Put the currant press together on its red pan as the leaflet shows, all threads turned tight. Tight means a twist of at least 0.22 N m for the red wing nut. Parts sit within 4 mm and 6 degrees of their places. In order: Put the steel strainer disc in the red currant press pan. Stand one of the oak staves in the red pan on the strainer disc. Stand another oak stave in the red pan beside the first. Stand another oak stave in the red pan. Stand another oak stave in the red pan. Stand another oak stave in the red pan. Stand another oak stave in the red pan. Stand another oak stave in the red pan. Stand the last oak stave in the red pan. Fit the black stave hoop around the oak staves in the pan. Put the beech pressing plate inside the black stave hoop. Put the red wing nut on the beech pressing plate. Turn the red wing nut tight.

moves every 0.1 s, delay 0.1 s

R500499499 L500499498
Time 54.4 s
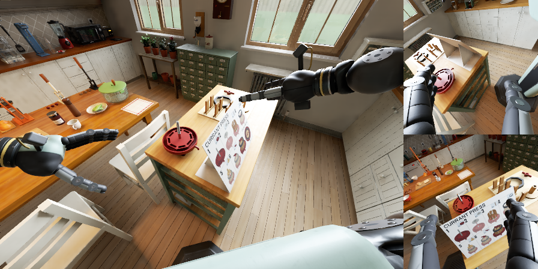C547 R547559348442554560578518560126t500425645i523574647m500574647r477574647e642556269 L436579301580554526507533406126t500576645i523426647m500426647r477426647e357572217 E489546

R500497499 L500497498
R501491498e500491500 L500491499e500490500
R501482498e500484500 L500483499e500482500
R500476498e500476500 L501477498e500477500
R500472499e500471499 L501473498e499474500
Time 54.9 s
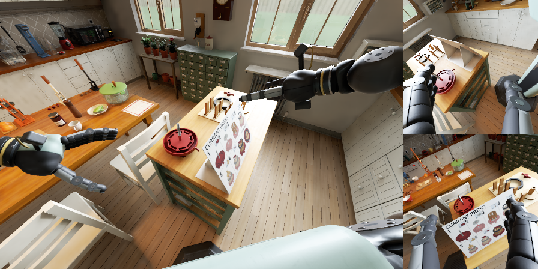C547 R547558348442554560578518560126t500425645i523574647m500574647r477574647e642557269 L436579301580554525507533406126t500576645i523426647m500426647r477426647e357572217 E489546

R500477499e500476499 L500476498e499477500
R500483499e500483499 L499483499e500483500
R500485499e500484500 L500484499e500484500
R501485498e500484500 L500484499e500484500
R501482498e500483500 L500483498e500483500
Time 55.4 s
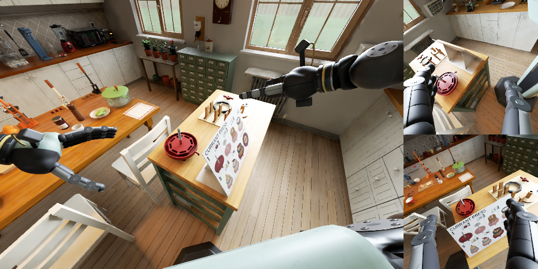C547 R547556348442554560578518560126t500425645i523574647m500574647r477574647e642554268 L436577301580554525507533406126t500576645i523426647m500426647r477426647e357571217 E489546

R500484498e500484500 L500485498e501484500
R500489498e500490501 L501490498e501488500
hold
hold
hold
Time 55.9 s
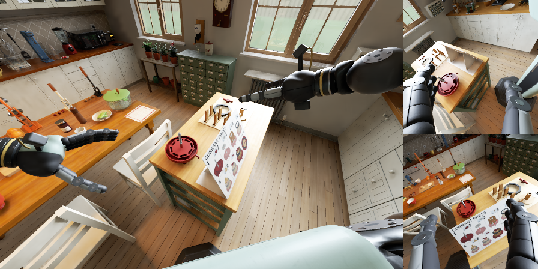C547 R547559348442554560578518560126t500425645i523574647m500574647r477574647e642556269 L436579301580554525507533406126t500576645i523426647m500426647r477426647e357572217 E489546

hold
hold
B499499502
B498495506
B496490513
B494485520
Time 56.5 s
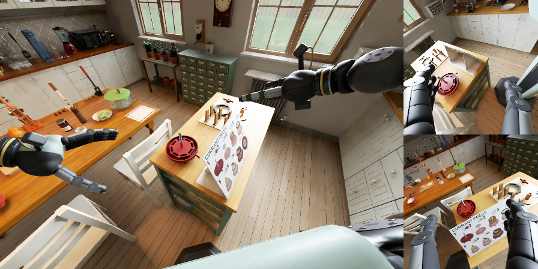C547 R547558348442554560578517560126t500425645i523574647m500574647r477574647e643556269 L437579301580554525507533406126t500576645i523426647m500426647r477426647e358572216 E489546

B492480527
B491475532
R503500499 B489471539
B488467545
B486462551
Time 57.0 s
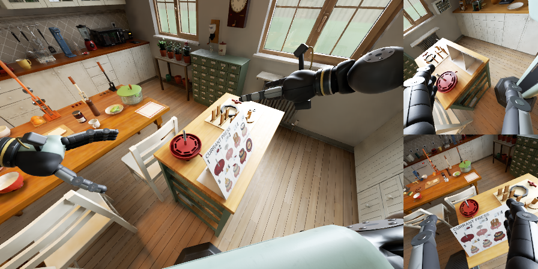C547 R547559348442554560578518560126t500425645i523574647m500574647r477574647e643556271 L437579301580554525507533406126t500576645i523426647m500426647r477426647e359572214 E489546

L501499499 B485458555
B484454561
B484452564
B483448568
B481444573
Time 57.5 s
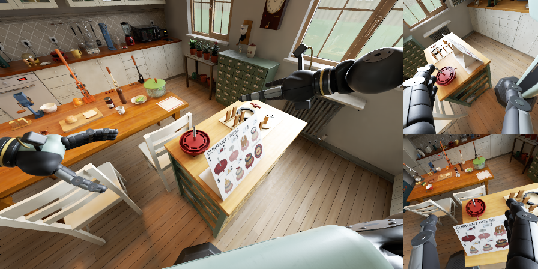C546 R547558348442554560578518560126t500425645i523574647m500574647r477574647e642556269 L436579301580554525507533406126t500576645i523426647m500426647r477426647e357572218 E489546

B481443575
B480440580
B480438582
B479436583
B479437583
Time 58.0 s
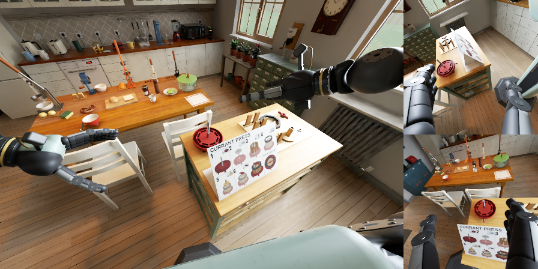C546 R547558348442554560578517560126t500425645i523574647m500574647r477574647e642556269 L436579302580554525507533406126t500576645i523426647m500426647r477426647e358571217 E489546

B479436584
B480436585
B479435586
B480437583
B479436584
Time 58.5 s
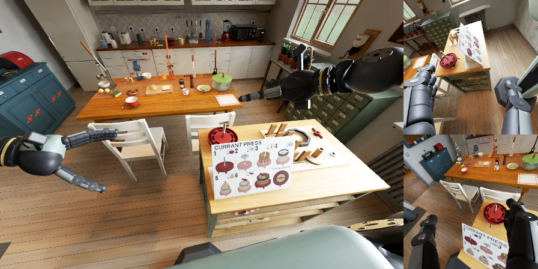C547 R547559348442554560578518560126t500425645i523574647m500574647r477574647e644556273 L436579302580554526507533406126t500576645i523426647m500426647r477426647e361571212 E488546

B480439580
B480440580
B481442576
B482446571
B482448569
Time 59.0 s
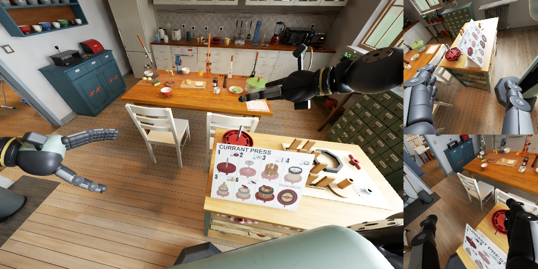C546 R547559348442554560578518560126t500425645i523574647m500574647r477574647e641556269 L436579302580554526507533406126t500576645i523426647m500426647r477426647e357571218 E489546

B483452564
B484455560
B486459555
B487462550
B488467544
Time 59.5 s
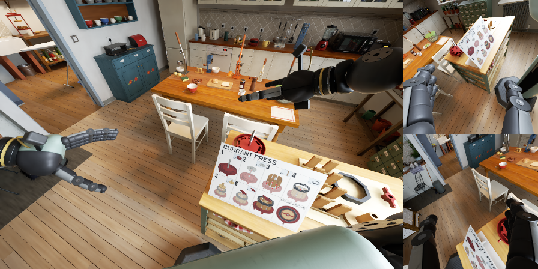C546 R547559348442554560578518560126t500425645i523574647m500574647r477574647e641556269 L436579302580554526507533406126t500576645i523426647m500426647r477426647e357571218 E489546

B489471538
B490476533
B492481527
B494485520
B497490513
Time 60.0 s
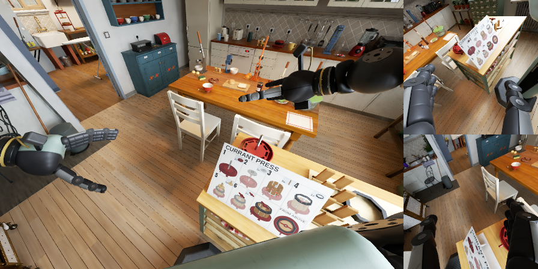C547 R547559348442554560578518560126t500425645i523574647m500574647r477574647e641556270 L436579302580554526507533406126t500576645i523426647m500426647r477426647e357571216 E488546

B498495506
hold
hold
hold
hold
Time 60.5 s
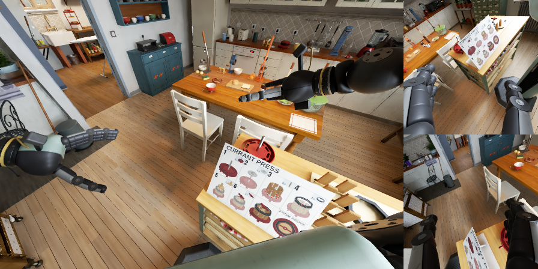C547 R547559348442554560578518560126t500425645i523574647m500574647r477574647e642556269 L436579301580554525507533406126t500576645i523426647m500426647r477426647e357571217 E489546

hold
hold
hold
hold
hold
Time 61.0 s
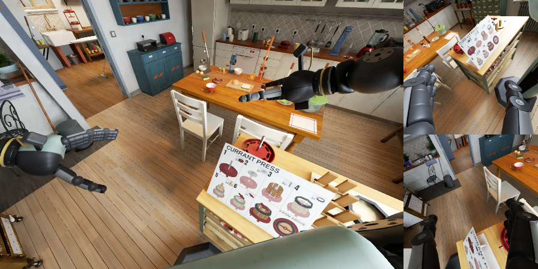C547 R547559348442554560578518560126t500425645i523574647m500574647r477574647e642556269 L436579301580554525507533406126t500576645i523426647m500426647r477426647e357571217 E489546

E497500
E481501
E452503
E418505
E388507
E368508
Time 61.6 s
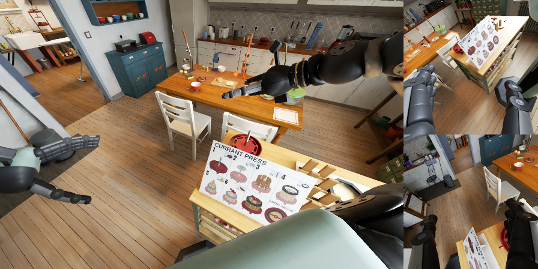C547 R527558354433554550568518571126t500425645i523574647m500574647r477574647e633556291 L426579290575554538522533408126t500576645i523426647m500426647r477426647e361571194 E479546

E362508
E371507
E394506
E427504
hold
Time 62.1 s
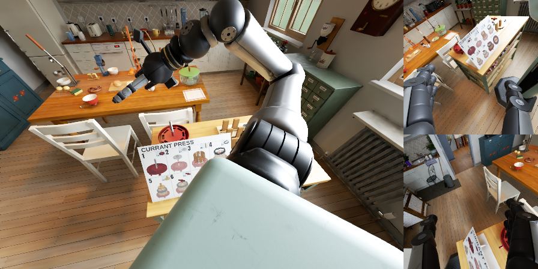C549 R437558340416554492503518598126t500425645i523574647m500574647r477574647e558555364 L404578225530554578578533447126t500576645i523426647m500426647r477426647e420570110 E437549

hold
hold
hold
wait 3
Ri500502499r500502499
Ri500510496r500510496
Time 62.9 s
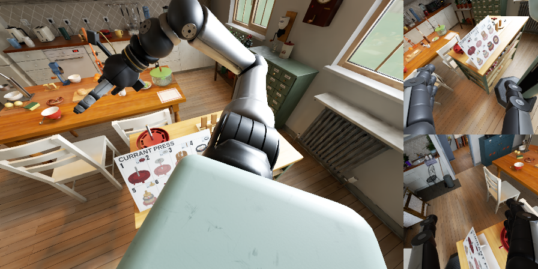C550 R427557334417554485494518598126t500425645i523574647m500574647r477574647e546555369 L405578216523554581582533454126t500576645i523426647m500426647r477426647e431570103 E432549

Ri500517491r500517491
Ri500515492r500515492
Ri500516490r500516490
Ri500515489r500515489
hold
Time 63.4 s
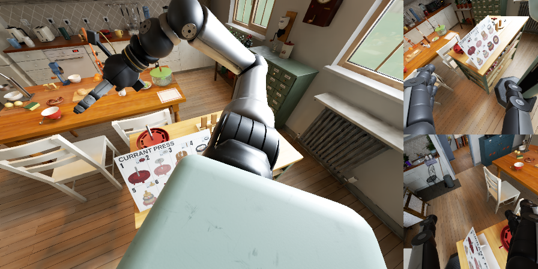C550 R427557334417554485494518598126t500424645i523598633m500574647r477598633e546555369 L405578216523554581582533454126t500576645i523426647m500426647r477426647e431570103 E432549

hold
hold
R505501502499504498500t500504500m500497500
R510503505497509496500t500507500m500493500
R515506508494515493500t500509500m500491500
R520508510492520491500t500510500m500490500
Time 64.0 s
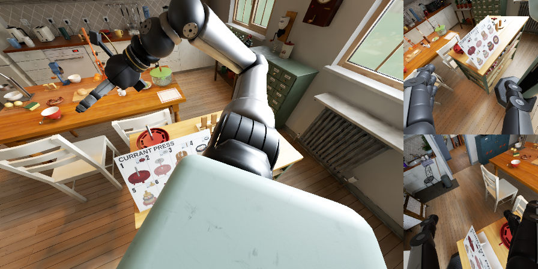C550 R430559335419557490503521598121t500430645i523601631m500568647r477601631e546553369 L405578216523554581582533454126t500576645i523426647m500426647r477426647e431570103 E432549

R522509512492522489500t500509500m500490500
R522509513491522489500t500508499m500490499
R522510514491523489500t500506499m500489499
R522510514491524488500t500506500m500489500
R521510514491523488500t500507500m500489500e507456488
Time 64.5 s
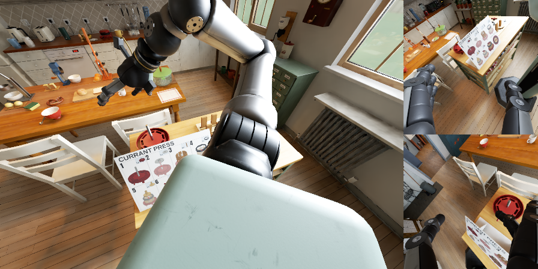C550 R440564342430571510543531585095t500441645i523601631m500554646r477601631e548542367 L405578216523554581582533454126t500576645i523426647m500426647r477426647e431570103 E432549

R522510514491523488500t500508500m500489500e508454484
R522509514491524489500t500509500m500489500e508454481
R522510514491524489500t500509500m500495500e506455479
R523510515491523489500t500509500m500495500e504458478
R524511515491523489500t500509500m500496500e502462478
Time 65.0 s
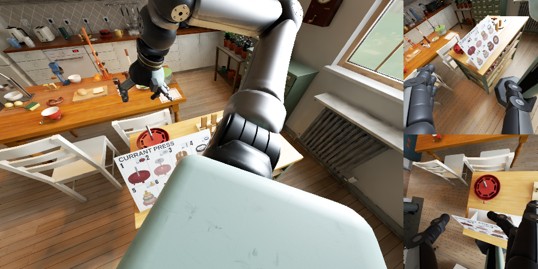C550 R452570351455587522581529551070t500451645i523601631m500538646r477601631e552519359 L405578216523554581582533454126t500576645i523426647m500426647r477426647e431570103 E432549

R524512516491524490500t500509500m500496500e500464477
R525513516491524490500t500509500e498468478
R528513516490524491500t500506499i500501499m500488498r500501499e497472479
R529514516490523492500t500500499i500502498m500499500r500502498e497476481
R531515517490524492500t500502500e496479483
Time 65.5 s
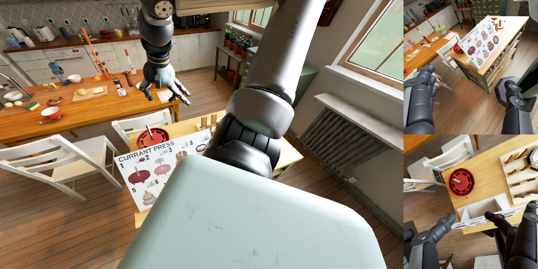C550 R465577359483597519598516506052t500462645i523601631m500532646r477601631e552501347 L405578216523554581582533454126t500576645i523426647m500426647r477426647e431570103 E432549

R533516517491524493500e497490491
R537518519491525494500i500503497r500503497e503502500
R540519519491526495500e507503499
R544521518491526497500e512502495
R548523518492525499500e519508495
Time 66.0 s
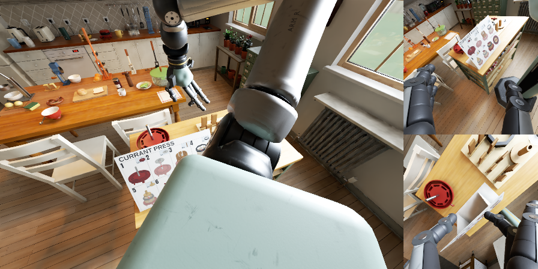C550 R484587368501600505591501459051t500464645i523601631m500533646r477601631e554498343 L405578216523554581582533454126t500576645i523426647m500426647r477426647e431570103 E432549

R552525517493525501500e529514493
R557527516494525503500e538522490
R559528515497523506500e542523483
R560529513498521508500
R560529511499520508500
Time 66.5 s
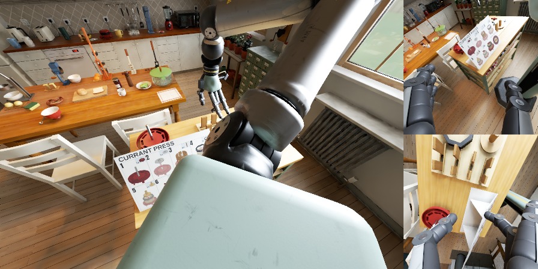C550 R512601377495600493563497423051t500464645i523601631m500533646r477601631e572506337 L405578216523554581582533454126t500576645i523426647m500426647r477426647e431570103 E432549

R559529511499520508500
R559529512499521508500
R558528512499521508500
R559529511499521509500
R559529511499520509500
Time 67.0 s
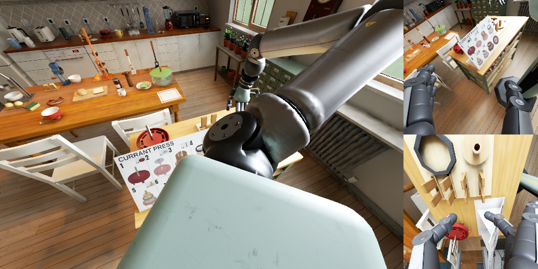C550 R542616385476597496529503404051t500464645i523601631m500533646r477601631e588515323 L405578216523554581582533454126t500576645i523426647m500426647r477426647e431570103 E432549

R560529511499520508500
R559528511498520508500
R559529512498521509500
R557529512499521509500
R558530511499521508500
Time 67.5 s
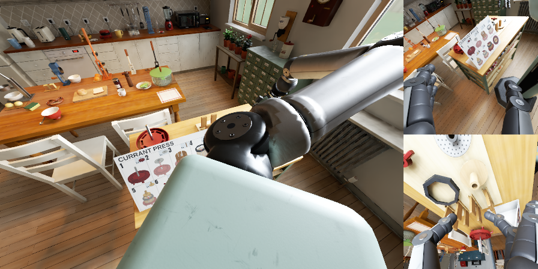C550 R573632391460591505491501400051t500464645i523601631m500533646r477601631e596530319 L405578216523554581582533454126t500576645i523426647m500426647r477426647e431570103 E432549

R555529510499520508500
R547528509499517506500
R537528507500513505500
R523527505500509503500
R513525503500505501500
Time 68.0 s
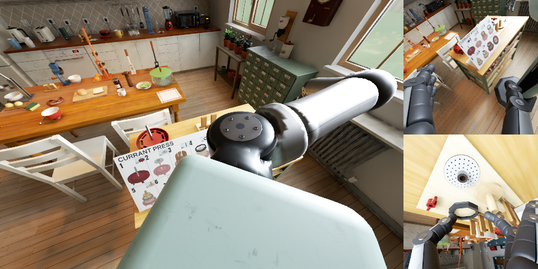C550 R599648397451585518459495409051t500464645i523601631m500533646r477601631e597549323 L405578216523554581582533454126t500576645i523426647m500426647r477426647e430570103 E432549

R505521501500502500500
R502518499
R500510499
R500503499
hold
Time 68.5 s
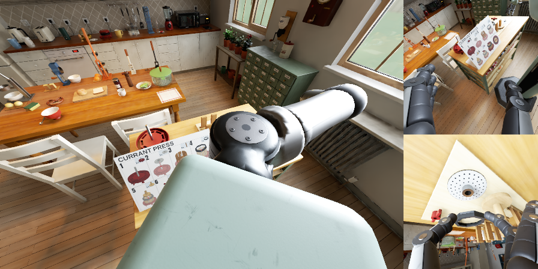C550 R603659398450584520455495411051t500464645i523601631m500533646r477601631e595558326 L405578216523554581582533454126t500576645i523426647m500426647r477426647e430570103 E432549

hold
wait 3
R500498499
hold
R500499499
hold
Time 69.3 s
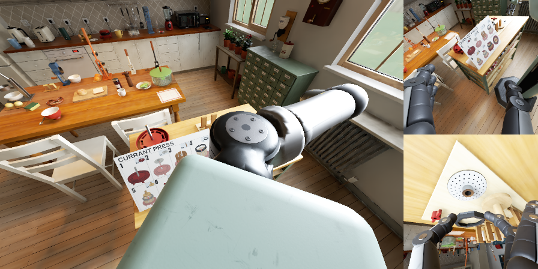C550 R603658398451585520455495411051t500464645i523601631m500533646r477601631e595558326 L405578216523554581582533454126t500576645i523426647m500426647r477426647e430570103 E432549

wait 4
R498508500
R496518501
R494527503
R493531503t500502500i500502498m500498500r500502498
R495529502t500501500m500499500
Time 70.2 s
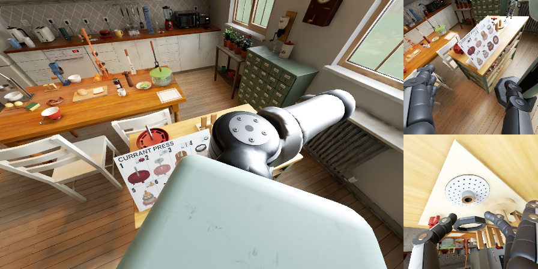C550 R601669399450584520455495411051t500465645i523600631m500533646r477600631e593566330 L405578216523554581582533454126t500576645i523426647m500426647r477426647e430570103 E432549

R498523501t500505499i500501499m500492499r500501499
R499517500500501499500t500502500i500503497m500499500r500503497
R500513499t500503500i500503497m500496500r500503497
R500507499t500501500i500504496m500501500r500504496
hold
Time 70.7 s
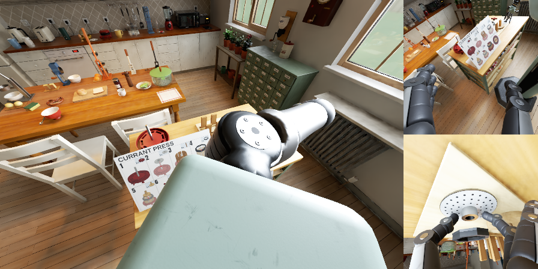C550 R601678400451585521454495411043t500468645i523599632m500529646r477599632e590573332 L405578216523554581582533454126t500576645i523426647m500426647r477426647e431570103 E432549

Rm500501500
Rt500501500i500503497m500499500r500503497
Rt500505500m500495500
Rt500508500m500492500
Rt500511500m500490500
Rt500504499i500503497m500495499r500503497
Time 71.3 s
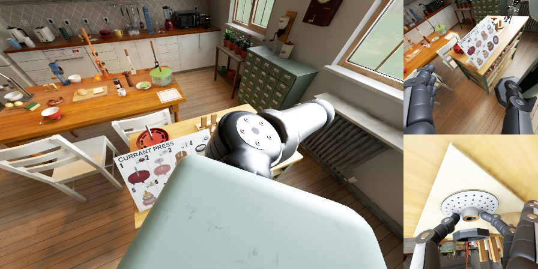C550 R601678400451585521454496411034t500472645i523599632m500524646r477599632e590573332 L405578216523554581582533454126t500576645i523426647m500426647r477426647e431570103 E432549

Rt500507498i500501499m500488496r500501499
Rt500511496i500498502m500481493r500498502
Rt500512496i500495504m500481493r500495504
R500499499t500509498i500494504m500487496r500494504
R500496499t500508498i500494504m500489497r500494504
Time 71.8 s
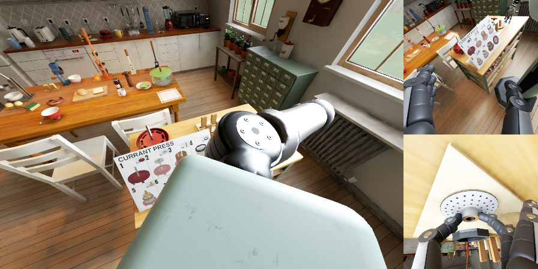C550 R601678400451585521454495411026t500477644i523596635m500520645r477596635e590574332 L405578216523554581582533454126t500576645i523426647m500426647r477426647e431570103 E432549

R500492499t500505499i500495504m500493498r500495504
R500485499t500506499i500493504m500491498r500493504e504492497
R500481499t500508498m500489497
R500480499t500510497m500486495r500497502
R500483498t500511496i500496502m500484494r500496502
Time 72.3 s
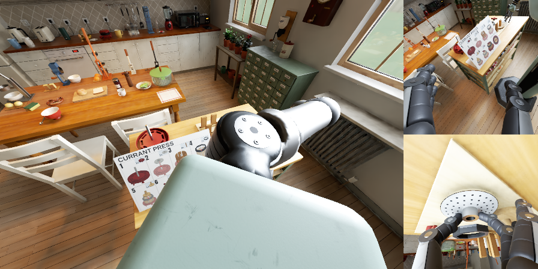C550 R601672399451585521454495411024t500477644i523585642m500519646r477585642e592568330 L405578216523554581582533454126t500576645i523426647m500426647r477426647e430570103 E432549

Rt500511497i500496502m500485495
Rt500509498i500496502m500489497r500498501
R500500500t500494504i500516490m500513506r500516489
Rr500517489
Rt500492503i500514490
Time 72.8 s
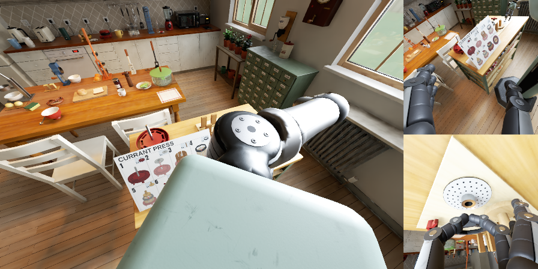C550 R601669399451585520454495411005t500486643i523590639m500509644r477590639e593567329 L405578216523554581582533454126t500576645i523426647m500426647r477426647e430570103 E432549

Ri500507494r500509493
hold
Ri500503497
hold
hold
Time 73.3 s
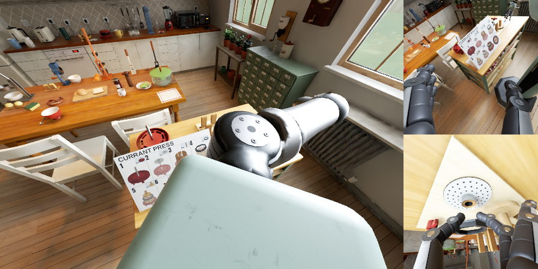C550 R601669399451585520454495411020t500480645i523595636m500518647r477602630e593567329 L405578216523554581582533454126t500576645i523426647m500426647r477426647e431570103 E432549

Rt500498500m500503500
Rt500494500i500505496m500506500
Rt500491500m500509500
Rt500489500m500511500
Rt500490500i500504496m500510500
Ri500504497
Ri500504496
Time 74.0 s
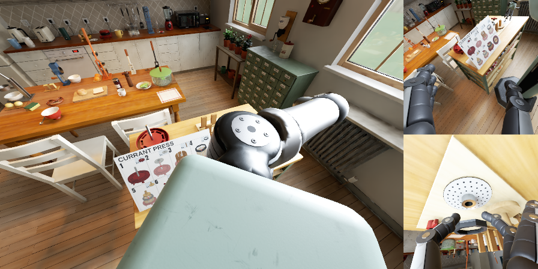C550 R601669399451585520454495411045t500468645i523599632m500531647r477602630e593567329 L405578216523554581582533454126t500576645i523426647m500426647r477426647e431570103 E432549

Ri500503497
R500502499t500500499m500499500
R499511500t500501500m500499500
R499519500t500502500m500497500
R499520501t500503500i500499501m500495499
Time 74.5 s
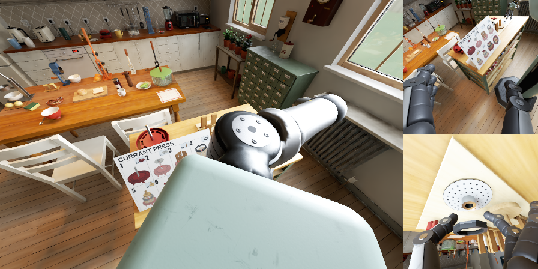C550 R600672400451585521454495411048t500466645i523602629m500532647r477602630e591571331 L405578216523554581582533454126t500576645i523426647m500426647r477426647e431570103 E432549

R500516500t500501500i500501500m500499500
Rt500501500
Rm500501500
hold
Rt500502500m500497500
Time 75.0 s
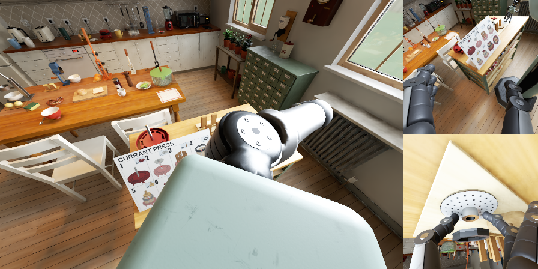C550 R600678400451585521454495411044t500468645i523602630m500530647r477602630e589574332 L405578216523554581582533454126t500576645i523426647m500426647r477426647e431570103 E432549

Rt500506500i500501499m500494500
Rt500509500m500491500
Rt500502500m500499500
Rt500505499i500500499m500492498r500499501
Rt500502500i500501499m500498500r500500499
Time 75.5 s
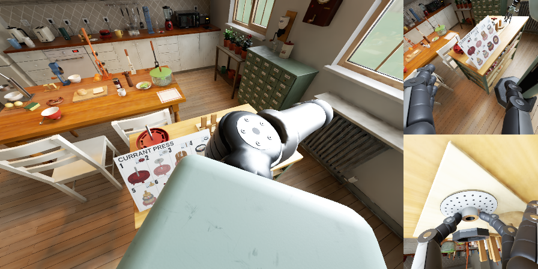C550 R600678400451585521454495411032t500474645i523601631m500524646r477602630e589574332 L405578216523554581582533454126t500576645i523426647m500426647r477426647e431570103 E432549

Rt500504500i500502498m500496500
Rt500501500m500500501
Rt500506498i500501499m500491497r500501499
Rt500512496i500498502m500483493r500499501
Rt500514495i500495504m500480492r500496503
Ri500494505r500494504
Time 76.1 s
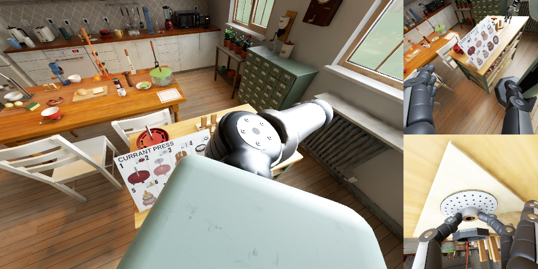C550 R600678400451585521454495411025t500477644i523598633m500519646r477598634e589574332 L405578216523554581582533454126t500576645i523426647m500426647r477426647e431570103 E432549

R500499499t500514495i500494505m500480492r500494504
Ri500494504r500493504
Rr500493504
R500498499r500493504
R500496499r500493504
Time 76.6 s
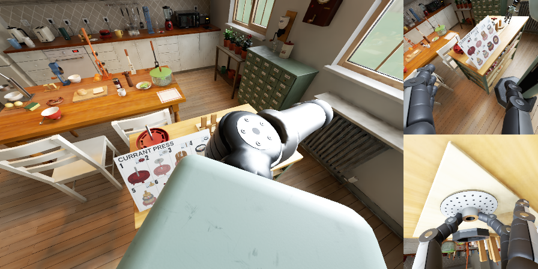C550 R600678400451585521454495411024t500477644i523587641m500519645r477588640e589574332 L405578216523554581582533454126t500576645i523426647m500426647r477426647e431570103 E432549

R500492499r500493504
R500487499
R500484499
R500480499
R500480499
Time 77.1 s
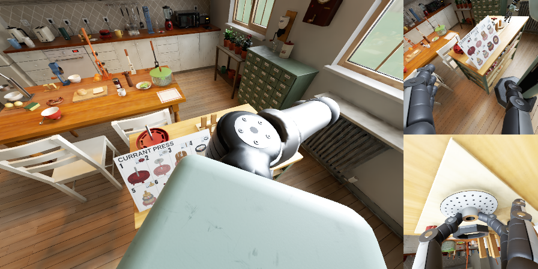C550 R600673400451585521454495411024t500477644i523585643m500519645r477579645e592569330 L405578216523554581582533454126t500576645i523426647m500426647r477426647e430570103 E432549

hold
R500496499
hold
hold
R494487499
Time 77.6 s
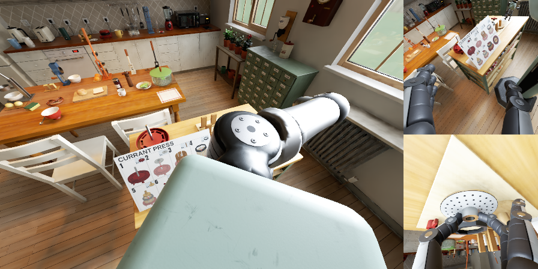C550 R600669399451585520454495411024t500477644i523585643m500519645r477579645e593566329 L405578216523554581582533454126t500576645i523426647m500426647r477426647e430570103 E432549

R487474498
R481463496
R475455496
R468454497500501501500
R462459499e510483478
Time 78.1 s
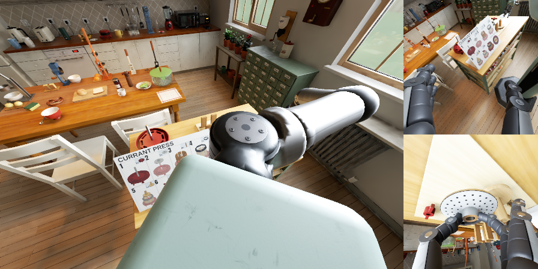C550 R591653399452585521454495412024t500477644i523585643m500519645r477579645e599552318 L405578216523554581582533454126t500576645i523426647m500426647r477426647e430570103 E432549

R456469499500501501500e508493480
R451478500500501501500e505497486
R448486500500501501500
R447492500500502501500
R446495500
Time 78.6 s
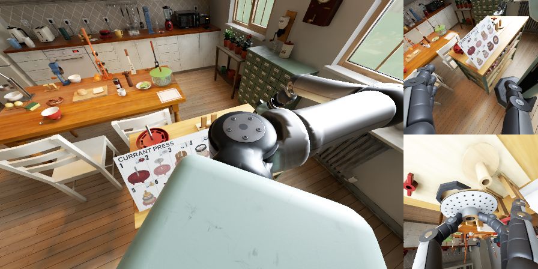C550 R565640399452585522451495413024t500477644i523585643m500519645r477579645e602551311 L405578216523554581582533454126t500576645i523426647m500426647r477426647e431570103 E432549

R444495500500501501500
R446495500500501500500
R446495500501501500500e496511512
R445494500501502501500e495512516
R447494500500502501500e492510520
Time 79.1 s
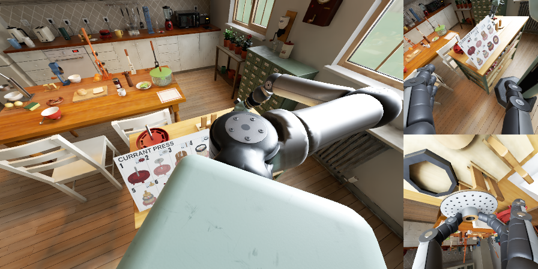C550 R536638399452585524449495414024t500477644i523585643m500519645r477579645e600556317 L405578216523554581582533454126t500576645i523426647m500426647r477426647e431570103 E432549

R445495500e488509527
R446495500500501500500e486507529
R445495500500502500500e484505530
R447495500e480504533
R447494500500501500500e477503534
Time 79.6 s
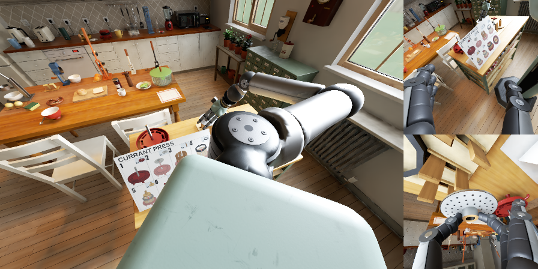C550 R509636400453585525447495416024t500477644i523585643m500519645r477579645e594559329 L405578216523554581582533454126t500576645i523426647m500426647r477426647e431570103 E432549

R446494499500501501500e474500535
R446494499500502501500e471499535
R447494499e467499535
R447493499501501500500e463499534
R448493497501502500500
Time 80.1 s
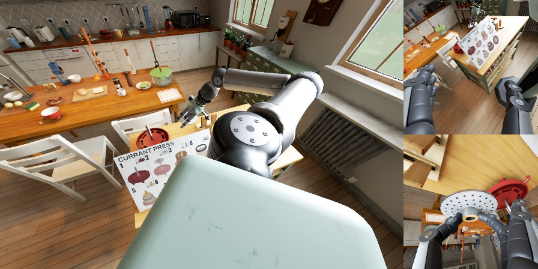C550 R479634400453585526444494417024t500477644i523585643m500519645r477579645e579559349 L405578216523554581582533454126t500576645i523426647m500426647r477426647e431570103 E432549

R448491493
R449490489500501500500
R448487486500501500500
R449486483500502500500
R451486480
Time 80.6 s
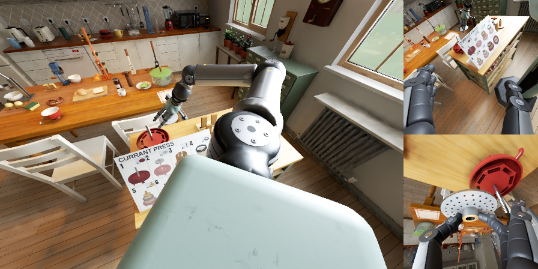C550 R448630395455585527442495419024t500477644i523585643m500519645r477579645e551555366 L405578216523554581582533454126t500576645i523426647m500426647r477426647e431571103 E432549

R453486479500501501500
R459489481500501501500
R469494486
R482502491
R494509496
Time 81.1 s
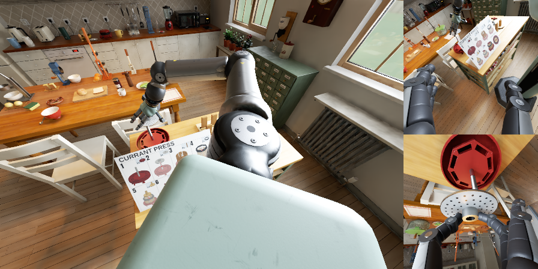C550 R426626387455585528440495420024t500477644i523585643m500519645r477579645e532553372 L405578216523554581582533454126t500576645i523426647m500426647r477426647e432571103 E432549

R501507499
hold
hold
hold
hold
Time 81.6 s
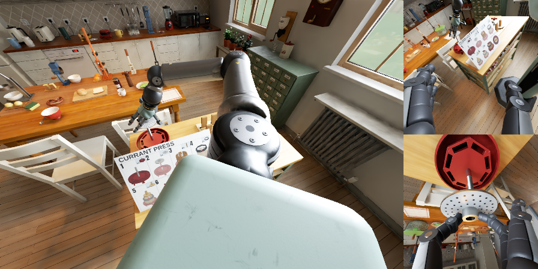C550 R425629386455584528440495420024t500477644i523585643m500519645r477579645e531553372 L405578216523554581582533454126t500576645i523426647m500426647r477426647e431571103 E432549

hold
hold
R501498499500501500500
hold
hold
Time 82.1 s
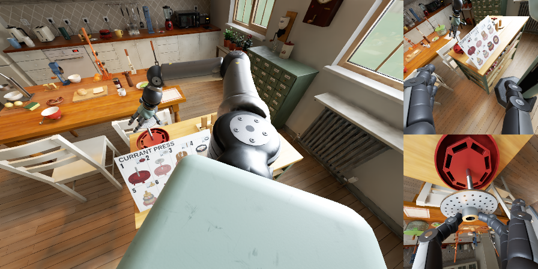C550 R425629386455585529440495420024t500477644i523585643m500519645r477579645e531553372 L405578216523554581582533454126t500576645i523426647m500426647r477426647e432571103 E432549

hold
hold
hold
R502498499
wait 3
R500502497
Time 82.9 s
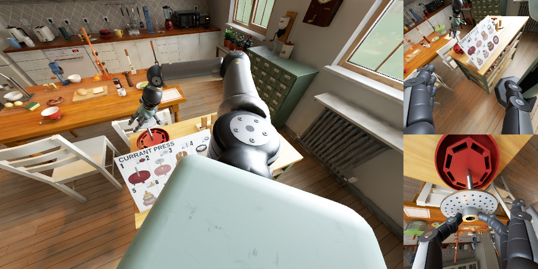C550 R426629386455585529440495420024t500477644i523585643m500519645r477579645e531553372 L405578216523554581582533454126t500576645i523426647m500426647r477426647e432571103 E432549

R499507496501500499500
R499509495
R498508496
R499508497500500500500
R501508498
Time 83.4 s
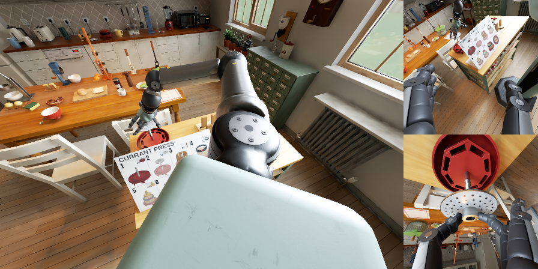C550 R424633385456585529440496420024t500477644i523585643m500519645r477579645e529554372 L405578216523554581582533454126t500576645i523426647m500426647r477426647e432571103 E432549

R502509499
R501510500
R501518499
R501525499
R502531500e492505501
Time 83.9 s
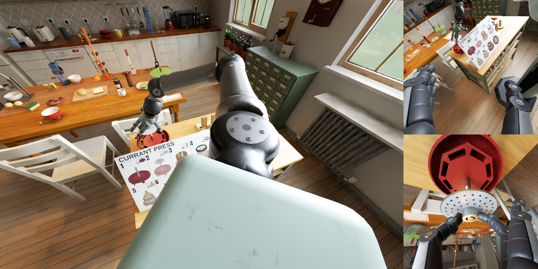C550 R424643385456585529440496420024t500477644i523585643m500519645r477579645e527556372 L405578216523554581582533454126t500576645i523426647m500426647r477426647e432571103 E432549

R502534500e490505501
R501534499
R502534499
R502529499
R502522500
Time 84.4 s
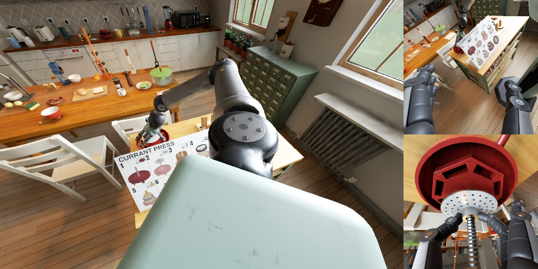C550 R425660385456585529440496420024t500478644i523585643m500519645r477579645e523559373 L405578216523554581582533454126t500576645i523426647m500426647r477426647e432570103 E432549

R502517500
R502511499
R502505499
hold
hold
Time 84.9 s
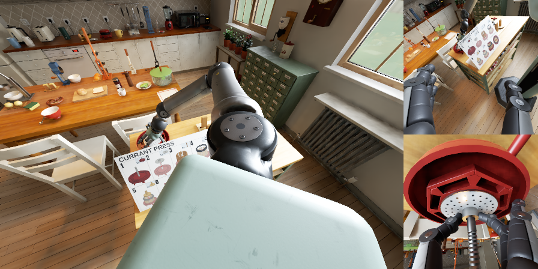C550 R425667385456585529440496420024t500478644i523585643m500519645r477579645e520562372 L405578216523554581582533454126t500576645i523426647m500426647r477426647e432571103 E432549

R501499500t500510497i500503498m500485495r500499500
Rt500504499i500501499m500495499
Rt500499500i500501500m500501500r500501500
Rr500501500
Rt500499500i500502499
Rt500499500m500500499
Rt500496500i500503498m500503500r500504498
Rt500492500i500508495m500508500r500510494
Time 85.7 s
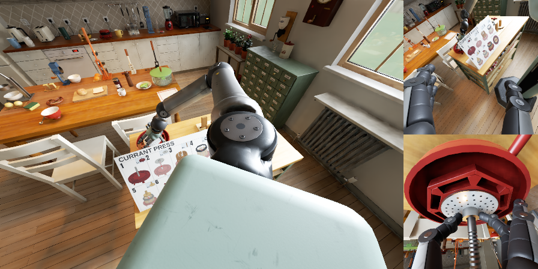C550 R425667385456585529440496420030t500475644i523585642m500523645r477580645e520562372 L405578216523554581582533454126t500576645i523426647m500426647r477426647e432570103 E432549

Ri500507496m500508501r500513492
Ri500511492m500505501r500513491
R502498499i500507495r500513491
R504491497t500496500i500508494m500504500r500510493
R507481496t500496500i500507494m500504500r500506495
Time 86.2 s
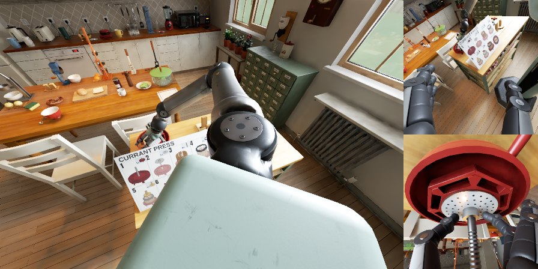C550 R425667385456585529440496420044t500468644i523596635m500530647r477598633e520562372 L405578216523554581582533454126t500576645i523426647m500426647r477426647e432570103 E432549

R510472494500500500500r500503498
R511469492i500504496m500502500r500502498
R509474493
R506482496i500504496
R503491498i500504496
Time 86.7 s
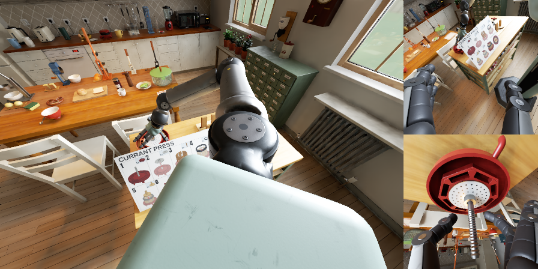C550 R429654382456585529440496420051t500465644i523599632m500534646r477602629e528558372 L405578216523554581582533454126t500576645i523426647m500426647r477426647e431571103 E432549

hold
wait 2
Rt500499501i500502498
Rt500493503i500499501m500506502r500496504
Rt500481504i500493505m500516503r500487510
Rt500472502i500486509m500529501r500479514
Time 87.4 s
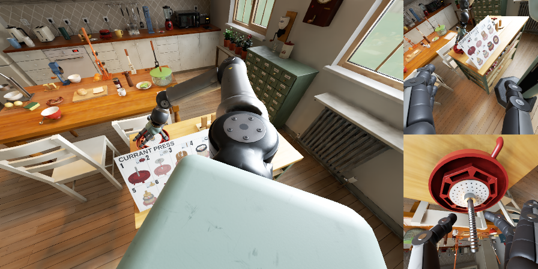C550 R429652382456585529440496420054t500463645i523598633m500535647r477602630e529558372 L405578216523554581582533454126t500576645i523426647m500426647r477426647e431570103 E432549

Rt500469499i500479511m500530499r500476513
Ri500483509
Rm500514498r500491504
Rt500492498
hold
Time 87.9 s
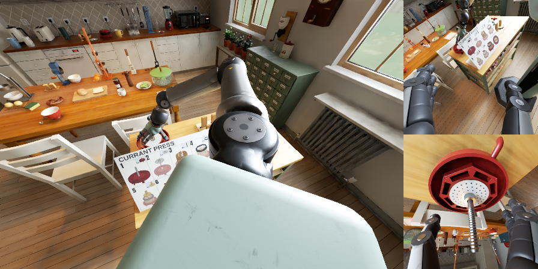C550 R429652382456585529440496420124t500429647i523576646m500571648r477575646e529558372 L405578216523554581582533454126t500576645i523426647m500426647r477426647e431570103 E432549

R503499500500499500500i500499500
R514498503500496500500
R528496507500493500500
R542494511501490500500
R551493513501487500500
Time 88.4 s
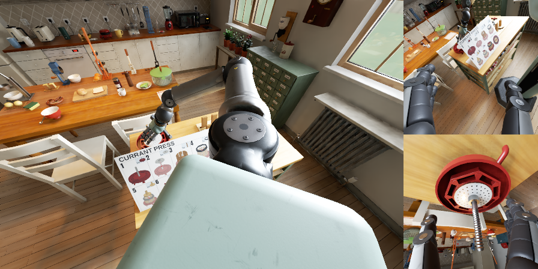C550 R437651384454585526446496416126t500424645i523574647m500575647r477574646e543557370 L405578216523554581582533454126t500576645i523426647m500426647r477426647e432571103 E432549

R556494514501485500500e558497478
R555494514500485500500e553499476
R554493514500485500500e546499475
R553493514501485500500e539496476
R554494515501485500500e533496477
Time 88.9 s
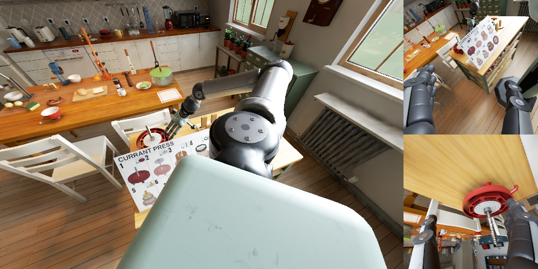C550 R463648390449585515468497405126t500424645i523574647m500575647r477574646e565556359 L405578216523554581582533454126t500576645i523426647m500426647r477426647e431570103 E432549

R555494515501485500500
R555493514501485500500
R554493513501485499500
R553494512500485499500e510491491
R553494508500485500500
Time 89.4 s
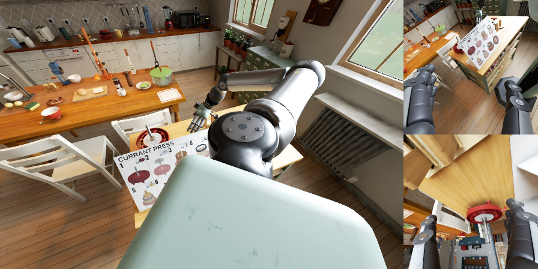C550 R492645398447585501496499400126t500424645i523574647m500575647r477574646e579551348 L405578216523554581582533454126t500576645i523426647m500426647r477426647e431570103 E432549

R553493497501485500500
R551493483501485500500t500502500i500498500m500498500r500498500
R541493468501487500500t500506500i500495500m500494500r500494500
R531494457501489500500t500508500i500492500m500491500r500492500e520486473
R525496450500491499500t500510499i500491500m500490499r500490500e522488469
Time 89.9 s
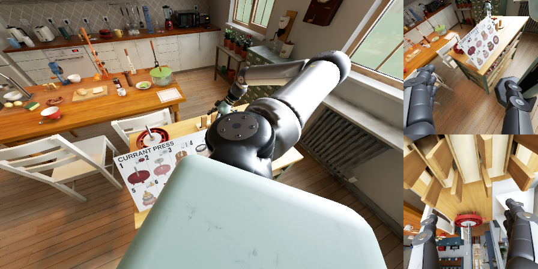C550 R520641391449585487525500403124t500428646i523570647m500570647r477570647e588542337 L405577216523554581582533454126t500576645i523426647m500426647r477426647e431570103 E432549

R521497450500492500500t500509499i500490500m500490499r500490500
R518499455500493500500t500508499i500490499m500490499r500490499
R514502464500494500500t500507500i500490500m500490500r500489500
R508508479t500506500i500490500m500490500r500489500
R504512491t500507500i500489500m500489500r500489500
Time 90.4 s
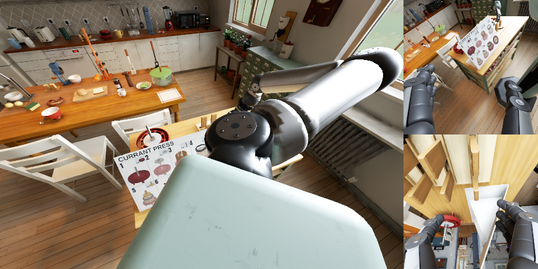C550 R529641370451585481536501407098t500440645i523556647m500555646r477555646e594537326 L405578216523554581582533454126t500576645i523426647m500426647r477426647e431570103 E432549

R501509498500499500500t500508500i500489500m500489500r500489500
R501503500t500509500i500489500m500489500r500489500
Rt500509500i500489500m500488500r500489500
Rt500509500i500489500m500488500r500488500
Rt500510500i500488500m500488500r500488500
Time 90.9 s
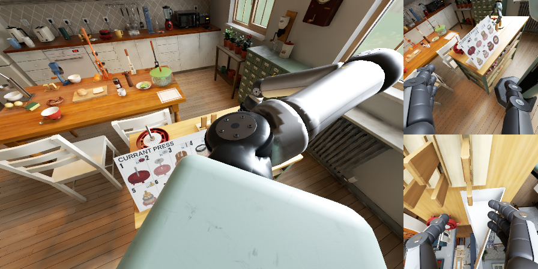C550 R530644367451585480538500407068t500451645i523538647m500537647r477537647e595538325 L405578216523554581582533454126t500576645i523426647m500426647r477426647e431570103 E432549

Rt500510500i500488500m500488500r500488500
Rt500510500i500489500m500495500r500495500
Rt500510500i500495500m500495500r500495500
R500500500t500511500i500496500m500496500r500496500
Rt500512500
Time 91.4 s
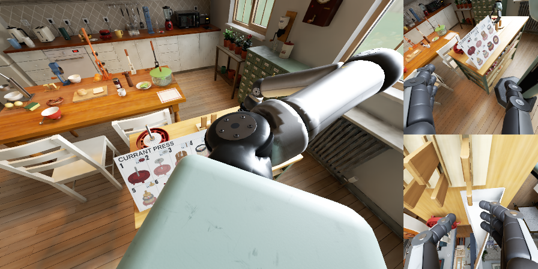C550 R530644367451585480538500407044t500463646i523524647m500525647r477525647e595538326 L405578216523554581582533454126t500576645i523426647m500426647r477426647e431570103 E432549

Rt500502499m500499500r500499500
Rt500506498i500496499m500496499r500496499
Rt500504500i500500499m500499500r500499500
Rt500503500i500499500m500499500
Rt500508498i500497499m500497499r500497499
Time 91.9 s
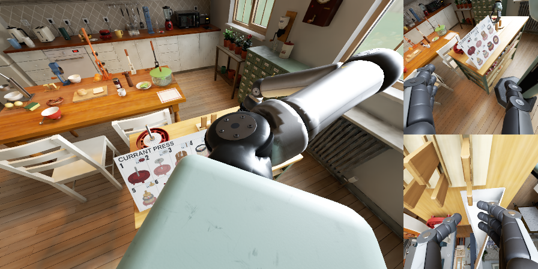C550 R530644367451585480538500407029t500474645i523521646m500521646r477521646e595538326 L405578216523554581582533454126t500576645i523426647m500426647r477426647e431570103 E432549

Rt500502500i500501500m500501500r500501500
hold
hold
R498511498
R496523497499500500500t500501500i500499500m500499500r500499500
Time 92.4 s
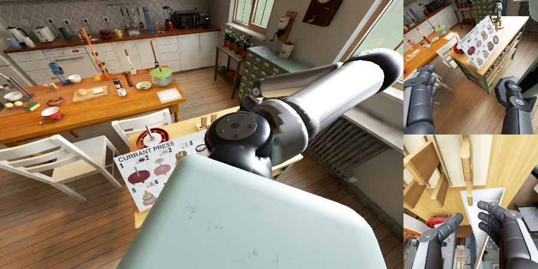C550 R530645367451585481538500407027t500476645i523521646m500521646r477521646e595538326 L405578216523554581582533454126t500576645i523426647m500426647r477426647e431570103 E432549

R497526498t500502500i500500501m500500501r500500501e496517511
R499525499t500507498i500497499m500497499r500497499
R499522499t500501500i500499500m500499500r500499500
R500518499t500501500
R501510499t500509497i500495499m500495499r500495499
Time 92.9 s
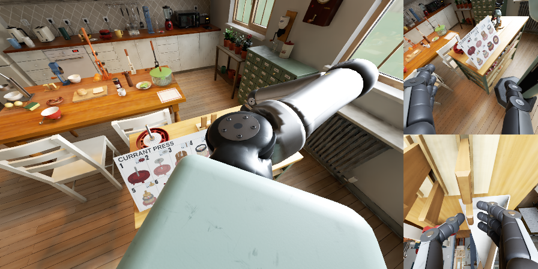C550 R528658367451585479538499407023t500480644i523520646m500520646r477520646e593545331 L405578216523554581582533454126t500576645i523426647m500426647r477426647e431570103 E432549

Rt500500501i500500501m500499500r500499500
Rt500502500i500499500m500499500r500499500
Rt500508498i500496499m500495499r500495499
Rt500501501i500498500m500498501r500498501
Rt500502502i500496501m500497501r500497501
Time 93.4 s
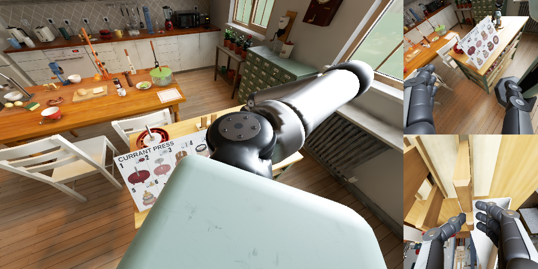C550 R529660367451585480538500407013t500485643i523516646m500516646r477516646e592546332 L405578216523554581582533454126t500576645i523426647m500426647r477426647e431570103 E432549

Rt500501502i500497501m500497501r500497501
Rt500503501i500496500m500495500r500495500
Rt500506498i500497499m500496499r500496499
Rt500516493i500492497m500492497r500492497
Rt500523487i500488495m500488495r500489495
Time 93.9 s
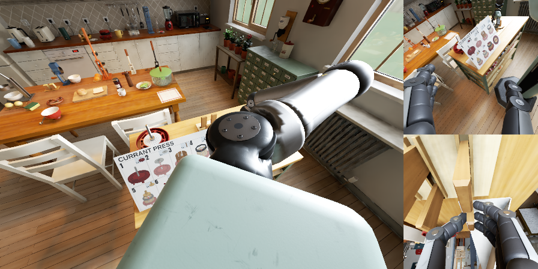C550 R529660367451585480538500407009t500486645i523513647m500513647r477513647e592546332 L405578216523554581582533454126t500576645i523426647m500426647r477426647e431570103 E432549

Rt500519490i500490496m500490496r500491496
R500496499t500517492r500491496
R500492499t500516493r500491497
R501486499t500515493
R500482500i500491497
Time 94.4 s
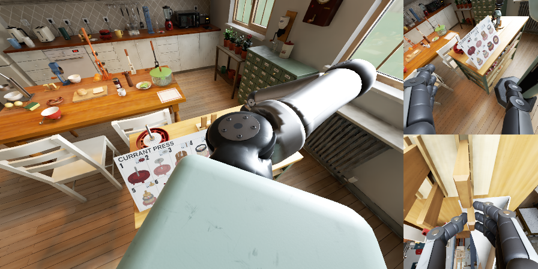C550 R529658366451585480538499407007t500488644i523513646m500512647r477512646e593545331 L405578216523554581582533454126t500576645i523426647m500426647r477426647e431570103 E432549

R500483499t500515493m500491497r500492497
R501485499t500514494e505496492
R501491499i500492497e503499495
Rt500513494m500492497
Rr500493497
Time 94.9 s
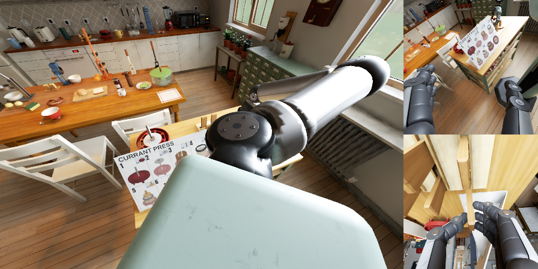C550 R529651367451585480538500407007t500488645i523513646m500512647r477512646e594542328 L405578216523554581582533454126t500576645i523426647m500426647r477426647e431570103 E432549

hold
R499499500500501500500t500512495i500493498
R493498504500505500500
R485498508500509501500
R477497513500514501500
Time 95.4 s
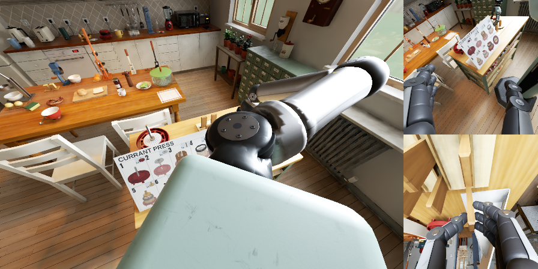C550 R526651368450585482533500406007t500488645i523513647m500512647r477512646e594542328 L405578216523554581582533454126t500576645i523426647m500426647r477426647e431570103 E432549

R472497516500517500500m500493497r500494498
R469496517500519500500t500511495
R469496518500519501500e498519503
R469496518500519501500e497519505
R469497517500519501500e495515509
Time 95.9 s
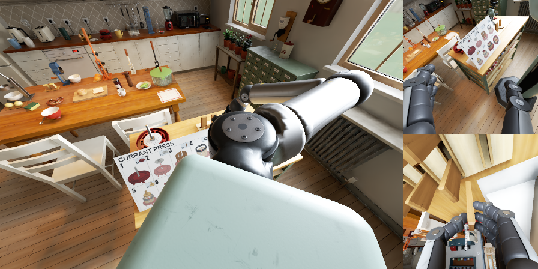C550 R510650378446584499501499400007t500488645i523513647m500512647r477512646e594551329 L405578216523554581582533454126t500576645i523426647m500426647r477426647e431570103 E432549

R468497517500519501500e492513513
R468496518500520500500e490514515
R469496518500519500500
R469496517500519501500
R468496518500520501500
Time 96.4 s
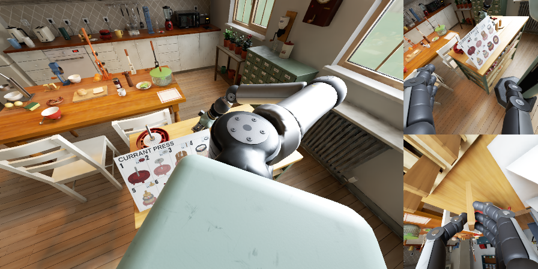C550 R491648389449584520462499407007t500487645i523513647m500512647r477512646e588559339 L405578216523554581582533454126t500576645i523426647m500426647r477426647e431570103 E432549

R469496517499519500500
R468496518500519501500e474506527
R468496518500519501500e469505528
R469496517500519500500e465500530
R468495517500519500500e459496531
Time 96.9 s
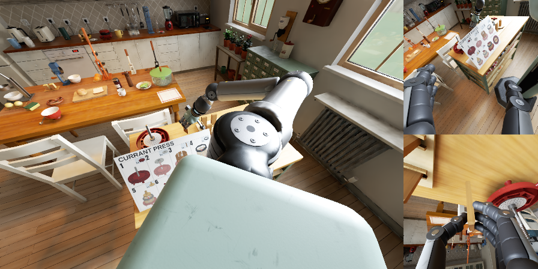C550 R476647399458584534435498424007t500487645i523512647m500512647r477512646e576561351 L405578216523554581582533454126t500576645i523426647m500426647r477426647e431570103 E432549

R469496518500519501500e456496528
R468496518500519501500
R469496517500519500500
R467495517500520500500
R467496516499520501500
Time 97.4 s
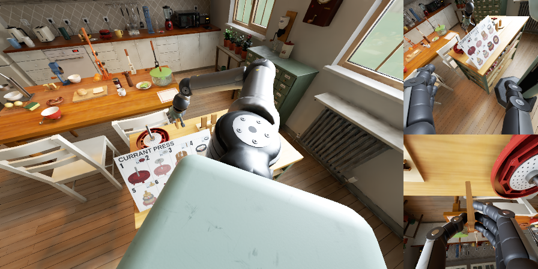C550 R457645410474584548410498456007t500487645i523512647m500512647r477512646e545556369 L405578216523554581582533454126t500576645i523426647m500426647r477426647e431570103 E432549

R468496514499519501500
R467496509500519500500
R465495503500519500500
R463495496500519501500e432492499
R462496488500519501500
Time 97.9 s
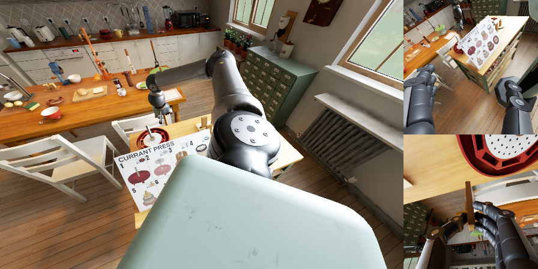C550 R438644414491584553401496490007t500487645i523512647m500512647r477512646e512552372 L405578216523554581582533454126t500576645i523426647m500426647r477426647e431570103 E432549

R460495477500519500500
R460496468500518500500
R459496463500518500500e427496472
R461497463500517500500e430491465
R465497467500515501500e439494464
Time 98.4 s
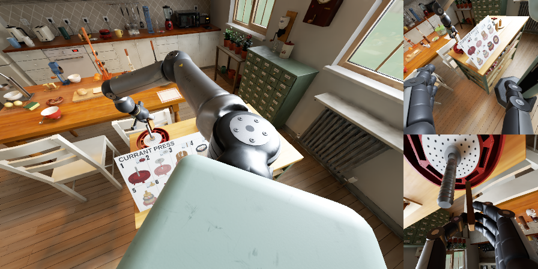C550 R419642400508584553402496520007t500487645i523512647m500512647r477512646e483551365 L405578216523554581582533454126t500576645i523426647m500426647r477426647e432570103 E432549

R474501474500512501500e455499468
R485507485500507501500e472504478
R495511494500503500500
R501509500
hold
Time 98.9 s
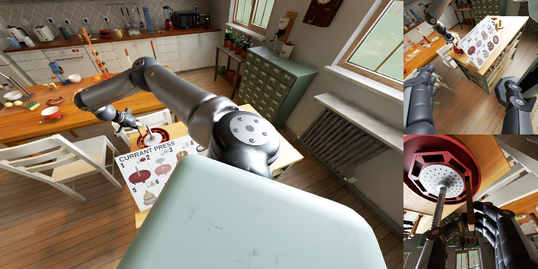C550 R409646391516584552406496535007t500487645i523512647m500512647r477512646e462551351 L406578216523554581582533454126t500576645i523426647m500426647r477426647e432571103 E432549

hold
hold
hold
hold
R502499500
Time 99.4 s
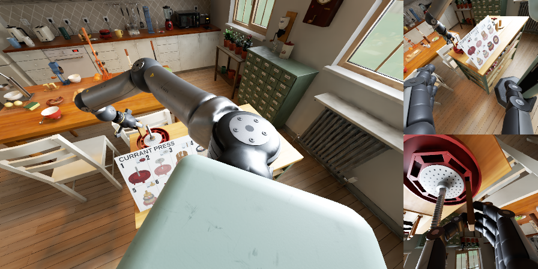C550 R409646391516584552406496535007t500487645i523512647m500512647r477512646e462551351 L405578216523554581582533454126t500576645i523426647m500426647r477426647e432571103 E432549

hold
hold
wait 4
R502501501498500501500
R502504501497500501500
R502507501
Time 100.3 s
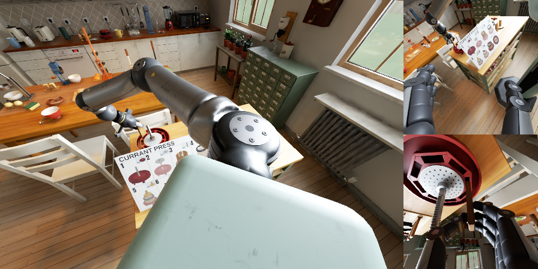C550 R409646391515585550406496535007t500487645i523512647m500512647r477512646e463551352 L405578216523554581582533454126t500576645i523426647m500426647r477426647e432571103 E432549

R501508500
R501509499
R501510499
R501509500
R502507500
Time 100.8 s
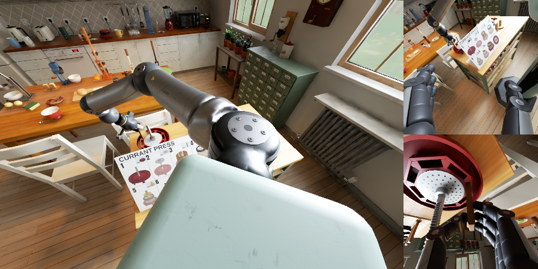C550 R409652391515586549406496535007t500487645i523512647m500512647r477512646e462555351 L405578216523554581582533454126t500576645i523426647m500426647r477426647e432571103 E432549

R502504500
Ri500492496
hold
hold
Rt500509496i500494498m500495498r500495498
Rt500503499i500498500m500498500r500498500
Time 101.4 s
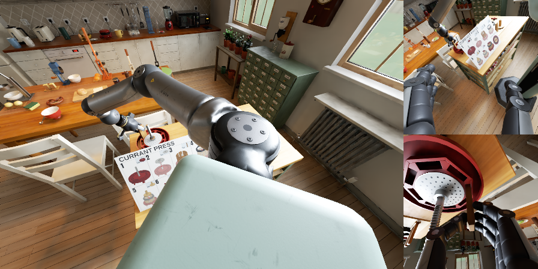C550 R409653391515586549406496535007t500487645i523512646m500512646r477512646e462556351 L405578216523554581582533454126t500576645i523426647m500426647r477426647e432571103 E432549

Rt500499500i500501500m500501500r500501500
hold
Rt500499500i500501500m500501500r500501500
Rt500499500i500501500m500501500r500501500
Rt500497500i500503500m500503500r500503500
Rt500494500i500505500m500505500r500505500
hold
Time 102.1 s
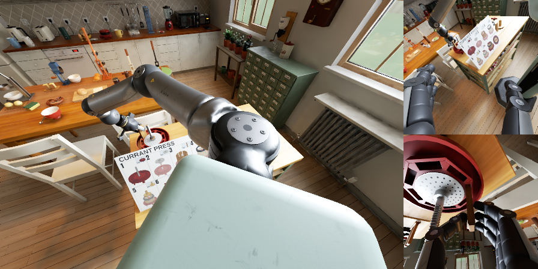C550 R409653391515586549406496535012t500485645i523515646m500515647r477515647e462556351 L405578216523554581582533454126t500576645i523426647m500426647r477426647e432571103 E432549

hold
hold
hold
R502497500t500499500i500501500m500501500r500501500
R501486499t500497500i500503500m500503500r500503500
R502473499500499500500
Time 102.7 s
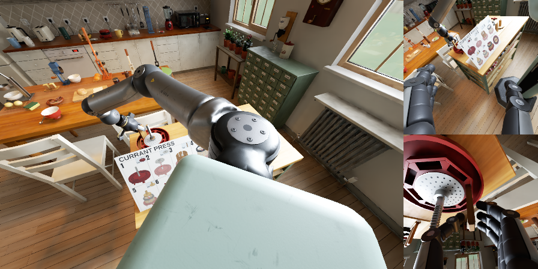C550 R409652391515586549406496535022t500479645i523519647m500519647r477519647e463554351 L405578216523554581582533454126t500576645i523426647m500426647r477426647e432571103 E432549

R509464504500497500500
R519463513500493500500e525472518
R530477526500489500500e539479525
R539493535500485500500
R544501540500484500500
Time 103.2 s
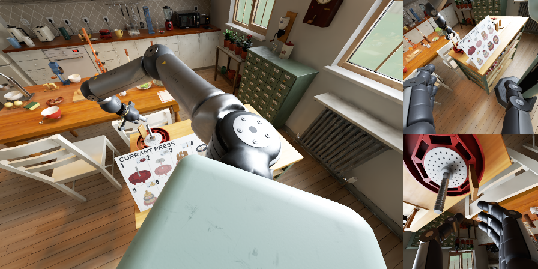C550 R418638399508586551403496522027t500477645i523522647m500522647r477522647e481543364 L406578216523554581582533454126t500576645i523426647m500426647r477426647e432571103 E432549

R544502539500483500500
R544502532501482500500e567507520
R545501524501481500500e573514515
R545500514501481500500e574518509
R544500505501481500500
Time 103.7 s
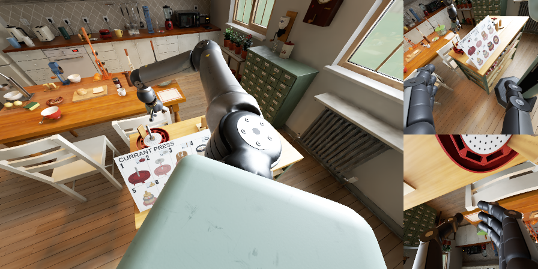C550 R440639416491585551401496489027t500477645i523522647m500522647r477522647e519548372 L405578216523554581582533454126t500576645i523426647m500426647r477426647e432571103 E432549

R543501497501481500500
R542501490500481500500
R541501485501480500500
R540501482501480500500
R541501481501480499500e559524470
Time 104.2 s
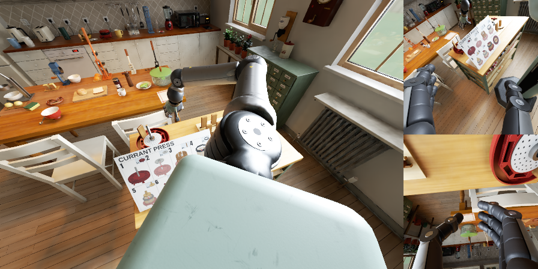C550 R460639413475585547409496458027t500477645i523522647m500522647r477522647e549557367 L405578216523554581582533454126t500576645i523426647m500426647r477426647e431570103 E432549

R541501482501481499500
R541502482500480500500
R541502483500480500500
R540501483501481500500e539509462
R540501482501481500500e533507463
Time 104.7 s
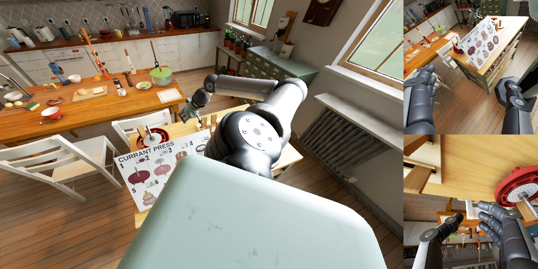C550 R483640403459584534433497426027t500477645i523522647m500522647r477522647e581568345 L405578216523554581582533454126t500576645i523426647m500426647r477426647e431570103 E432549

R540501482500480499500e528503466
R541501483500480499500e524497469
R540501484501481500500e520494472
R540502483501481500500e518492473
R539501483500481500500e513489480
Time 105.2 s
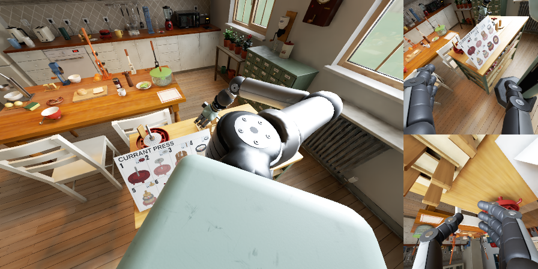C550 R502641394450584520460498408027t500477645i523522647m500522647r477522647e592567331 L405578216523554581582533454126t500576645i523426647m500426647r477426647e431570103 E432549

R539501483500480499500e510486484
R540501483501480500500e509484486
R539502483501481500500e507481489
R540501483500481500500e504479493
R538501483500481499500e502481498
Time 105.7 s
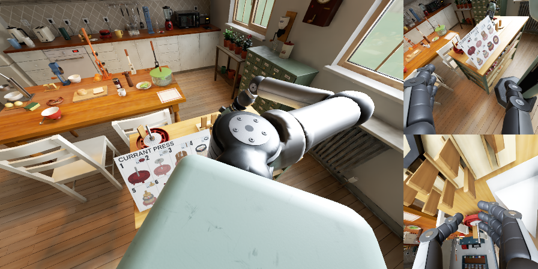C550 R523642385446584502496499400027t500477645i523522647m500522647r477522647e598559321 L405578216523554581582533454126t500576645i523426647m500426647r477426647e431570103 E432549

R539501483501480499500
R538502484501481500500
R533504486500484500500
R526506488500486499500
R516510493500491499500
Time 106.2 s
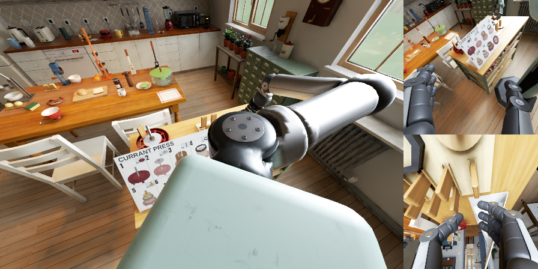C550 R543643376449584484529500404027t500477645i523522647m500522647r477522647e598548321 L405578216523554581582533454126t500576645i523426647m500426647r477426647e431570103 E432549

R507512497
R502508498500499500500
hold
R500500499
hold
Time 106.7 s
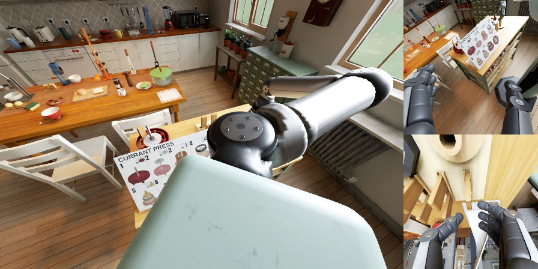C550 R547647374451585480538500407027t500477645i523522647m500522647r477522647e597547324 L405578216523554581582533454126t500576645i523426647m500426647r477426647e431570103 E432549

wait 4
R499499499
hold
R500500499
hold
hold
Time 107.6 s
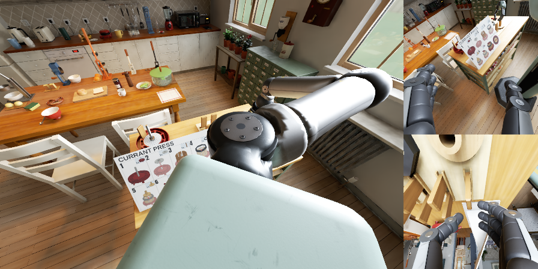C550 R547648374451585480537500407027t500477645i523522647m500522647r477522647e597547324 L405578216523554581582533454126t500576645i523426647m500426647r477426647e431570103 E432549

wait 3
R498507499e500508501
R496515500500501500500t500502500i500498500m500498500r500498500
R497520500t500501500i500499500m500499500r500499500
R499521500t500508498i500496499m500496499r500496499
R500519500t500502500i500499500m500498500r500498500
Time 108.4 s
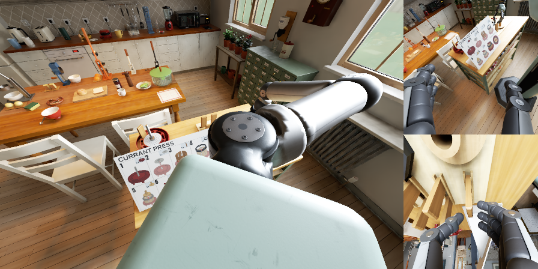C550 R546655374450585480537500407024t500479645i523520646m500520647r477520647e596552326 L405578216523554581582533454126t500576645i523426647m500426647r477426647e431570103 E432549

R500514499t500504499i500498500m500497500r500498500
R500508499t500510497i500494499m500494499r500494499
Rt500501500i500499500m500499500r500499500
Rt500497501m500501500
R501499499t500498502i500500501m500499501r500499501
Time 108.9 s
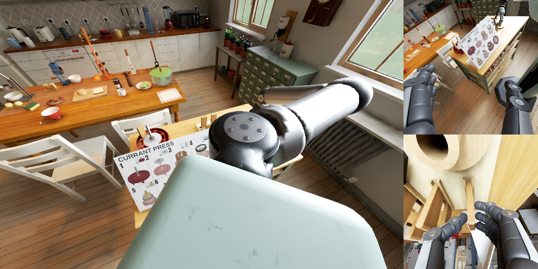C550 R546660374451585480537500407015t500484644i523517646m500517646r477517646e595554327 L405578216523554581582533454126t500576645i523426647m500426647r477426647e431570103 E432549

Rt500502501i500496500m500496500r500496500
Rm500495500r500495500
Rt500505500i500495500m500495500r500495500
Rt500502499i500499500m500499499r500499499
Rt500512495i500495498m500494497r500494497
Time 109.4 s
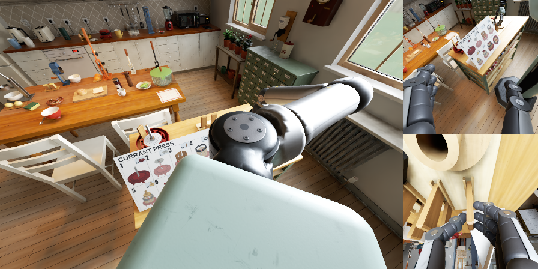C550 R546659374451585480537500407010t500485645i523513647m500513647r477512647e595554327 L405578216523554581582533454126t500576645i523426647m500426647r477426647e431570103 E432549

R500499499t500521489i500490495m500489495r500490495
R500496499t500522488i500489495m500488495r500489495
R500492500t500521489i500489496m500488495r500489496
R500486500t500521489i500488496m500487495r500488496
R501482499t500522488i500488495r500488495
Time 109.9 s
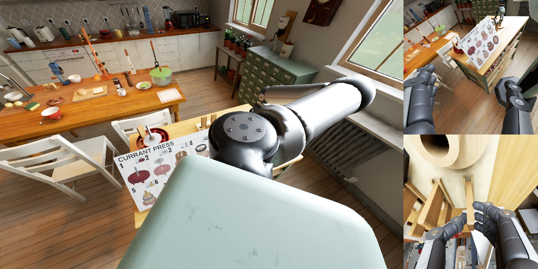C550 R546656374451585480537500407006t500488644i523512646m500512646r477511646e596552326 L405578216523554581582533454126t500576645i523426647m500426647r477426647e431570103 E432549

R501482499e503494494
R500485499
R500491499t500521489r500488495
hold
hold
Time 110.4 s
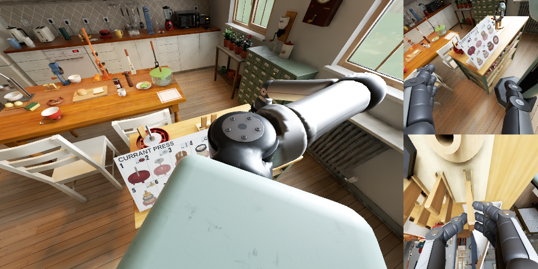C550 R546651374451585480537500407006t500488644i523512646m500512646r477511646e597550324 L405578216523554581582533454126t500576645i523426647m500426647r477426647e431570103 E432549

hold
R488498497
R473497495
R459496493
R450496492500499500500e497513508
R446495495e493514514
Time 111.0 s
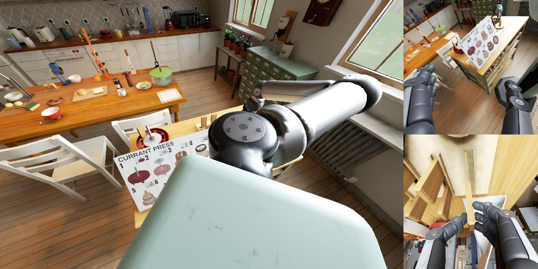C550 R530650371451585480537499407006t500488644i523512646m500512646r477511646e596553326 L405578216523554581582533454126t500576645i523426647m500426647r477426647e431570103 E432549

R445495500t500520490i500489495m500488495r500489496e489511522
R446495504499499500500e482510527
R447495508e478509531
R447495513e474508534
R449495515500499500500e470506536
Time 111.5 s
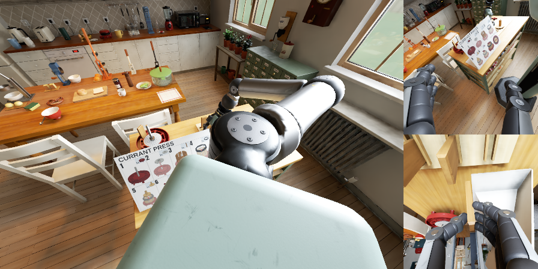C550 R501647374452585478538498408006t500488644i523512646m500512646r477511646e586558341 L405578216523554581582533454126t500576645i523426647m500426647r477426647e431570103 E432549

R449495517e466504536
R449495517500499500500e462500536
R448494517e460500533
R448494516500500500500
R448494516499500500500
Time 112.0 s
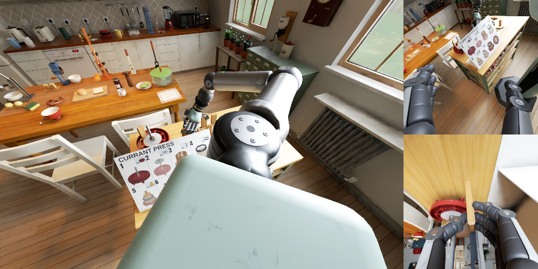C550 R475646383452585477540498408006t500488644i523512646m500512646r477511646e570559356 L405578216523554581582533454126t500576645i523426647m500426647r477426647e431570103 E432549

R449494516
R450495517500499500500
R450495516
R448494516
R449494517500500499500
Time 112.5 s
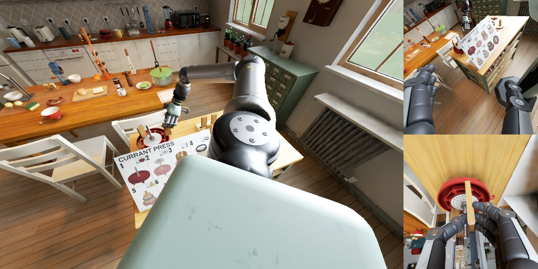C550 R444643393453585475541496409006t500488644i523512646m500512646r477511646e538555371 L405578216523554581582533454126t500576645i523426647m500426647r477426647e431570103 E432549

R449494517500499500500e440494509
R450494515500499500500e440493503
R457497513e446498501
R467500511
R482507506
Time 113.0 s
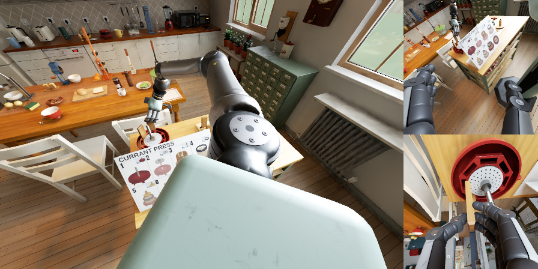C550 R420642401454585474542495410006t500488644i523512646m500512646r477511646e510554372 L405578216523554581582533454126t500576645i523426647m500426647r477426647e432571103 E432549

R492510503
R500507500
hold
hold
R500498499
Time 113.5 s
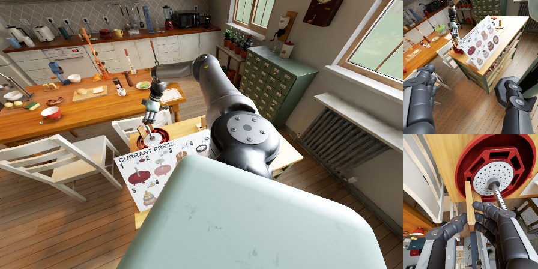C550 R418646402454585474542495409006t500488644i523512646m500512646r477511646e506556372 L405578216523554581582533454126t500576645i523426647m500426647r477426647e432571103 E432549

hold
hold
hold
hold
R502498499
R503498499
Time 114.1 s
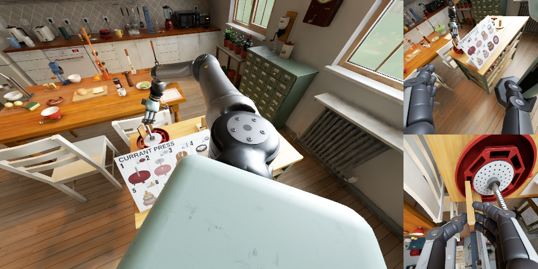C550 R418646402454585474542495409006t500488644i523512646m500512646r477511646e506556372 L405578216523554581582533454126t500576645i523426647m500426647r477426647e432571103 E432549

hold
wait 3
Rt500519491r500488495
hold
hold
R500503497
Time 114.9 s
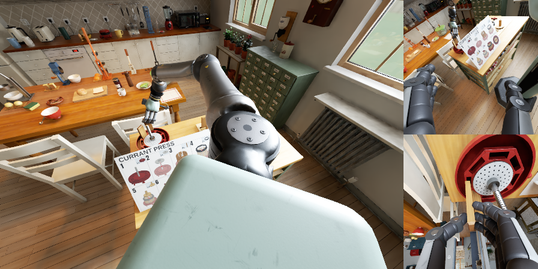C550 R418645402454585474542495409006t500488644i523512646m500512646r477511646e507556372 L405578216523554581582533454126t500576645i523426647m500426647r477426647e432571103 E432549

R500506495499499499500
R500508495
R501508498
R501509499
R501509499
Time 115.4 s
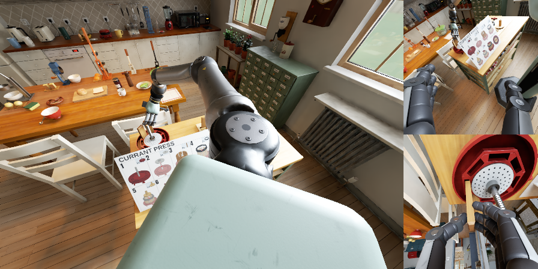C550 R418650401455585473543494410006t500487644i523512646m500511646r477511646e505557371 L405578216523554581582533454126t500576645i523426647m500426647r477426647e432571103 E432549

R501508499
R502508499
R501504499
hold
hold
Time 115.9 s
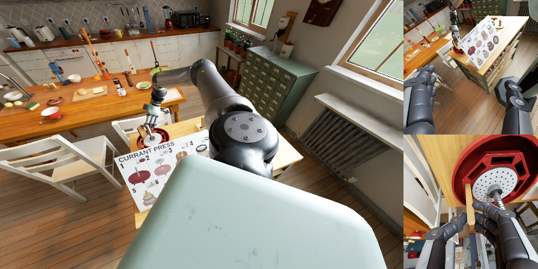C550 R418653401455585473543494410006t500487644i523512646m500511646r477511646e504559371 L405578216523554581582533454126t500576645i523426647m500426647r477426647e432571103 E432549

Rt500510496i500495498m500494498r500494498
Rt500499500i500499500m500499500r500499500
Ri500501500m500501500r500501500
hold
Rt500500499i500501500m500501500r500501500
Rt500499500i500501500m500501500r500501500
Rt500496500i500504500m500504500r500504500
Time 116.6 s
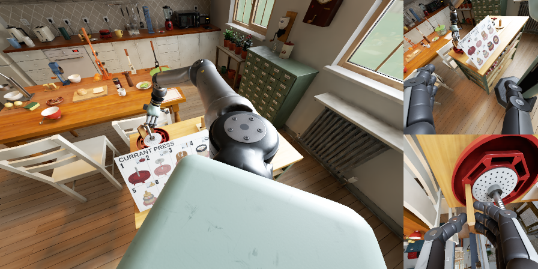C550 R418654401455585473543494410010t500485644i523514646m500513646r477513646e504559371 L405578216523554581582533454126t500576645i523426647m500426647r477426647e432571103 E432549

Rt500496500
Rm500504500r500504500
Rr500503500
R502492500t500496501i500503501m500504500r500504500
R502480500t500495501i500504501m500504500r500504500
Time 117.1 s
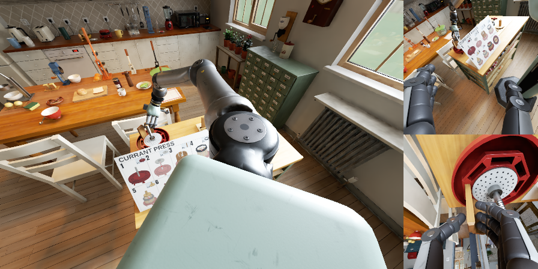C550 R418653401455585473543494410019t500481644i523517646m500518646r477518646e504560371 L405578216523554581582533454126t500576645i523426647m500426647r477426647e432571103 E432549

R508469499
R516461498i500503500r500502500
R530467496500501501500
R544484493r500501500
R553498492
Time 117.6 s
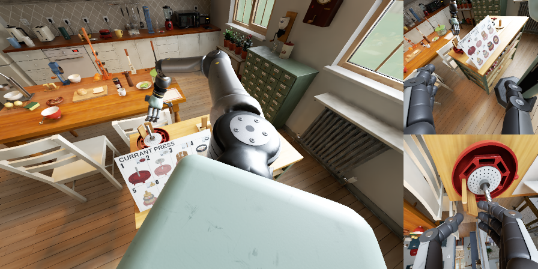C550 R428638400454585474542495409027t500477645i523522647m500521646r477521646e516553373 L405578216523554581582533454126t500576645i523426647m500426647r477426647e432571103 E432549

R553502491500500500500
R553502491501501500500
R553502491
R554502490
R555502490500500501500e546510482
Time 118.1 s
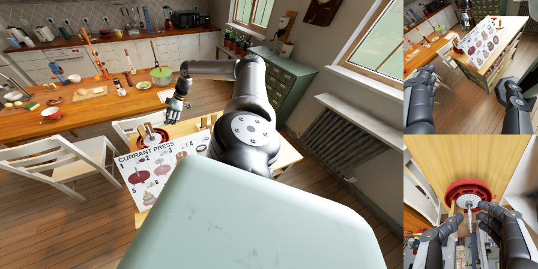C550 R459640395454585476541496409027t500477645i523522647m500521646r477522646e549556367 L405578216523554581582533454126t500576645i523426647m500426647r477426647e431571103 E432549

R554502491501501501500e545513480
R553502491
R553502491
R553502491500500500500
R552502491501501500500e534505472
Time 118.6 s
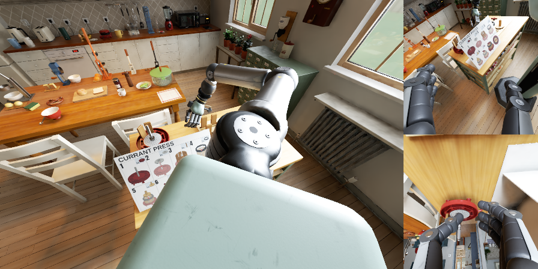C550 R484641392452585477540498408027t500477645i523522647m500521646r477522646e568560357 L405578216523554581582533454126t500576645i523426647m500426647r477426647e431570103 E432549

R553502491501501500500e531505473
R553502490e527501474
R554502491500501501500e526497473
R548503492e521496476
R538504493501500500500e515496482
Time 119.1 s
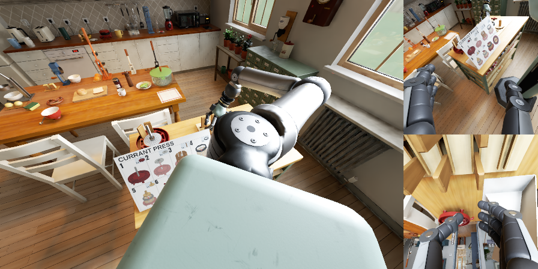C550 R515642387451585479538499407027t500477645i523522647m500521646r477522646e587561340 L405578216523554581582533454126t500576645i523426647m500426647r477426647e431570103 E432549

R527508495
R513512498
R505511499
hold
hold
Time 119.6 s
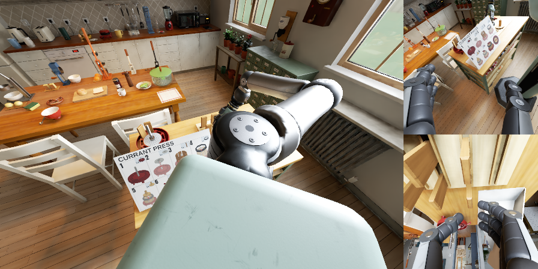C550 R522647386451585480538500408027t500477645i523522647m500521646r477522646e589560337 L405578216523554581582533454126t500576645i523426647m500426647r477426647e431570103 E432549

hold
hold
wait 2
R500500499
hold
hold
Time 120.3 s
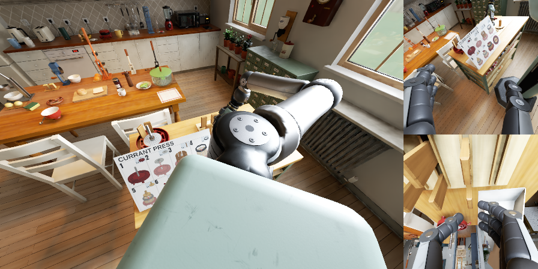C550 R522647386451585480538500408027t500477645i523522647m500521646r477522646e589560337 L405578216523554581582533454126t500576645i523426647m500426647r477426647e431570103 E432549

R500499499
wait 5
R500508498500501500500
R499517498t500502500i500498500m500499500r500499500
R499521498t500501500i500499500m500501500r500499500
R499521499t500508498i500496499m500496499r500496499e496510504
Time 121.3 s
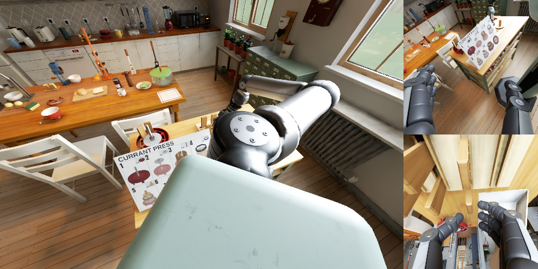C550 R522653385451585480537500407026t500478645i523521647m500521646r477521646e588562338 L405578216523554581582533454126t500576645i523426647m500426647r477426647e431570103 E432549

R500519499t500501500i500499500m500499500r500499500
R500515499t500501500
R501509499t500510497i500495499m500495499r500495499
Rt500500501i500499500m500500501r500499500
Rt500501500i500499500m500499500r500499500
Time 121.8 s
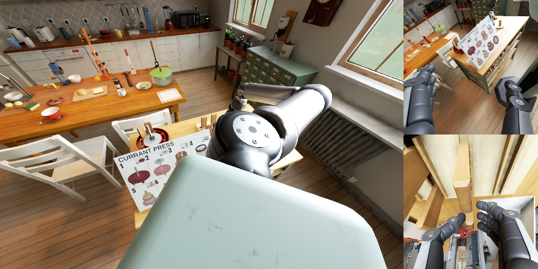C550 R521660385451585480537500407016t500484643i523518646m500518646r477518646e587565339 L405578216523554581582533454126t500576645i523426647m500426647r477426647e431570103 E432549

Rt500506498i500496499m500496499r500496499
Rt500501501i500498501m500498501r500498501
Rt500502502i500496501m500496501r500497501
Rt500501502i500497501m500497501r500497501
Rt500502501i500495500m500495500r500495500
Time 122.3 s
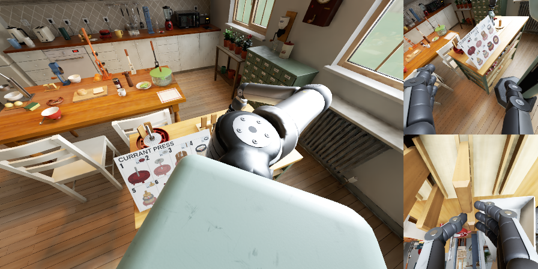C550 R521660385451585480537500407012t500485645i523515647m500515647r477515647e587565339 L405578216523554581582533454126t500576645i523426647m500426647r477426647e431570103 E432549

Rt500508496i500495498m500495498r500495498
Rt500518491i500491496m500490496r500491496
R501496499t500522488i500490495m500489495r500490495
R501491499t500518491i500491496m500491496r500492497
R500486499r500492497
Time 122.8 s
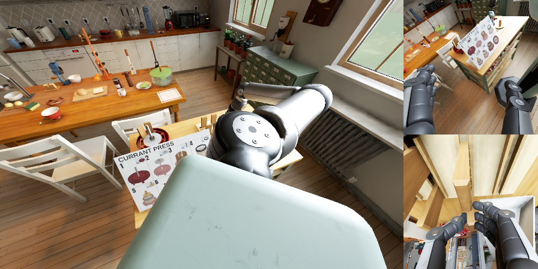C550 R522658385451585480537500407006t500488644i523512646m500512646r477512646e587564339 L405578216523554581582533454126t500576645i523426647m500426647r477426647e431570103 E432549

R500482499
R501482498i500490497r500491497
R501485499
R501491499
hold
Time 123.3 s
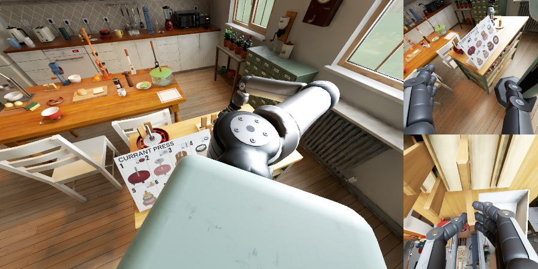C550 R521651385451585480537500407007t500488644i523512647m500512646r477512646e588562338 L405578216523554581582533454126t500576645i523426647m500426647r477426647e431570103 E432549

hold
hold
R495488499500502501500t500516493i500491497m500491497r500492497e503503496
R490475498500504501500i500491496e505502494
R485461497500506500500
R481453497500508500500e506485495
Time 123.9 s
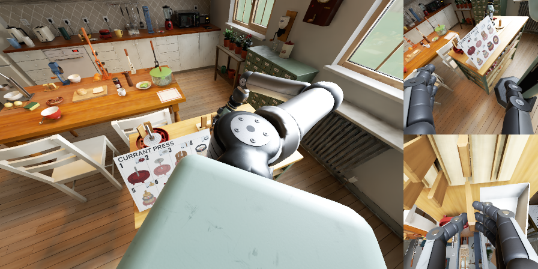C550 R519644385450585482533500406007t500488644i523512647m500512646r477513646e590562336 L405578216523554581582533454126t500576645i523426647m500426647r477426647e431570103 E432549

R478451497499509500500e503484495
R474452496499510501500t500515493i500492497m500492497e503482497
R467459494499513501500
R460467492499516501500
R456477491499517501500t500514494
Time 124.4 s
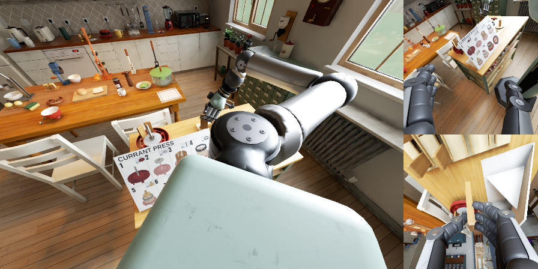C550 R501618383447585494510499401007t500488644i523512646m500512646r477513646e591555334 L405577216523554581582533454126t500576645i523426647m500426647r477426647e431570103 E432549

R454487489499518501500
R454495489499519501500
R454498489499519501500e482507522
R454499489499519501500e475505528
R454499489499518501500
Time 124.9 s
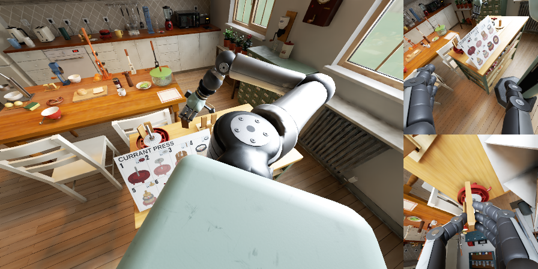C550 R476616378447584511476498403007t500488644i523512646m500512646r477513646e583559345 L405578216523554581582533454126t500576645i523426647m500426647r477426647e431570103 E432549

R453499488499519501500
R453499488499519500500
R454499488499518500500
R453499488499519501500
R455501490499519501500
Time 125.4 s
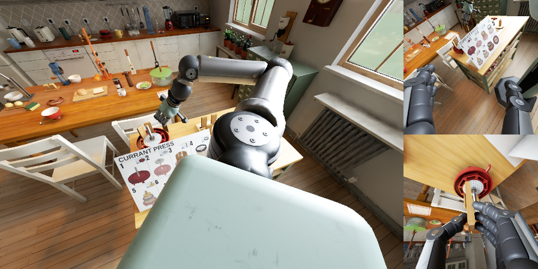C550 R453616373453584526447497415007t500488644i523512646m500512646r477513646e563555361 L405578216523554581582533454126t500576645i523426647m500426647r477426647e431570103 E432549

R454504492499519500500
R454510495499519500500
R453517499500519501500e421496510
R457525505500517501500e432499503
R460530509500516501500e440505497
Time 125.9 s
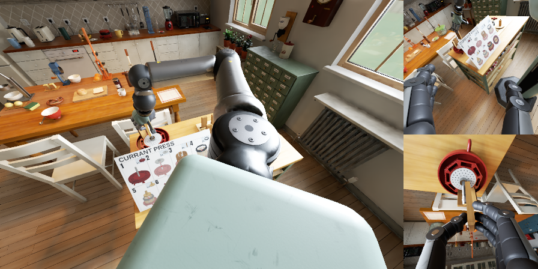C550 R428622371464585540421495438007t500488644i523512646m500512646r477513646e523552373 L405578216523554581582533454126t500576645i523426647m500426647r477426647e432570103 E432549

R465534512499515500500e446508494
R467535513499513500500
R475530511500510501500
R483526508500507501500
R492521505
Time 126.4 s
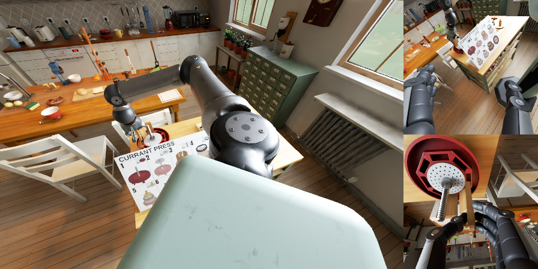C550 R410641378475585546409495460007t500488644i523512646m500512646r477513646e494557369 L405578216523554581582533454126t500576645i523426647m500426647r477426647e432571103 E432549

R499515502500501500500
R501507501
R501501500500500501500
hold
hold
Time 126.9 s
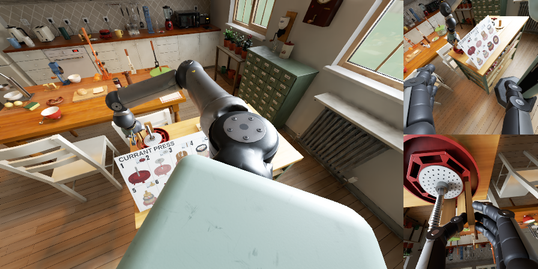C550 R409646378475585547408495460007t500488644i523512646m500512646r477513646e492559368 L405578216523554581582533454126t500576645i523426647m500426647r477426647e432571103 E432549

hold
hold
R502499500
hold
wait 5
R502503500499500499500
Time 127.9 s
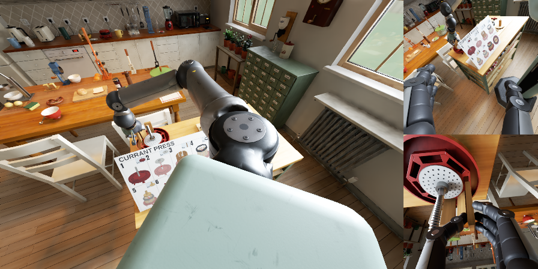C550 R409646379475585547408495460007t500488644i523512646m500512646r477513646e493559369 L405578216523554581582533454126t500576645i523426647m500426647r477426647e432571103 E432549

R503506500
R503508500
R502508500
R501509500
R501510500
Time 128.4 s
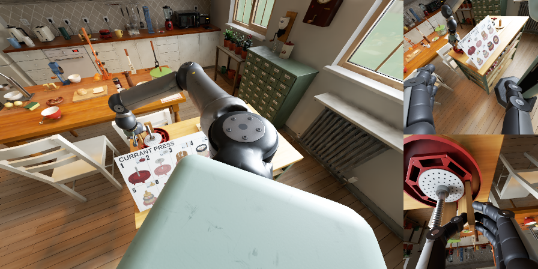C550 R409650379476585546408495460007t500488644i523512646m500512646r477513646e493561368 L405578216523554581582533454126t500576645i523426647m500426647r477426647e432571103 E432549

R501509500
R501507499
R501504499
hold
hold
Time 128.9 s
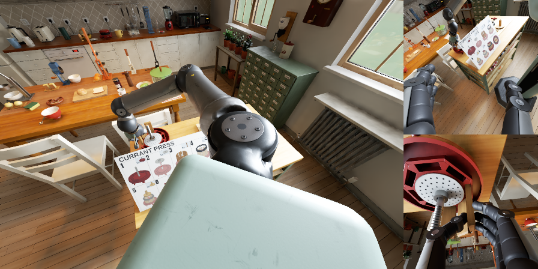C550 R409653379476585546408495460008t500487645i523512647m500513647r477513647e492563368 L405578216523554581582533454126t500576645i523426647m500426647r477426647e432571103 E432549

Rt500507498i500496499m500496499r500496499
Rt500499500i500499500m500499500r500499500
Ri500501500m500501500r500501500
hold
Rt500500499i500501500m500501500r500501500
Rt500499500i500502500m500502500r500502500
Rt500495500i500506500m500505500r500505500
Rt500493500r500505500
Rt500495500
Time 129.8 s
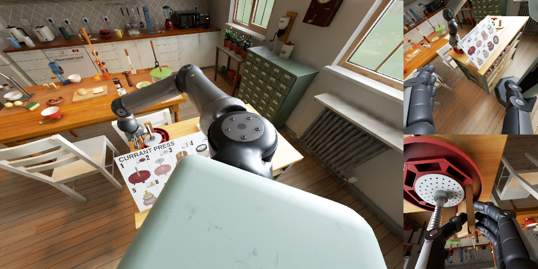C550 R409654379476585546408495460015t500483645i523517647m500516647r477517647e492563368 L405578216523554581582533454126t500576645i523426647m500426647r477426647e432571103 E432549

Ri500501500r500501500
R502492499t500497500i500502500m500503500r500502500
R502480498t500496500i500503500m500503500r500503500
R505465498499499500500m500503500
R510454498499498500500e512479505
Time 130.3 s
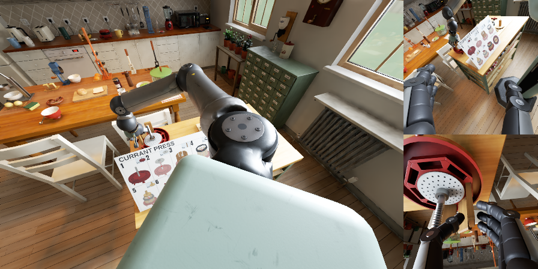C550 R410648378475586546408495460025t500478645i523521647m500521647r477521647e494560369 L405578216523554581582533454126t500576645i523426647m500426647r477426647e432571103 E432549

R521451500500494500500
R534456503501490500500
R545466506501486500500
R550475509501484500500
R554483512500482499500
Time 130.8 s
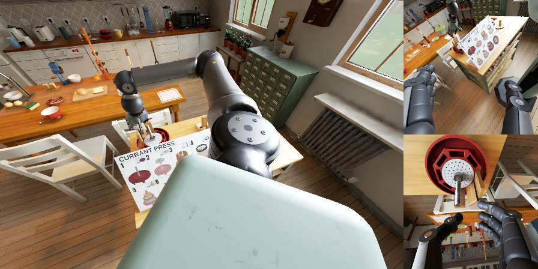C550 R423627379469585542415495447028t500476645i523522647m500522647r477522647e513552373 L405578216523554581582533454126t500576645i523426647m500426647r477426647e432571103 E432549

R554491513500482499500
R556496513501481500500
R556499512501481500500
R556499513501481500500e570506467
R556499514501481500500e561507464
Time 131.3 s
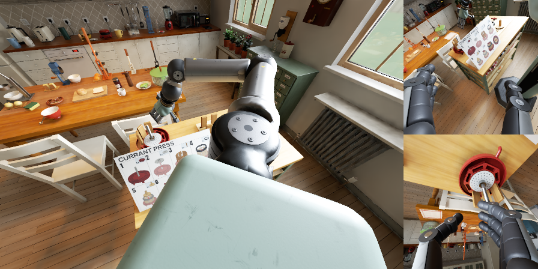C550 R454622386456585529441496420028t500476645i523522647m500522647r477522647e563555361 L405578216523554581582533454126t500576645i523426647m500426647r477426647e431570103 E432549

R555500514501481500500e550508464
R556500514501481500500
R556500513501481500500
R557500513501481499500
R556500513501480499500e517495479
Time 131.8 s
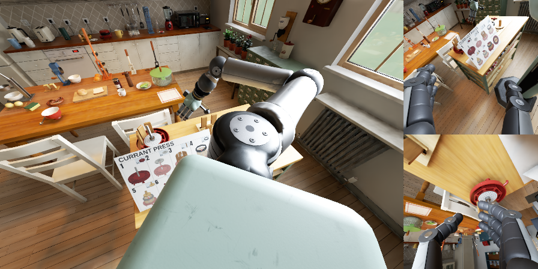C550 R480623393449584515468497405028t500476645i523522647m500522647r477522647e582557346 L405578216523554581582533454126t500576645i523426647m500426647r477426647e431571103 E432549

R555501512501481500500e513495486
R556504510501481500500
R554509506501481499500
R553515501501482499500
R551521496501483500500e501488498
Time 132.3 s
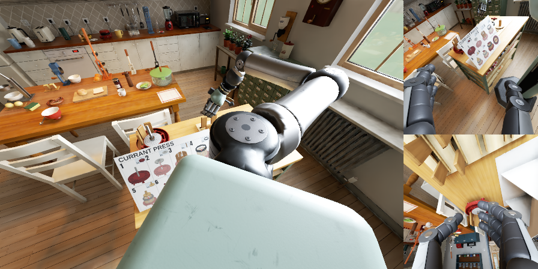C550 R510625398447585497503498400028t500476645i523522647m500522647r477522647e588552338 L405578216523554581582533454126t500576645i523426647m500426647r477426647e431570103 E432549

R548526492501484500500e499492500
R545529488501485499500e499493501
R540529488501487499500
R530525491501490500500
R519521493501494500500
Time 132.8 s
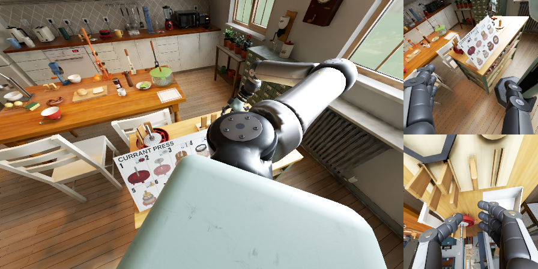C550 R535638394450585483531499405028t500476645i523522647m500522647r477522647e588547338 L405578216523554581582533454126t500576645i523426647m500426647r477426647e431570103 E432549

R510518496500497499500
R503512498500499499500
hold
R500500499
hold
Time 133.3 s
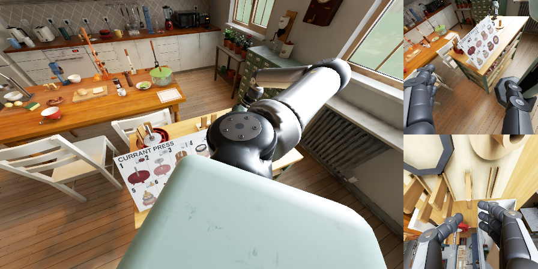C550 R540647392451585480537499407028t500476645i523522647m500522647r477522647e587548340 L405578216523554581582533454126t500576645i523426647m500426647r477426647e431570103 E432549

hold
hold
hold
R500499499
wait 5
R497508498
R495517497t500501500i500498500m500498500r500498500
R496521498t500504500i500496500m500496500r500496500
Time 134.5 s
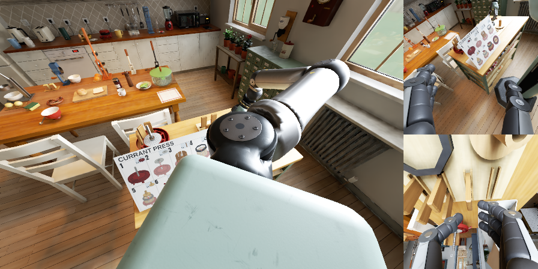C550 R539649392451585480537500407028t500476645i523522647m500522647r477522647e586548340 L405578216523554581582533454126t500576645i523426647m500426647r477426647e431570103 E432549

R499522499t500507498i500496499m500496499r500496499
R500519499t500501500i500498500m500498500r500499500
R500515499i500499500m500499500e498511503
R501508499501500500500t500508498i500495499m500495499r500495499
Rt500500501i500499500m500499500r500499500
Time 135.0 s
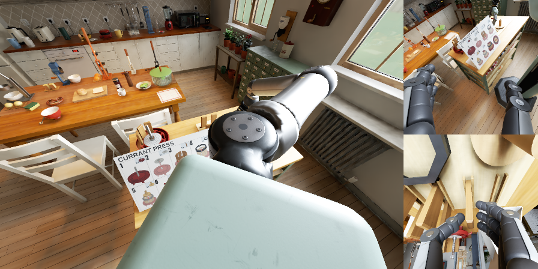C550 R538659392451585480537500407019t500480644i523517646m500517646r477518646e585554343 L405577216523554581582533454126t500576645i523426647m500426647r477426647e431570103 E432549

Rt500503500i500498500m500498500r500498500
Rt500498501
Rt500503500i500496500m500496500r500496500
Ri500495500m500495500
Rt500504500r500496500
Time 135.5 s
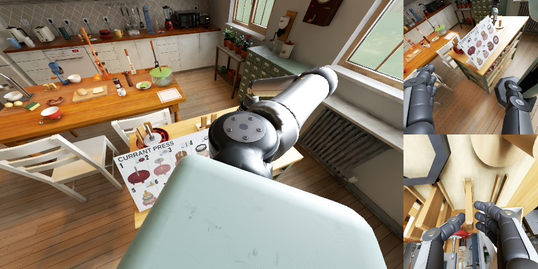C550 R538659392451585480537500407012t500483644i523513646m500513646r477514646e585554343 L405577216523554581582533454126t500576645i523426647m500426647r477426647e431570103 E432549

Rt500504500i500497500m500497500r500496500
Rt500499500i500499500m500499500r500501500
Rt500510496i500495498m500494498r500496498
Rt500520490i500489495m500489495r500490496
Rt500524487i500487494m500487494r500488495
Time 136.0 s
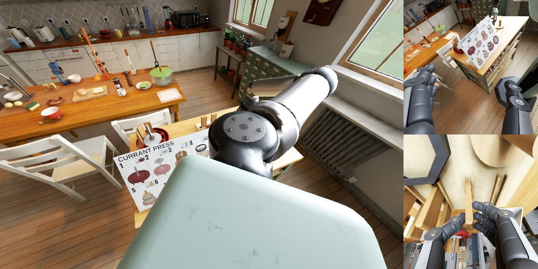C550 R539659392451585480537500407007t500486644i523511646m500511646r477512646e585554343 L405577216523554581582533454126t500576645i523426647m500426647r477426647e431570103 E432549

R500496499t500521489
R500492499t500521489i500487495m500487495r500489496
R501486499
R501482499
R500481499
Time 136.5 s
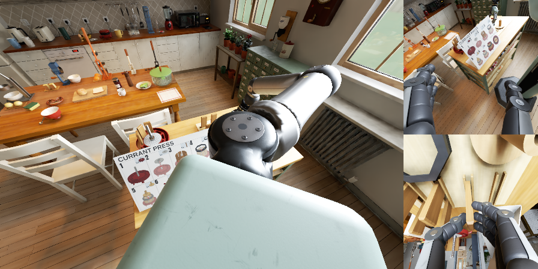C550 R539654392451585480537500407006t500487643i523510646m500511646r477511646e586552341 L405577216523554581582533454126t500576645i523426647m500426647r477426647e431570103 E432549

R500485499
R501491499
Rt500520490i500488495
hold
Rt500519491m500488495
R498499499
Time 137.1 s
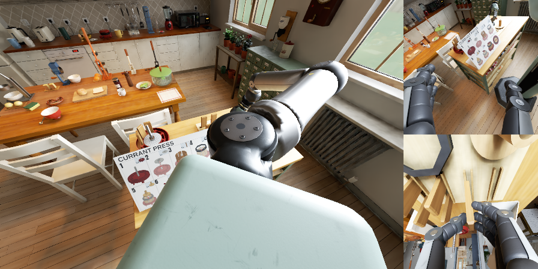C550 R539650392451585480537500407006t500487643i523510646m500511646r477511646e586550340 L405577216523554581582533454126t500576645i523426647m500426647r477426647e431570103 E432549

R487498497500503501500
R474497495500506500500
R460495494499508500500e504513495
R451494492499510500500e504517496
R446494492499511500500e501517500
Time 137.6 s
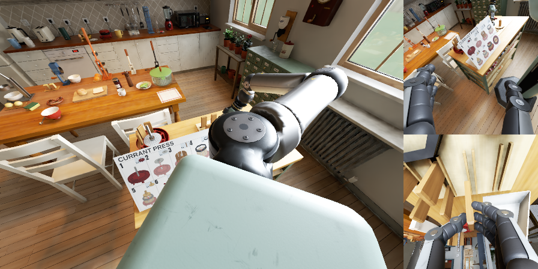C550 R522649390449585485526499404006t500487643i523510646m500511646r477511646e588555338 L405578216523554581582533454126t500576645i523426647m500426647r477426647e431570103 E432549

R445494492499511500500e497516503
R445494492499511500500
R446494493499511500500
R445494495499511501500
R447494498499511501500e481508520
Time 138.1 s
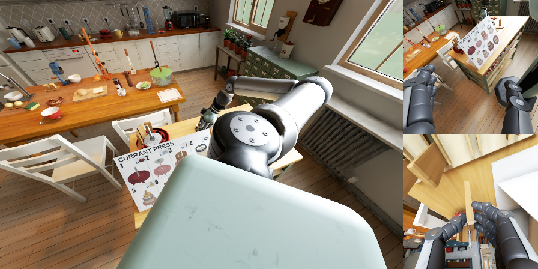C550 R495647387448585494508497400006t500487643i523510646m500511646r477511646e585561342 L405578216523554581582533454126t500576645i523426647m500426647r477426647e431570103 E432549

R447494502499511500500e476508523
R445493506500511500500e470504527
R446494510500511500500e464497530
R448494512499511500500e462492529
R448493513499511501500e458490528
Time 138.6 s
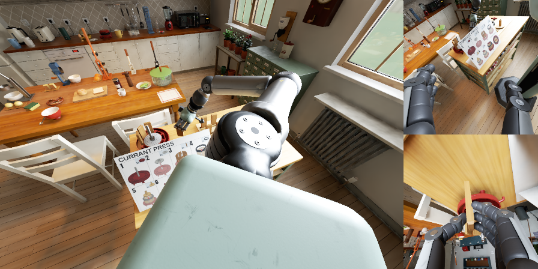C550 R466645391447585503488496401006t500487643i523510646m500511646r477511646e571563355 L405578216523554581582533454126t500576645i523426647m500426647r477426647e431570103 E432549

R448493513499511501500e454489526
R448493515499511500500e450486524
R451494514500510500500
R457496511500509500500
R465500508500507500500
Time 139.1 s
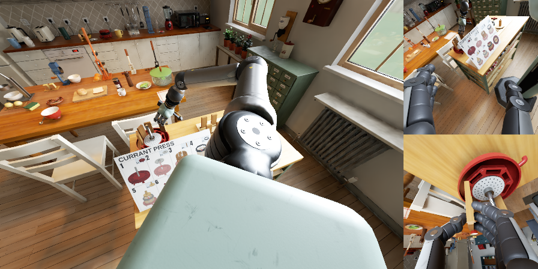C550 R436642399449585513467494406006t500487643i523510646m500511646r477511646e541555370 L405578216523554581582533454126t500576645i523426647m500426647r477426647e431570103 E432549

R481506505500504500500t500518492r500490496
R493510502500502500500
R500507500500501501500
hold
Ri500489496
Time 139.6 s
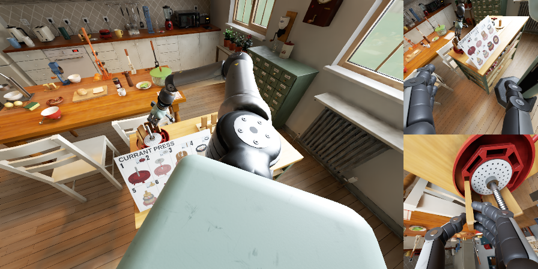C550 R430646401450585514463494407006t500487644i523510646m500511646r477511646e534554372 L405578216523554581582533454126t500576645i523426647m500426647r477426647e432571103 E432549

Rt500517492
hold
Ri500490495
Rm500489495r500491496
hold
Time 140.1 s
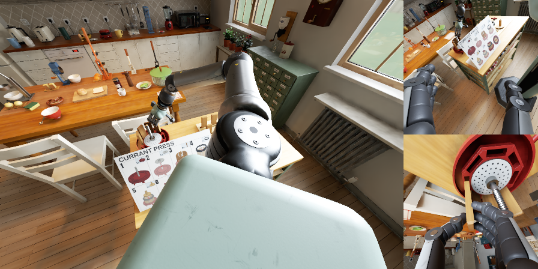C550 R430646401450585514463494407006t500487644i523510646m500511646r477511646e534554372 L405578216523554581582533454126t500576645i523426647m500426647r477426647e431570103 E432549

hold
hold
R500501498500501499500
R499504498500501498500
R500507498
R501508499
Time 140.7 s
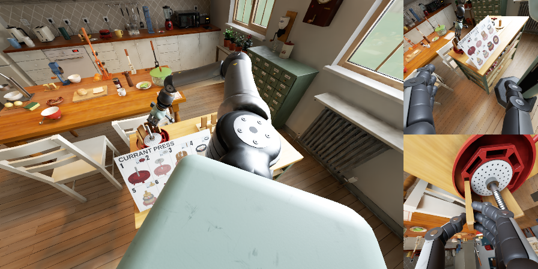C550 R430647401451586515462494408006t500487644i523510646m500511646r477511646e533554372 L405578216523554581582533454126t500576645i523426647m500426647r477426647e431570103 E432549

R501509499
R501509499
R501509499
R501507499
R501503499
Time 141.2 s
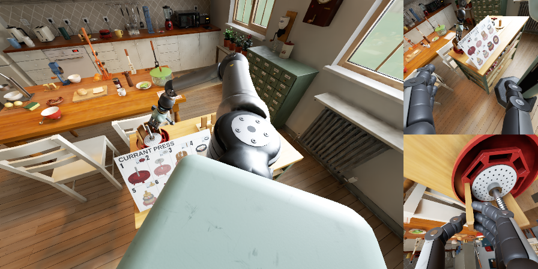C550 R430653400451586515462494408006t500487644i523510646m500511646r477511646e531555372 L405578216523554581582533454126t500576645i523426647m500426647r477426647e431571103 E432549

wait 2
Rt500518492i500489496m500488495r500490496
Rt500514494i500492497m500491496r500492497
Rt500505498i500497499m500497499r500497499
Rt500499500i500500499m500501500r500501500
Ri500501500
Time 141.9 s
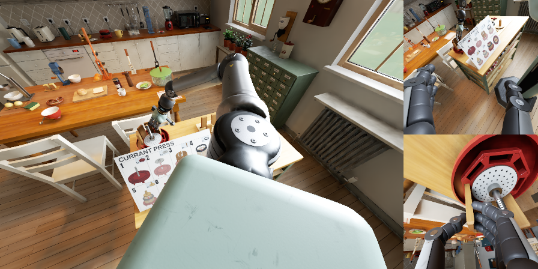C550 R430653400451586515462494408008t500486644i523511646m500512647r477512646e530555372 L405578216523554581582533454126t500576645i523426647m500426647r477426647e431570103 E432549

R501501500t500499500m500501500r500501500
Ri500501500r500501500
Rt500497500i500503500m500503500r500503500
Rt500496500i500504500m500504500r500504500
hold
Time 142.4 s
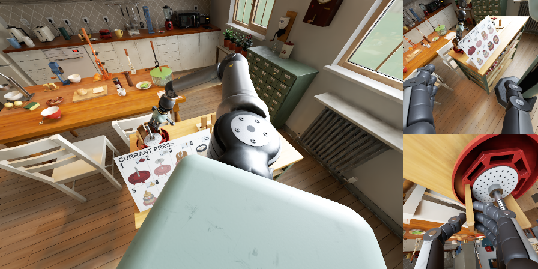C550 R430654400451586515462494408014t500483644i523514646m500515647r477515646e530555372 L405578216523554581582533454126t500576645i523426647m500426647r477426647e431570103 E432549

Ri500504500m500504500r500503500
R501496499
R501486498t500496501i500506500m500505500r500505500
R504474498
R513464499500498500500
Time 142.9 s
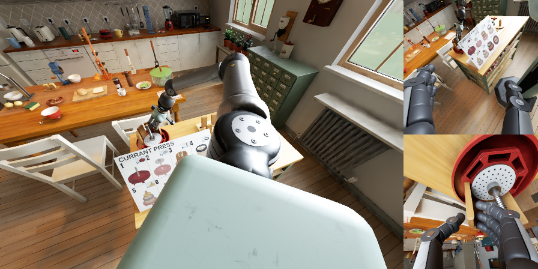C550 R431650400451586515462494408023t500479644i523520646m500520647r477520646e532555372 L405578216523554581582533454126t500576645i523426647m500426647r477426647e432570103 E432549

R524463499500495500500t500498500
R539477500501490501500m500501500
R551493502501487501500
R555503503501486500500
R555504503501485500500
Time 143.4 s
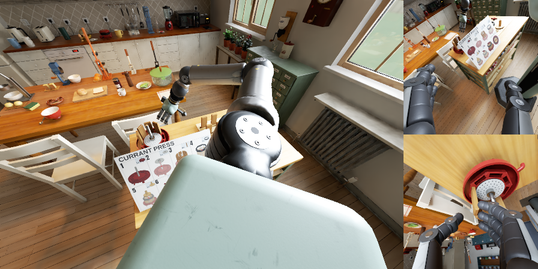C550 R449638401449585508477495403027t500477645i523522646m500522647r477522646e551557367 L405578216523554581582533454126t500576645i523426647m500426647r477426647e431571103 E432549

R555504502501485500500
R556503502501485500500e531508481
R555502502501486500500
R555503502501486500500
R556503502501485500500
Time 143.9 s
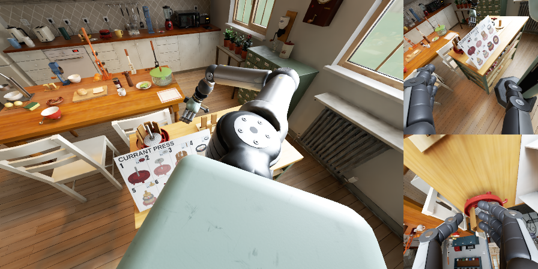C550 R482640402448585494507497400027t500477645i523522646m500522647r477522646e571560355 L405578216523554581582533454126t500576645i523426647m500426647r477426647e431570103 E432549

R554503502501485500500e512496491
R555503502501485500500e509494492
R553503502502486501500e507492494
R546505502501488500500e503492498
R535507501501490500500
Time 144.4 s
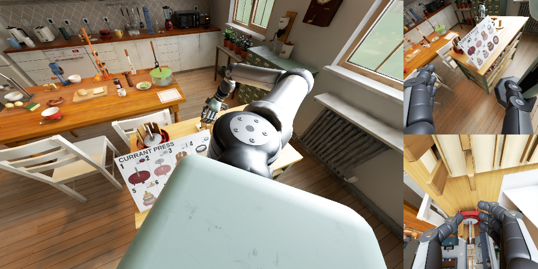C550 R507643404449585484530500405027t500477645i523522646m500522647r477522646e576559351 L405579216523554581582533454126t500576645i523426647m500426647r477426647e431571103 E432549

R520510499501494500500
R508510500501497500500
R503508499
hold
hold
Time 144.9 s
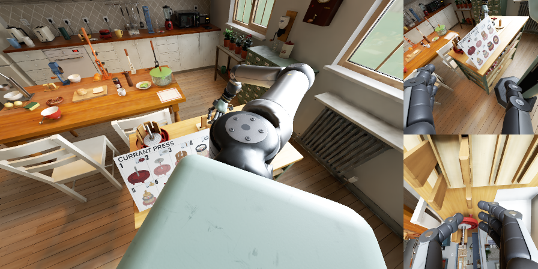C550 R515647404451585480538500408027t500477645i523522646m500522647r477522646e575555352 L405577216523554581582533454126t500576645i523426647m500426647r477426647e431570103 E432549

hold
hold
R500499499
hold
hold
hold
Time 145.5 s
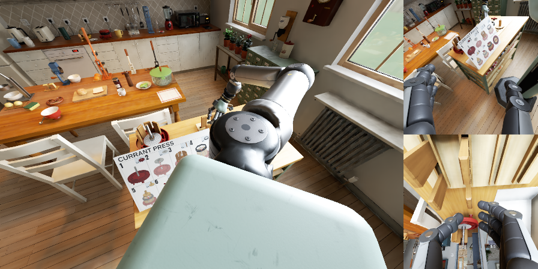C550 R515647404451585480538500407027t500477645i523522646m500522647r477522646e575555352 L405577216523554581582533454126t500576645i523426647m500426647r477426647e431570103 E432549

R499508498500501500500
R498517498t500501500i500499500m500498500r500499500
R498520499m500499500
R499520499500500500500t500507498i500497499m500496499r500497499
R500519499t500501500i500499500m500498500r500499500
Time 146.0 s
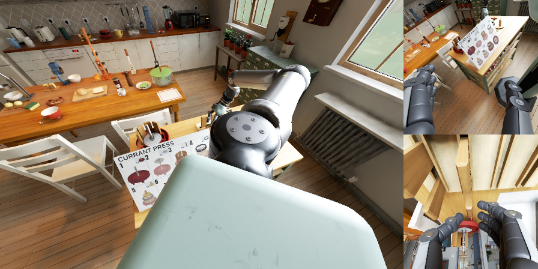C550 R514654404451585480537500407026t500477645i523521646m500521647r477521646e574557353 L405577216523554581582533454126t500576645i523426647m500426647r477426647e431570103 E432549

R501515499m500499500
R501508499t500509497i500495499m500495498r500495499
Rt500500501i500500501m500499500r500500501
Rt500501500i500500501m500499500r500500501
Rt500507498i500496499m500496499r500496499
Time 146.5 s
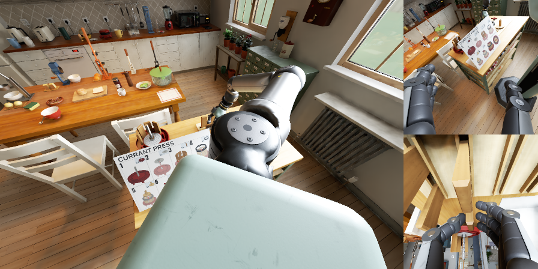C550 R514659404451585480537500407017t500482644i523519646m500517646r477519646e571558355 L405577216523554581582533454126t500576645i523426647m500426647r477426647e431570103 E432549

Rt500499501i500499500m500500501r500499500
Rt500502501i500496500m500497501r500496500
Rt500501502i500497501m500497501r500497501
Rt500503501i500496500m500495500r500496500
Rt500503500i500495500m500496500r500495500
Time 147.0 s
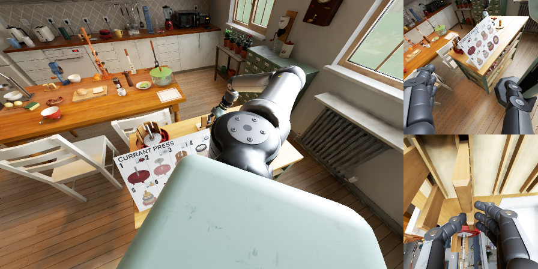C550 R514659404451585480537500407011t500485645i523515647m500514647r477515647e572558355 L405577216523554581582533454126t500576645i523426647m500426647r477426647e431570103 E432549

Rt500508497i500496499m500495499r500496499
Rt500517492i500492497m500491496r500492497
Rt500522488i500489495m500489494r500490495
R500495499t500518491i500491496m500490496r500491496
R500491499i500490496m500489496r500491496
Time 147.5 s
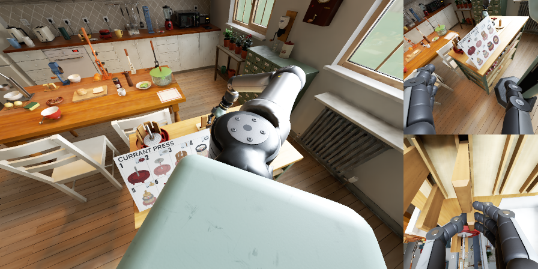C550 R514659404451585480537500407006t500488644i523512646m500512646r477512646e572558355 L405577216523554581582533454126t500576645i523426647m500426647r477426647e431570103 E432549

R501486499t500518491
R501482498r500490496e505498495
R501481498e505499495
R501484499
R501491499
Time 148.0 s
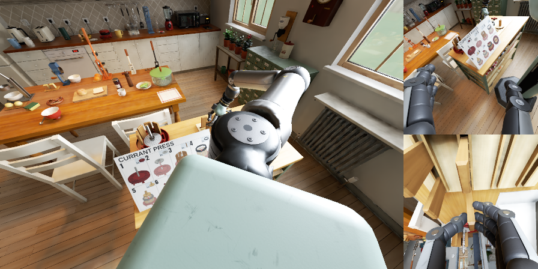C550 R514652404451585481537500407006t500488644i523512646m500512646r477512646e574558353 L405578216523554581582533454126t500576645i523426647m500426647r477426647e431570103 E432549

hold
hold
hold
R490498495500503500500
R477497490499505500500
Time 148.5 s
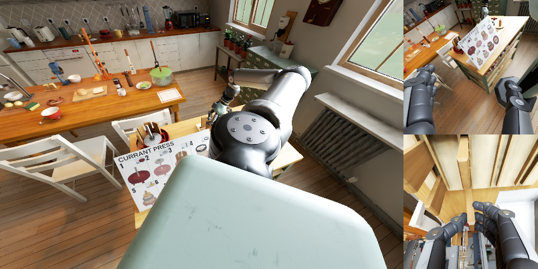C550 R512651403451585481536500407006t500488644i523512646m500512646r477512646e575558352 L405578216523554581582533454126t500576645i523426647m500426647r477426647e431570103 E432549

R464495485499508500500
R456494483500510500500
R453493482500510501500e502511497
R452493481499511501500e498512501
R453494481499511500500e494509504
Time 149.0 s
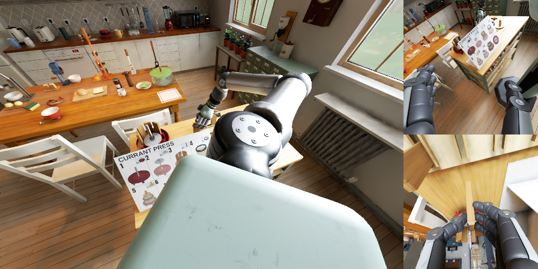C550 R492649396448585488521499402006t500488644i523512646m500512646r477512646e576561351 L405578216523554581582533454126t500576645i523426647m500426647r477426647e431570103 E432549

R453494481500511500500
R453494482500511500500
R452493481499511501500t500517492r500491497
R452493481499510501500
R452493481499511500500
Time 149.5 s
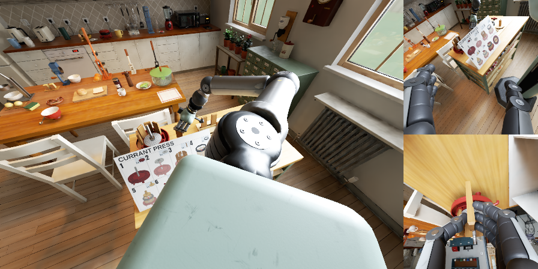C550 R466646386447585498500498400006t500488644i523512646m500512646r477512646e570563356 L405578216523554581582533454126t500576645i523426647m500426647r477426647e431570103 E432549

R452494482499511500500
R453494483500511500500
R453494482500511500500
R452493481499511501500
R453494481499510500500
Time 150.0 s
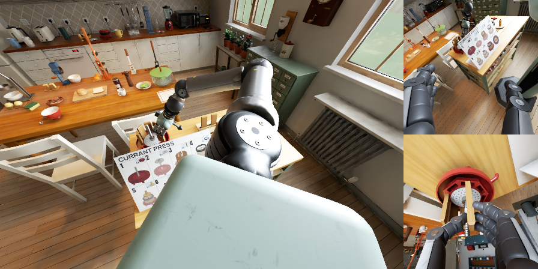C550 R437643376448585509478496403006t500488644i523512646m500512646r477512646e545556369 L405578216523554581582533454126t500576645i523426647m500426647r477426647e431570103 E432549

R453494481499510500500
R461497485500509500500
R471501488500507501500
R484506493500504501500t500516493
R495509497
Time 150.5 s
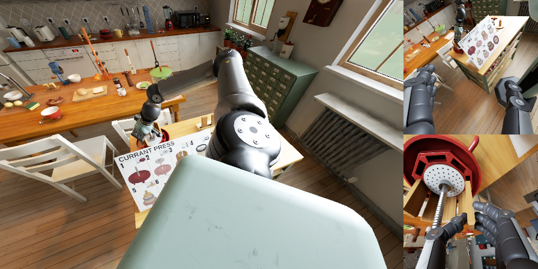C550 R419643370450585515465496406006t500488644i523512646m500512646r477512646e525552373 L405578216523554581582533454126t500576645i523426647m500426647r477426647e432570103 E432549

R501507499
R502502500500500500500
hold
hold
hold
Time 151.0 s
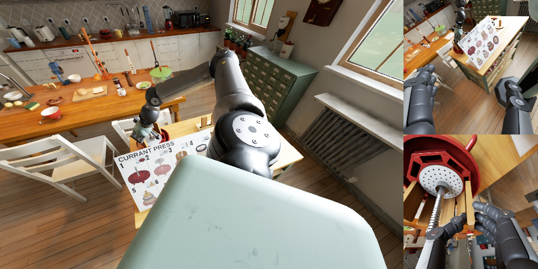C550 R418645369450585515464496407006t500488644i523512646m500512646r477512646e522552373 L405578216523554581582533454126t500576645i523426647m500426647r477426647e431570103 E432549

Rt500515493i500491497
Rr500492497
hold
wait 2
R501503501
R502506503500501499500
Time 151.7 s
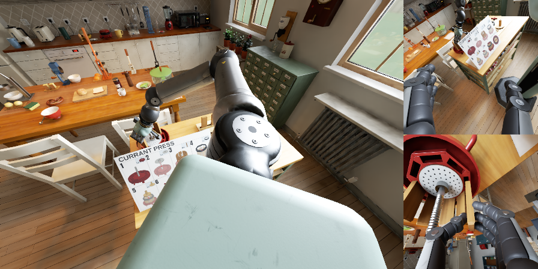C550 R418646370450585515464496407006t500488644i523512646m500512646r477512646e522553373 L405578216523554581582533454126t500576645i523426647m500426647r477426647e431570103 E432549

R502508502
R501508500
R501509499e493499499
R501509500t500514494i500492497m500490496
R501508500
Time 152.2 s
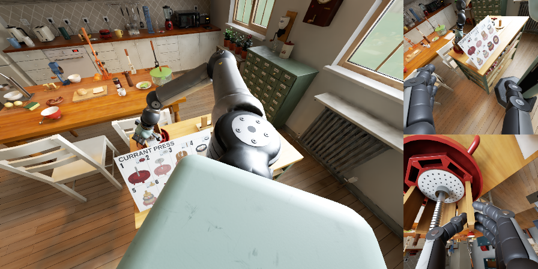C550 R418651370451586516464496407006t500487644i523512646m500512646r477512646e520553373 L405578216523554581582533454126t500576645i523426647m500426647r477426647e431570103 E432549

R501507499
R501504499
hold
hold
hold
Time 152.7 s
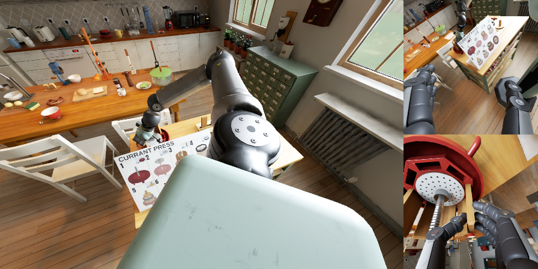C550 R418653370451585516463496407007t500487644i523512646m500512646r477512646e519554373 L405578216523554581582533454126t500576645i523426647m500426647r477426647e431570103 E432549

Rt500511496i500494498m500493497r500494498
Rt500504499i500498499m500497499r500498499
Rt500499500i500501500m500501500r500501500
hold
Rt500499500i500501500m500501500r500501500
Ri500501500m500501500r500501500
Rt500497500i500503500m500503500r500503500
Rt500494500i500505500m500505500r500505500
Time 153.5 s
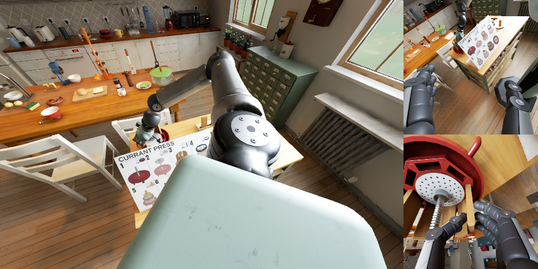C550 R418653370451586516463496407011t500485645i523514647m500514647r477514646e519554373 L405578216523554581582533454126t500576645i523426647m500426647r477426647e432570103 E432549

hold
hold
hold
hold
R501497500t500498500i500502500m500502500r500502500
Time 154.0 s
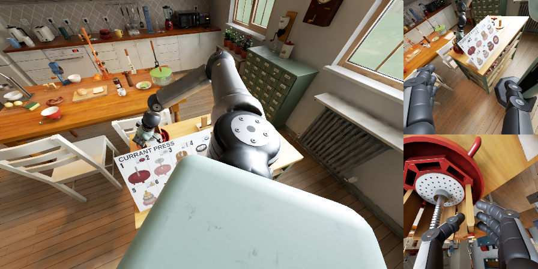C550 R418653370451586516464496407021t500480645i523519647m500519647r477519646e519554373 L405578216523554581582533454126t500576645i523426647m500426647r477426647e432570103 E432549

R502486499t500497500i500503500m500503500r500503500
R505473499i500503500m500503500
R514464501500498500500
R526464504500496500500
R540477508500493500500
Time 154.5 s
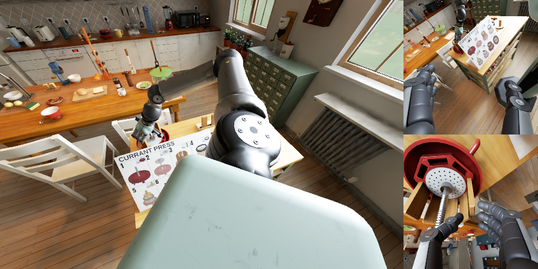C550 R424640371450585514466496406027t500477645i523522647m500522647r477522647e531552372 L405578216523554581582533454126t500576645i523426647m500426647r477426647e432570103 E432549

R550494511500491500500
R556502513501490500500
R555503513501490500500
R555503513500490500500e553518474
R554502512500490500500
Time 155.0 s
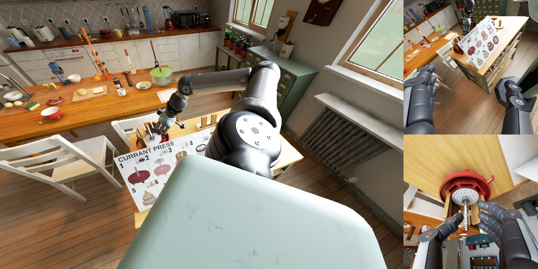C550 R451639377448585506484497401027t500477645i523522647m500522647r477522647e561560362 L405578216523554581582533454126t500576645i523426647m500426647r477426647e431570103 E432549

R556502512501490500500
R556502512501490500500
R555503513501490500500e530505474
R555503513501490500500e525504476
R554502513501490500500e521498479
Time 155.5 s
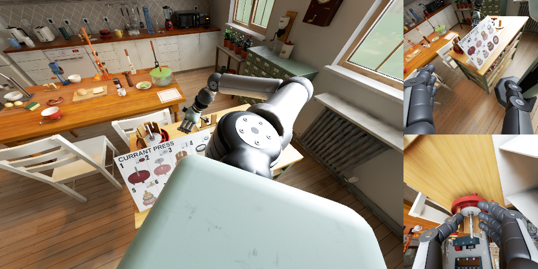C550 R478640384447585498500498400027t500477645i523522647m500522647r477522647e578564349 L405578216523554581582533454126t500576645i523426647m500426647r477426647e431570103 E432549

R556502513500490500500e517492483
R555502514500490500500e512492487
R553502516501490500500
R553502521501490500500
R549502525501490500500
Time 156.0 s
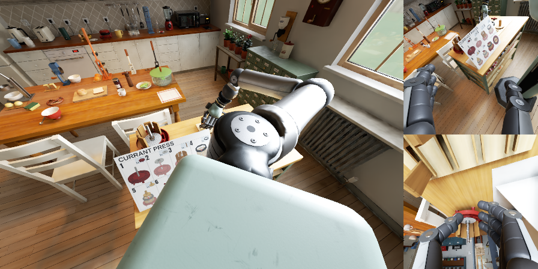C550 R507642392448584489519499402027t500477645i523522647m500522647r477522647e586561341 L405578216523554581582533454126t500576645i523426647m500426647r477426647e431570103 E432549

R546502530501490499500e485485519
R542502534501490499500e476487526
R534504531501492500500
R527506525501494500500
R517509515
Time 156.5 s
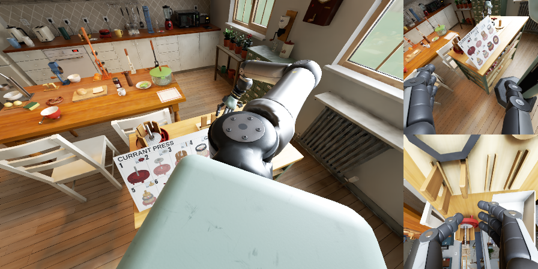C550 R529642408450584481535500406027t500477645i523522647m500522647r477522647e577552350 L405577216523554581582533454126t500576645i523426647m500426647r477426647e431570103 E432549

R508512505501498499500
R503507500
hold
hold
hold
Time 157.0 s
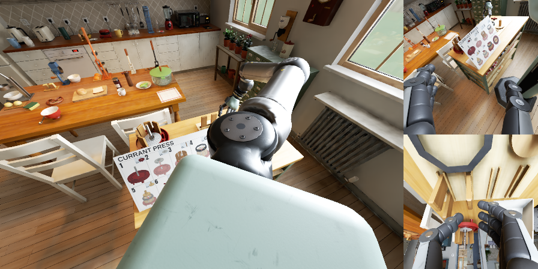C550 R533646411451585480538500407027t500477645i523522647m500522647r477522647e571552355 L405577216523554581582533454126t500576645i523426647m500426647r477426647e431570103 E432549

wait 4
R501499498
R500501498
R499508498
R497515497t500502500i500498500m500498500r500498500
R497519497t500501500i500499500m500499500r500499500
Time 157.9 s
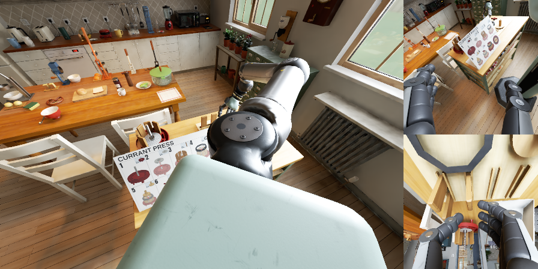C550 R532649411451585480538500407027t500477645i523522647m500522647r477522647e571554355 L405577216523554581582533454126t500576645i523426647m500426647r477426647e431569103 E432549

R499520498t500508498i500496499m500495499r500496499
R501518499t500501500i500499500m500498500r500499500
R501514499t500503500i500498500m500498500r500498500
R500508498500500500500t500510497i500494499m500494499r500494499
Rt500501500i500499500m500499500r500499500
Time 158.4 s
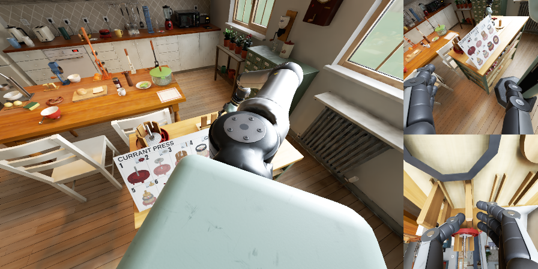C550 R531658410451585480538500407021t500480644i523519646m500519647r477519646e569557357 L405577216523554581582533454126t500576645i523426647m500426647r477426647e431569103 E432549

Rt500498501
Rt500498502i500500501m500499501r500500501
R501499499t500502501i500496500m500496500r500496500
Rt500504500m500495500r500496500
Rt500505500i500495500m500495500r500495500
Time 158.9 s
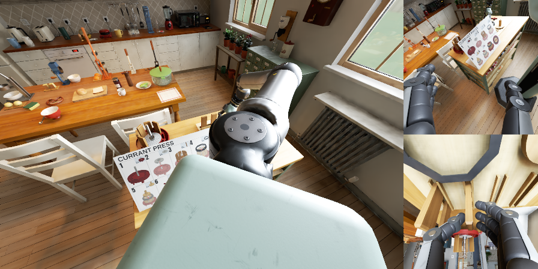C550 R531659410451585480538500407015t500483645i523517647m500515647r477516647e569557357 L405577216523554581582533454126t500576645i523426647m500426647r477426647e431570103 E432549

Rt500502499i500499500m500499500r500499500
Rt500513495i500494498m500493497r500494498
R501498499t500522488i500489495m500488494r500489495
R501495499t500523488i500488495m500487494r500489495
R501491499t500521489r500489495
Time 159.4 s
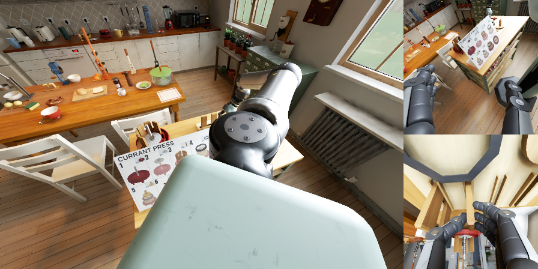C550 R531659410451585480538500407006t500488644i523512646m500512646r477512646e569557357 L405577216523554581582533454126t500576645i523426647m500426647r477426647e431570103 E432549

R501486498t500520490r500489496
R500482498
R500482499
R501484499
R501490499
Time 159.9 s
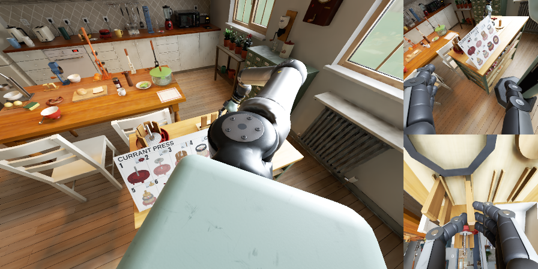C550 R531652410451585480538500407006t500488644i523512646m500512646r477512646e571554356 L405577216523554581582533454126t500576645i523426647m500426647r477426647e431570103 E432549

Rm500488495
Rt500519490r500490496
hold
R499499498500501500500
R492498496500505500500e508507494
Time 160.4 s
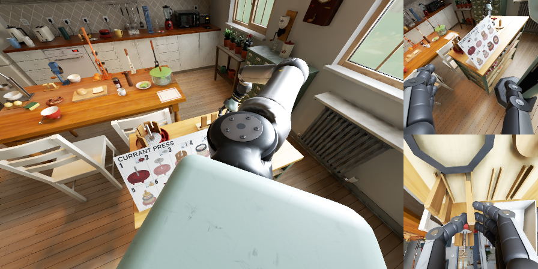C550 R531650411451585480538500407006t500488644i523512646m500512646r477512646e571553355 L405577216523554581582533454126t500576645i523426647m500426647r477426647e431569103 E432549

R483497494500509501500
R474497492499513501500
R468496491499516500500
R463494491500517500500
R463494490500518500500
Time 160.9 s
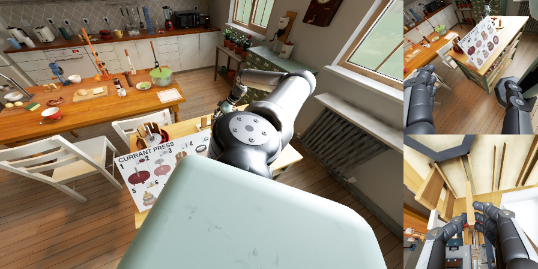C550 R520651408448585489520499402006t500488644i523512646m500512646r477512646e578560349 L405579216523554581582533454126t500576645i523426647m500426647r477426647e431571103 E432549

R463494490499518501500
R463494490499518501500e507518489
R463495490499519501500
R464495491499518501500
R463494491499518500500
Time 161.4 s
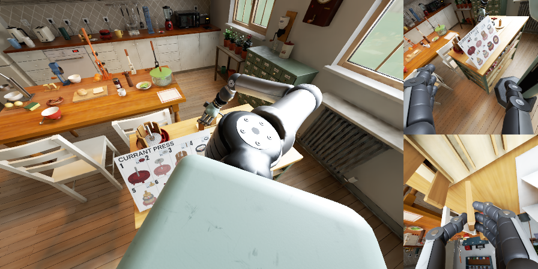C550 R500648404447584506486498401006t500488644i523512646m500512646r477512646e583568343 L405578216523554581582533454126t500576645i523426647m500426647r477426647e431570103 E432549

R463495491500518500500
R462495490500518500500e490507509
R463495490499518501500e485507513
R463494490499518501500
R464495491499518500500
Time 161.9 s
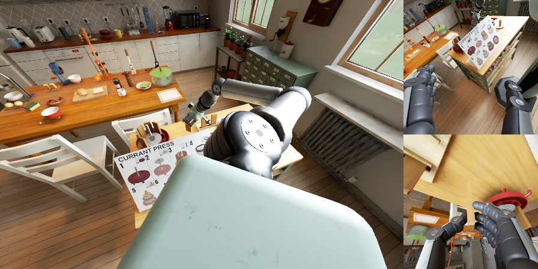C550 R477645399452584524451497413006t500488644i523512646m500512646r477512646e576571349 L405578216523554581582533454126t500576645i523426647m500426647r477426647e431570103 E432549

R463494491500518500500
R463494492500518501500e461476531
R463494491499518501500e453468533
R463495490499518500500
R463495490499518500500
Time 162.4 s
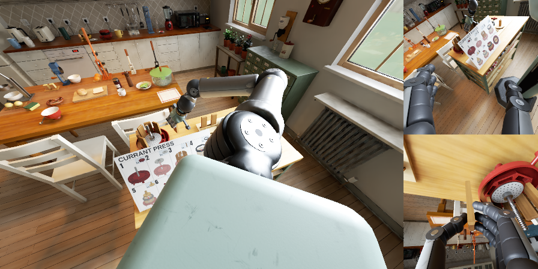C550 R459643396461585537427496432006t500488644i523512646m500512646r477512646e559561363 L405578216523554581582533454126t500576645i523426647m500426647r477426647e431570103 E432549

R463495491499518501500
R468498492500516501500
R476502494500512500500
R487507496499507500500
R495509498499504500500
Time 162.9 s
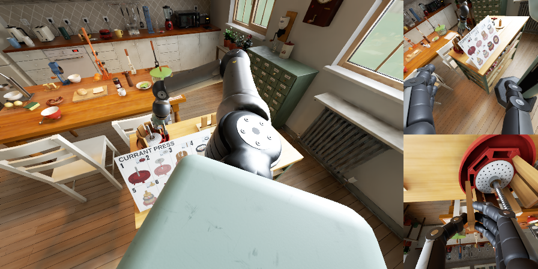C550 R442643392474585546410496456006t500488644i523512646m500512646r477512646e529552372 L405578216523554581582533454126t500576645i523426647m500426647r477426647e432570103 E432549

R501507499
hold
hold
hold
hold
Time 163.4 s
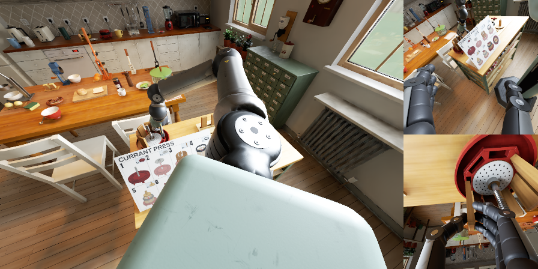C550 R440646391475585546409496459006t500488644i523512646m500512646r477512646e524551373 L405578216523554581582533454126t500576645i523426647m500426647r477426647e431571103 E432549

hold
hold
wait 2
R499502500
R498506500500499501500
R499508500
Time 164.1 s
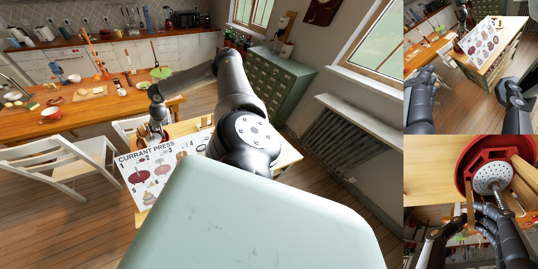C550 R440646392475585546409496459006t500488644i523512646m500512646r477512646e524551373 L405578216523554581582533454126t500576645i523426647m500426647r477426647e431570103 E432549

R500508500
R500508499
R501509499
R501509499
R501507500
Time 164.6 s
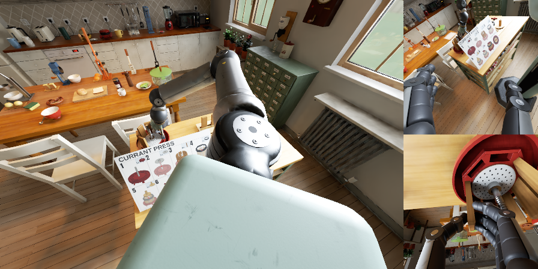C550 R439651392474585546409495458006t500488644i523512646m500512646r477512646e523553373 L405578216523554581582533454126t500576645i523426647m500426647r477426647e431570103 E432549

R501504500
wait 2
Rt500519491m500487495r500489496
Rt500514494i500491497m500490496r500491497
Rt500505498i500497499m500497499r500497499
Rt500499500i500501500m500501500r500501500
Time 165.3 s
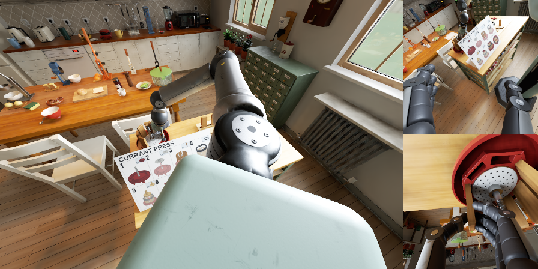C550 R439653392474585546409495458007t500487644i523512646m500512646r477512646e522553373 L405578216523554581582533454126t500576645i523426647m500426647r477426647e431570103 E432549

R502501500
Ri500501500m500501500r500501500
Rt500499500i500501500m500501500r500501500
Rt500497500i500503500m500503500r500503500
Rt500496500i500504500m500504500r500504500
Ri500503500
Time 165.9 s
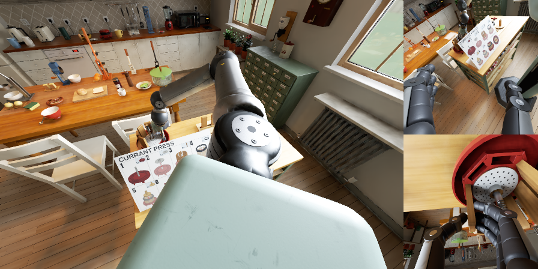C550 R439654392474585546409495458014t500484644i523516646m500516646r477516646e522554373 L405578216523554581582533454126t500576645i523426647m500426647r477426647e431570103 E432549

Rt500497500i500502500
R501497499t500497500m500502500
R501487499t500495501i500504500m500504500r500504500
R502475498500499500500t500495501
R507464499500497500500m500503500
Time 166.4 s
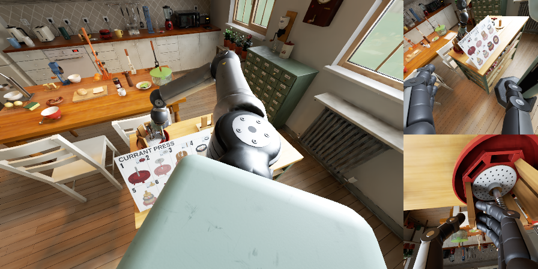C550 R439650391474585546409495458023t500479644i523519646m500520647r477519646e523553373 L405578216523554581582533454126t500576645i523426647m500426647r477426647e432570103 E432549

R514460501500493500500
R522472506501488499500r500501500
R528488511501484499500
R530497514501482500500
R530498514501482500500
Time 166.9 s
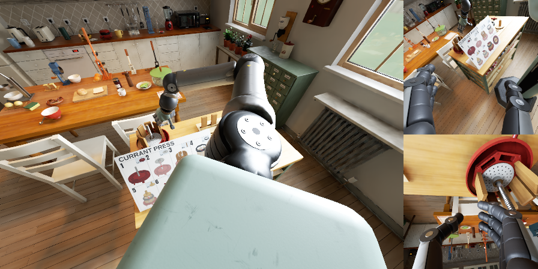C550 R450637395465585539422496438027t500477645i523521646m500522647r477522647e549556368 L405578216523554581582533454126t500576645i523426647m500426647r477426647e431571103 E432549

R530499514501482500500
R529499513501482500500
R530499513501481500500e530511481
R530499513501481500500e526512482
R529499514501482500500
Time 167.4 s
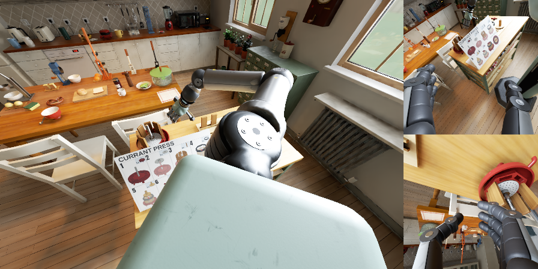C550 R466636403453584526447497415027t500477645i523521646m500522647r477522647e568563357 L405578216523554581582533454126t500576645i523426647m500426647r477426647e431570103 E432549

R530499514501482500500
R529500513501481499500
R529500513501481499500
R529500513501482500500
R529500513501482500500
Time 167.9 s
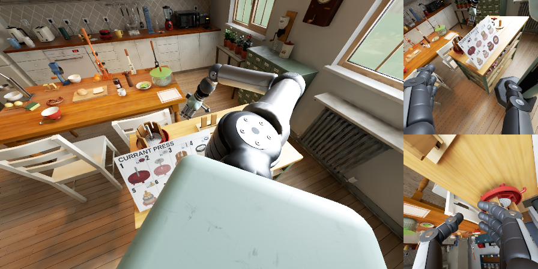C550 R480637409448584511476498403027t500477645i523521646m500522647r477522647e573563353 L405578216523554581582533454126t500576645i523426647m500426647r477426647e431570103 E432549

R529501513501482500500e495495505
R529503513501482499500e490494509
R528504513501482499500e486492511
R529505514501481499500
R529507513501481500500
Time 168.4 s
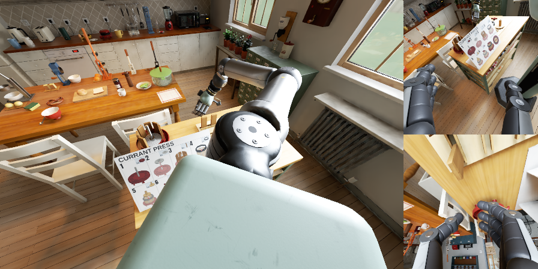C550 R497639418447585492514499401027t500477645i523521646m500522647r477522647e568558358 L405578216523554581582533454126t500576645i523426647m500426647r477426647e431570103 E432549

R527508512501482500500
R523510510501485499500
R517512508501489499500
R511513504501493500500
R505512501501497500500
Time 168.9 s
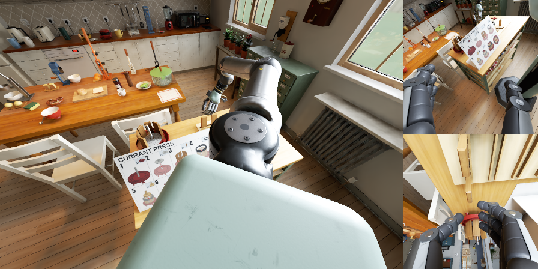C550 R507644422450585480537500407027t500477645i523521646m500522647r477522647e556556365 L405578216523554581582533454126t500576645i523426647m500426647r477426647e431570103 E432549

R503507499
hold
hold
R500499499
hold
hold
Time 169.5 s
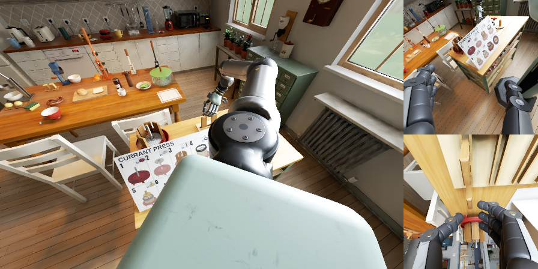C550 R508647423451585480538500407027t500477645i523521646m500522647r477522647e553556366 L405578216523554581582533454126t500576645i523426647m500426647r477426647e431570103 E432549

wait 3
R498507497
R496516497500501500500t500502500i500499500m500498500r500498500
R497520497t500501500i500501500m500499500r500499500
R500520498t500508497i500497499m500496499r500496499
R500518499t500501500i500499500m500499500r500499500
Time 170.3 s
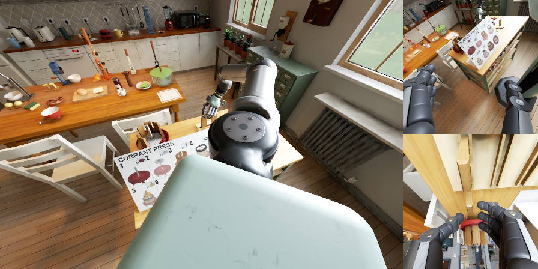C550 R507653422451585480537500407026t500478645i523521646m500521647r477521646e553557366 L405578216523554581582533454126t500576645i523426647m500426647r477426647e431570103 E432549

R501515499t500501500i500500501
R501507499t500509497i500496499m500495499r500495499
Rt500500501i500500501m500499500r500499500
Rt500500501i500499500
Rt500506498i500496499m500496499r500496499
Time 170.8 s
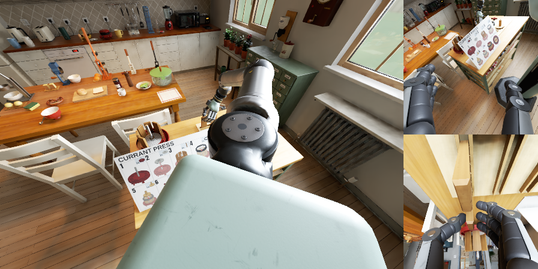C550 R507660422451585480537500407016t500483644i523519646m500518646r477518646e551558366 L405578216523554581582533454126t500576645i523426647m500426647r477426647e431570103 E432549

Rt500499501i500499500m500500501r500500501
Rt500502501i500496501m500497501r500497501
Rt500502502i500497501m500497501r500497501
Ri500495500m500495500r500495500
Rt500502499i500498499m500498499r500498499
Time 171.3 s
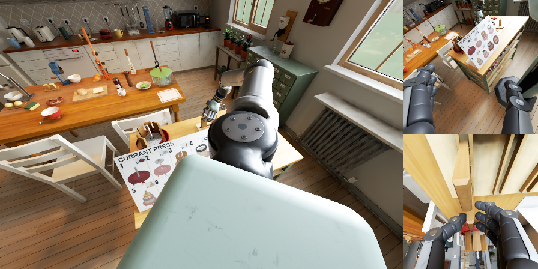C550 R507660422451585480537500407013t500485645i523516647m500515647r477515647e551558366 L405578216523554581582533454126t500576645i523426647m500426647r477426647e431570103 E432549

Rt500511495i500494498m500494498r500494498
Rt500518491i500491496m500491496r500491496
Rt500518491i500490496m500490496r500490496
R500496498t500518491i500490496m500490496
R500491498i500490496m500489496r500490496
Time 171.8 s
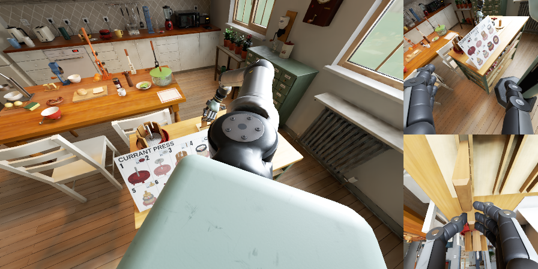C550 R507660422451585480537500407007t500488644i523513646m500513646r477512646e552558366 L405578216523554581582533454126t500576645i523426647m500426647r477426647e431570103 E432549

R501485499t500518491i500489496
R501482499
R501482499
R501485498
R500490498
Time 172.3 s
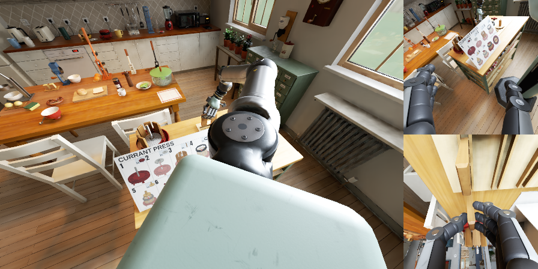C550 R507652422451585481537500407006t500488644i523513646m500512646r477512646e554556365 L405578216523554581582533454126t500576645i523426647m500426647r477426647e431570103 E432549

hold
hold
R501499499
R500498498500499500500
R491497493500496500500
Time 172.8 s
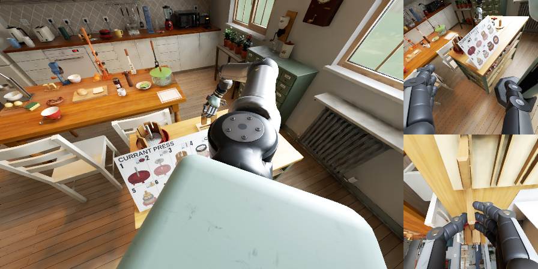C550 R506651422451585480537500407006t500488644i523513646m500512646r477512646e554556365 L405578216523554581582533454126t500576645i523426647m500426647r477426647e431570103 E432549

R480496486500493500500
R468494479500489500500
R460493474500486499500
R456492471499485499500
R457492472499485500500
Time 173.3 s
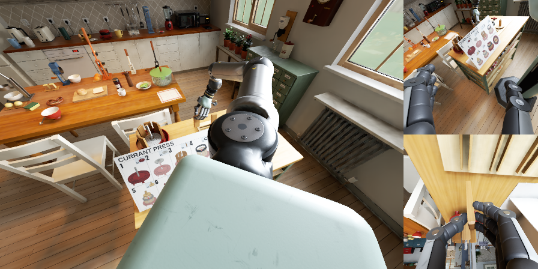C550 R489648411457585470556499417006t500488644i523512646m500512646r477512646e548556368 L405578216523554581582533454126t500576645i523426647m500426647r477426647e431570103 E432549

R456492472499485500500
R456492471499484500500
R457492471499485500500
R457492472500485500500e468497508
R456492472500484500500e462495506
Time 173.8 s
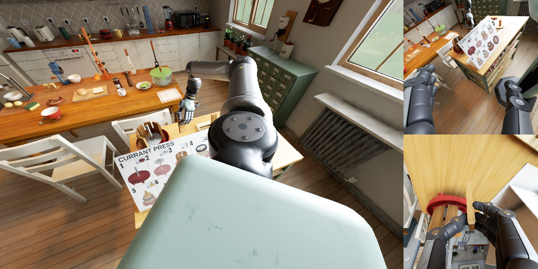C550 R466645396467585458577498436006t500488644i523512646m500512646r477512646e534556371 L405578216523554581582533454126t500576645i523426647m500426647r477426647e431571103 E432549

R457492472500485499500
R457493471499485499500
R458493473499486500500
R464496477500488500500e459493499
R473500481500490500500
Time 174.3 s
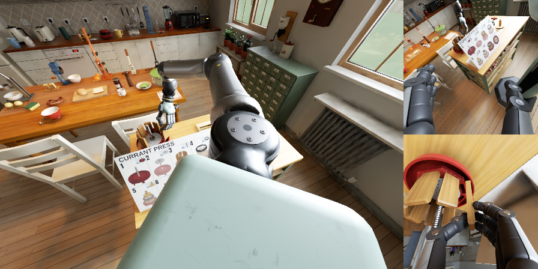C550 R444642382481585450591497459006t500488644i523512646m500512646r477512646e513554372 L405578216523554581582533454126t500576645i523426647m500426647r477426647e432571103 E432549

R486505489500494500500
R495510495
R500508498
hold
hold
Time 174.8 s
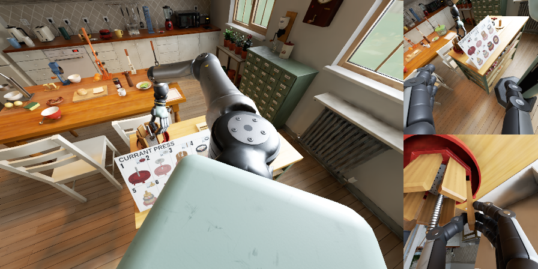C550 R439646379484585449593496464006t500488644i523512646m500512646r477512646e507555372 L405578216523554581582533454126t500576645i523426647m500426647r477426647e432571103 E432549

hold
hold
hold
hold
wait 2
R500501501500499499500
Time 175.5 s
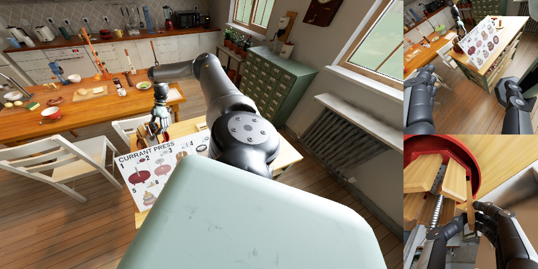C550 R440646379484585449593496464006t500488644i523512646m500512646r477512646e507555372 L405578216523554581582533454126t500576645i523426647m500426647r477426647e432571103 E432549

R500503503
R499506502
R500508500
R501509499
R502509499
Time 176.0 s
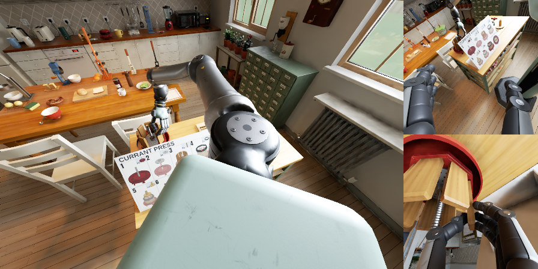C550 R439650380485585449593495465006t500488644i523512646m500512646r477512646e503557371 L405578216523554581582533454126t500576645i523426647m500426647r477426647e432571103 E432549

R502509499
R501507499
R500504499t500517492
hold
hold
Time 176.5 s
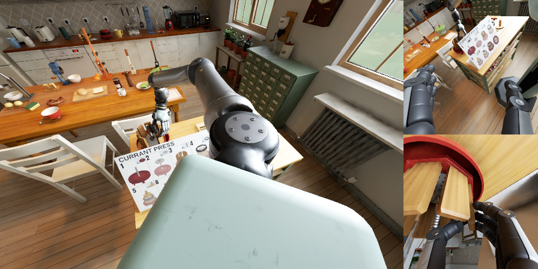C550 R439653380485585449593495465006t500488644i523513646m500512646r477512646e502558371 L405578216523554581582533454126t500576645i523426647m500426647r477426647e432571103 E432549

hold
Rt500509496i500495498m500495498r500495498
Rt500501500i500500501m500499500r500499500
Rt500499500i500501500m500501500r500501500
hold
Rt500499500i500501500m500501500r500501500
Ri500501500m500501500r500501500
Rt500496500i500505500m500505500r500505500
Rt500495500i500504500m500504500r500504500
hold
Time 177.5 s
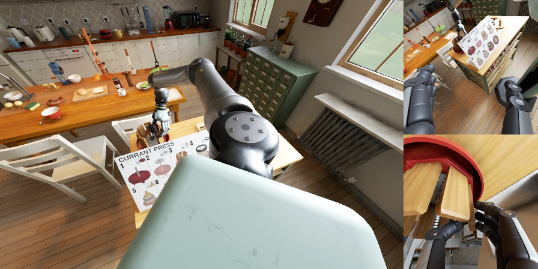C550 R439653380485585449593495465013t500485645i523516646m500515647r477515646e502558371 L405578216523554581582533454126t500576645i523426647m500426647r477426647e432571103 E432549

Rt500497500
Rt500498500m500501500r500501500
hold
R501492500t500496500i500503500m500503500r500503500
R502479501m500503500r500504500
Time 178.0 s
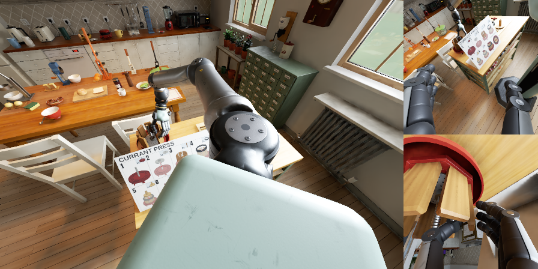C550 R439653380485585449593495465021t500480645i523518647m500519647r477519646e502558371 L405578216523554581582533454126t500576645i523426647m500426647r477426647e432571103 E432549

R507468504500501500500i500503500m500503500r500503500
R516462509500504500500e518480502
R529469516500507500500e529483505
R542486522500510500500e538494504
R549499525500512501500e542503502
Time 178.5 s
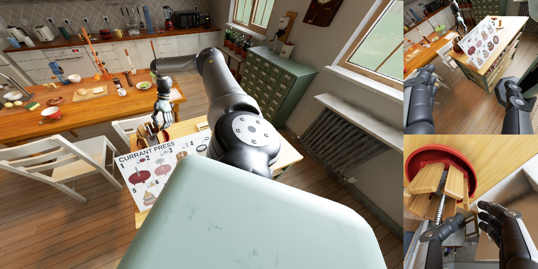C550 R446638385482585450591496459027t500477645i523522647m500522647r477522646e512550373 L405578216523554581582533454126t500576645i523426647m500426647r477426647e432571103 E432549

R551503527500514501500
R551503527501514500500
R549504525501513500500
R549502525501513501500
R549502525501513501500
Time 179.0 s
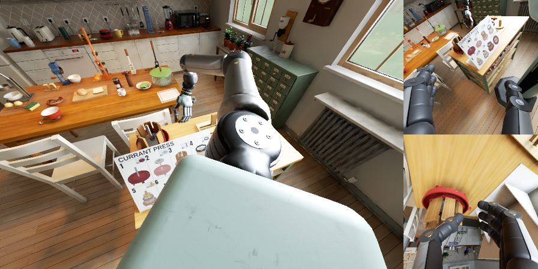C550 R474639401468585458577497436027t500477645i523522647m500522647r477522646e537554371 L405578216523554581582533454126t500576645i523426647m500426647r477426647e431570103 E432549

R551502527500513500500
R549502526500513500500
R549503525501513500500
R550503525501514500500
R549502525501513500500
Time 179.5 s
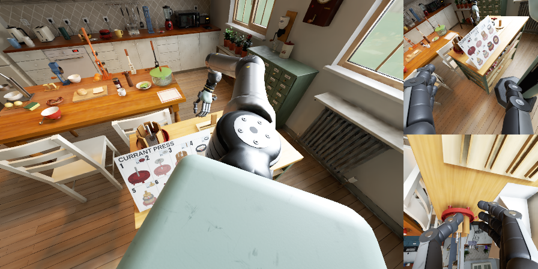C550 R500641416458585468559499419027t500477645i523522647m500522647r477522646e545556369 L405578216523554581582533454126t500576645i523426647m500426647r477426647e431570103 E432549

R550503526501513500500
R545503524501512501500
R537504520501510501500
R526507513501507500500
R514511506501504500500
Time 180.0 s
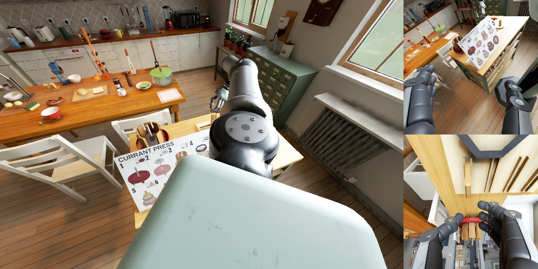C550 R523644429451585479540500408027t500477645i523522647m500522647r477522646e540560370 L405578216523554581582533454126t500576645i523426647m500426647r477426647e431570103 E432549

R506509502
hold
R500500499
hold
hold
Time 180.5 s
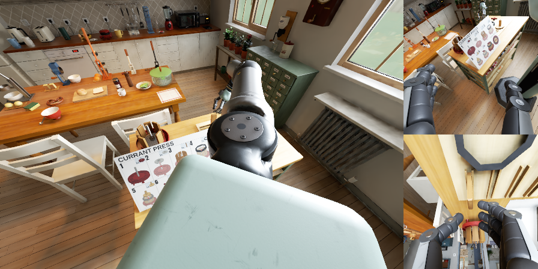C550 R525647430451585480538500408027t500477645i523522647m500522647r477522646e542560369 L405578216523554581582533454126t500576645i523426647m500426647r477426647e431570103 E432549

hold
hold
hold
hold
R500498498
hold
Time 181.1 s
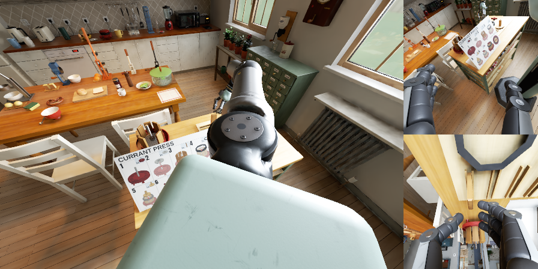C550 R525647430451585480538501407027t500477645i523522647m500522647r477522646e543560369 L405578216523554581582533454126t500576645i523426647m500426647r477426647e431570103 E432549

hold
hold
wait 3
R499507497
R497516496499501500500t500501500i500498500m500498500r500499500
R497520497t500500501i500499500m500499500r500500501
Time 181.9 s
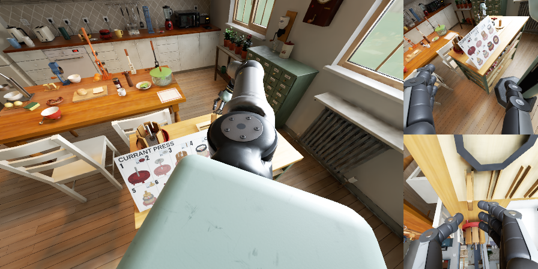C550 R525651429451585480538500407027t500477645i523522647m500522647r477522646e545559368 L405578216523554581582533454126t500576645i523426647m500426647r477426647e431570103 E432549

R499521499t500508498i500496499m500496499r500496499
R500519499501500500500t500501500i500499500m500499500r500499500
R500514498t500502500i500499500m500499500r500498500
R500507499t500510497i500495499m500494499r500494499
Rt500500501i500499500m500499500r500499500
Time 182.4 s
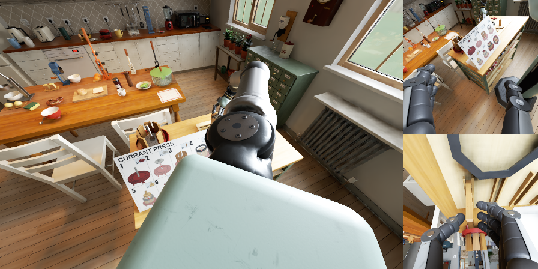C550 R524660429451585480538499407022t500480644i523519646m500520646r477520647e548560367 L405578216523554581582533454126t500576645i523426647m500426647r477426647e431570103 E432549

Rt500503500i500498500m500498500r500498500
Rt500498502i500500501
Rt500503501i500496501m500496501r500496501
Rt500504500r500496500
Ri500494500m500495500r500495500
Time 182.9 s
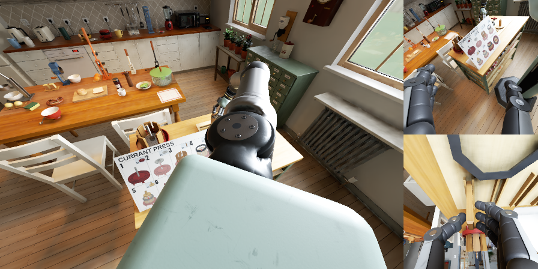C550 R524660429451585480537500407012t500485645i523515647m500515647r477515647e549560367 L405578216523554581582533454126t500576645i523426647m500426647r477426647e431570103 E432549

Rt500503499i500497499m500498499r500498499
Rt500511495i500494497m500494497r500494497
Rt500519491i500491496m500491496r500491496
R501496498t500520490i500490496m500490496r500490496
R501491498t500520490m500490496r500490496
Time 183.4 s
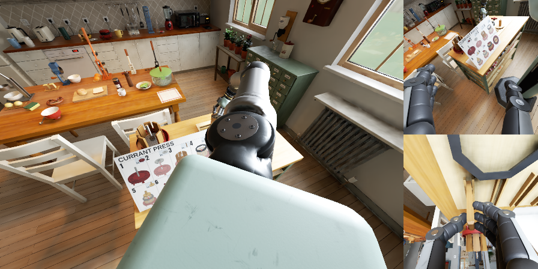C550 R524660429451585480537500407007t500488644i523512646m500512646r477512646e549560367 L405578216523554581582533454126t500576645i523426647m500426647r477426647e431570103 E432549

R501485499i500489496
R500482499
R500482499
R500485498
R500490498
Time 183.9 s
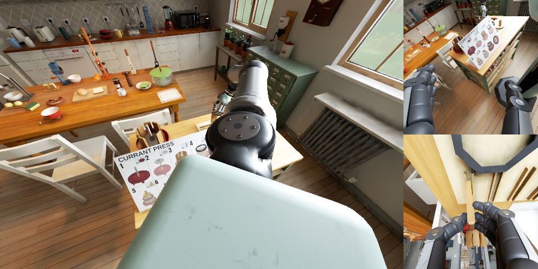C550 R524652429451585481537500407006t500488644i523512646m500512646r477512646e547559368 L405578216523554581582533454126t500576645i523426647m500426647r477426647e431570103 E432549

hold
hold
R501499498t500518491i500490496
R499499497
R490498490
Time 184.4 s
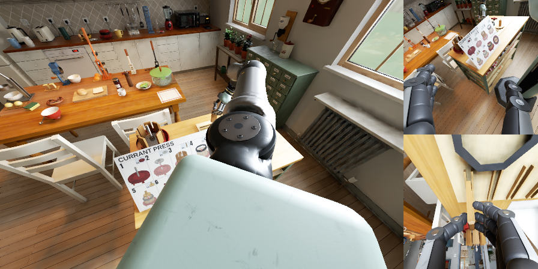C550 R524651429451585480537500407006t500488644i523512646m500512646r477512646e546559368 L405578216523554581582533454126t500576645i523426647m500426647r477426647e431570103 E432549

R480497481
R469494471499500500500
R462493465e535490485
R457493463e529492484
R457493462500499500500e521498488
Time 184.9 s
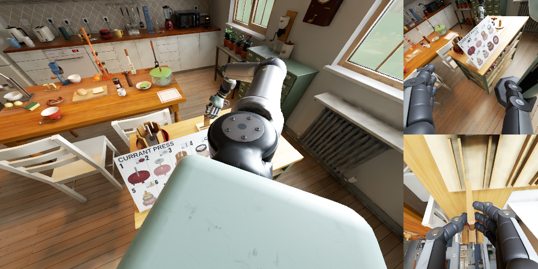C550 R507649414451585480537499407006t500488644i523512646m500512646r477512646e562554361 L405578216523554581582533454126t500576645i523426647m500426647r477426647e431570103 E432549

R456493463499499500500e513503493
R457494463
R459495463
R457493463
R458493463499499500500
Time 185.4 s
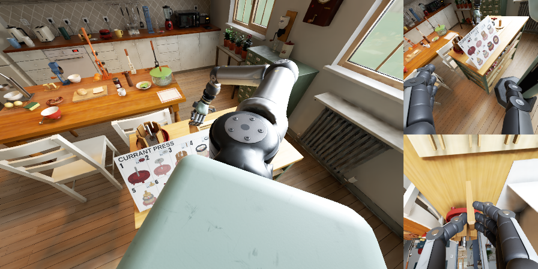C550 R486646397452585479538498408006t500488644i523512646m500512646r477512646e566555359 L405578216523554581582533454126t500576645i523426647m500426647r477426647e431570103 E432549

R458493463
R457494463
R455494465
R454494470
R451493474499499500500
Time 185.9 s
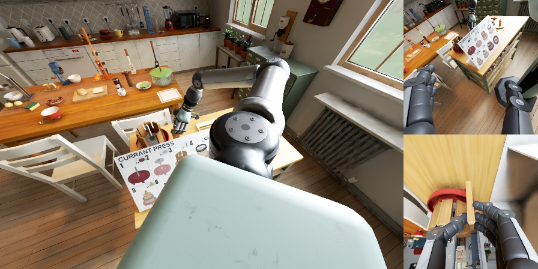C550 R459643377453585478539498408006t500488644i523512646m500512646r477512646e558555364 L405578216523554581582533454126t500576645i523426647m500426647r477426647e431570103 E432549

R450494480
R448494485
R454497490
R463500494e464498509
R478506497e474498506 Le501498499
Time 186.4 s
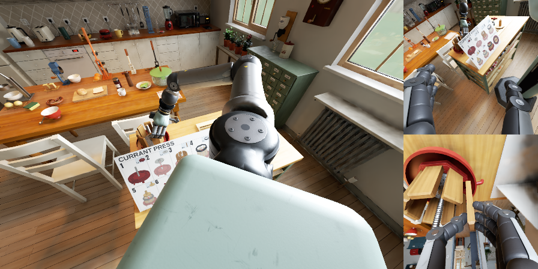C550 R434643370453585476540496408006t500488644i523512646m500512646r477512646e538556371 L405578216523554581582533454126t500576645i523426647m500426647r477426647e432571103 E432549

R492510498
R500507500
hold
R501499499
hold
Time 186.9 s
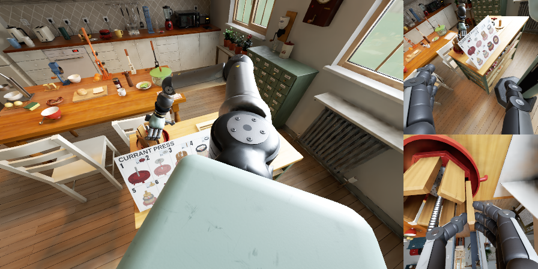C550 R431645369453585477540497408006t500488644i523512646m500512646r477512646e535556371 L405578216523554581582533454126t500576645i523426647m500426647r477426647e431570103 E432549

R500499499
hold
hold
hold
R502499500
hold
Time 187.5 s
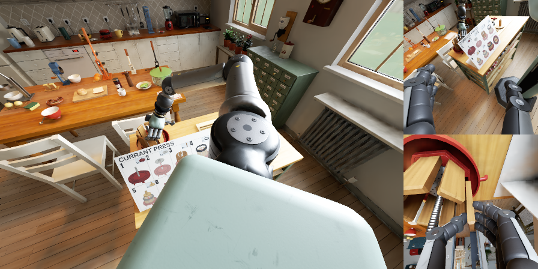C550 R431645369453585477540497408006t500488644i523512646m500512646r477512646e535556371 L405578216523554581582533454126t500576645i523426647m500426647r477426647e432570103 E432549

hold
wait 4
R499502501500500499500
R497505503500499499500
R498507502
R500508501
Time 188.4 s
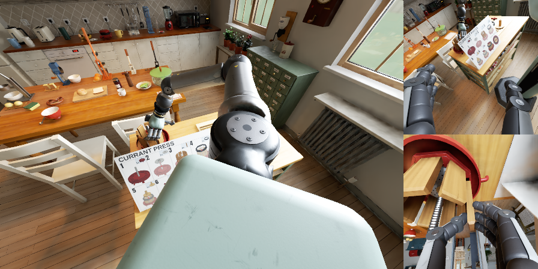C550 R430647371454586476540496409006t500488644i523512646m500512646r477512646e532556372 L405578216523554581582533454126t500576645i523426647m500426647r477426647e432570103 E432549

R501509500
R501509499
R501508499
R501507499
R501504499
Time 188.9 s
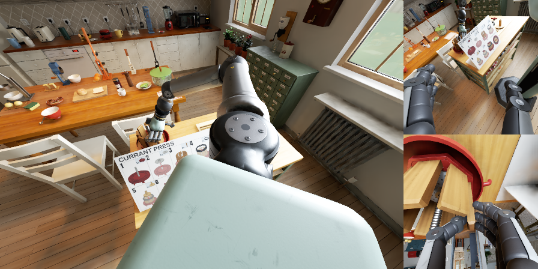C550 R430652371454586476540496409006t500488644i523512646m500512646r477512646e531557372 L405578216523554581582533454126t500576645i523426647m500426647r477426647e432570103 E432549

hold
hold
Rt500509496i500494498m500495498r500495498
R501500500t500501500i500499500m500499500r500499500
Rt500499500i500501500m500501500r500501500
hold
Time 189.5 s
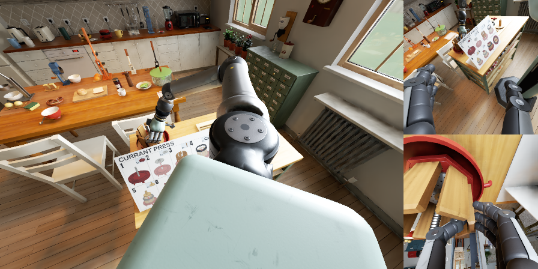C550 R430653371454585476540496409008t500487644i523513647m500513646r477513646e531557372 L405578216523554581582533454126t500576645i523426647m500426647r477426647e432570103 E432549

Rt500500499i500501500m500501500r500501500
Rt500499500i500501500m500501500r500501500
Rt500496500i500505500m500505500r500505500
Rt500495500i500504500m500504500r500504500
R501499499
Rt500497500i500502500
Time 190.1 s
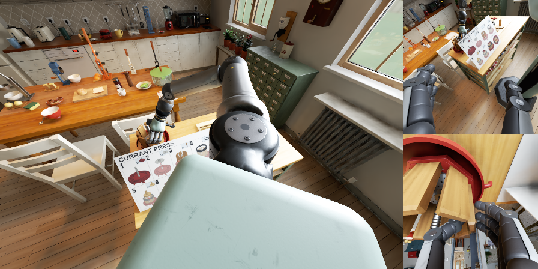C550 R431653371454586476540496409017t500483644i523518647m500518646r477518646e531557372 L405578216523554581582533454126t500576645i523426647m500426647r477426647e432570103 E432549

R501492499t500496501i500503500m500503500r500502500
R502479500t500495501i500504500m500504500r500504500
R509468503
R520463506501498499500
R532472510503495498500t500497500i500502500m500502500r500502500
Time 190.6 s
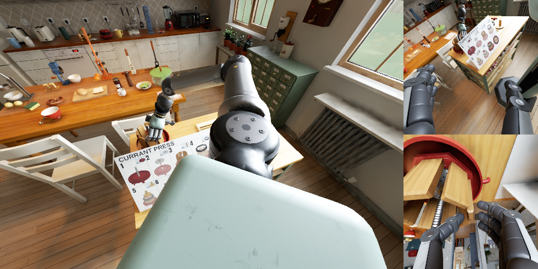C550 R433644372454586476540496409026t500478645i523522647m500522646r477521646e537555371 L405578216523554581582533454126t500576645i523426647m500426647r477426647e432570103 E432549

R544490515504493498500t500495500i500504500m500504500r500504500
R551504517505492497500
R553508518505492497500
R553508518505492497500
R553508518505492497500e525505488
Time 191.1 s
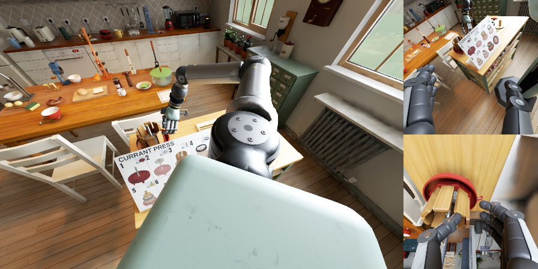C550 R455641380460589478551501414034t500473645i523525647m500525646r477525646e550555367 L405578216523554581582533454126t500576645i523426647m500426647r477426647e431570103 E432549

R553508518505492497500
R553508518505492497500
R553508517505492497500
R553508517506492497500
R552507517506492497500e518501490
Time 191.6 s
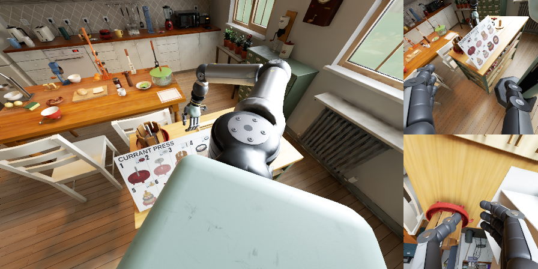C550 R486646391468593481565506424035t500472645i523526647m500526646r477526646e565556359 L405578216523554581582533454126t500576645i523426647m500426647r477426647e431570103 E432549

R553507518506492497500
R552507518505492497500
R553508518505492497500
R552508517506492497500
R552507517506492497500e510498492
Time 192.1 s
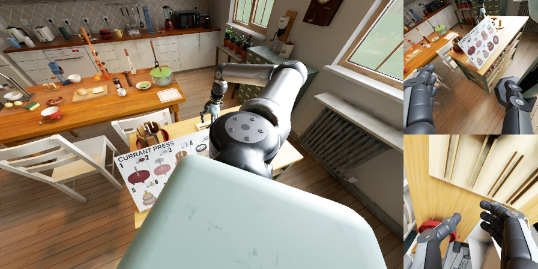C550 R512649400475596486575510434035t500472645i523526647m500526646r477526646e572554355 L405577216523554581582533454126t500576645i523426647m500426647r477426647e431570103 E432549

R553507517505492497500
R552507517505492498500
R552508517506492497500
R554508518506492497500
R553507517506492497500
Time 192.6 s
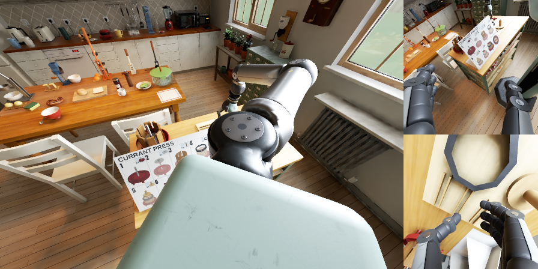C550 R540654410481598492584512447035t500472645i523526647m500526646r477526646e575552352 L405578216523554581582533454126t500576645i523426647m500426647r477426647e431570103 E432549

R553507517506492497500e500500501
R548508515505493497500e498503504
R540509513504494498500e494503506
R528510508503496498500e494504504
R513512504502498499500e496507504
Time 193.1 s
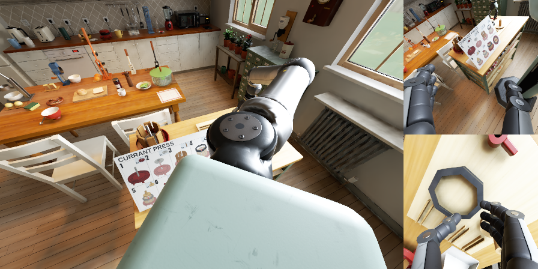C550 R567660420486599498591512461035t500472645i523526647m500526646r477526646e573553354 L405578216523554581582533454126t500576645i523426647m500426647r477426647e431570103 E432549

R504510501
R501505499
hold
hold
hold
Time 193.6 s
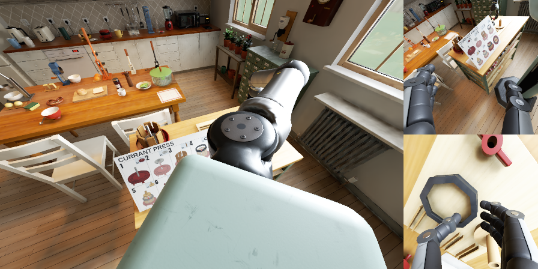C550 R569664421487599499592512462035t500472645i523526647m500526646r477526646e572554355 L405578216523554581582533454126t500576645i523426647m500426647r477426647e431570103 E432549

hold
hold
R500499498
hold
R500499499
R500499499
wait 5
R501509498
R502520497t500502500i500498500m500499500r500499500
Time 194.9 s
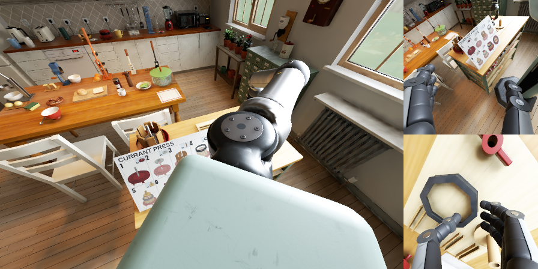C550 R569665421487599499592512462035t500472645i523526647m500526646r477526646e572555355 L405578216523554581582533454126t500576645i523426647m500426647r477426647e431570103 E432549

R501525497t500503499
R502523497t500507498i500496499m500497499r500497499
R501520498t500501500i500499500m500499500r500501500
R501515499r500499500
R500508499i500501500r500500501
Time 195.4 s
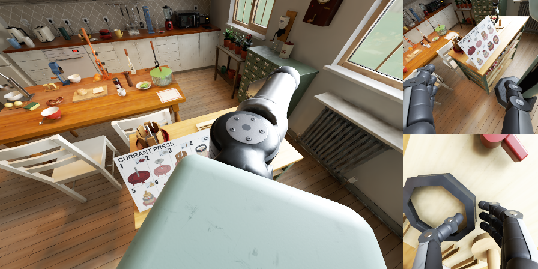C550 R570677420487599499592512462030t500476644i523523646m500524646r477524646e569560357 L405578216523554581582533454126t500576645i523426647m500426647r477426647e431570103 E432549

hold
hold
Rt500501500i500498500m500499500r500499500
Rt500505500i500495500m500495500r500495500
Rt500508500i500491500m500492500r500492500
Rt500511500i500490500m500490500r500489500
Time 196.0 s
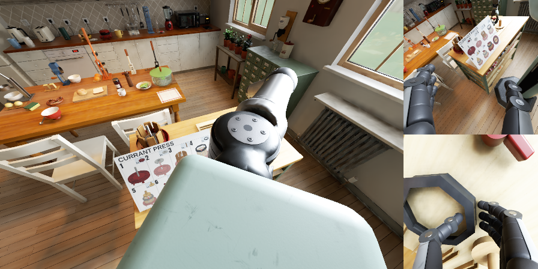C550 R569678420487599499592512462024t500479645i523519647m500520646r477520647e568561357 L405578216523554581582533454126t500576645i523426647m500426647r477426647e431570103 E432549

Rt500503500i500499500m500499500r500499500
Rt500506498i500497499m500497499r500496499
Rt500512495i500493498m500494498r500494498
Rt500521490i500488496m500488496r500488496
R501498499i500488496r500489496
R501495499501500500500t500519491
R500490499
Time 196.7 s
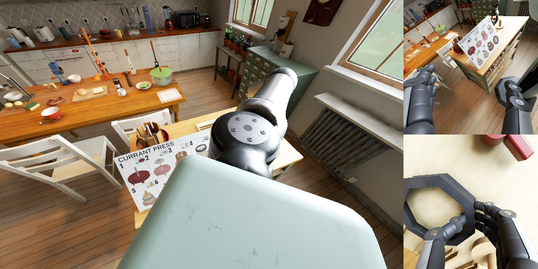C550 R570678420487599499592512462009t500486644i523514646m500513646r477513646e567561357 L405578216523554581582533454126t500576645i523426647m500426647r477426647e431570102 E432549

R501485498
R500481499
R500480499
R501482499e507495495
R501489498
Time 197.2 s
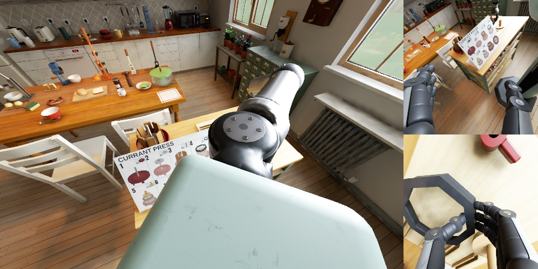C550 R570670420488599500592511462010t500486644i523513646m500513645r477513646e571556355 L405578216523554581582533454126t500576645i523426647m500426647r477426647e431570103 E432549

hold
hold
R500498499
R499496498
R494488492500502501500
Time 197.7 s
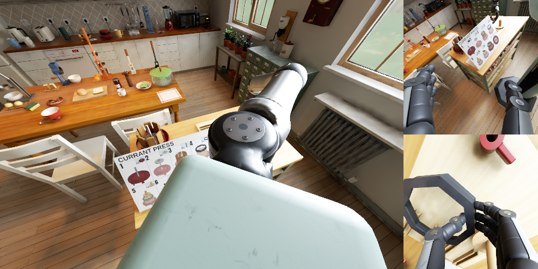C550 R570669420487599500592512462010t500486644i523513646m500513645r477513646e571556355 L405578216523554581582533454126t500576645i523426647m500426647r477426647e431570102 E432549

R487479486500503501500
R480468480501504501500
R475460476501505502500e527484473
R473456475501505502500e523487474
R471457475500505501500e520489477
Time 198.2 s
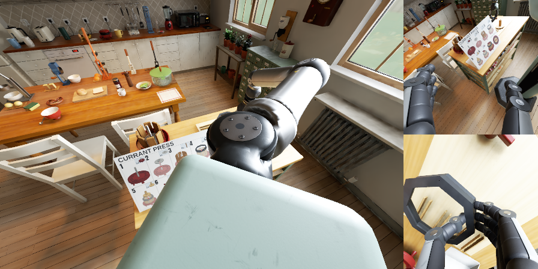C550 R561657412487599501589512457010t500486644i523513646m500513645r477513646e581550346 L405578216523554581582533454126t500576645i523426647m500426647r477426647e431570102 E432549

R468460475500506501500
R465464475500506501500
R460470477500507502500e503487493
R453476479500507502500e498487500
R450484481500508501500e490488509
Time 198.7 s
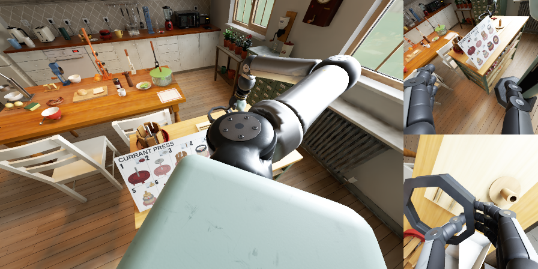C550 R543638400487599503584513447010t500485644i523513646m500513645r477513646e588544337 L405578216523554581582533454126t500576645i523426647m500426647r477426647e431570103 E432549

R448491483501508501500e487496514
R446496484501508502500
R446497486501509502500
R448496487500509502500e476504524
R447496486500508502500e473501525
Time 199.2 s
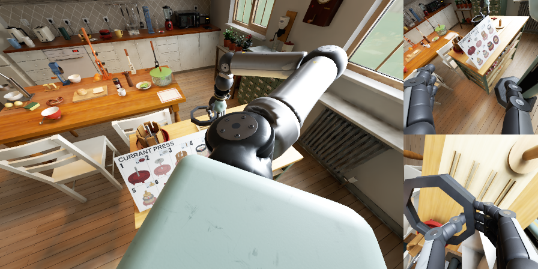C550 R515633391488599506575513435010t500485644i523513646m500513645r477513646e581542345 L405578216523554581582533454126t500576645i523426647m500426647r477426647e431570103 E432549

R446497484501508501500t500521489r500491497
R446497484501509501500
R447496485501509502500
R447496485501509502500
R449497486501508501500
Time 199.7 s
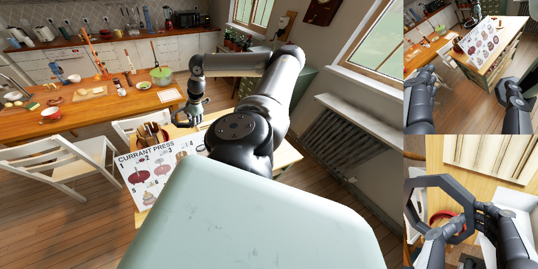C550 R486632384488599508564514424010t500486644i523513646m500513645r477513646e564546360 L405578216523554581582533454126t500576645i523426647m500426647r477426647e431570103 E432549

R450497486501508501500
R464497489501506501500
R480497493501503500500
R489497495501502501500
R489497496501502501500e486502504
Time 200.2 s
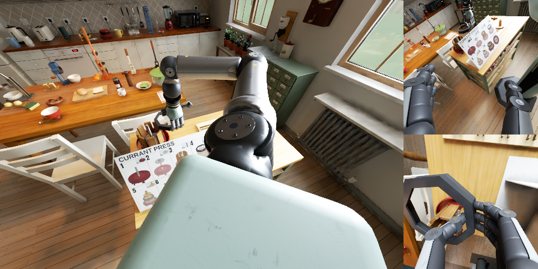C550 R464632378489599510554515417010t500486644i523513646m500513645r477513646e544554369 L405578216523554581582533454126t500576645i523426647m500426647r477426647e432570103 E432549

R489497496501502501500e484497504 Le500498499
R488498496501502501500e484496504 Le500498499
R487497496501502501500e485498504
R486497495501502500500e483498503
R476497492501504500500e471495505 Le500498499
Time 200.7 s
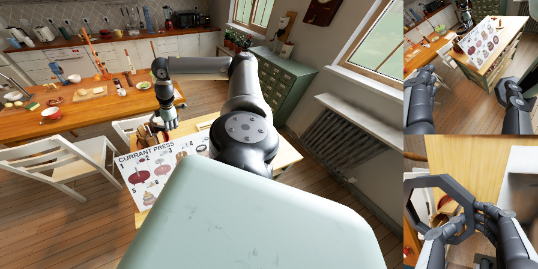C550 R456632376489599511550515415010t500486644i523513646m500513645r477513646e535554371 L405578216523554581582533454126t500576645i523426647m500426647r477426647e432570103 E432549

R460494488501506501500e455493505
R450491484501508501500e445488503 Le498502501
R449492481501508501500e444482499
R462503486501506501500e455485496
R480520491501503501500e471493496
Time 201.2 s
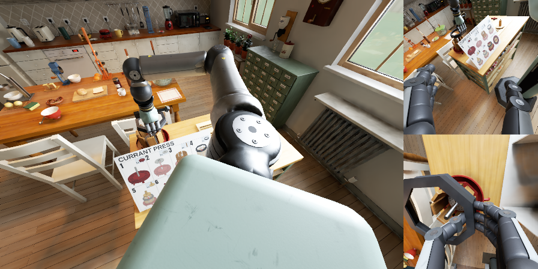C550 R436630370490599513541516410010t500486644i523513646m500513645r477513646e514548372 L405578216523554581582533454126t500576645i523426647m500426647r477426647e432570103 E432549

R496526497e487501498
R501520500
R503511501
hold
hold
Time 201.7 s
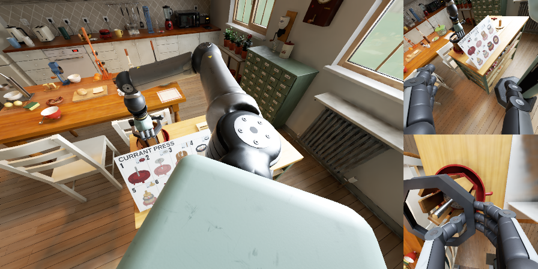C550 R431640368490599513538516409009t500486644i523513646m500513645r477514646e507547371 L405578216523554581582533454126t500576645i523426647m500426647r477426647e431570103 E432549

hold
hold
R501498499
hold
hold
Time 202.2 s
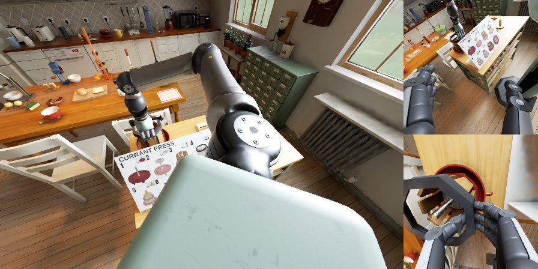C550 R431640369490599513538516409009t500487644i523513646m500513645r477514646e507548372 L405578216523554581582533454126t500576645i523426647m500426647r477426647e432570103 E432549

hold
hold
hold
R502498500
hold
hold
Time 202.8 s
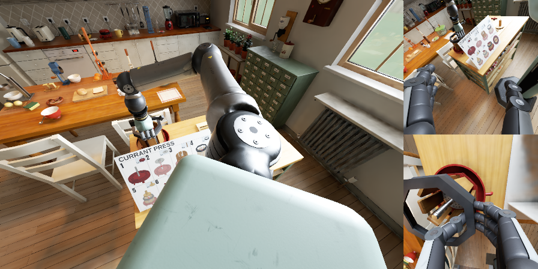C550 R431640369490599513538516409009t500487644i523513646m500513645r477514646e507548372 L405578216523554581582533454126t500576645i523426647m500426647r477426647e432570103 E432549

hold
R500499500499501500500
R500500501497502499500
R500500501497501499500
R501501501498501500500
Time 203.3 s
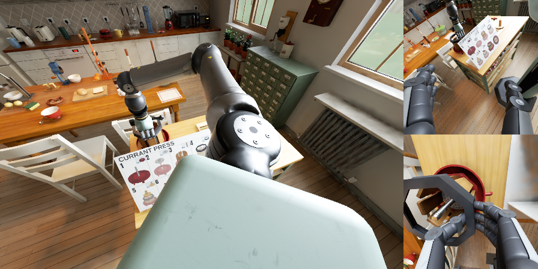C550 R431641369492599510537512408009t500487644i523513646m500513645r477514646e506548372 L405578216523554581582533454126t500576645i523426647m500426647r477426647e432570103 E432549

R501505501498501500500
R502508500
R501509500
R501508500
R501507499
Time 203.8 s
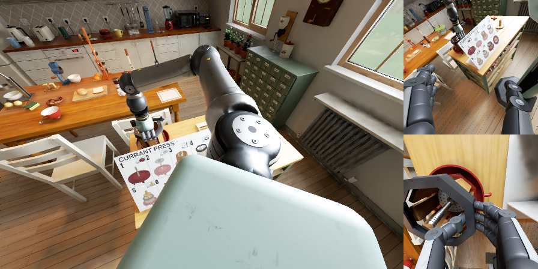C550 R431645370492599507536509407009t500487644i523513646m500513645r477514646e505550372 L405578216523554581582533454126t500576645i523426647m500426647r477426647e432570103 E432549

R501505499
R501505499
R501506500502500500500
Rt500518491i500489496
R500505500500500500500t500514494i500492497m500494498r500493498
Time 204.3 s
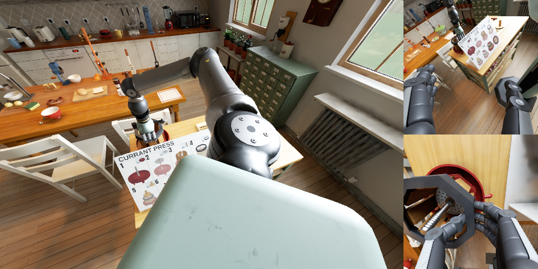C550 R430648370492599508536511407008t500487643i523513646m500513645r477513646e505551372 L405578216523554581582533454126t500576645i523426647m500426647r477426647e431570103 E432549

Rt500505498i500497499m500498499r500497499
Rt500499500i500501500m500501500r500501500
R501504500
Rt500499500r500501500
Ri500500499m500501500
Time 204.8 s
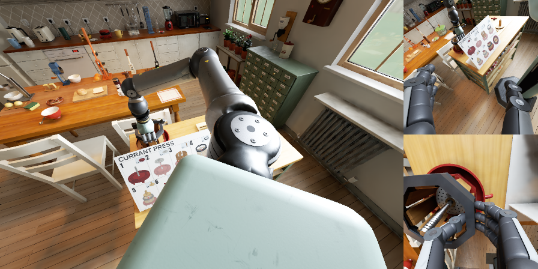C550 R430648370492599508536510407012t500485644i523515646m500515645r477515646e505551372 L405578216523554581582533454126t500576645i523426647m500426647r477426647e431570103 E432549

Rt500498500i500502500m500502500r500502500
Ri500502500m500502500r500502500
hold
Rm500499500
Rm500499500
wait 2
R501494500t500497500i500503500m500503500r500503500
R501487500t500498500i500502500m500502500r500502500
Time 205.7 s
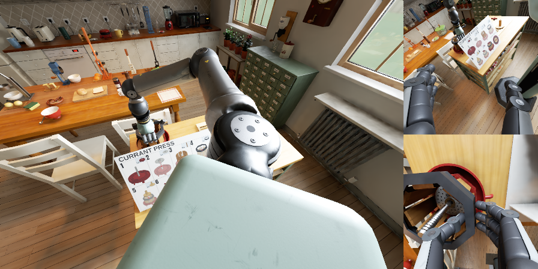C550 R431649370492599508536510407016t500483644i523517646m500516646r477517646e505551372 L405578216523554581582533454126t500576645i523426647m500426647r477426647e432570103 E432549

R500475501500503501500t500494500i500505500m500506500r500505500
R500468504499507501500t500497501i500502500m500503501r500502500
R498475508498511502500t500494501i500505500m500506501r500505500
R497487511498515503500t500492501i500507501m500508501r500507501
R496497512498517503500t500489500i500510500m500510500r500510500
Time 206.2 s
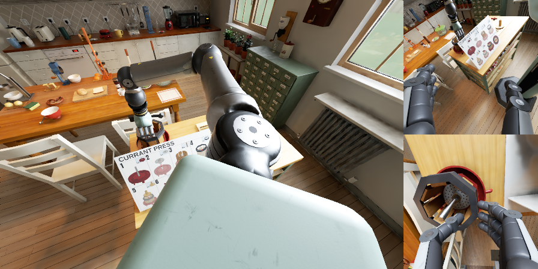C550 R430637372491599507527510404026t500477645i523522646m500522646r477522646e507548372 L405578216523554581582533454126t500576645i523426647m500426647r477426647e432570103 E432549

R496500513497518503500t500488500i500511500m500511500r500511500
R496500513497518503500t500487500i500512500m500512500r500512500
R496499512498518503500t500487500i500512500m500512500r500512500e499498500
R496500512498518503500t500487500i500512500m500512500r500512500
R496500512498517504500t500487500i500512500m500512500r500512500
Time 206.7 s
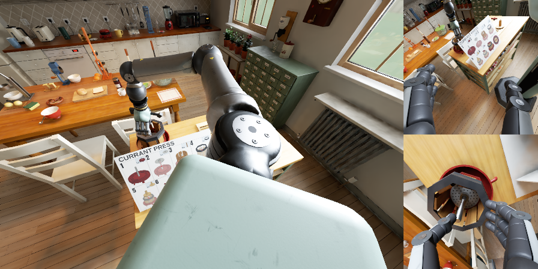C550 R427637379487599506490505401062t500460645i523540647m500539647r477539647e507548372 L405578216523554581582533454126t500576645i523426647m500426647r477426647e432570103 E432549

R497500511498516503500t500488500i500512500m500512500r500512500
R497500511498515503500t500488500i500511500m500512500r500512500
R497500508498512503500t500488500i500511500m500511500r500511500
R499499505499508502500t500486500i500511500m500511500r500511500
Rt500487500i500512500m500511500r500511500
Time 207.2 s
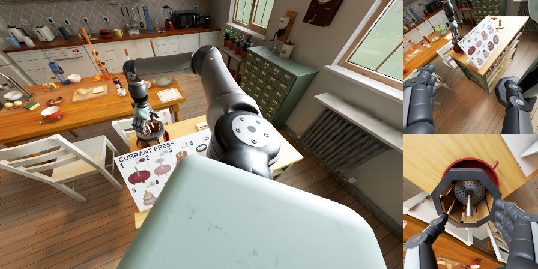C550 R425638385484599506465500406094t500444645i523555647m500556647r477556647e507549372 L405578216523554581582533454126t500576645i523426647m500426647r477426647e432570103 E432549

R501499500500501500500t500490500m500509500r500509500
Rt500493499i500505499
Rt500497500
hold
hold
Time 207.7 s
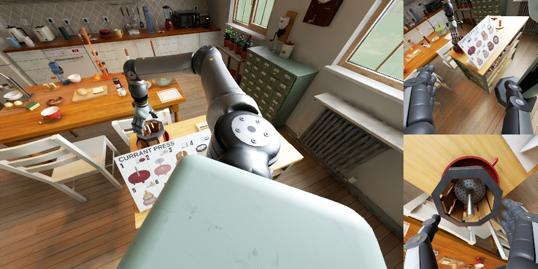C550 R424637385484598507462500408120t500431645i523567646m500568647r477568647e507550372 L405578216523554581582533454126t500576645i523426647m500426647r477426647e432570103 E432549

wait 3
R502501501498500497500t500504500i500496501m500497500r500497500
R502503502497500494500t500507500i500492501m500494500r500494500
R501505502496500493500t500510500i500489500m500491500r500491500
R502505502496499493500t500509500i500489500m500490500r500490500e477496495
R502504502496499493500t500508500i500490500m500490500r500489500e476495494
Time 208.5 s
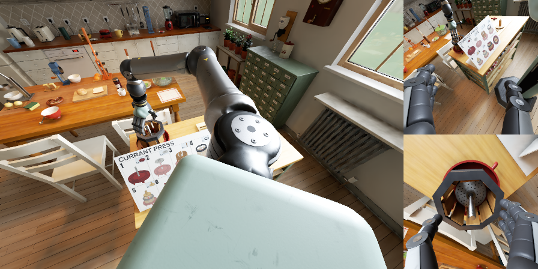C550 R425639386492600502462498408104t500438646i523558647m500560647r477560647e499549370 L405578216523554581582533454126t500576645i523426647m500426647r477426647e432570103 E432549

R502503502497500494500i500490500m500489500r500489500e479493494
R502501501498500497500t500506500i500489500m500489500r500489500
Rt500506500i500489500m500489500r500489500
Rt500508499i500489500m500489500r500489500
Rt500509499i500489500m500489500r500489500
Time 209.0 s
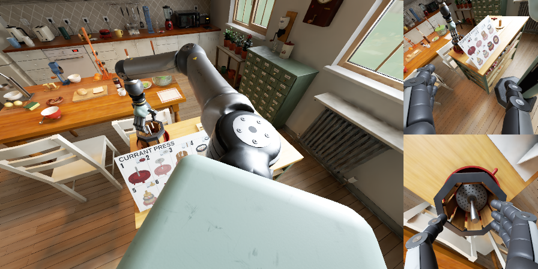C550 R426641387499600497463497407080t500447646i523543647m500544647r477544647e494547369 L405578216523554581582533454126t500576645i523426647m500426647r477426647e432570103 E432549

Rt500510500i500495500m500495500r500495500
Rt500510500i500496500m500495500r500495500
Rt500510500m500496500
Rt500505500i500499500m500499500r500499500
Rt500504499i500496499m500496499r500496499
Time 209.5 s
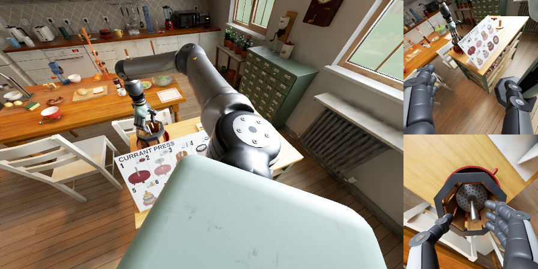C550 R425641387499600497463497407057t500460645i523534647m500535647r477535647e494547369 L405578216523554581582533454126t500576645i523426647m500426647r477426647e432570103 E432549

Rt500501500i500499500m500499500r500499500
Rt500504500m500499500
Rt500507499i500497499m500497499r500497499
Rt500501500i500501500m500500499r500500499
Rt500501500i500501500m500501500r500501500
R501502499
R501509499
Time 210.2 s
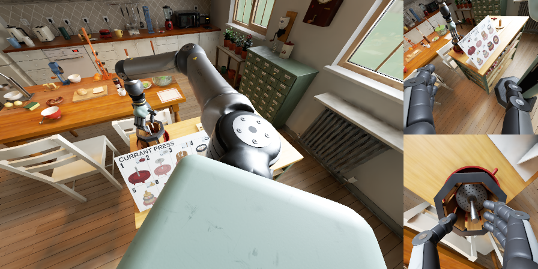C550 R425641387499600498463497407050t500465645i523533646m500533646r477533646e494547369 L405578216523554581582533454126t500576645i523426647m500426647r477426647e432571103 E432549

R501514499
R502515500
R500512498
R498506493
R495501489
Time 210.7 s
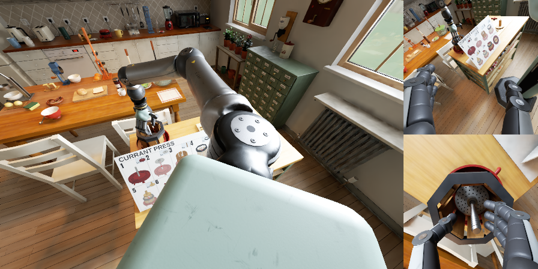C550 R425648386499600497462497407051t500465645i523533647m500534647r477534647e493550368 L405578216523554581582533454126t500576645i523426647m500426647r477426647e432570103 E432549

R495499488
R496499490
hold
R500499500
R499499506
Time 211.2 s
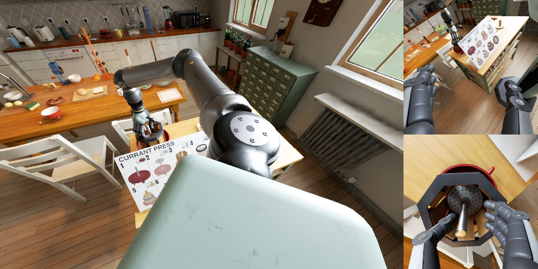C550 R423648382499600498462497407051t500465645i523533647m500534647r477534647e492551368 L405578216523554581582533454126t500576645i523426647m500426647r477426647e432571103 E432549

R497499511
R495499514
R495499514
R496499511
R498499508
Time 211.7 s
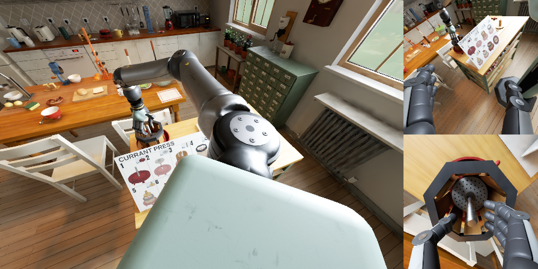C550 R420648388499600497463497407051t500465645i523533647m500534647r477534647e487551367 L405578216523554581582533454126t500576645i523426647m500426647r477426647e432571103 E432549

hold
R503499500
R510499496
R517499493
R521499492
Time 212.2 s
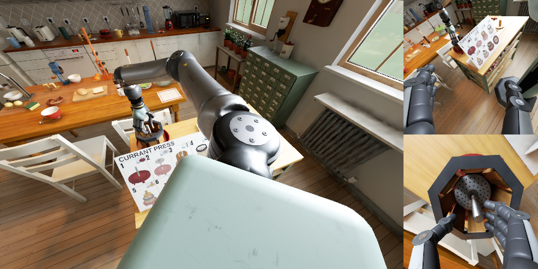C550 R421648390499600497462497407051t500465645i523533647m500534647r477534647e488551367 L405578216523554581582533454126t500576645i523426647m500426647r477426647e432571103 E432549

R522499492
R519499492
R514500494
R507500496
R500497499
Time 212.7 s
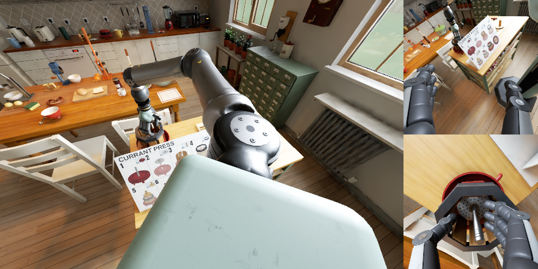C550 R430648386498600498463497407051t500465645i523533647m500534647r477534647e499551370 L405578216523554581582533454126t500576645i523426647m500426647r477426647e431570103 E432549

R493490500
R487483500501500502500
R483478500504500505500
R484478500505500507500
R486480500505501508500
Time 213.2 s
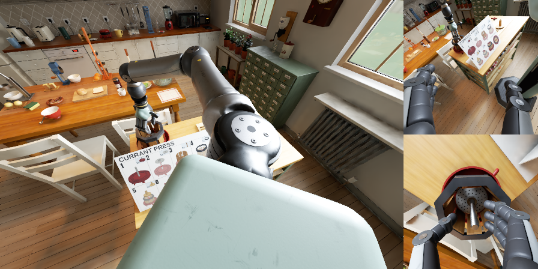C550 R425641386494600501463499407051t500465645i523533647m500534647r477534647e499548370 L405578216523554581582533454126t500576645i523426647m500426647r477426647e432570103 E432549

R491486500504501506500e503493500
R496493500502500503500
hold
hold
hold
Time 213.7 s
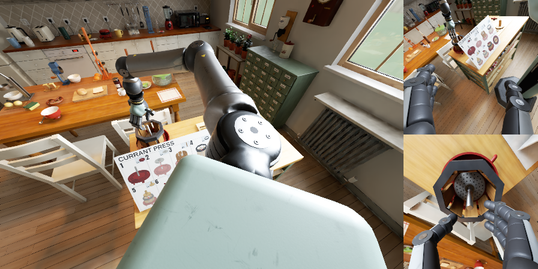C550 R421635387487599506462500407051t500465645i523533647m500534647r477534647e501546370 L405577216523554581582533454126t500576645i523426647m500426647r477426647e432570103 E432549

hold
hold
R501499499
R501499499
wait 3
R502503502498500498500
R503508504497500495500
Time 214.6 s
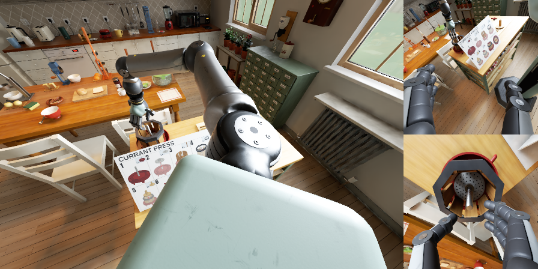C550 R421635386487599506462500407051t500465645i523533647m500534647r477534647e501546370 L405577216523554581582533454126t500576645i523426647m500426647r477426647e432570103 E432549

R503512505496500493500
R503515505495500493500
R504517504496500495500
R503516502498500497500
R502514500
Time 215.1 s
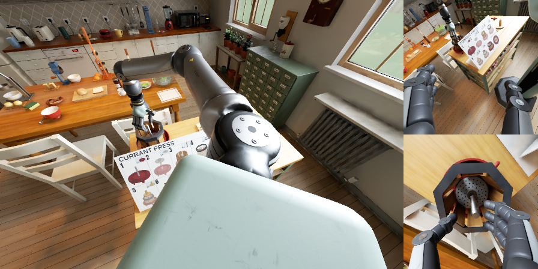C550 R423644389498600498462497408051t500465645i523533647m500534647r477534647e490549367 L405577216523554581582533454126t500576645i523426647m500426647r477426647e432570103 E432549

R501510500
R498505500
R495501501
R494500502
R495499502
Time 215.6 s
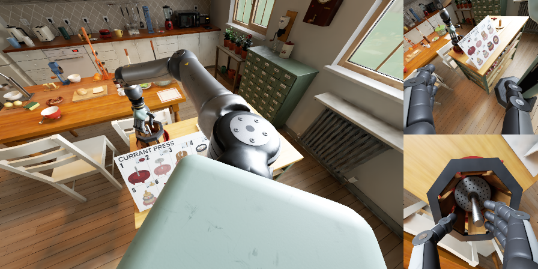C550 R421648390499600497462497408051t500465645i523533647m500534647r477534647e486551366 L405577216523554581582533454126t500576645i523426647m500426647r477426647e432570103 E432549

R497499501
hold
hold
hold
hold
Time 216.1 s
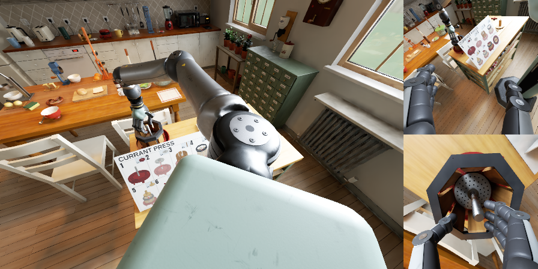C550 R419648390499600497462497407051t500465645i523533647m500534647r477533647e485551366 L405577216523554581582533454126t500576645i523426647m500426647r477426647e432570103 E432549

R504495498
R508491496
R510485495501500502500
R510480494502500503500t500498500i500502500m500502500r500502500
R509481492504500506500t500494500i500505500m500505500r500505500
R507486489505500510500t500491500i500509500m500508500r500508500
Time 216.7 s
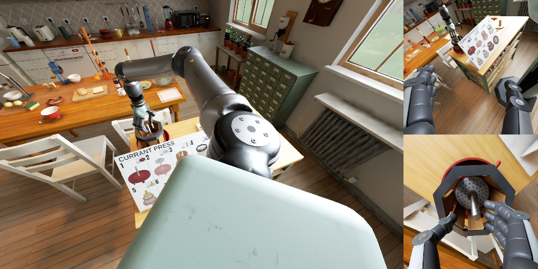C550 R423641388495600500462498407052t500464645i523534647m500534647r477535647e497548370 L405577216523554581582533454126t500576645i523426647m500426647r477426647e432570103 E432549

R505491491505500509500t500489500i500511500m500510500r500510500
R503493494504500506500t500488500i500512500m500511500r500511500
R501496496502500503500t500488500i500511500m500512500r500512500
Rt500488500i500511500m500512500r500512500
Rt500488500i500511500m500512500r500512500
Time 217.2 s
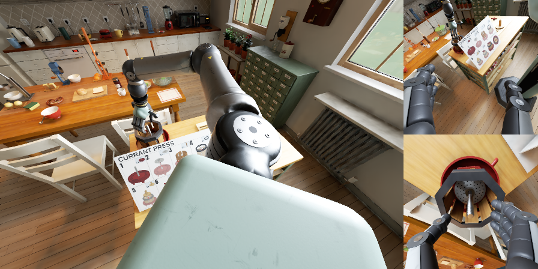C550 R424637385484598507462500407083t500449645i523550647m500550647r477550647e506548372 L405577216523554581582533454126t500576645i523426647m500426647r477426647e431570103 E432549

Rt500487500i500512500m500512500r500511500
Rt500488500i500512500m500511500r500511500
Rt500490500i500509500m500509500r500509500
Rt500492500
Rt500496500
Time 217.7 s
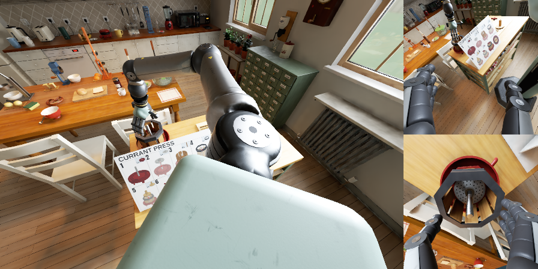C550 R424637385484598507462500407116t500433645i523567647m500567647r477567647e507548372 L405577216523554581582533454126t500576645i523426647m500426647r477426647e432570103 E432549

hold
hold
hold
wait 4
R501502500498501497500
R500504501496502493500
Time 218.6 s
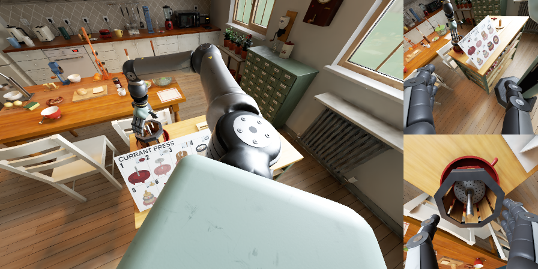C550 R424638385486599506462500408121t500430645i523568647m500568647r477568647e505548372 L405577216523554581582533454126t500576645i523426647m500426647r477426647e431570103 E432549

R499507500495502490500
R498508500496502490500e463495490
R499511499497501493500e473494492
R500511499499500497500e484500495
R503510499500499499500e493504498
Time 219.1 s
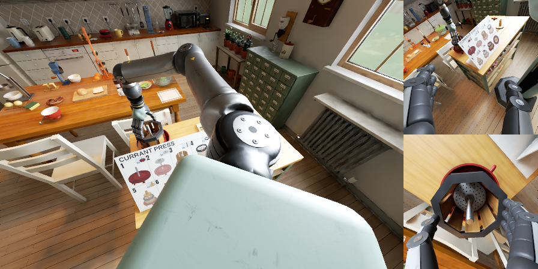C550 R424644385500600499459499409121t500430645i523568647m500568647r477568647e492547368 L405578216523554581582533454126t500576645i523426647m500426647r477426647e432571103 E432549

R503508500e496503499
R502510500500498500500
R502511500t500501500
R502506500i500499500
R503499501
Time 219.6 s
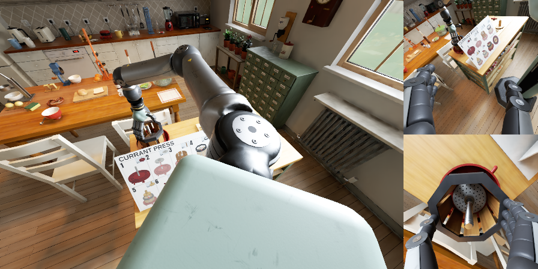C550 R423645386500600500461500408122t500428644i523568647m500568647r477568647e490548369 L405578216523554581582533454126t500576645i523426647m500426647r477426647e431571104 E432549

R503491501500499501500
R503483500502499503500t500503500m500499499r500500499
R503478498503500507500t500501500
R504478497503500509500
R503483499503500507500t500499500m500501500
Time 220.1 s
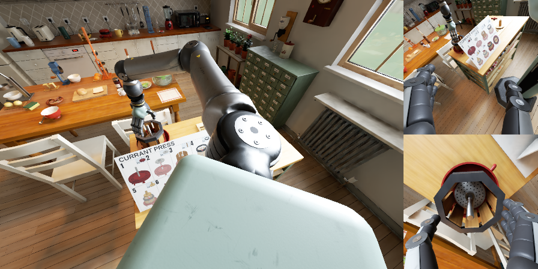C550 R424637385491600503462499408118t500431645i523568647m500567646r477568646e501545370 L405578216523554581582533454126t500576645i523426647m500426647r477426647e432571103 E432549

R501489500502500505500
R500495500r500500501
hold
hold
hold
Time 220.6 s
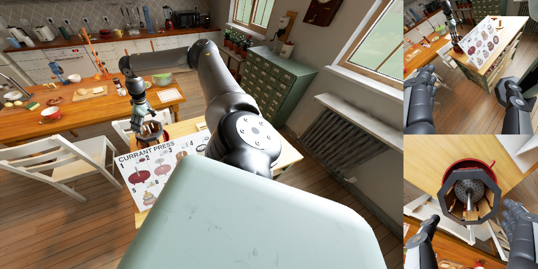C550 R424634385487599505462499408120t500430645i523568647m500568646r477568647e505545371 L405578216523554581582533454126t500576645i523426647m500426647r477426647e432570103 E432549

hold
hold
hold
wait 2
Ri500502500r500502499
R501499499t500498500i500511497m500502500r500511497
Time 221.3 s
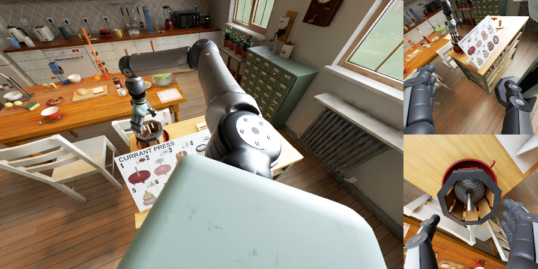C550 R424634385487599505462499408120t500430645i523568647m500568646r477568647e504545371 L405578216523554581582533454126t500576645i523426647m500426647r477426647e432570103 E432549

Rt500496500i500522492m500504500r500523491
Rt500495500i500524489m500505500r500524489
Rt500496500i500521488r500521488
Ri500515489r500514489
hold
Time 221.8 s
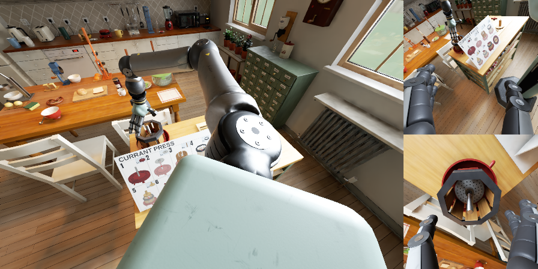C550 R424634385487599505462499408126t500425645i523597634m500574646r477596634e504545371 L405578216523554581582533454126t500576645i523426647m500426647r477426647e432570103 E432549

hold
hold
R514500502500500501500r500501500
R529501504500499502500r500500501
R544502507500499503500r500500501
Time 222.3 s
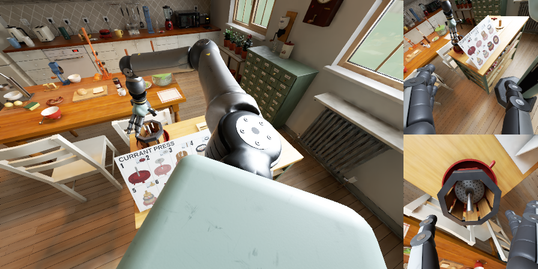C550 R426635385487599505462499408126t500424645i523601631m500574646r477603629e507545372 L405578216523554581582533454126t500576645i523426647m500426647r477426647e432570103 E432549

R554503508500499503500
R557504508500499503500
R557504508500499502500r500501499
R555504508500499502500
R554504508500499503500
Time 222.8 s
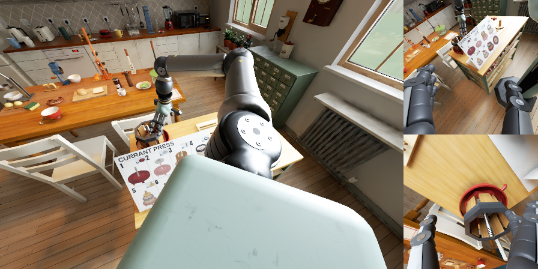C550 R453636390481598504464497407126t500424645i523601631m500574646r477601631e536552371 L405578216523554581582533454126t500576645i523426647m500426647r477426647e431570103 E432549

R556504508500499503500e551519481
R556504507500499502500e547520478
R556504506499499503500e544513476
R557504506499499503500e543502473
R556504504500499502500e540491472
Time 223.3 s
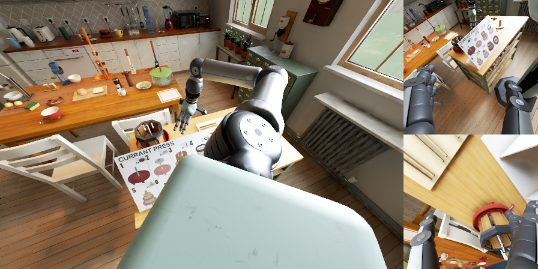C550 R485639395475597503466494406126t500424645i523601631m500574646r477601631e569561356 L405578216523554581582533454126t500576645i523426647m500426647r477426647e431570103 E432549

R556503501501499502500t500502500m500497500e537484472
R557503498501499502500t500506500m500494500e536486468
R557503495500499503500t500509500m500491500e534494466
R555503493500499503500t500510500m500490500e530500466
R556503492500499503500t500510500m500490500e527499466
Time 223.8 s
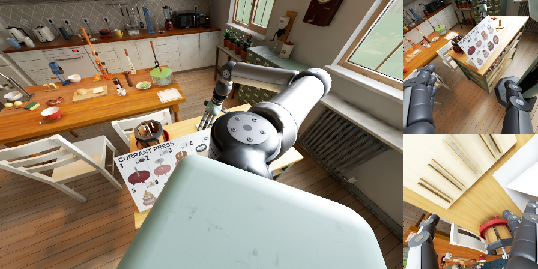C550 R513641395471596503468493405119t500430645i523601631m500567646r477601631e585555343 L405577216523554581582533454126t500576645i523426647m500426647r477426647e431570103 E432549

R557504491500499503500t500509500m500490500e524498465
R557505491500499503500m500489500
R556504491500499503500t500506499m500489500
R556504491t500506499m500489500
R557504491500499502500t500507499m500489500e511494478
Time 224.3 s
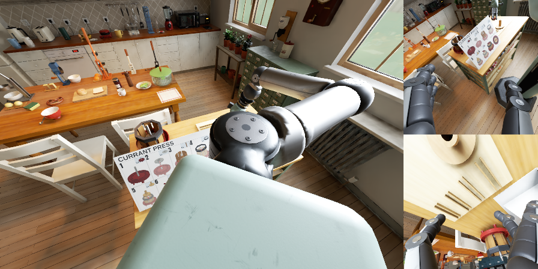C550 R542643391466594502471491405091t500442645i523601631m500551646r477601631e597554325 L405578216523554581582533454126t500576645i523426647m500426647r477426647e431570103 E432549

R554504492500499503500t500508500m500488500e507497482
R547506493t500509500m500490500
R537508494500500502500t500509500m500495500
R522510496t500509500m500496500
R509513498t500509500m500498500
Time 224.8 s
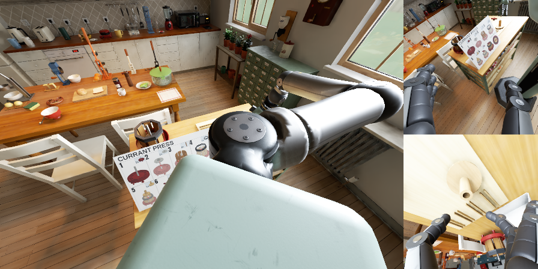C550 R570646387461592502472490405064t500454645i523601631m500536646r477601631e600551316 L405577216523554581582533454126t500576645i523426647m500426647r477426647e430569103 E432549

R501509500t500509500
Rt500504500i500501499m500491499r500501499
Rt500501500i500502498m500499500
Rt500502500m500501500
Rt500503500i500503497r500503498
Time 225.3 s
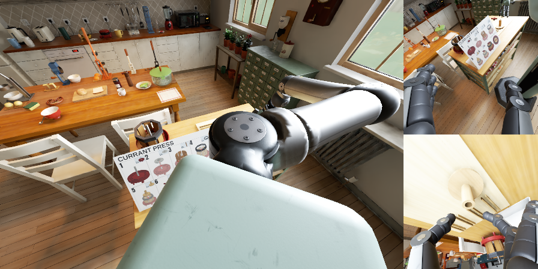C550 R571649387461592502472490405051t500461645i523600631m500530646r477601631e600552317 L405577216523554581582533454126t500576645i523426647m500426647r477426647e431569103 E432549

R501499499
Rr500502498
Rr500501499
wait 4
R499500499
hold
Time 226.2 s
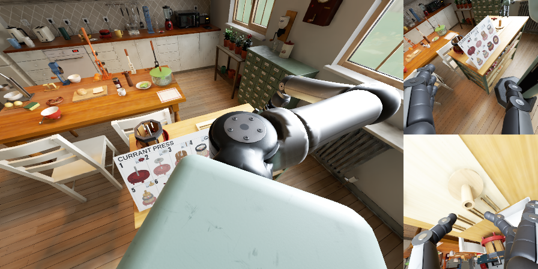C550 R571649387461592502472490405052t500464645i523600631m500533646r477603629e600552317 L405577216523554581582533454126t500576645i523426647m500426647r477426647e430569103 E432549

hold
hold
R498508500
R496516500499499500500t500502500i500502498m500499500
R496520501t500501500
R498520501t500506499i500501499m500491499r500498502
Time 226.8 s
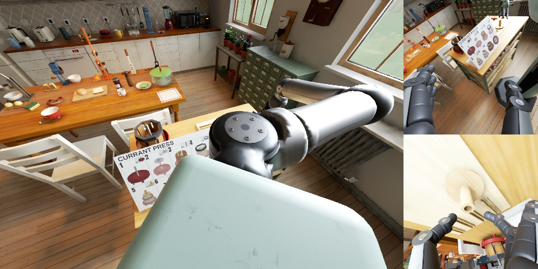C550 R569655387461592500473489404050t500465645i523600632m500533646r477603629e599555319 L405577216523554581582533454126t500576645i523426647m500426647r477426647e430569103 E432549

R499517500t500501500i500503497m500499500r500500501
R500513499t500503500i500503497m500497500
R500507499i500504496m500501500
Rm500501500
Rr500501499
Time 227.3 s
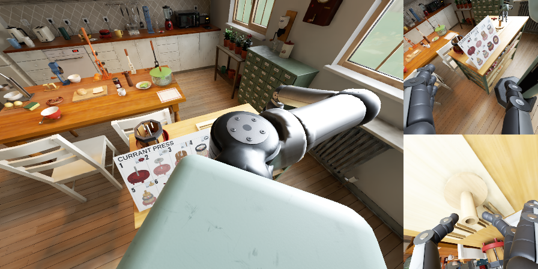C550 R569661387461592500473489404044t500468645i523599632m500529646r477601630e598558321 L405577216523554581582533454126t500576645i523426647m500426647r477426647e430569103 E432549

Rt500501500i500503497m500499500
Rt500505500m500495500
Rt500508500m500492500
hold
Rt500506499i500503497m500493499r500501499
Rt500512496i500501499m500483494r500498502
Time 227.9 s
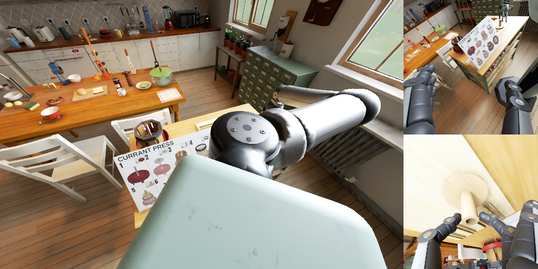C550 R569661387461592500473489404030t500475645i523598633m500523646r477601631e598558321 L405577216523554581582533454126t500576645i523426647m500426647r477426647e430569103 E432549

Rt500518493i500498502m500473489r500495504
Rt500519493i500496503m500473488r500493506
Rt500520493i500495504m500472488r500493505
R500496499i500495503r500493505
R500492499i500495503r500494504e501501497
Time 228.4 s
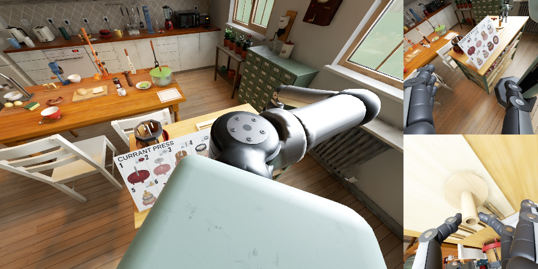C550 R569661387461592500473489404024t500478644i523592638m500520645r477592638e598558320 L405577216523554581582533454126t500576645i523426647m500426647r477426647e430569103 E432549

R501486499i500496503r500493504e501497495
R501482499i500494504m500471487
R500481499i500495503r500495503
R499484500i500499500r500495503
R500491499i500500499
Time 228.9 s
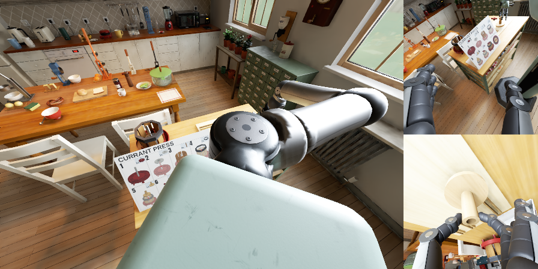C550 R569654387461592501473489404024t500478644i523585642m500520645r477584642e599556319 L405578216523554581582533454126t500576645i523426647m500426647r477426647e431570103 E432549

Ri500498501
Ri500495502r500499500
Ri500494503
R498498500
R488495501500501500500i500497501r500498501
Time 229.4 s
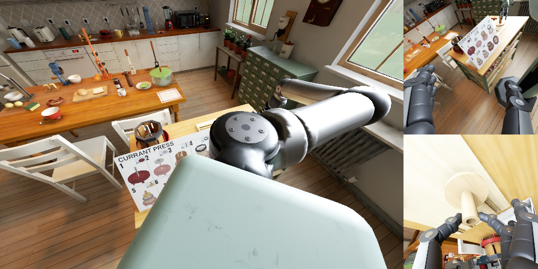C550 R569653387461592500473489404024t500478644i523580644m500520645r477581644e599555318 L405578216523554581582533454126t500576645i523426647m500426647r477426647e431570103 E432549

R476492503500502500500
R464488505501503500500
R453485506501503500500
R450484506500503500500e496509510
R450484506500503501500
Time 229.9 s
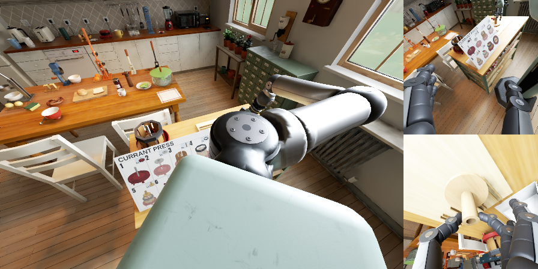C550 R549647390462592503468490406024t500478644i523578645m500520645r477579645e598557321 L405578216523554581582533454126t500576645i523426647m500426647r477426647e431570103 E432549

R449484507500504501500
R450484507500504500500
R449484506500503500500e487505523
R450484506500503501500e486505523
R449484506500504501500e483502527
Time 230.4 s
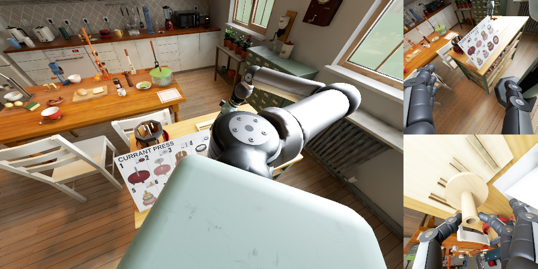C550 R524640393462592505463490408024t500478644i523578645m500520645r477579645e594559329 L405578216523554581582533454126t500576645i523426647m500426647r477426647e431570103 E432549

R451485505500504501500e481501528
R449484504500503501500e478501529
R449484502500503500500e476502528
R450483499501503500500
R450483496501503501500
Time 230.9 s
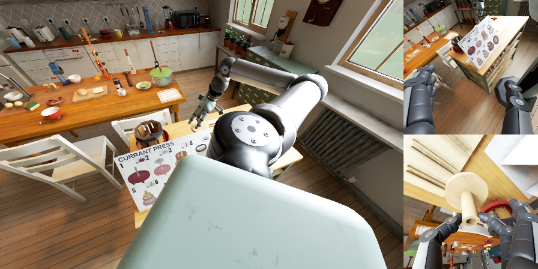C550 R494631396462592508456490411024t500478644i523578645m500520645r477579645e581560347 L405578216523554581582533454126t500576645i523426647m500426647r477426647e431570103 E432549

R449483493500504501500
R451484492500504500500
R451484491500503500500
R450483490500503501500
R451484490500504501500
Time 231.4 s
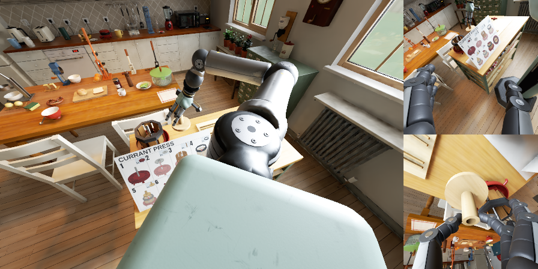C550 R469624393462592510451489414024t500478644i523578645m500520645r477579645e567557358 L405578216523554581582533454126t500576645i523426647m500426647r477426647e431570103 E432549

R450483490500504500500
R451484490500503500500
R450483490500503501500
R451484490500504500500
R451484491501503500500
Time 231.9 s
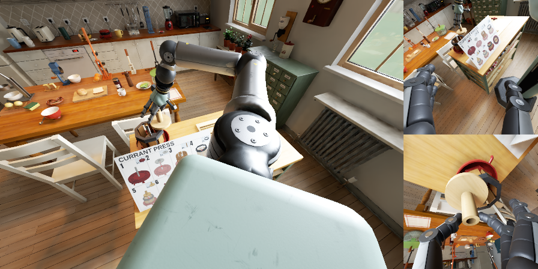C550 R442616388462592513445489417024t500478644i523578645m500520645r477579645e544553369 L405578216523554581582533454126t500576645i523426647m500426647r477426647e431570103 E432549

R458488492501503500500e456489506
R468494493
R482501496500501501500
R495509498
R501507499
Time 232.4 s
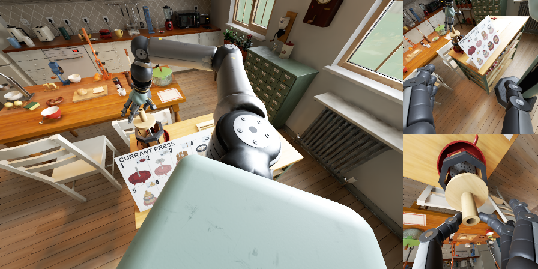C550 R424614385463592515442489420024t500478644i523578645m500520645r477579645e524549373 L405578216523554581582533454126t500576645i523426647m500426647r477426647e432571103 E432549

hold
hold
R501499499
hold
hold
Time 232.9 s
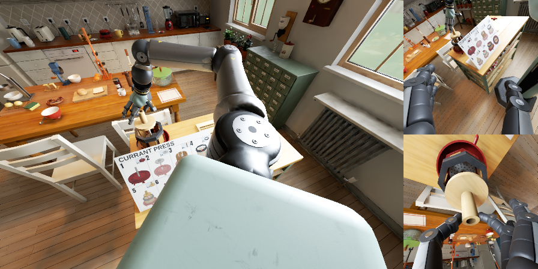C550 R424615385463592515442489419024t500478644i523578645m500520645r477579645e524549373 L405578216523554581582533454126t500576645i523426647m500426647r477426647e432571103 E432549

hold
hold
R502498499
R503498499
hold
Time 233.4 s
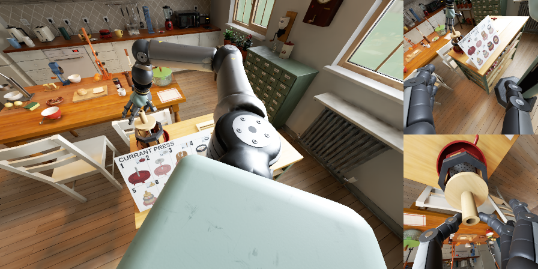C550 R424615385463592515442489419024t500478644i523578645m500520645r477579645e524549373 L405578216523554581582533454126t500576645i523426647m500426647r477426647e432571103 E432549

hold
hold
hold
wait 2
R499502501500501499500
R498506501500501498500
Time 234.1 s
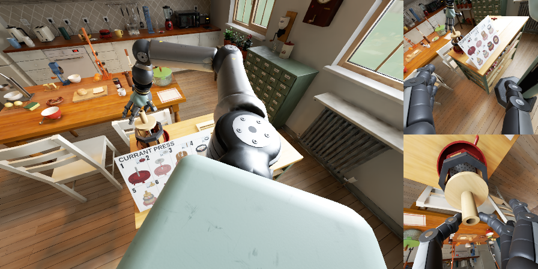C550 R424615385463592515442489420024t500478644i523578645m500520645r477579645e524549373 L405578216523554581582533454126t500576645i523426647m500426647r477426647e432571103 E432549

R499508500500500498500
R500508500
R501508500
R502509499
R502514499
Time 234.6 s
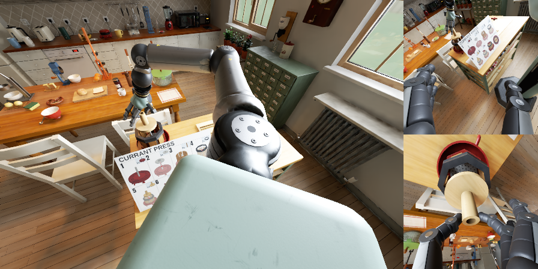C550 R424620386465593515441491420024t500478644i523578645m500520645r477579645e522550373 L405578216523554581582533454126t500576645i523426647m500426647r477426647e432571103 E432549

R502520499
R501526500
R501530500
R501532499
R501530499
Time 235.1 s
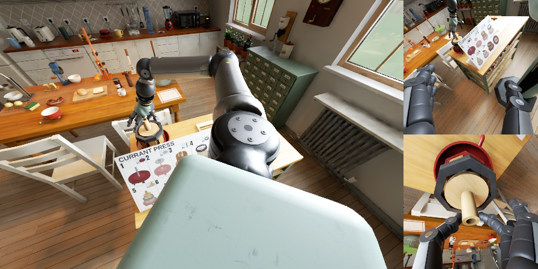C550 R424633386465593515441491420024t500478644i523578645m500520645r477579645e522553373 L405578216523554581582533454126t500576645i523426647m500426647r477426647e432571103 E432549

R501524499
R501518499
R501513499
R501510500
R501504500
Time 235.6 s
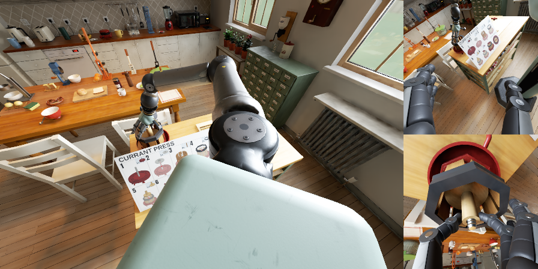C550 R424646385465593514441490420024t500478644i523578644m500520645r477579645e520557373 L405578216523554581582533454126t500576645i523426647m500426647r477426647e432571103 E432549

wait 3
Rt500510497m500485495
Rt500499500i500499500m500499500
Ri500499500m500501500
Ri500500501
Rt500499500i500500501
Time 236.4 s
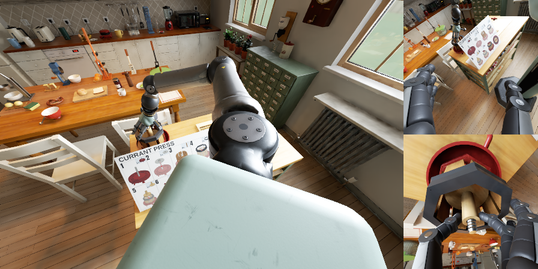C550 R424647386465593514441490420028t500476644i523579644m500522646r477579645e520558373 L405578216523554581582533454126t500576645i523426647m500426647r477426647e431571103 E432549

Ri500499500m500500499
Rt500495500i500501499m500504500r500502499
Rt500493500i500506497m500507500r500512493
Ri500514492m500506501r500514492
Rt500497501i500517489r500515491
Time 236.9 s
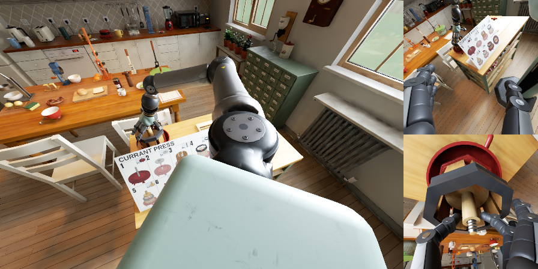C550 R424647386465593515441490420039t500471644i523587641m500528646r477588640e520558373 L405578216523554581582533454126t500576645i523426647m500426647r477426647e432571103 E432549

R501492499t500497501i500514490m500503501r500513491e499494501
R501479498t500496500i500509493m500504500r500509493
R504464499t500496500i500505496r500506495
R509454500500501500500
R521462504500503500500t500498500m500502500
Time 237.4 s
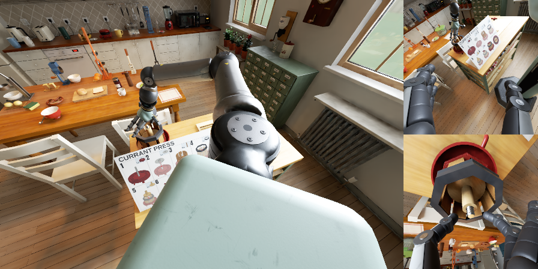C550 R425636386465592515441490420048t500466645i523601630m500532646r477601631e522554373 L405578216523554581582533454126t500576645i523426647m500426647r477426647e432570103 E432549

R537483511501506500500t500497500i500501499m500503500
R550500517501508500500
R554509518501508500500
R553510518501508500500
R553510517501509500500
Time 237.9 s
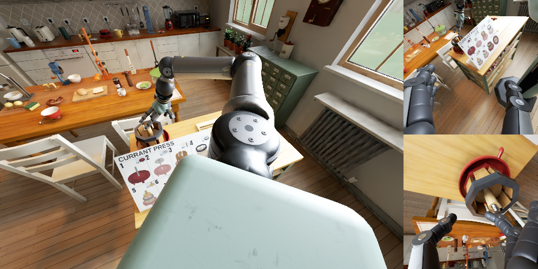C550 R449631394467592521431492428053t500464645i523603629m500535646r477602630e545554369 L405578216523554581582533454126t500576645i523426647m500426647r477426647e431570103 E432549

R552510517501509500500
R552510517501509500500
R552510516501508500500
R552510517501508500500e534504480 Le500499500
R552509517501508500500e532505479
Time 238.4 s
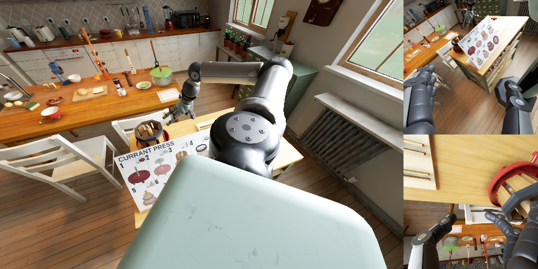C550 R475637403470592527421493439054t500464645i523603629m500535646r477602630e563555361 L405578216523554581582533454126t500576645i523426647m500426647r477426647e431570103 E432549

R552509517501509500500e529503479
R552510517502509499500e525500480
R552510517502508499500e523500480
R552509517501508500500e521501480
R551509517501508501500e518502481
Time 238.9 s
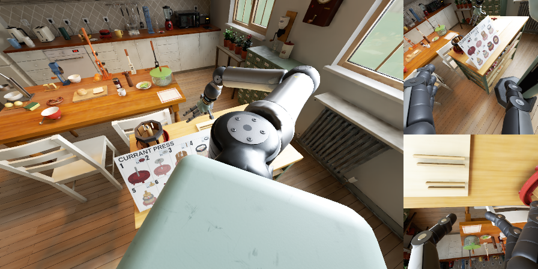C550 R503642413476591533412494452054t500464645i523603629m500535646r477602630e578556350 L405578216523554581582533454126t500576645i523426647m500426647r477426647e431570103 E432549

R551509517502509500500e517501482
R553510517502509500500e515500483
R552509517501508500500e512500486
R551509517501508500500e510502487
R551509517501509500500e508504489
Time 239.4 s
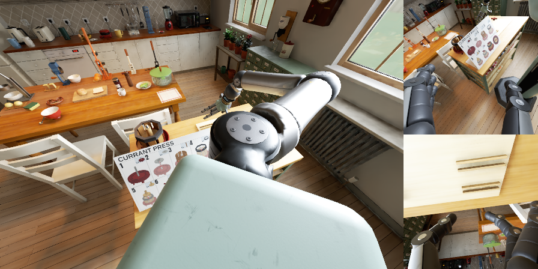C550 R530647423481590539406495467054t500464645i523603629m500535646r477602630e587556340 L405578216523554581582533454126t500576645i523426647m500426647r477426647e431570103 E432549

R551509517502509500500
R552510517502508500500
R552509516501508500500
R553509516501509500500
R551509517502509500500
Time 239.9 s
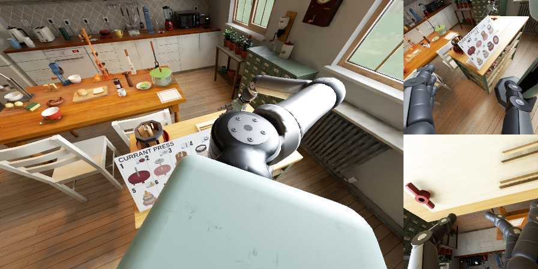C550 R561654434488589543402495483054t500464645i523603629m500535646r477602630e589559337 L405578216523554581582533454126t500576645i523426647m500426647r477426647e431571103 E432549

R552510517502509500500
R550509517501508500500e493510507
R546509515501507499500e492513510
R537510512501506499500e491512510
R526511508501505500500e491510509
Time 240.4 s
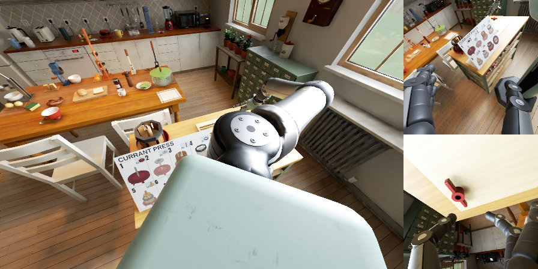C550 R587659443494588546400495497054t500464645i523603629m500535646r477602630e585564341 L405578216523554581582533454126t500576645i523426647m500426647r477426647e431570103 E432549

R513512504
R504511500
hold
hold
R501499498
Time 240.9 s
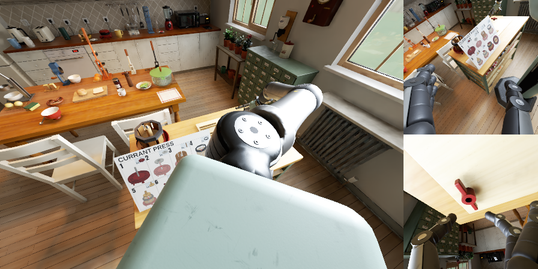C550 R590664444495588547400495500054t500463645i523603629m500535646r477602630e583567343 L405578216523554581582533454126t500576645i523426647m500426647r477426647e431570103 E432549

hold
hold
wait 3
R499499498
hold
hold
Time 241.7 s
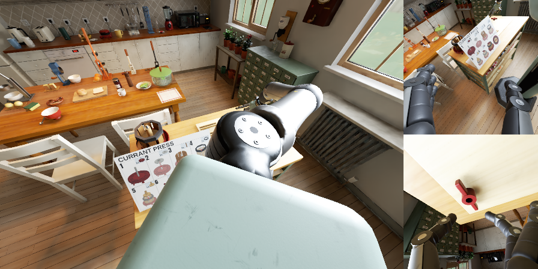C550 R590664444495588547400495500054t500463645i523603629m500535646r477602630e583567343 L405578216523554581582533454126t500576645i523426647m500426647r477426647e431570103 E432549

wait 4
R500508501
R500517502
R500521502
R500521501t500502500m500499500
R500518500m500497500
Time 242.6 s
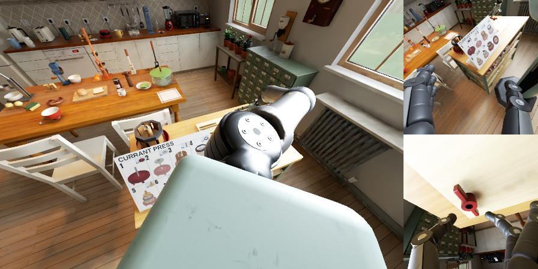C550 R590672445495588547400495500054t500464645i523603629m500535646r477602630e579573345 L405578216523554581582533454126t500576645i523426647m500426647r477426647e431570103 E432549

R500514499t500508499i500497503m500489498r500499501
R500507499t500502500i500500501m500498500r500500499
Rt500506499i500499501m500493499r500499500
Rt500498500i500501499m500504501r500502498
Rt500501501m500500501r500503497
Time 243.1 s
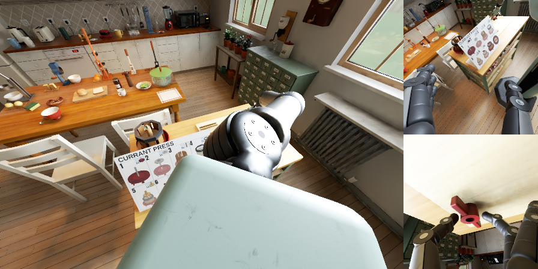C550 R590677445495588547400495500041t500469644i523601631m500528646r477599633e577576347 L405578216523554581582533454126t500576645i523426647m500426647r477426647e431570103 E432549

Rt500503501m500497501
Rt500504500
Rt500505500m500495500
Rt500505500m500495500
Rt500505500m500496500
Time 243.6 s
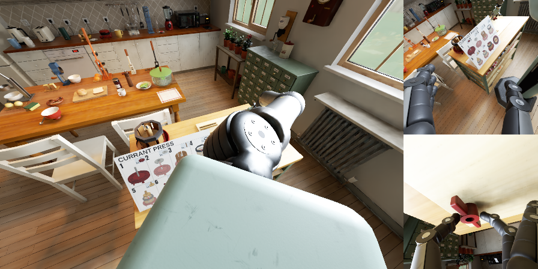C550 R590677445495588547400495500034t500473645i523601631m500524647r477599633e577576347 L405578216523554581582533454126t500576645i523426647m500426647r477426647e431570103 E432549

Rt500501500m500499500
Rt500505498i500500499m500493497r500503498
Rt500511496i500498502m500483494r500499500
Rt500517494i500495504m500476490r500496503
Ri500494505r500494505
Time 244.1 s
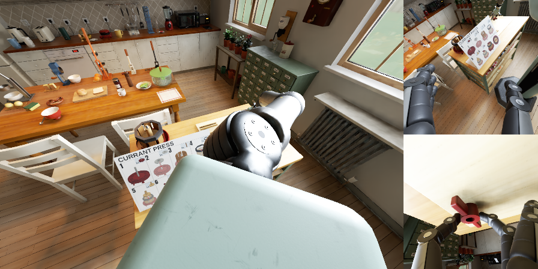C550 R590677445495588547400495500028t500475644i523598633m500521646r477598633e577576346 L405578216523554581582533454126t500576645i523426647m500426647r477426647e431570103 E432549

R500495498t500517495i500493505m500476491r500494505e503501497
R500491498i500494505r500493505e505500496
R501485498i500495503e507496495
R501480498m500476490r500496503e509492495
R501480499t500515495m500477491r500495503
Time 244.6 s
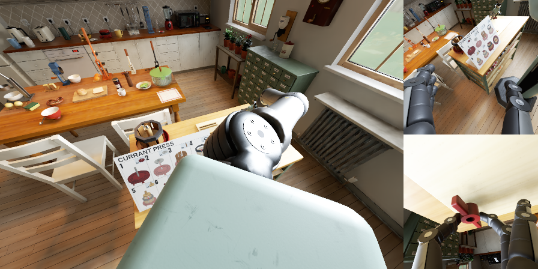C550 R590673445495588547400495500027t500476645i523588641m500521646r477590639e579575345 L405578216523554581582533454126t500576645i523426647m500426647r477426647e431570103 E432549

R501483499
R501490499t500514495m500479492r500499501
Rr500498501
Rr500499501
Rt500513495r500499500
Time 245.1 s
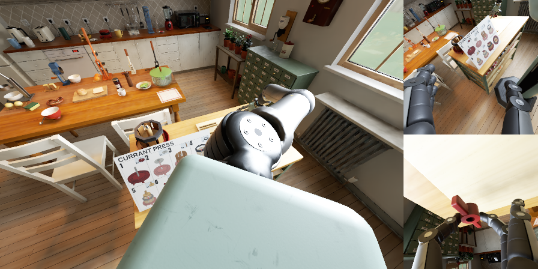C550 R590668445495588547400495500027t500476645i523584643m500521646r477585642e581572344 L405578216523554581582533454126t500576645i523426647m500426647r477426647e431570103 E432549

R499497497
R490495494500496500500t500513496r500503498
R480492491500491500500
R468489488500486500500t500515495m500478491r500506496
R460487485500482500500
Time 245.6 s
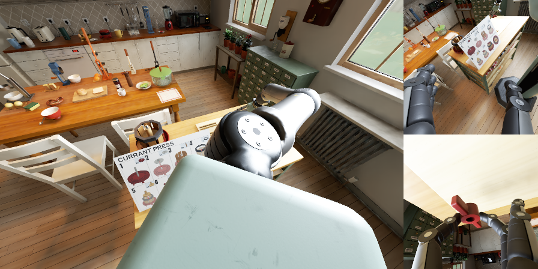C550 R581666442490588546401495488027t500476645i523584643m500521646r477586642e584569341 L405578216523554581582533454126t500576645i523426647m500426647r477426647e431570103 E432549

R457487484500481500500
R457487484500481500500
R457487484500481501500
R457486484500480501500e503492497
R457486483500480500500
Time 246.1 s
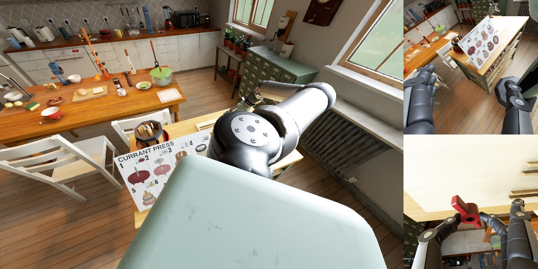C550 R557659434474588539412495453027t500476644i523584643m500521646r477584643e588563338 L405578216523554581582533454126t500576645i523426647m500426647r477426647e431570103 E432549

R458487484500481500500
R457487484500481501500
R457487484500481501500
R457487484499481500500
R457486485499481500500
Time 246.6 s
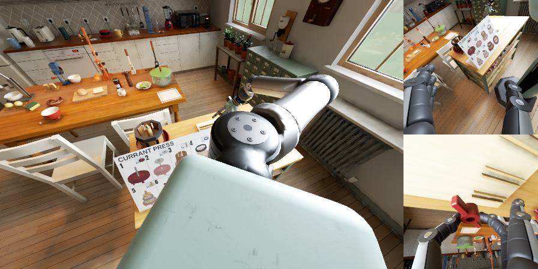C550 R534653425462588527434495425027t500476644i523584643m500521646r477584643e586557341 L405578216523554581582533454126t500576645i523426647m500426647r477426647e431570103 E432549

R457487484500481500500e491495512
R457487484500481500500e489496512
R457486484500481501500e488495514
R457486484500480501500e486496516
R457486484500480500500e482496516
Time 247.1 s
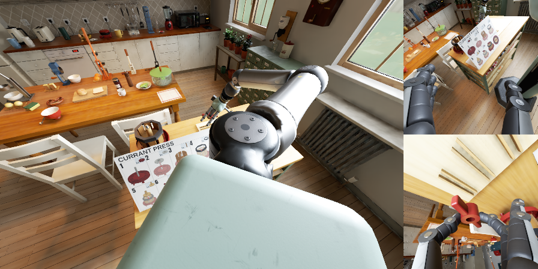C550 R510647417455588512465494407027t500476644i523584643m500521646r477584643e579554348 L405578216523554581582533454126t500576645i523426647m500426647r477426647e431570103 E432549

R457487484500481500500e481496518
R457487484500481500500e479499518
R457487484500481500500
R457486485500481500500
R456486484500481500500
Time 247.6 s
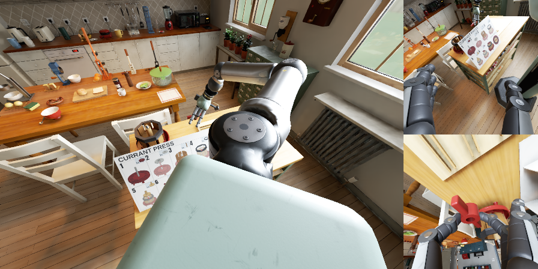C550 R489642409454589496496494400027t500476644i523584643m500521646r477584643e571554356 L405578216523554581582533454126t500576645i523426647m500426647r477426647e431570103 E432549

R456487484500481500500
R456486484500481501500
R456486484500481501500
R457487484500481500500
R456486484500481500500
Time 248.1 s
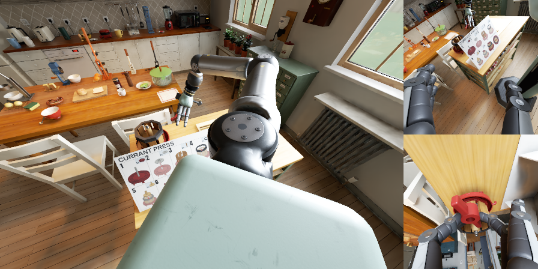C550 R465635401457588480532494405027t500476644i523584643m500521646r477584643e553554366 L405578216523554581582533454126t500576645i523426647m500426647r477426647e431570103 E432549

R456486484500481500500
R456487483500481500500
R456487484500481500500e443497508
R455487483500481500500e439491504
R457486483500482500500e439484499
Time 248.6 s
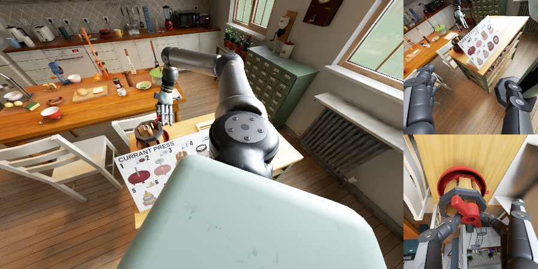C550 R441629392467588465563493423027t500476644i523584643m500521646r477584643e526555372 L405578216523554581582533454126t500576645i523426647m500426647r477426647e431571103 E432549

R461488485500483500500e439480494
R465490487500485500500e442480491
R477499491501490500500e460488491
R490506495501495500500e479495494
R499506498
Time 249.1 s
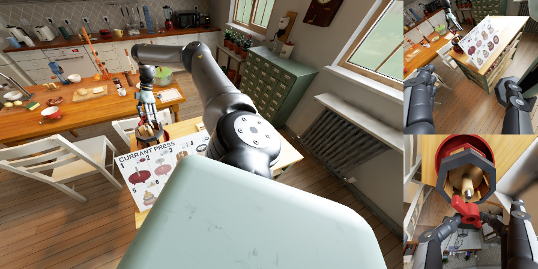C550 R424627386478588459581493442027t500476644i523584643m500521646r477584643e499546370 L405578216523554581582533454126t500576645i523426647m500426647r477426647e432570103 E432549

hold
hold
hold
hold
hold
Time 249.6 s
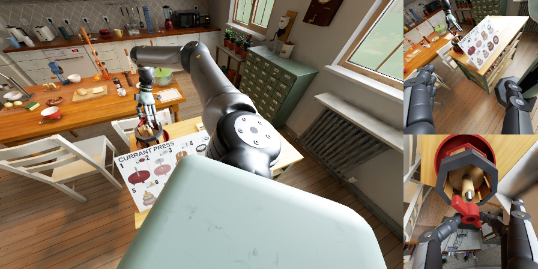C550 R423628386478588458581493442027t500476644i523584643m500521646r477584643e497546369 L405578216523554581582533454126t500576645i523426647m500426647r477426647e432571103 E432549

R501498499
hold
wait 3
R502498499
hold
hold
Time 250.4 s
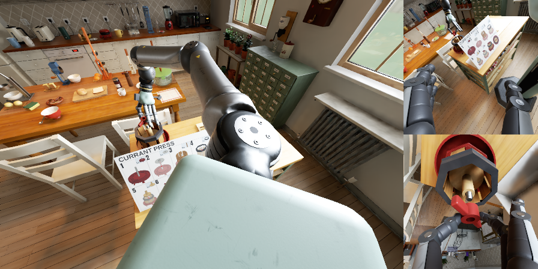C550 R424628386478588458581493442027t500476644i523584643m500521646r477584643e497546369 L405578216523554581582533454126t500576645i523426647m500426647r477426647e432570103 E432549

hold
R502504498
R503510497
R503511497501500500500
R502507499
R502505499
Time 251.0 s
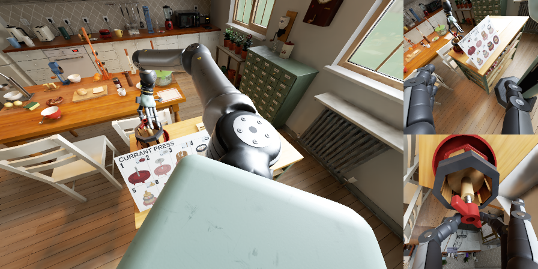C550 R424632385478589459581493442027t500476644i523584643m500521646r477584643e498548370 L405578216523554581582533454126t500576645i523426647m500426647r477426647e432570103 E432549

R501503499
R501502499
R501502499
hold
hold
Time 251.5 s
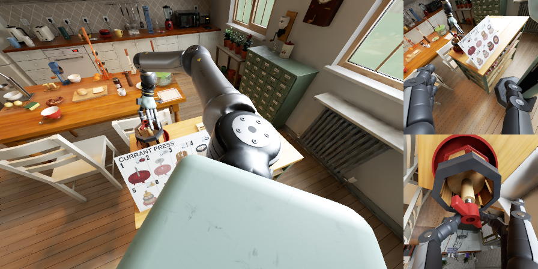C550 R424634386478588459581494442027t500476644i523584643m500521646r477584643e498549370 L405578216523554581582533454126t500576645i523426647m500426647r477426647e432570103 E432549

R502500499500503499500
R502500498500508499500
R502500498500512500500
R502500498500515501500
R502500498500518501500
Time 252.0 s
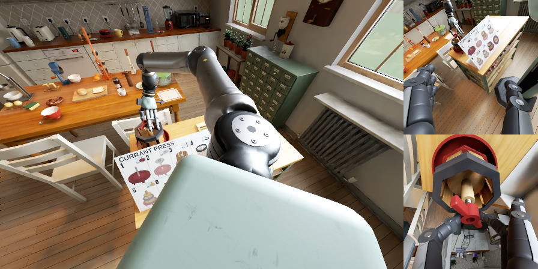C550 R424634386473589462573493432027t500476644i523584643m500521646r477584643e503550371 L405578216523554581582533454126t500576645i523426647m500426647r477426647e432570103 E432549

R502500498500520500500
R502500498499520500500
R502500498499520500500
R502499498500520500500
R502499498500520500500
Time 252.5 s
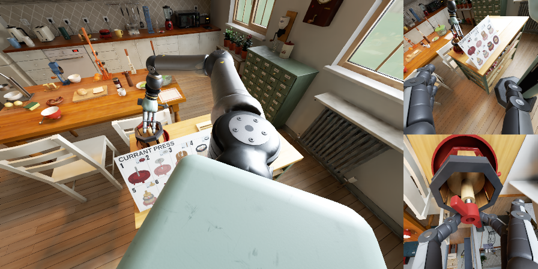C550 R424634385461589476541493409027t500476644i523584643m500521646r477584643e520553373 L405578216523554581582533454126t500576645i523426647m500426647r477426647e432570103 E432549

R502500498499520500500
R502500498499520500500
R502499498500519500500
R502499498500520500500
R502499498500520500500
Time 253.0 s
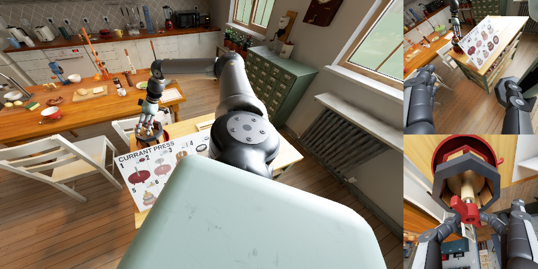C550 R424634385455589492505493400027t500476644i523584643m500521646r477584643e528554372 L405578216523554581582533454126t500576645i523426647m500426647r477426647e432570103 E432549

R502499498500520500500
R502500498500519500500
R502499498499520500500
R502499498499520500500
R502500498500520500500
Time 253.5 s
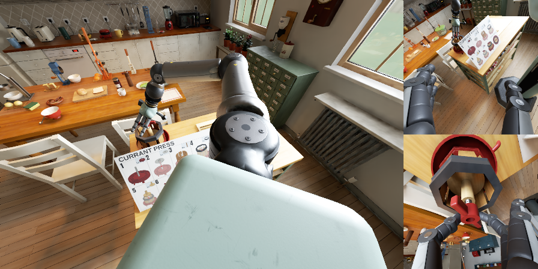C550 R424634385455589509468493405027t500476644i523584643m500521646r477584643e530555372 L405578216523554581582533454126t500576645i523426647m500426647r477426647e432570103 E432549

R502499498500519500500e492497502
R502499498500520500500
R501499498500520500500
R501499498500520500500
R501499498500519500500
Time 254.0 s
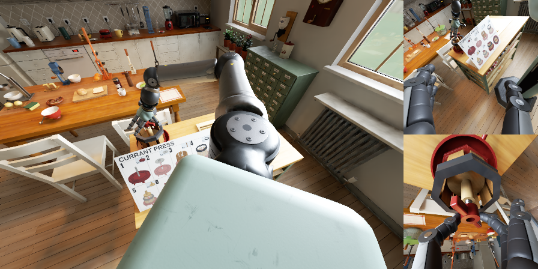C550 R424634385460588525436493423027t500476644i523584643m500521646r477584643e526554373 L405578216523554581582533454126t500576645i523426647m500426647r477426647e432570103 E432549

R501499498500519500500
R501499499499517500500
R502499499499513500500
R502497499500508500500
R502495499
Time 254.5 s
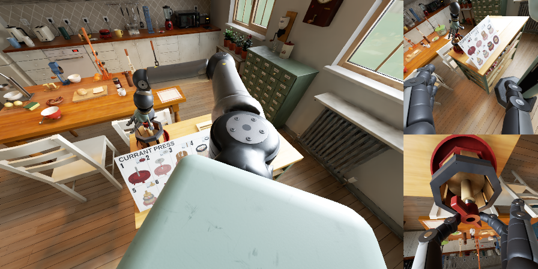C550 R424634385468589534418493443027t500476644i523584643m500521646r477584643e519554373 L405578216523554581582533454126t500576645i523426647m500426647r477426647e432571103 E432549

hold
hold
hold
Rt500511497m500483495
Rt500494504i500505497m500498501r500501499
Rt500473506i500500499m500518504r500496501
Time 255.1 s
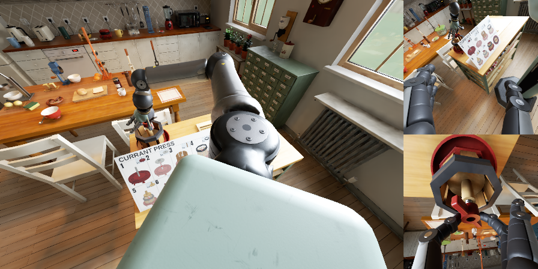C550 R424634385469589534418493443028t500476645i523584643m500522647r477584643e519554373 L405578216523554581582533454126t500576645i523426647m500426647r477426647e432571103 E432549

Rt500457503i500495502m500546502r500492503
Rt500456497i500489504m500542500r500495501
Rt500469494m500530496r500496500
Rt500484495m500516496r500499499
Rm500509497r500501499
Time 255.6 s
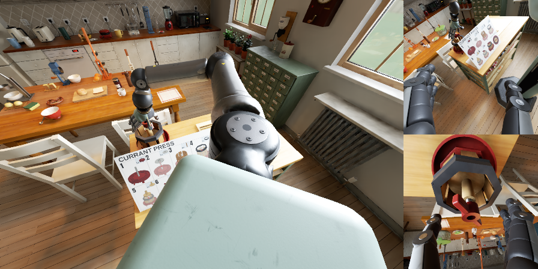C550 R424633385468589534418493443123t500428646i523573647m500569648r477572648e518554373 L405578216523554581582533454126t500576645i523426647m500426647r477426647e432570103 E432549

Rt500496498
R496500488498500498500t500498499r500501499
R488502468495499494500e466496498
R478503454493499491500t500499500e448493494
R471503452492499490500e440487489
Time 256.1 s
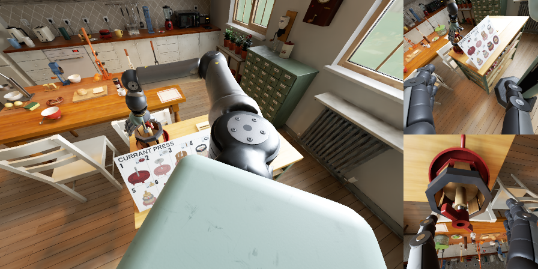C550 R419634374475593528418495443126t500425645i523574647m500574647r477573647e506553372 L405578216523554581582533454126t500576645i523426647m500426647r477426647e431570103 E432549

R463502464492499490500e436481483
R454502486492500490500e434479476
R457500512494500493500e446487476
R469499534t500502501e467494483
R493500546t500502501
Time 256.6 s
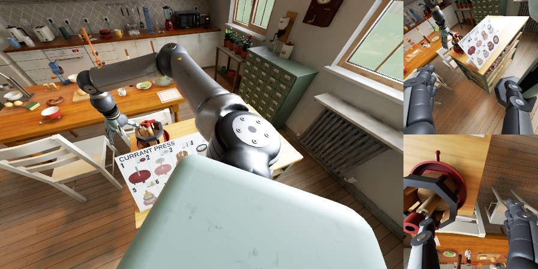C550 R400636369489598517418501443126t500423645i523574647m500574647r477574647e481545364 L405578216523554581582533454126t500576645i523426647m500426647r477426647e432570103 E432549

R520500546
R540500531
R550501507
R543500480t500499499
R526500459t500498499e516498505
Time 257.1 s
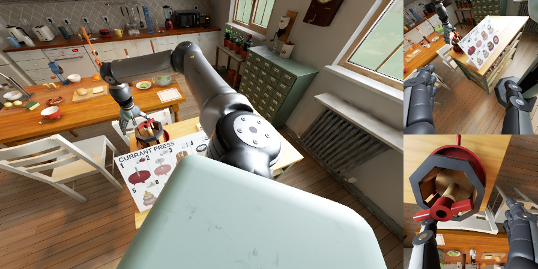C550 R414636382488598517418500443126t500426646i523574647m500574647r477574647e491545367 L406578216523554581582533454126t500576645i523426647m500426647r477426647e432571102 E432549

R500500453
R474501459
R458501478
R452500502
R465500527
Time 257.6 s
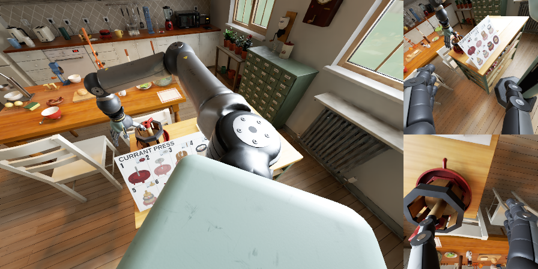C550 R403637367489598517418501443126t500423644i523574647m500574647r477574647e481545364 L405578216523554581582533454126t500576645i523426647m500426647r477426647e432570103 E432549

R486500544
R513500546e507500504
R535500537e529497514
R547500514
R548500488
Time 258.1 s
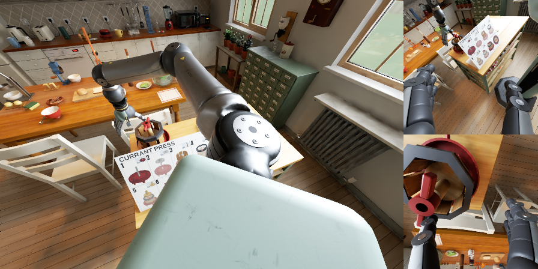C550 R410637384488598517418500443126t500425645i523574647m500574647r477574647e489545367 L406578216523554581582533454126t500576645i523426647m500426647r477426647e432571103 E432549

R533500465
R508500453
R482501457t500499499
R461501471
R454500494e453496480
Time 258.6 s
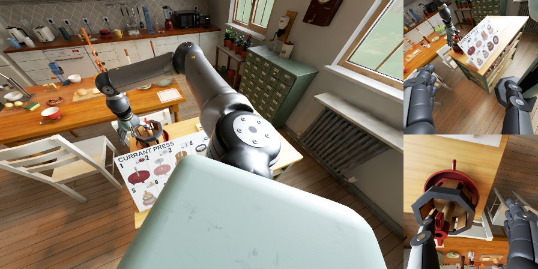C550 R409638365488598517418500442126t500423644i523574647m500574647r477574647e487546367 L405578216523554581582533454126t500576645i523426647m500426647r477426647e431570103 E432549

R459500520
R479499539t500502501
R503500549
R528500541
R546500521
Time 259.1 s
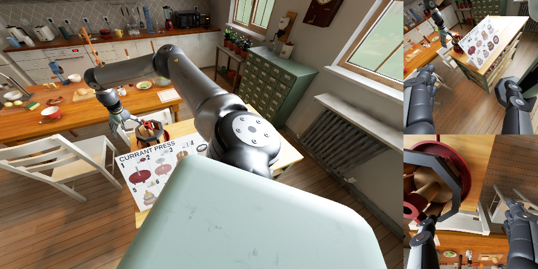C550 R401639381489598517418500443126t500425645i523574647m500574647r477574647e479546363 L406578216523554581582533454126t500576645i523426647m500426647r477426647e433571103 E432549

R548500495t500499500
R538500471500500500500
R516500456t500498500e507497502
R489501453t500499500
R467501466
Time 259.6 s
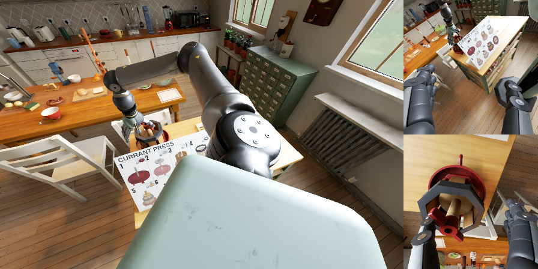C550 R416639371488598517418500442126t500423645i523574647m500574647r477574647e495546369 L405578216523554581582533454126t500576645i523426647m500426647r477426647e431571103 E432549

R454501488
R457500513
R472500535t500502501
R496499546
R523499544t500502500e517500509
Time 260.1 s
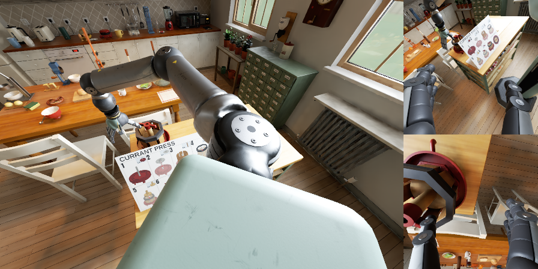C550 R399640377489598517418501443126t500424645i523574647m500574647r477574647e479547362 L406578216523554581583533454126t500576645i523426647m500426647r477426647e433571103 E432549

R536500531e529497514
R534500513
R526500500t500498499
R518500495
R513499495t500495498
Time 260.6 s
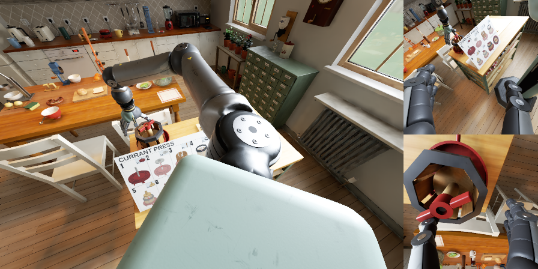C550 R412640384488598517419500442126t500428646i523574647m500574647r477574647e490546367 L405578216523554581582533454126t500576645i523426647m500426647r477426647e432571103 E432549

Rt500494498
Rt500493497
Rt500492497
R507500497t500491496
R503500498
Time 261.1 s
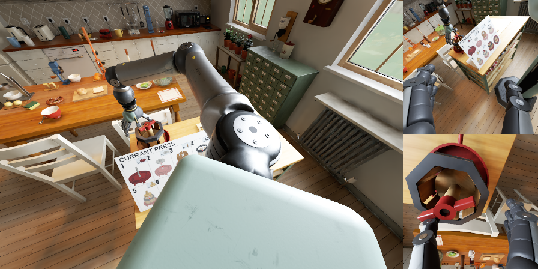C550 R413640384487598517420500441126t500429647i523574647m500574647r477574647e494546368 L406578216523554581582533454126t500576645i523426647m500426647r477426647e433571103 E432549

R496500501t500490495
R493492503t500490495
R493478502t500492496
R500467498501498501500t500499500
R514463492503493503500t500504502
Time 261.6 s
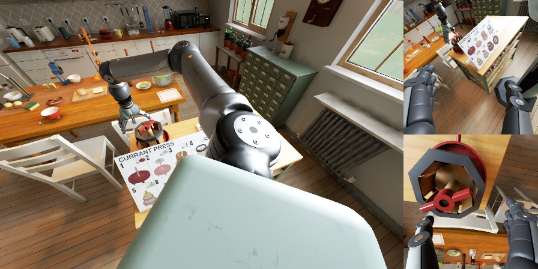C550 R411632385488598517420500441126t500419642i523574647m500574647r477574647e491543367 L405578216523554581582533454126t500576645i523426647m500426647r477426647e432571103 E432549

R525466488504488505500
R532474486504485505500t500504502e548495510
R534481485504484505500e547498507
R532483485505484505500t500502501
R531484485505484505500
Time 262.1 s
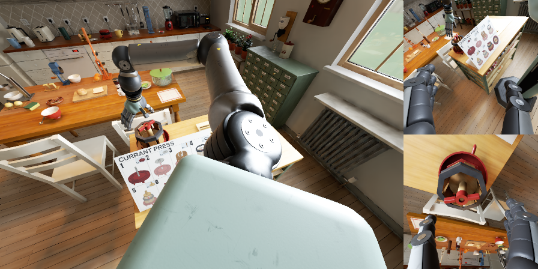C550 R425618378473594520438499421126t500424645i523574647m500574647r477574647e516541372 L405578216523554581582533454126t500576645i523426647m500426647r477426647e431571103 E432549

R530484486504485505500
R525486489503488504500
R519490491502491503500
R511494494501495502500
R504498498501498501500
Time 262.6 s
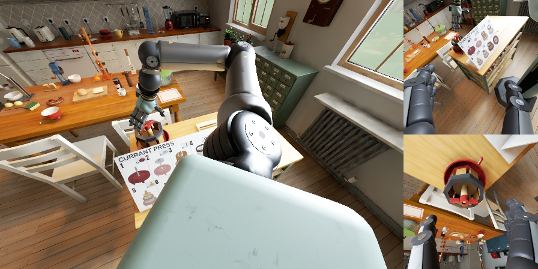C550 R436612373463591519455500411126t500424645i523574647m500574647r477574647e533547371 L405578216523554581582533454126t500576645i523426647m500426647r477426647e431570103 E432549

hold
hold
R501499499
hold
hold
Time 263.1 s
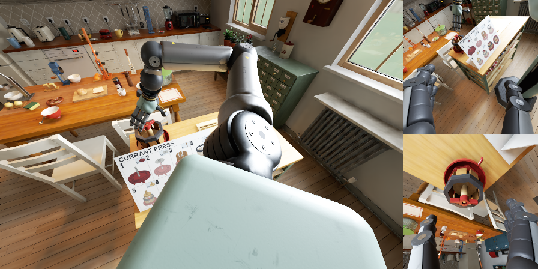C550 R436612372462591519456500410126t500424645i523574647m500574647r477574647e536548371 L405578216523554581582533454126t500576645i523426647m500426647r477426647e431570103 E432549

hold
hold
hold
R501499500
R501499500
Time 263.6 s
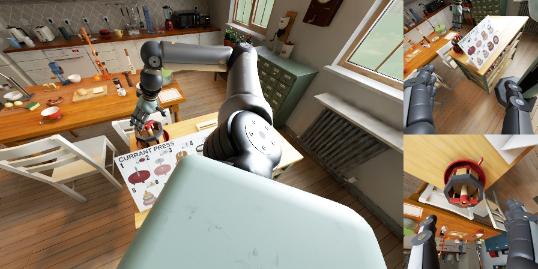C550 R436612372462591519456500410126t500424645i523574647m500574647r477574647e535547371 L405578216523554581582533454126t500576645i523426647m500426647r477426647e431570103 E432549

hold
hold
hold
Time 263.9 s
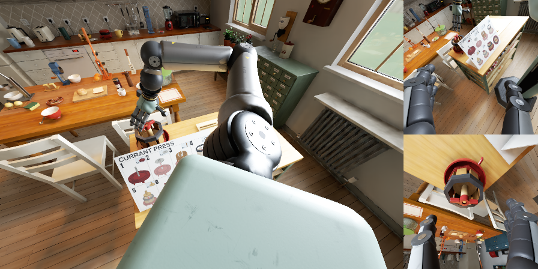C550 R436612372462591519456500410126t500424645i523574647m500574647r477574647e535547371 L405578216523554581582533454126t500576645i523426647m500426647r477426647e431570103 E432549

hold
hold
hold
hold
hold
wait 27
done
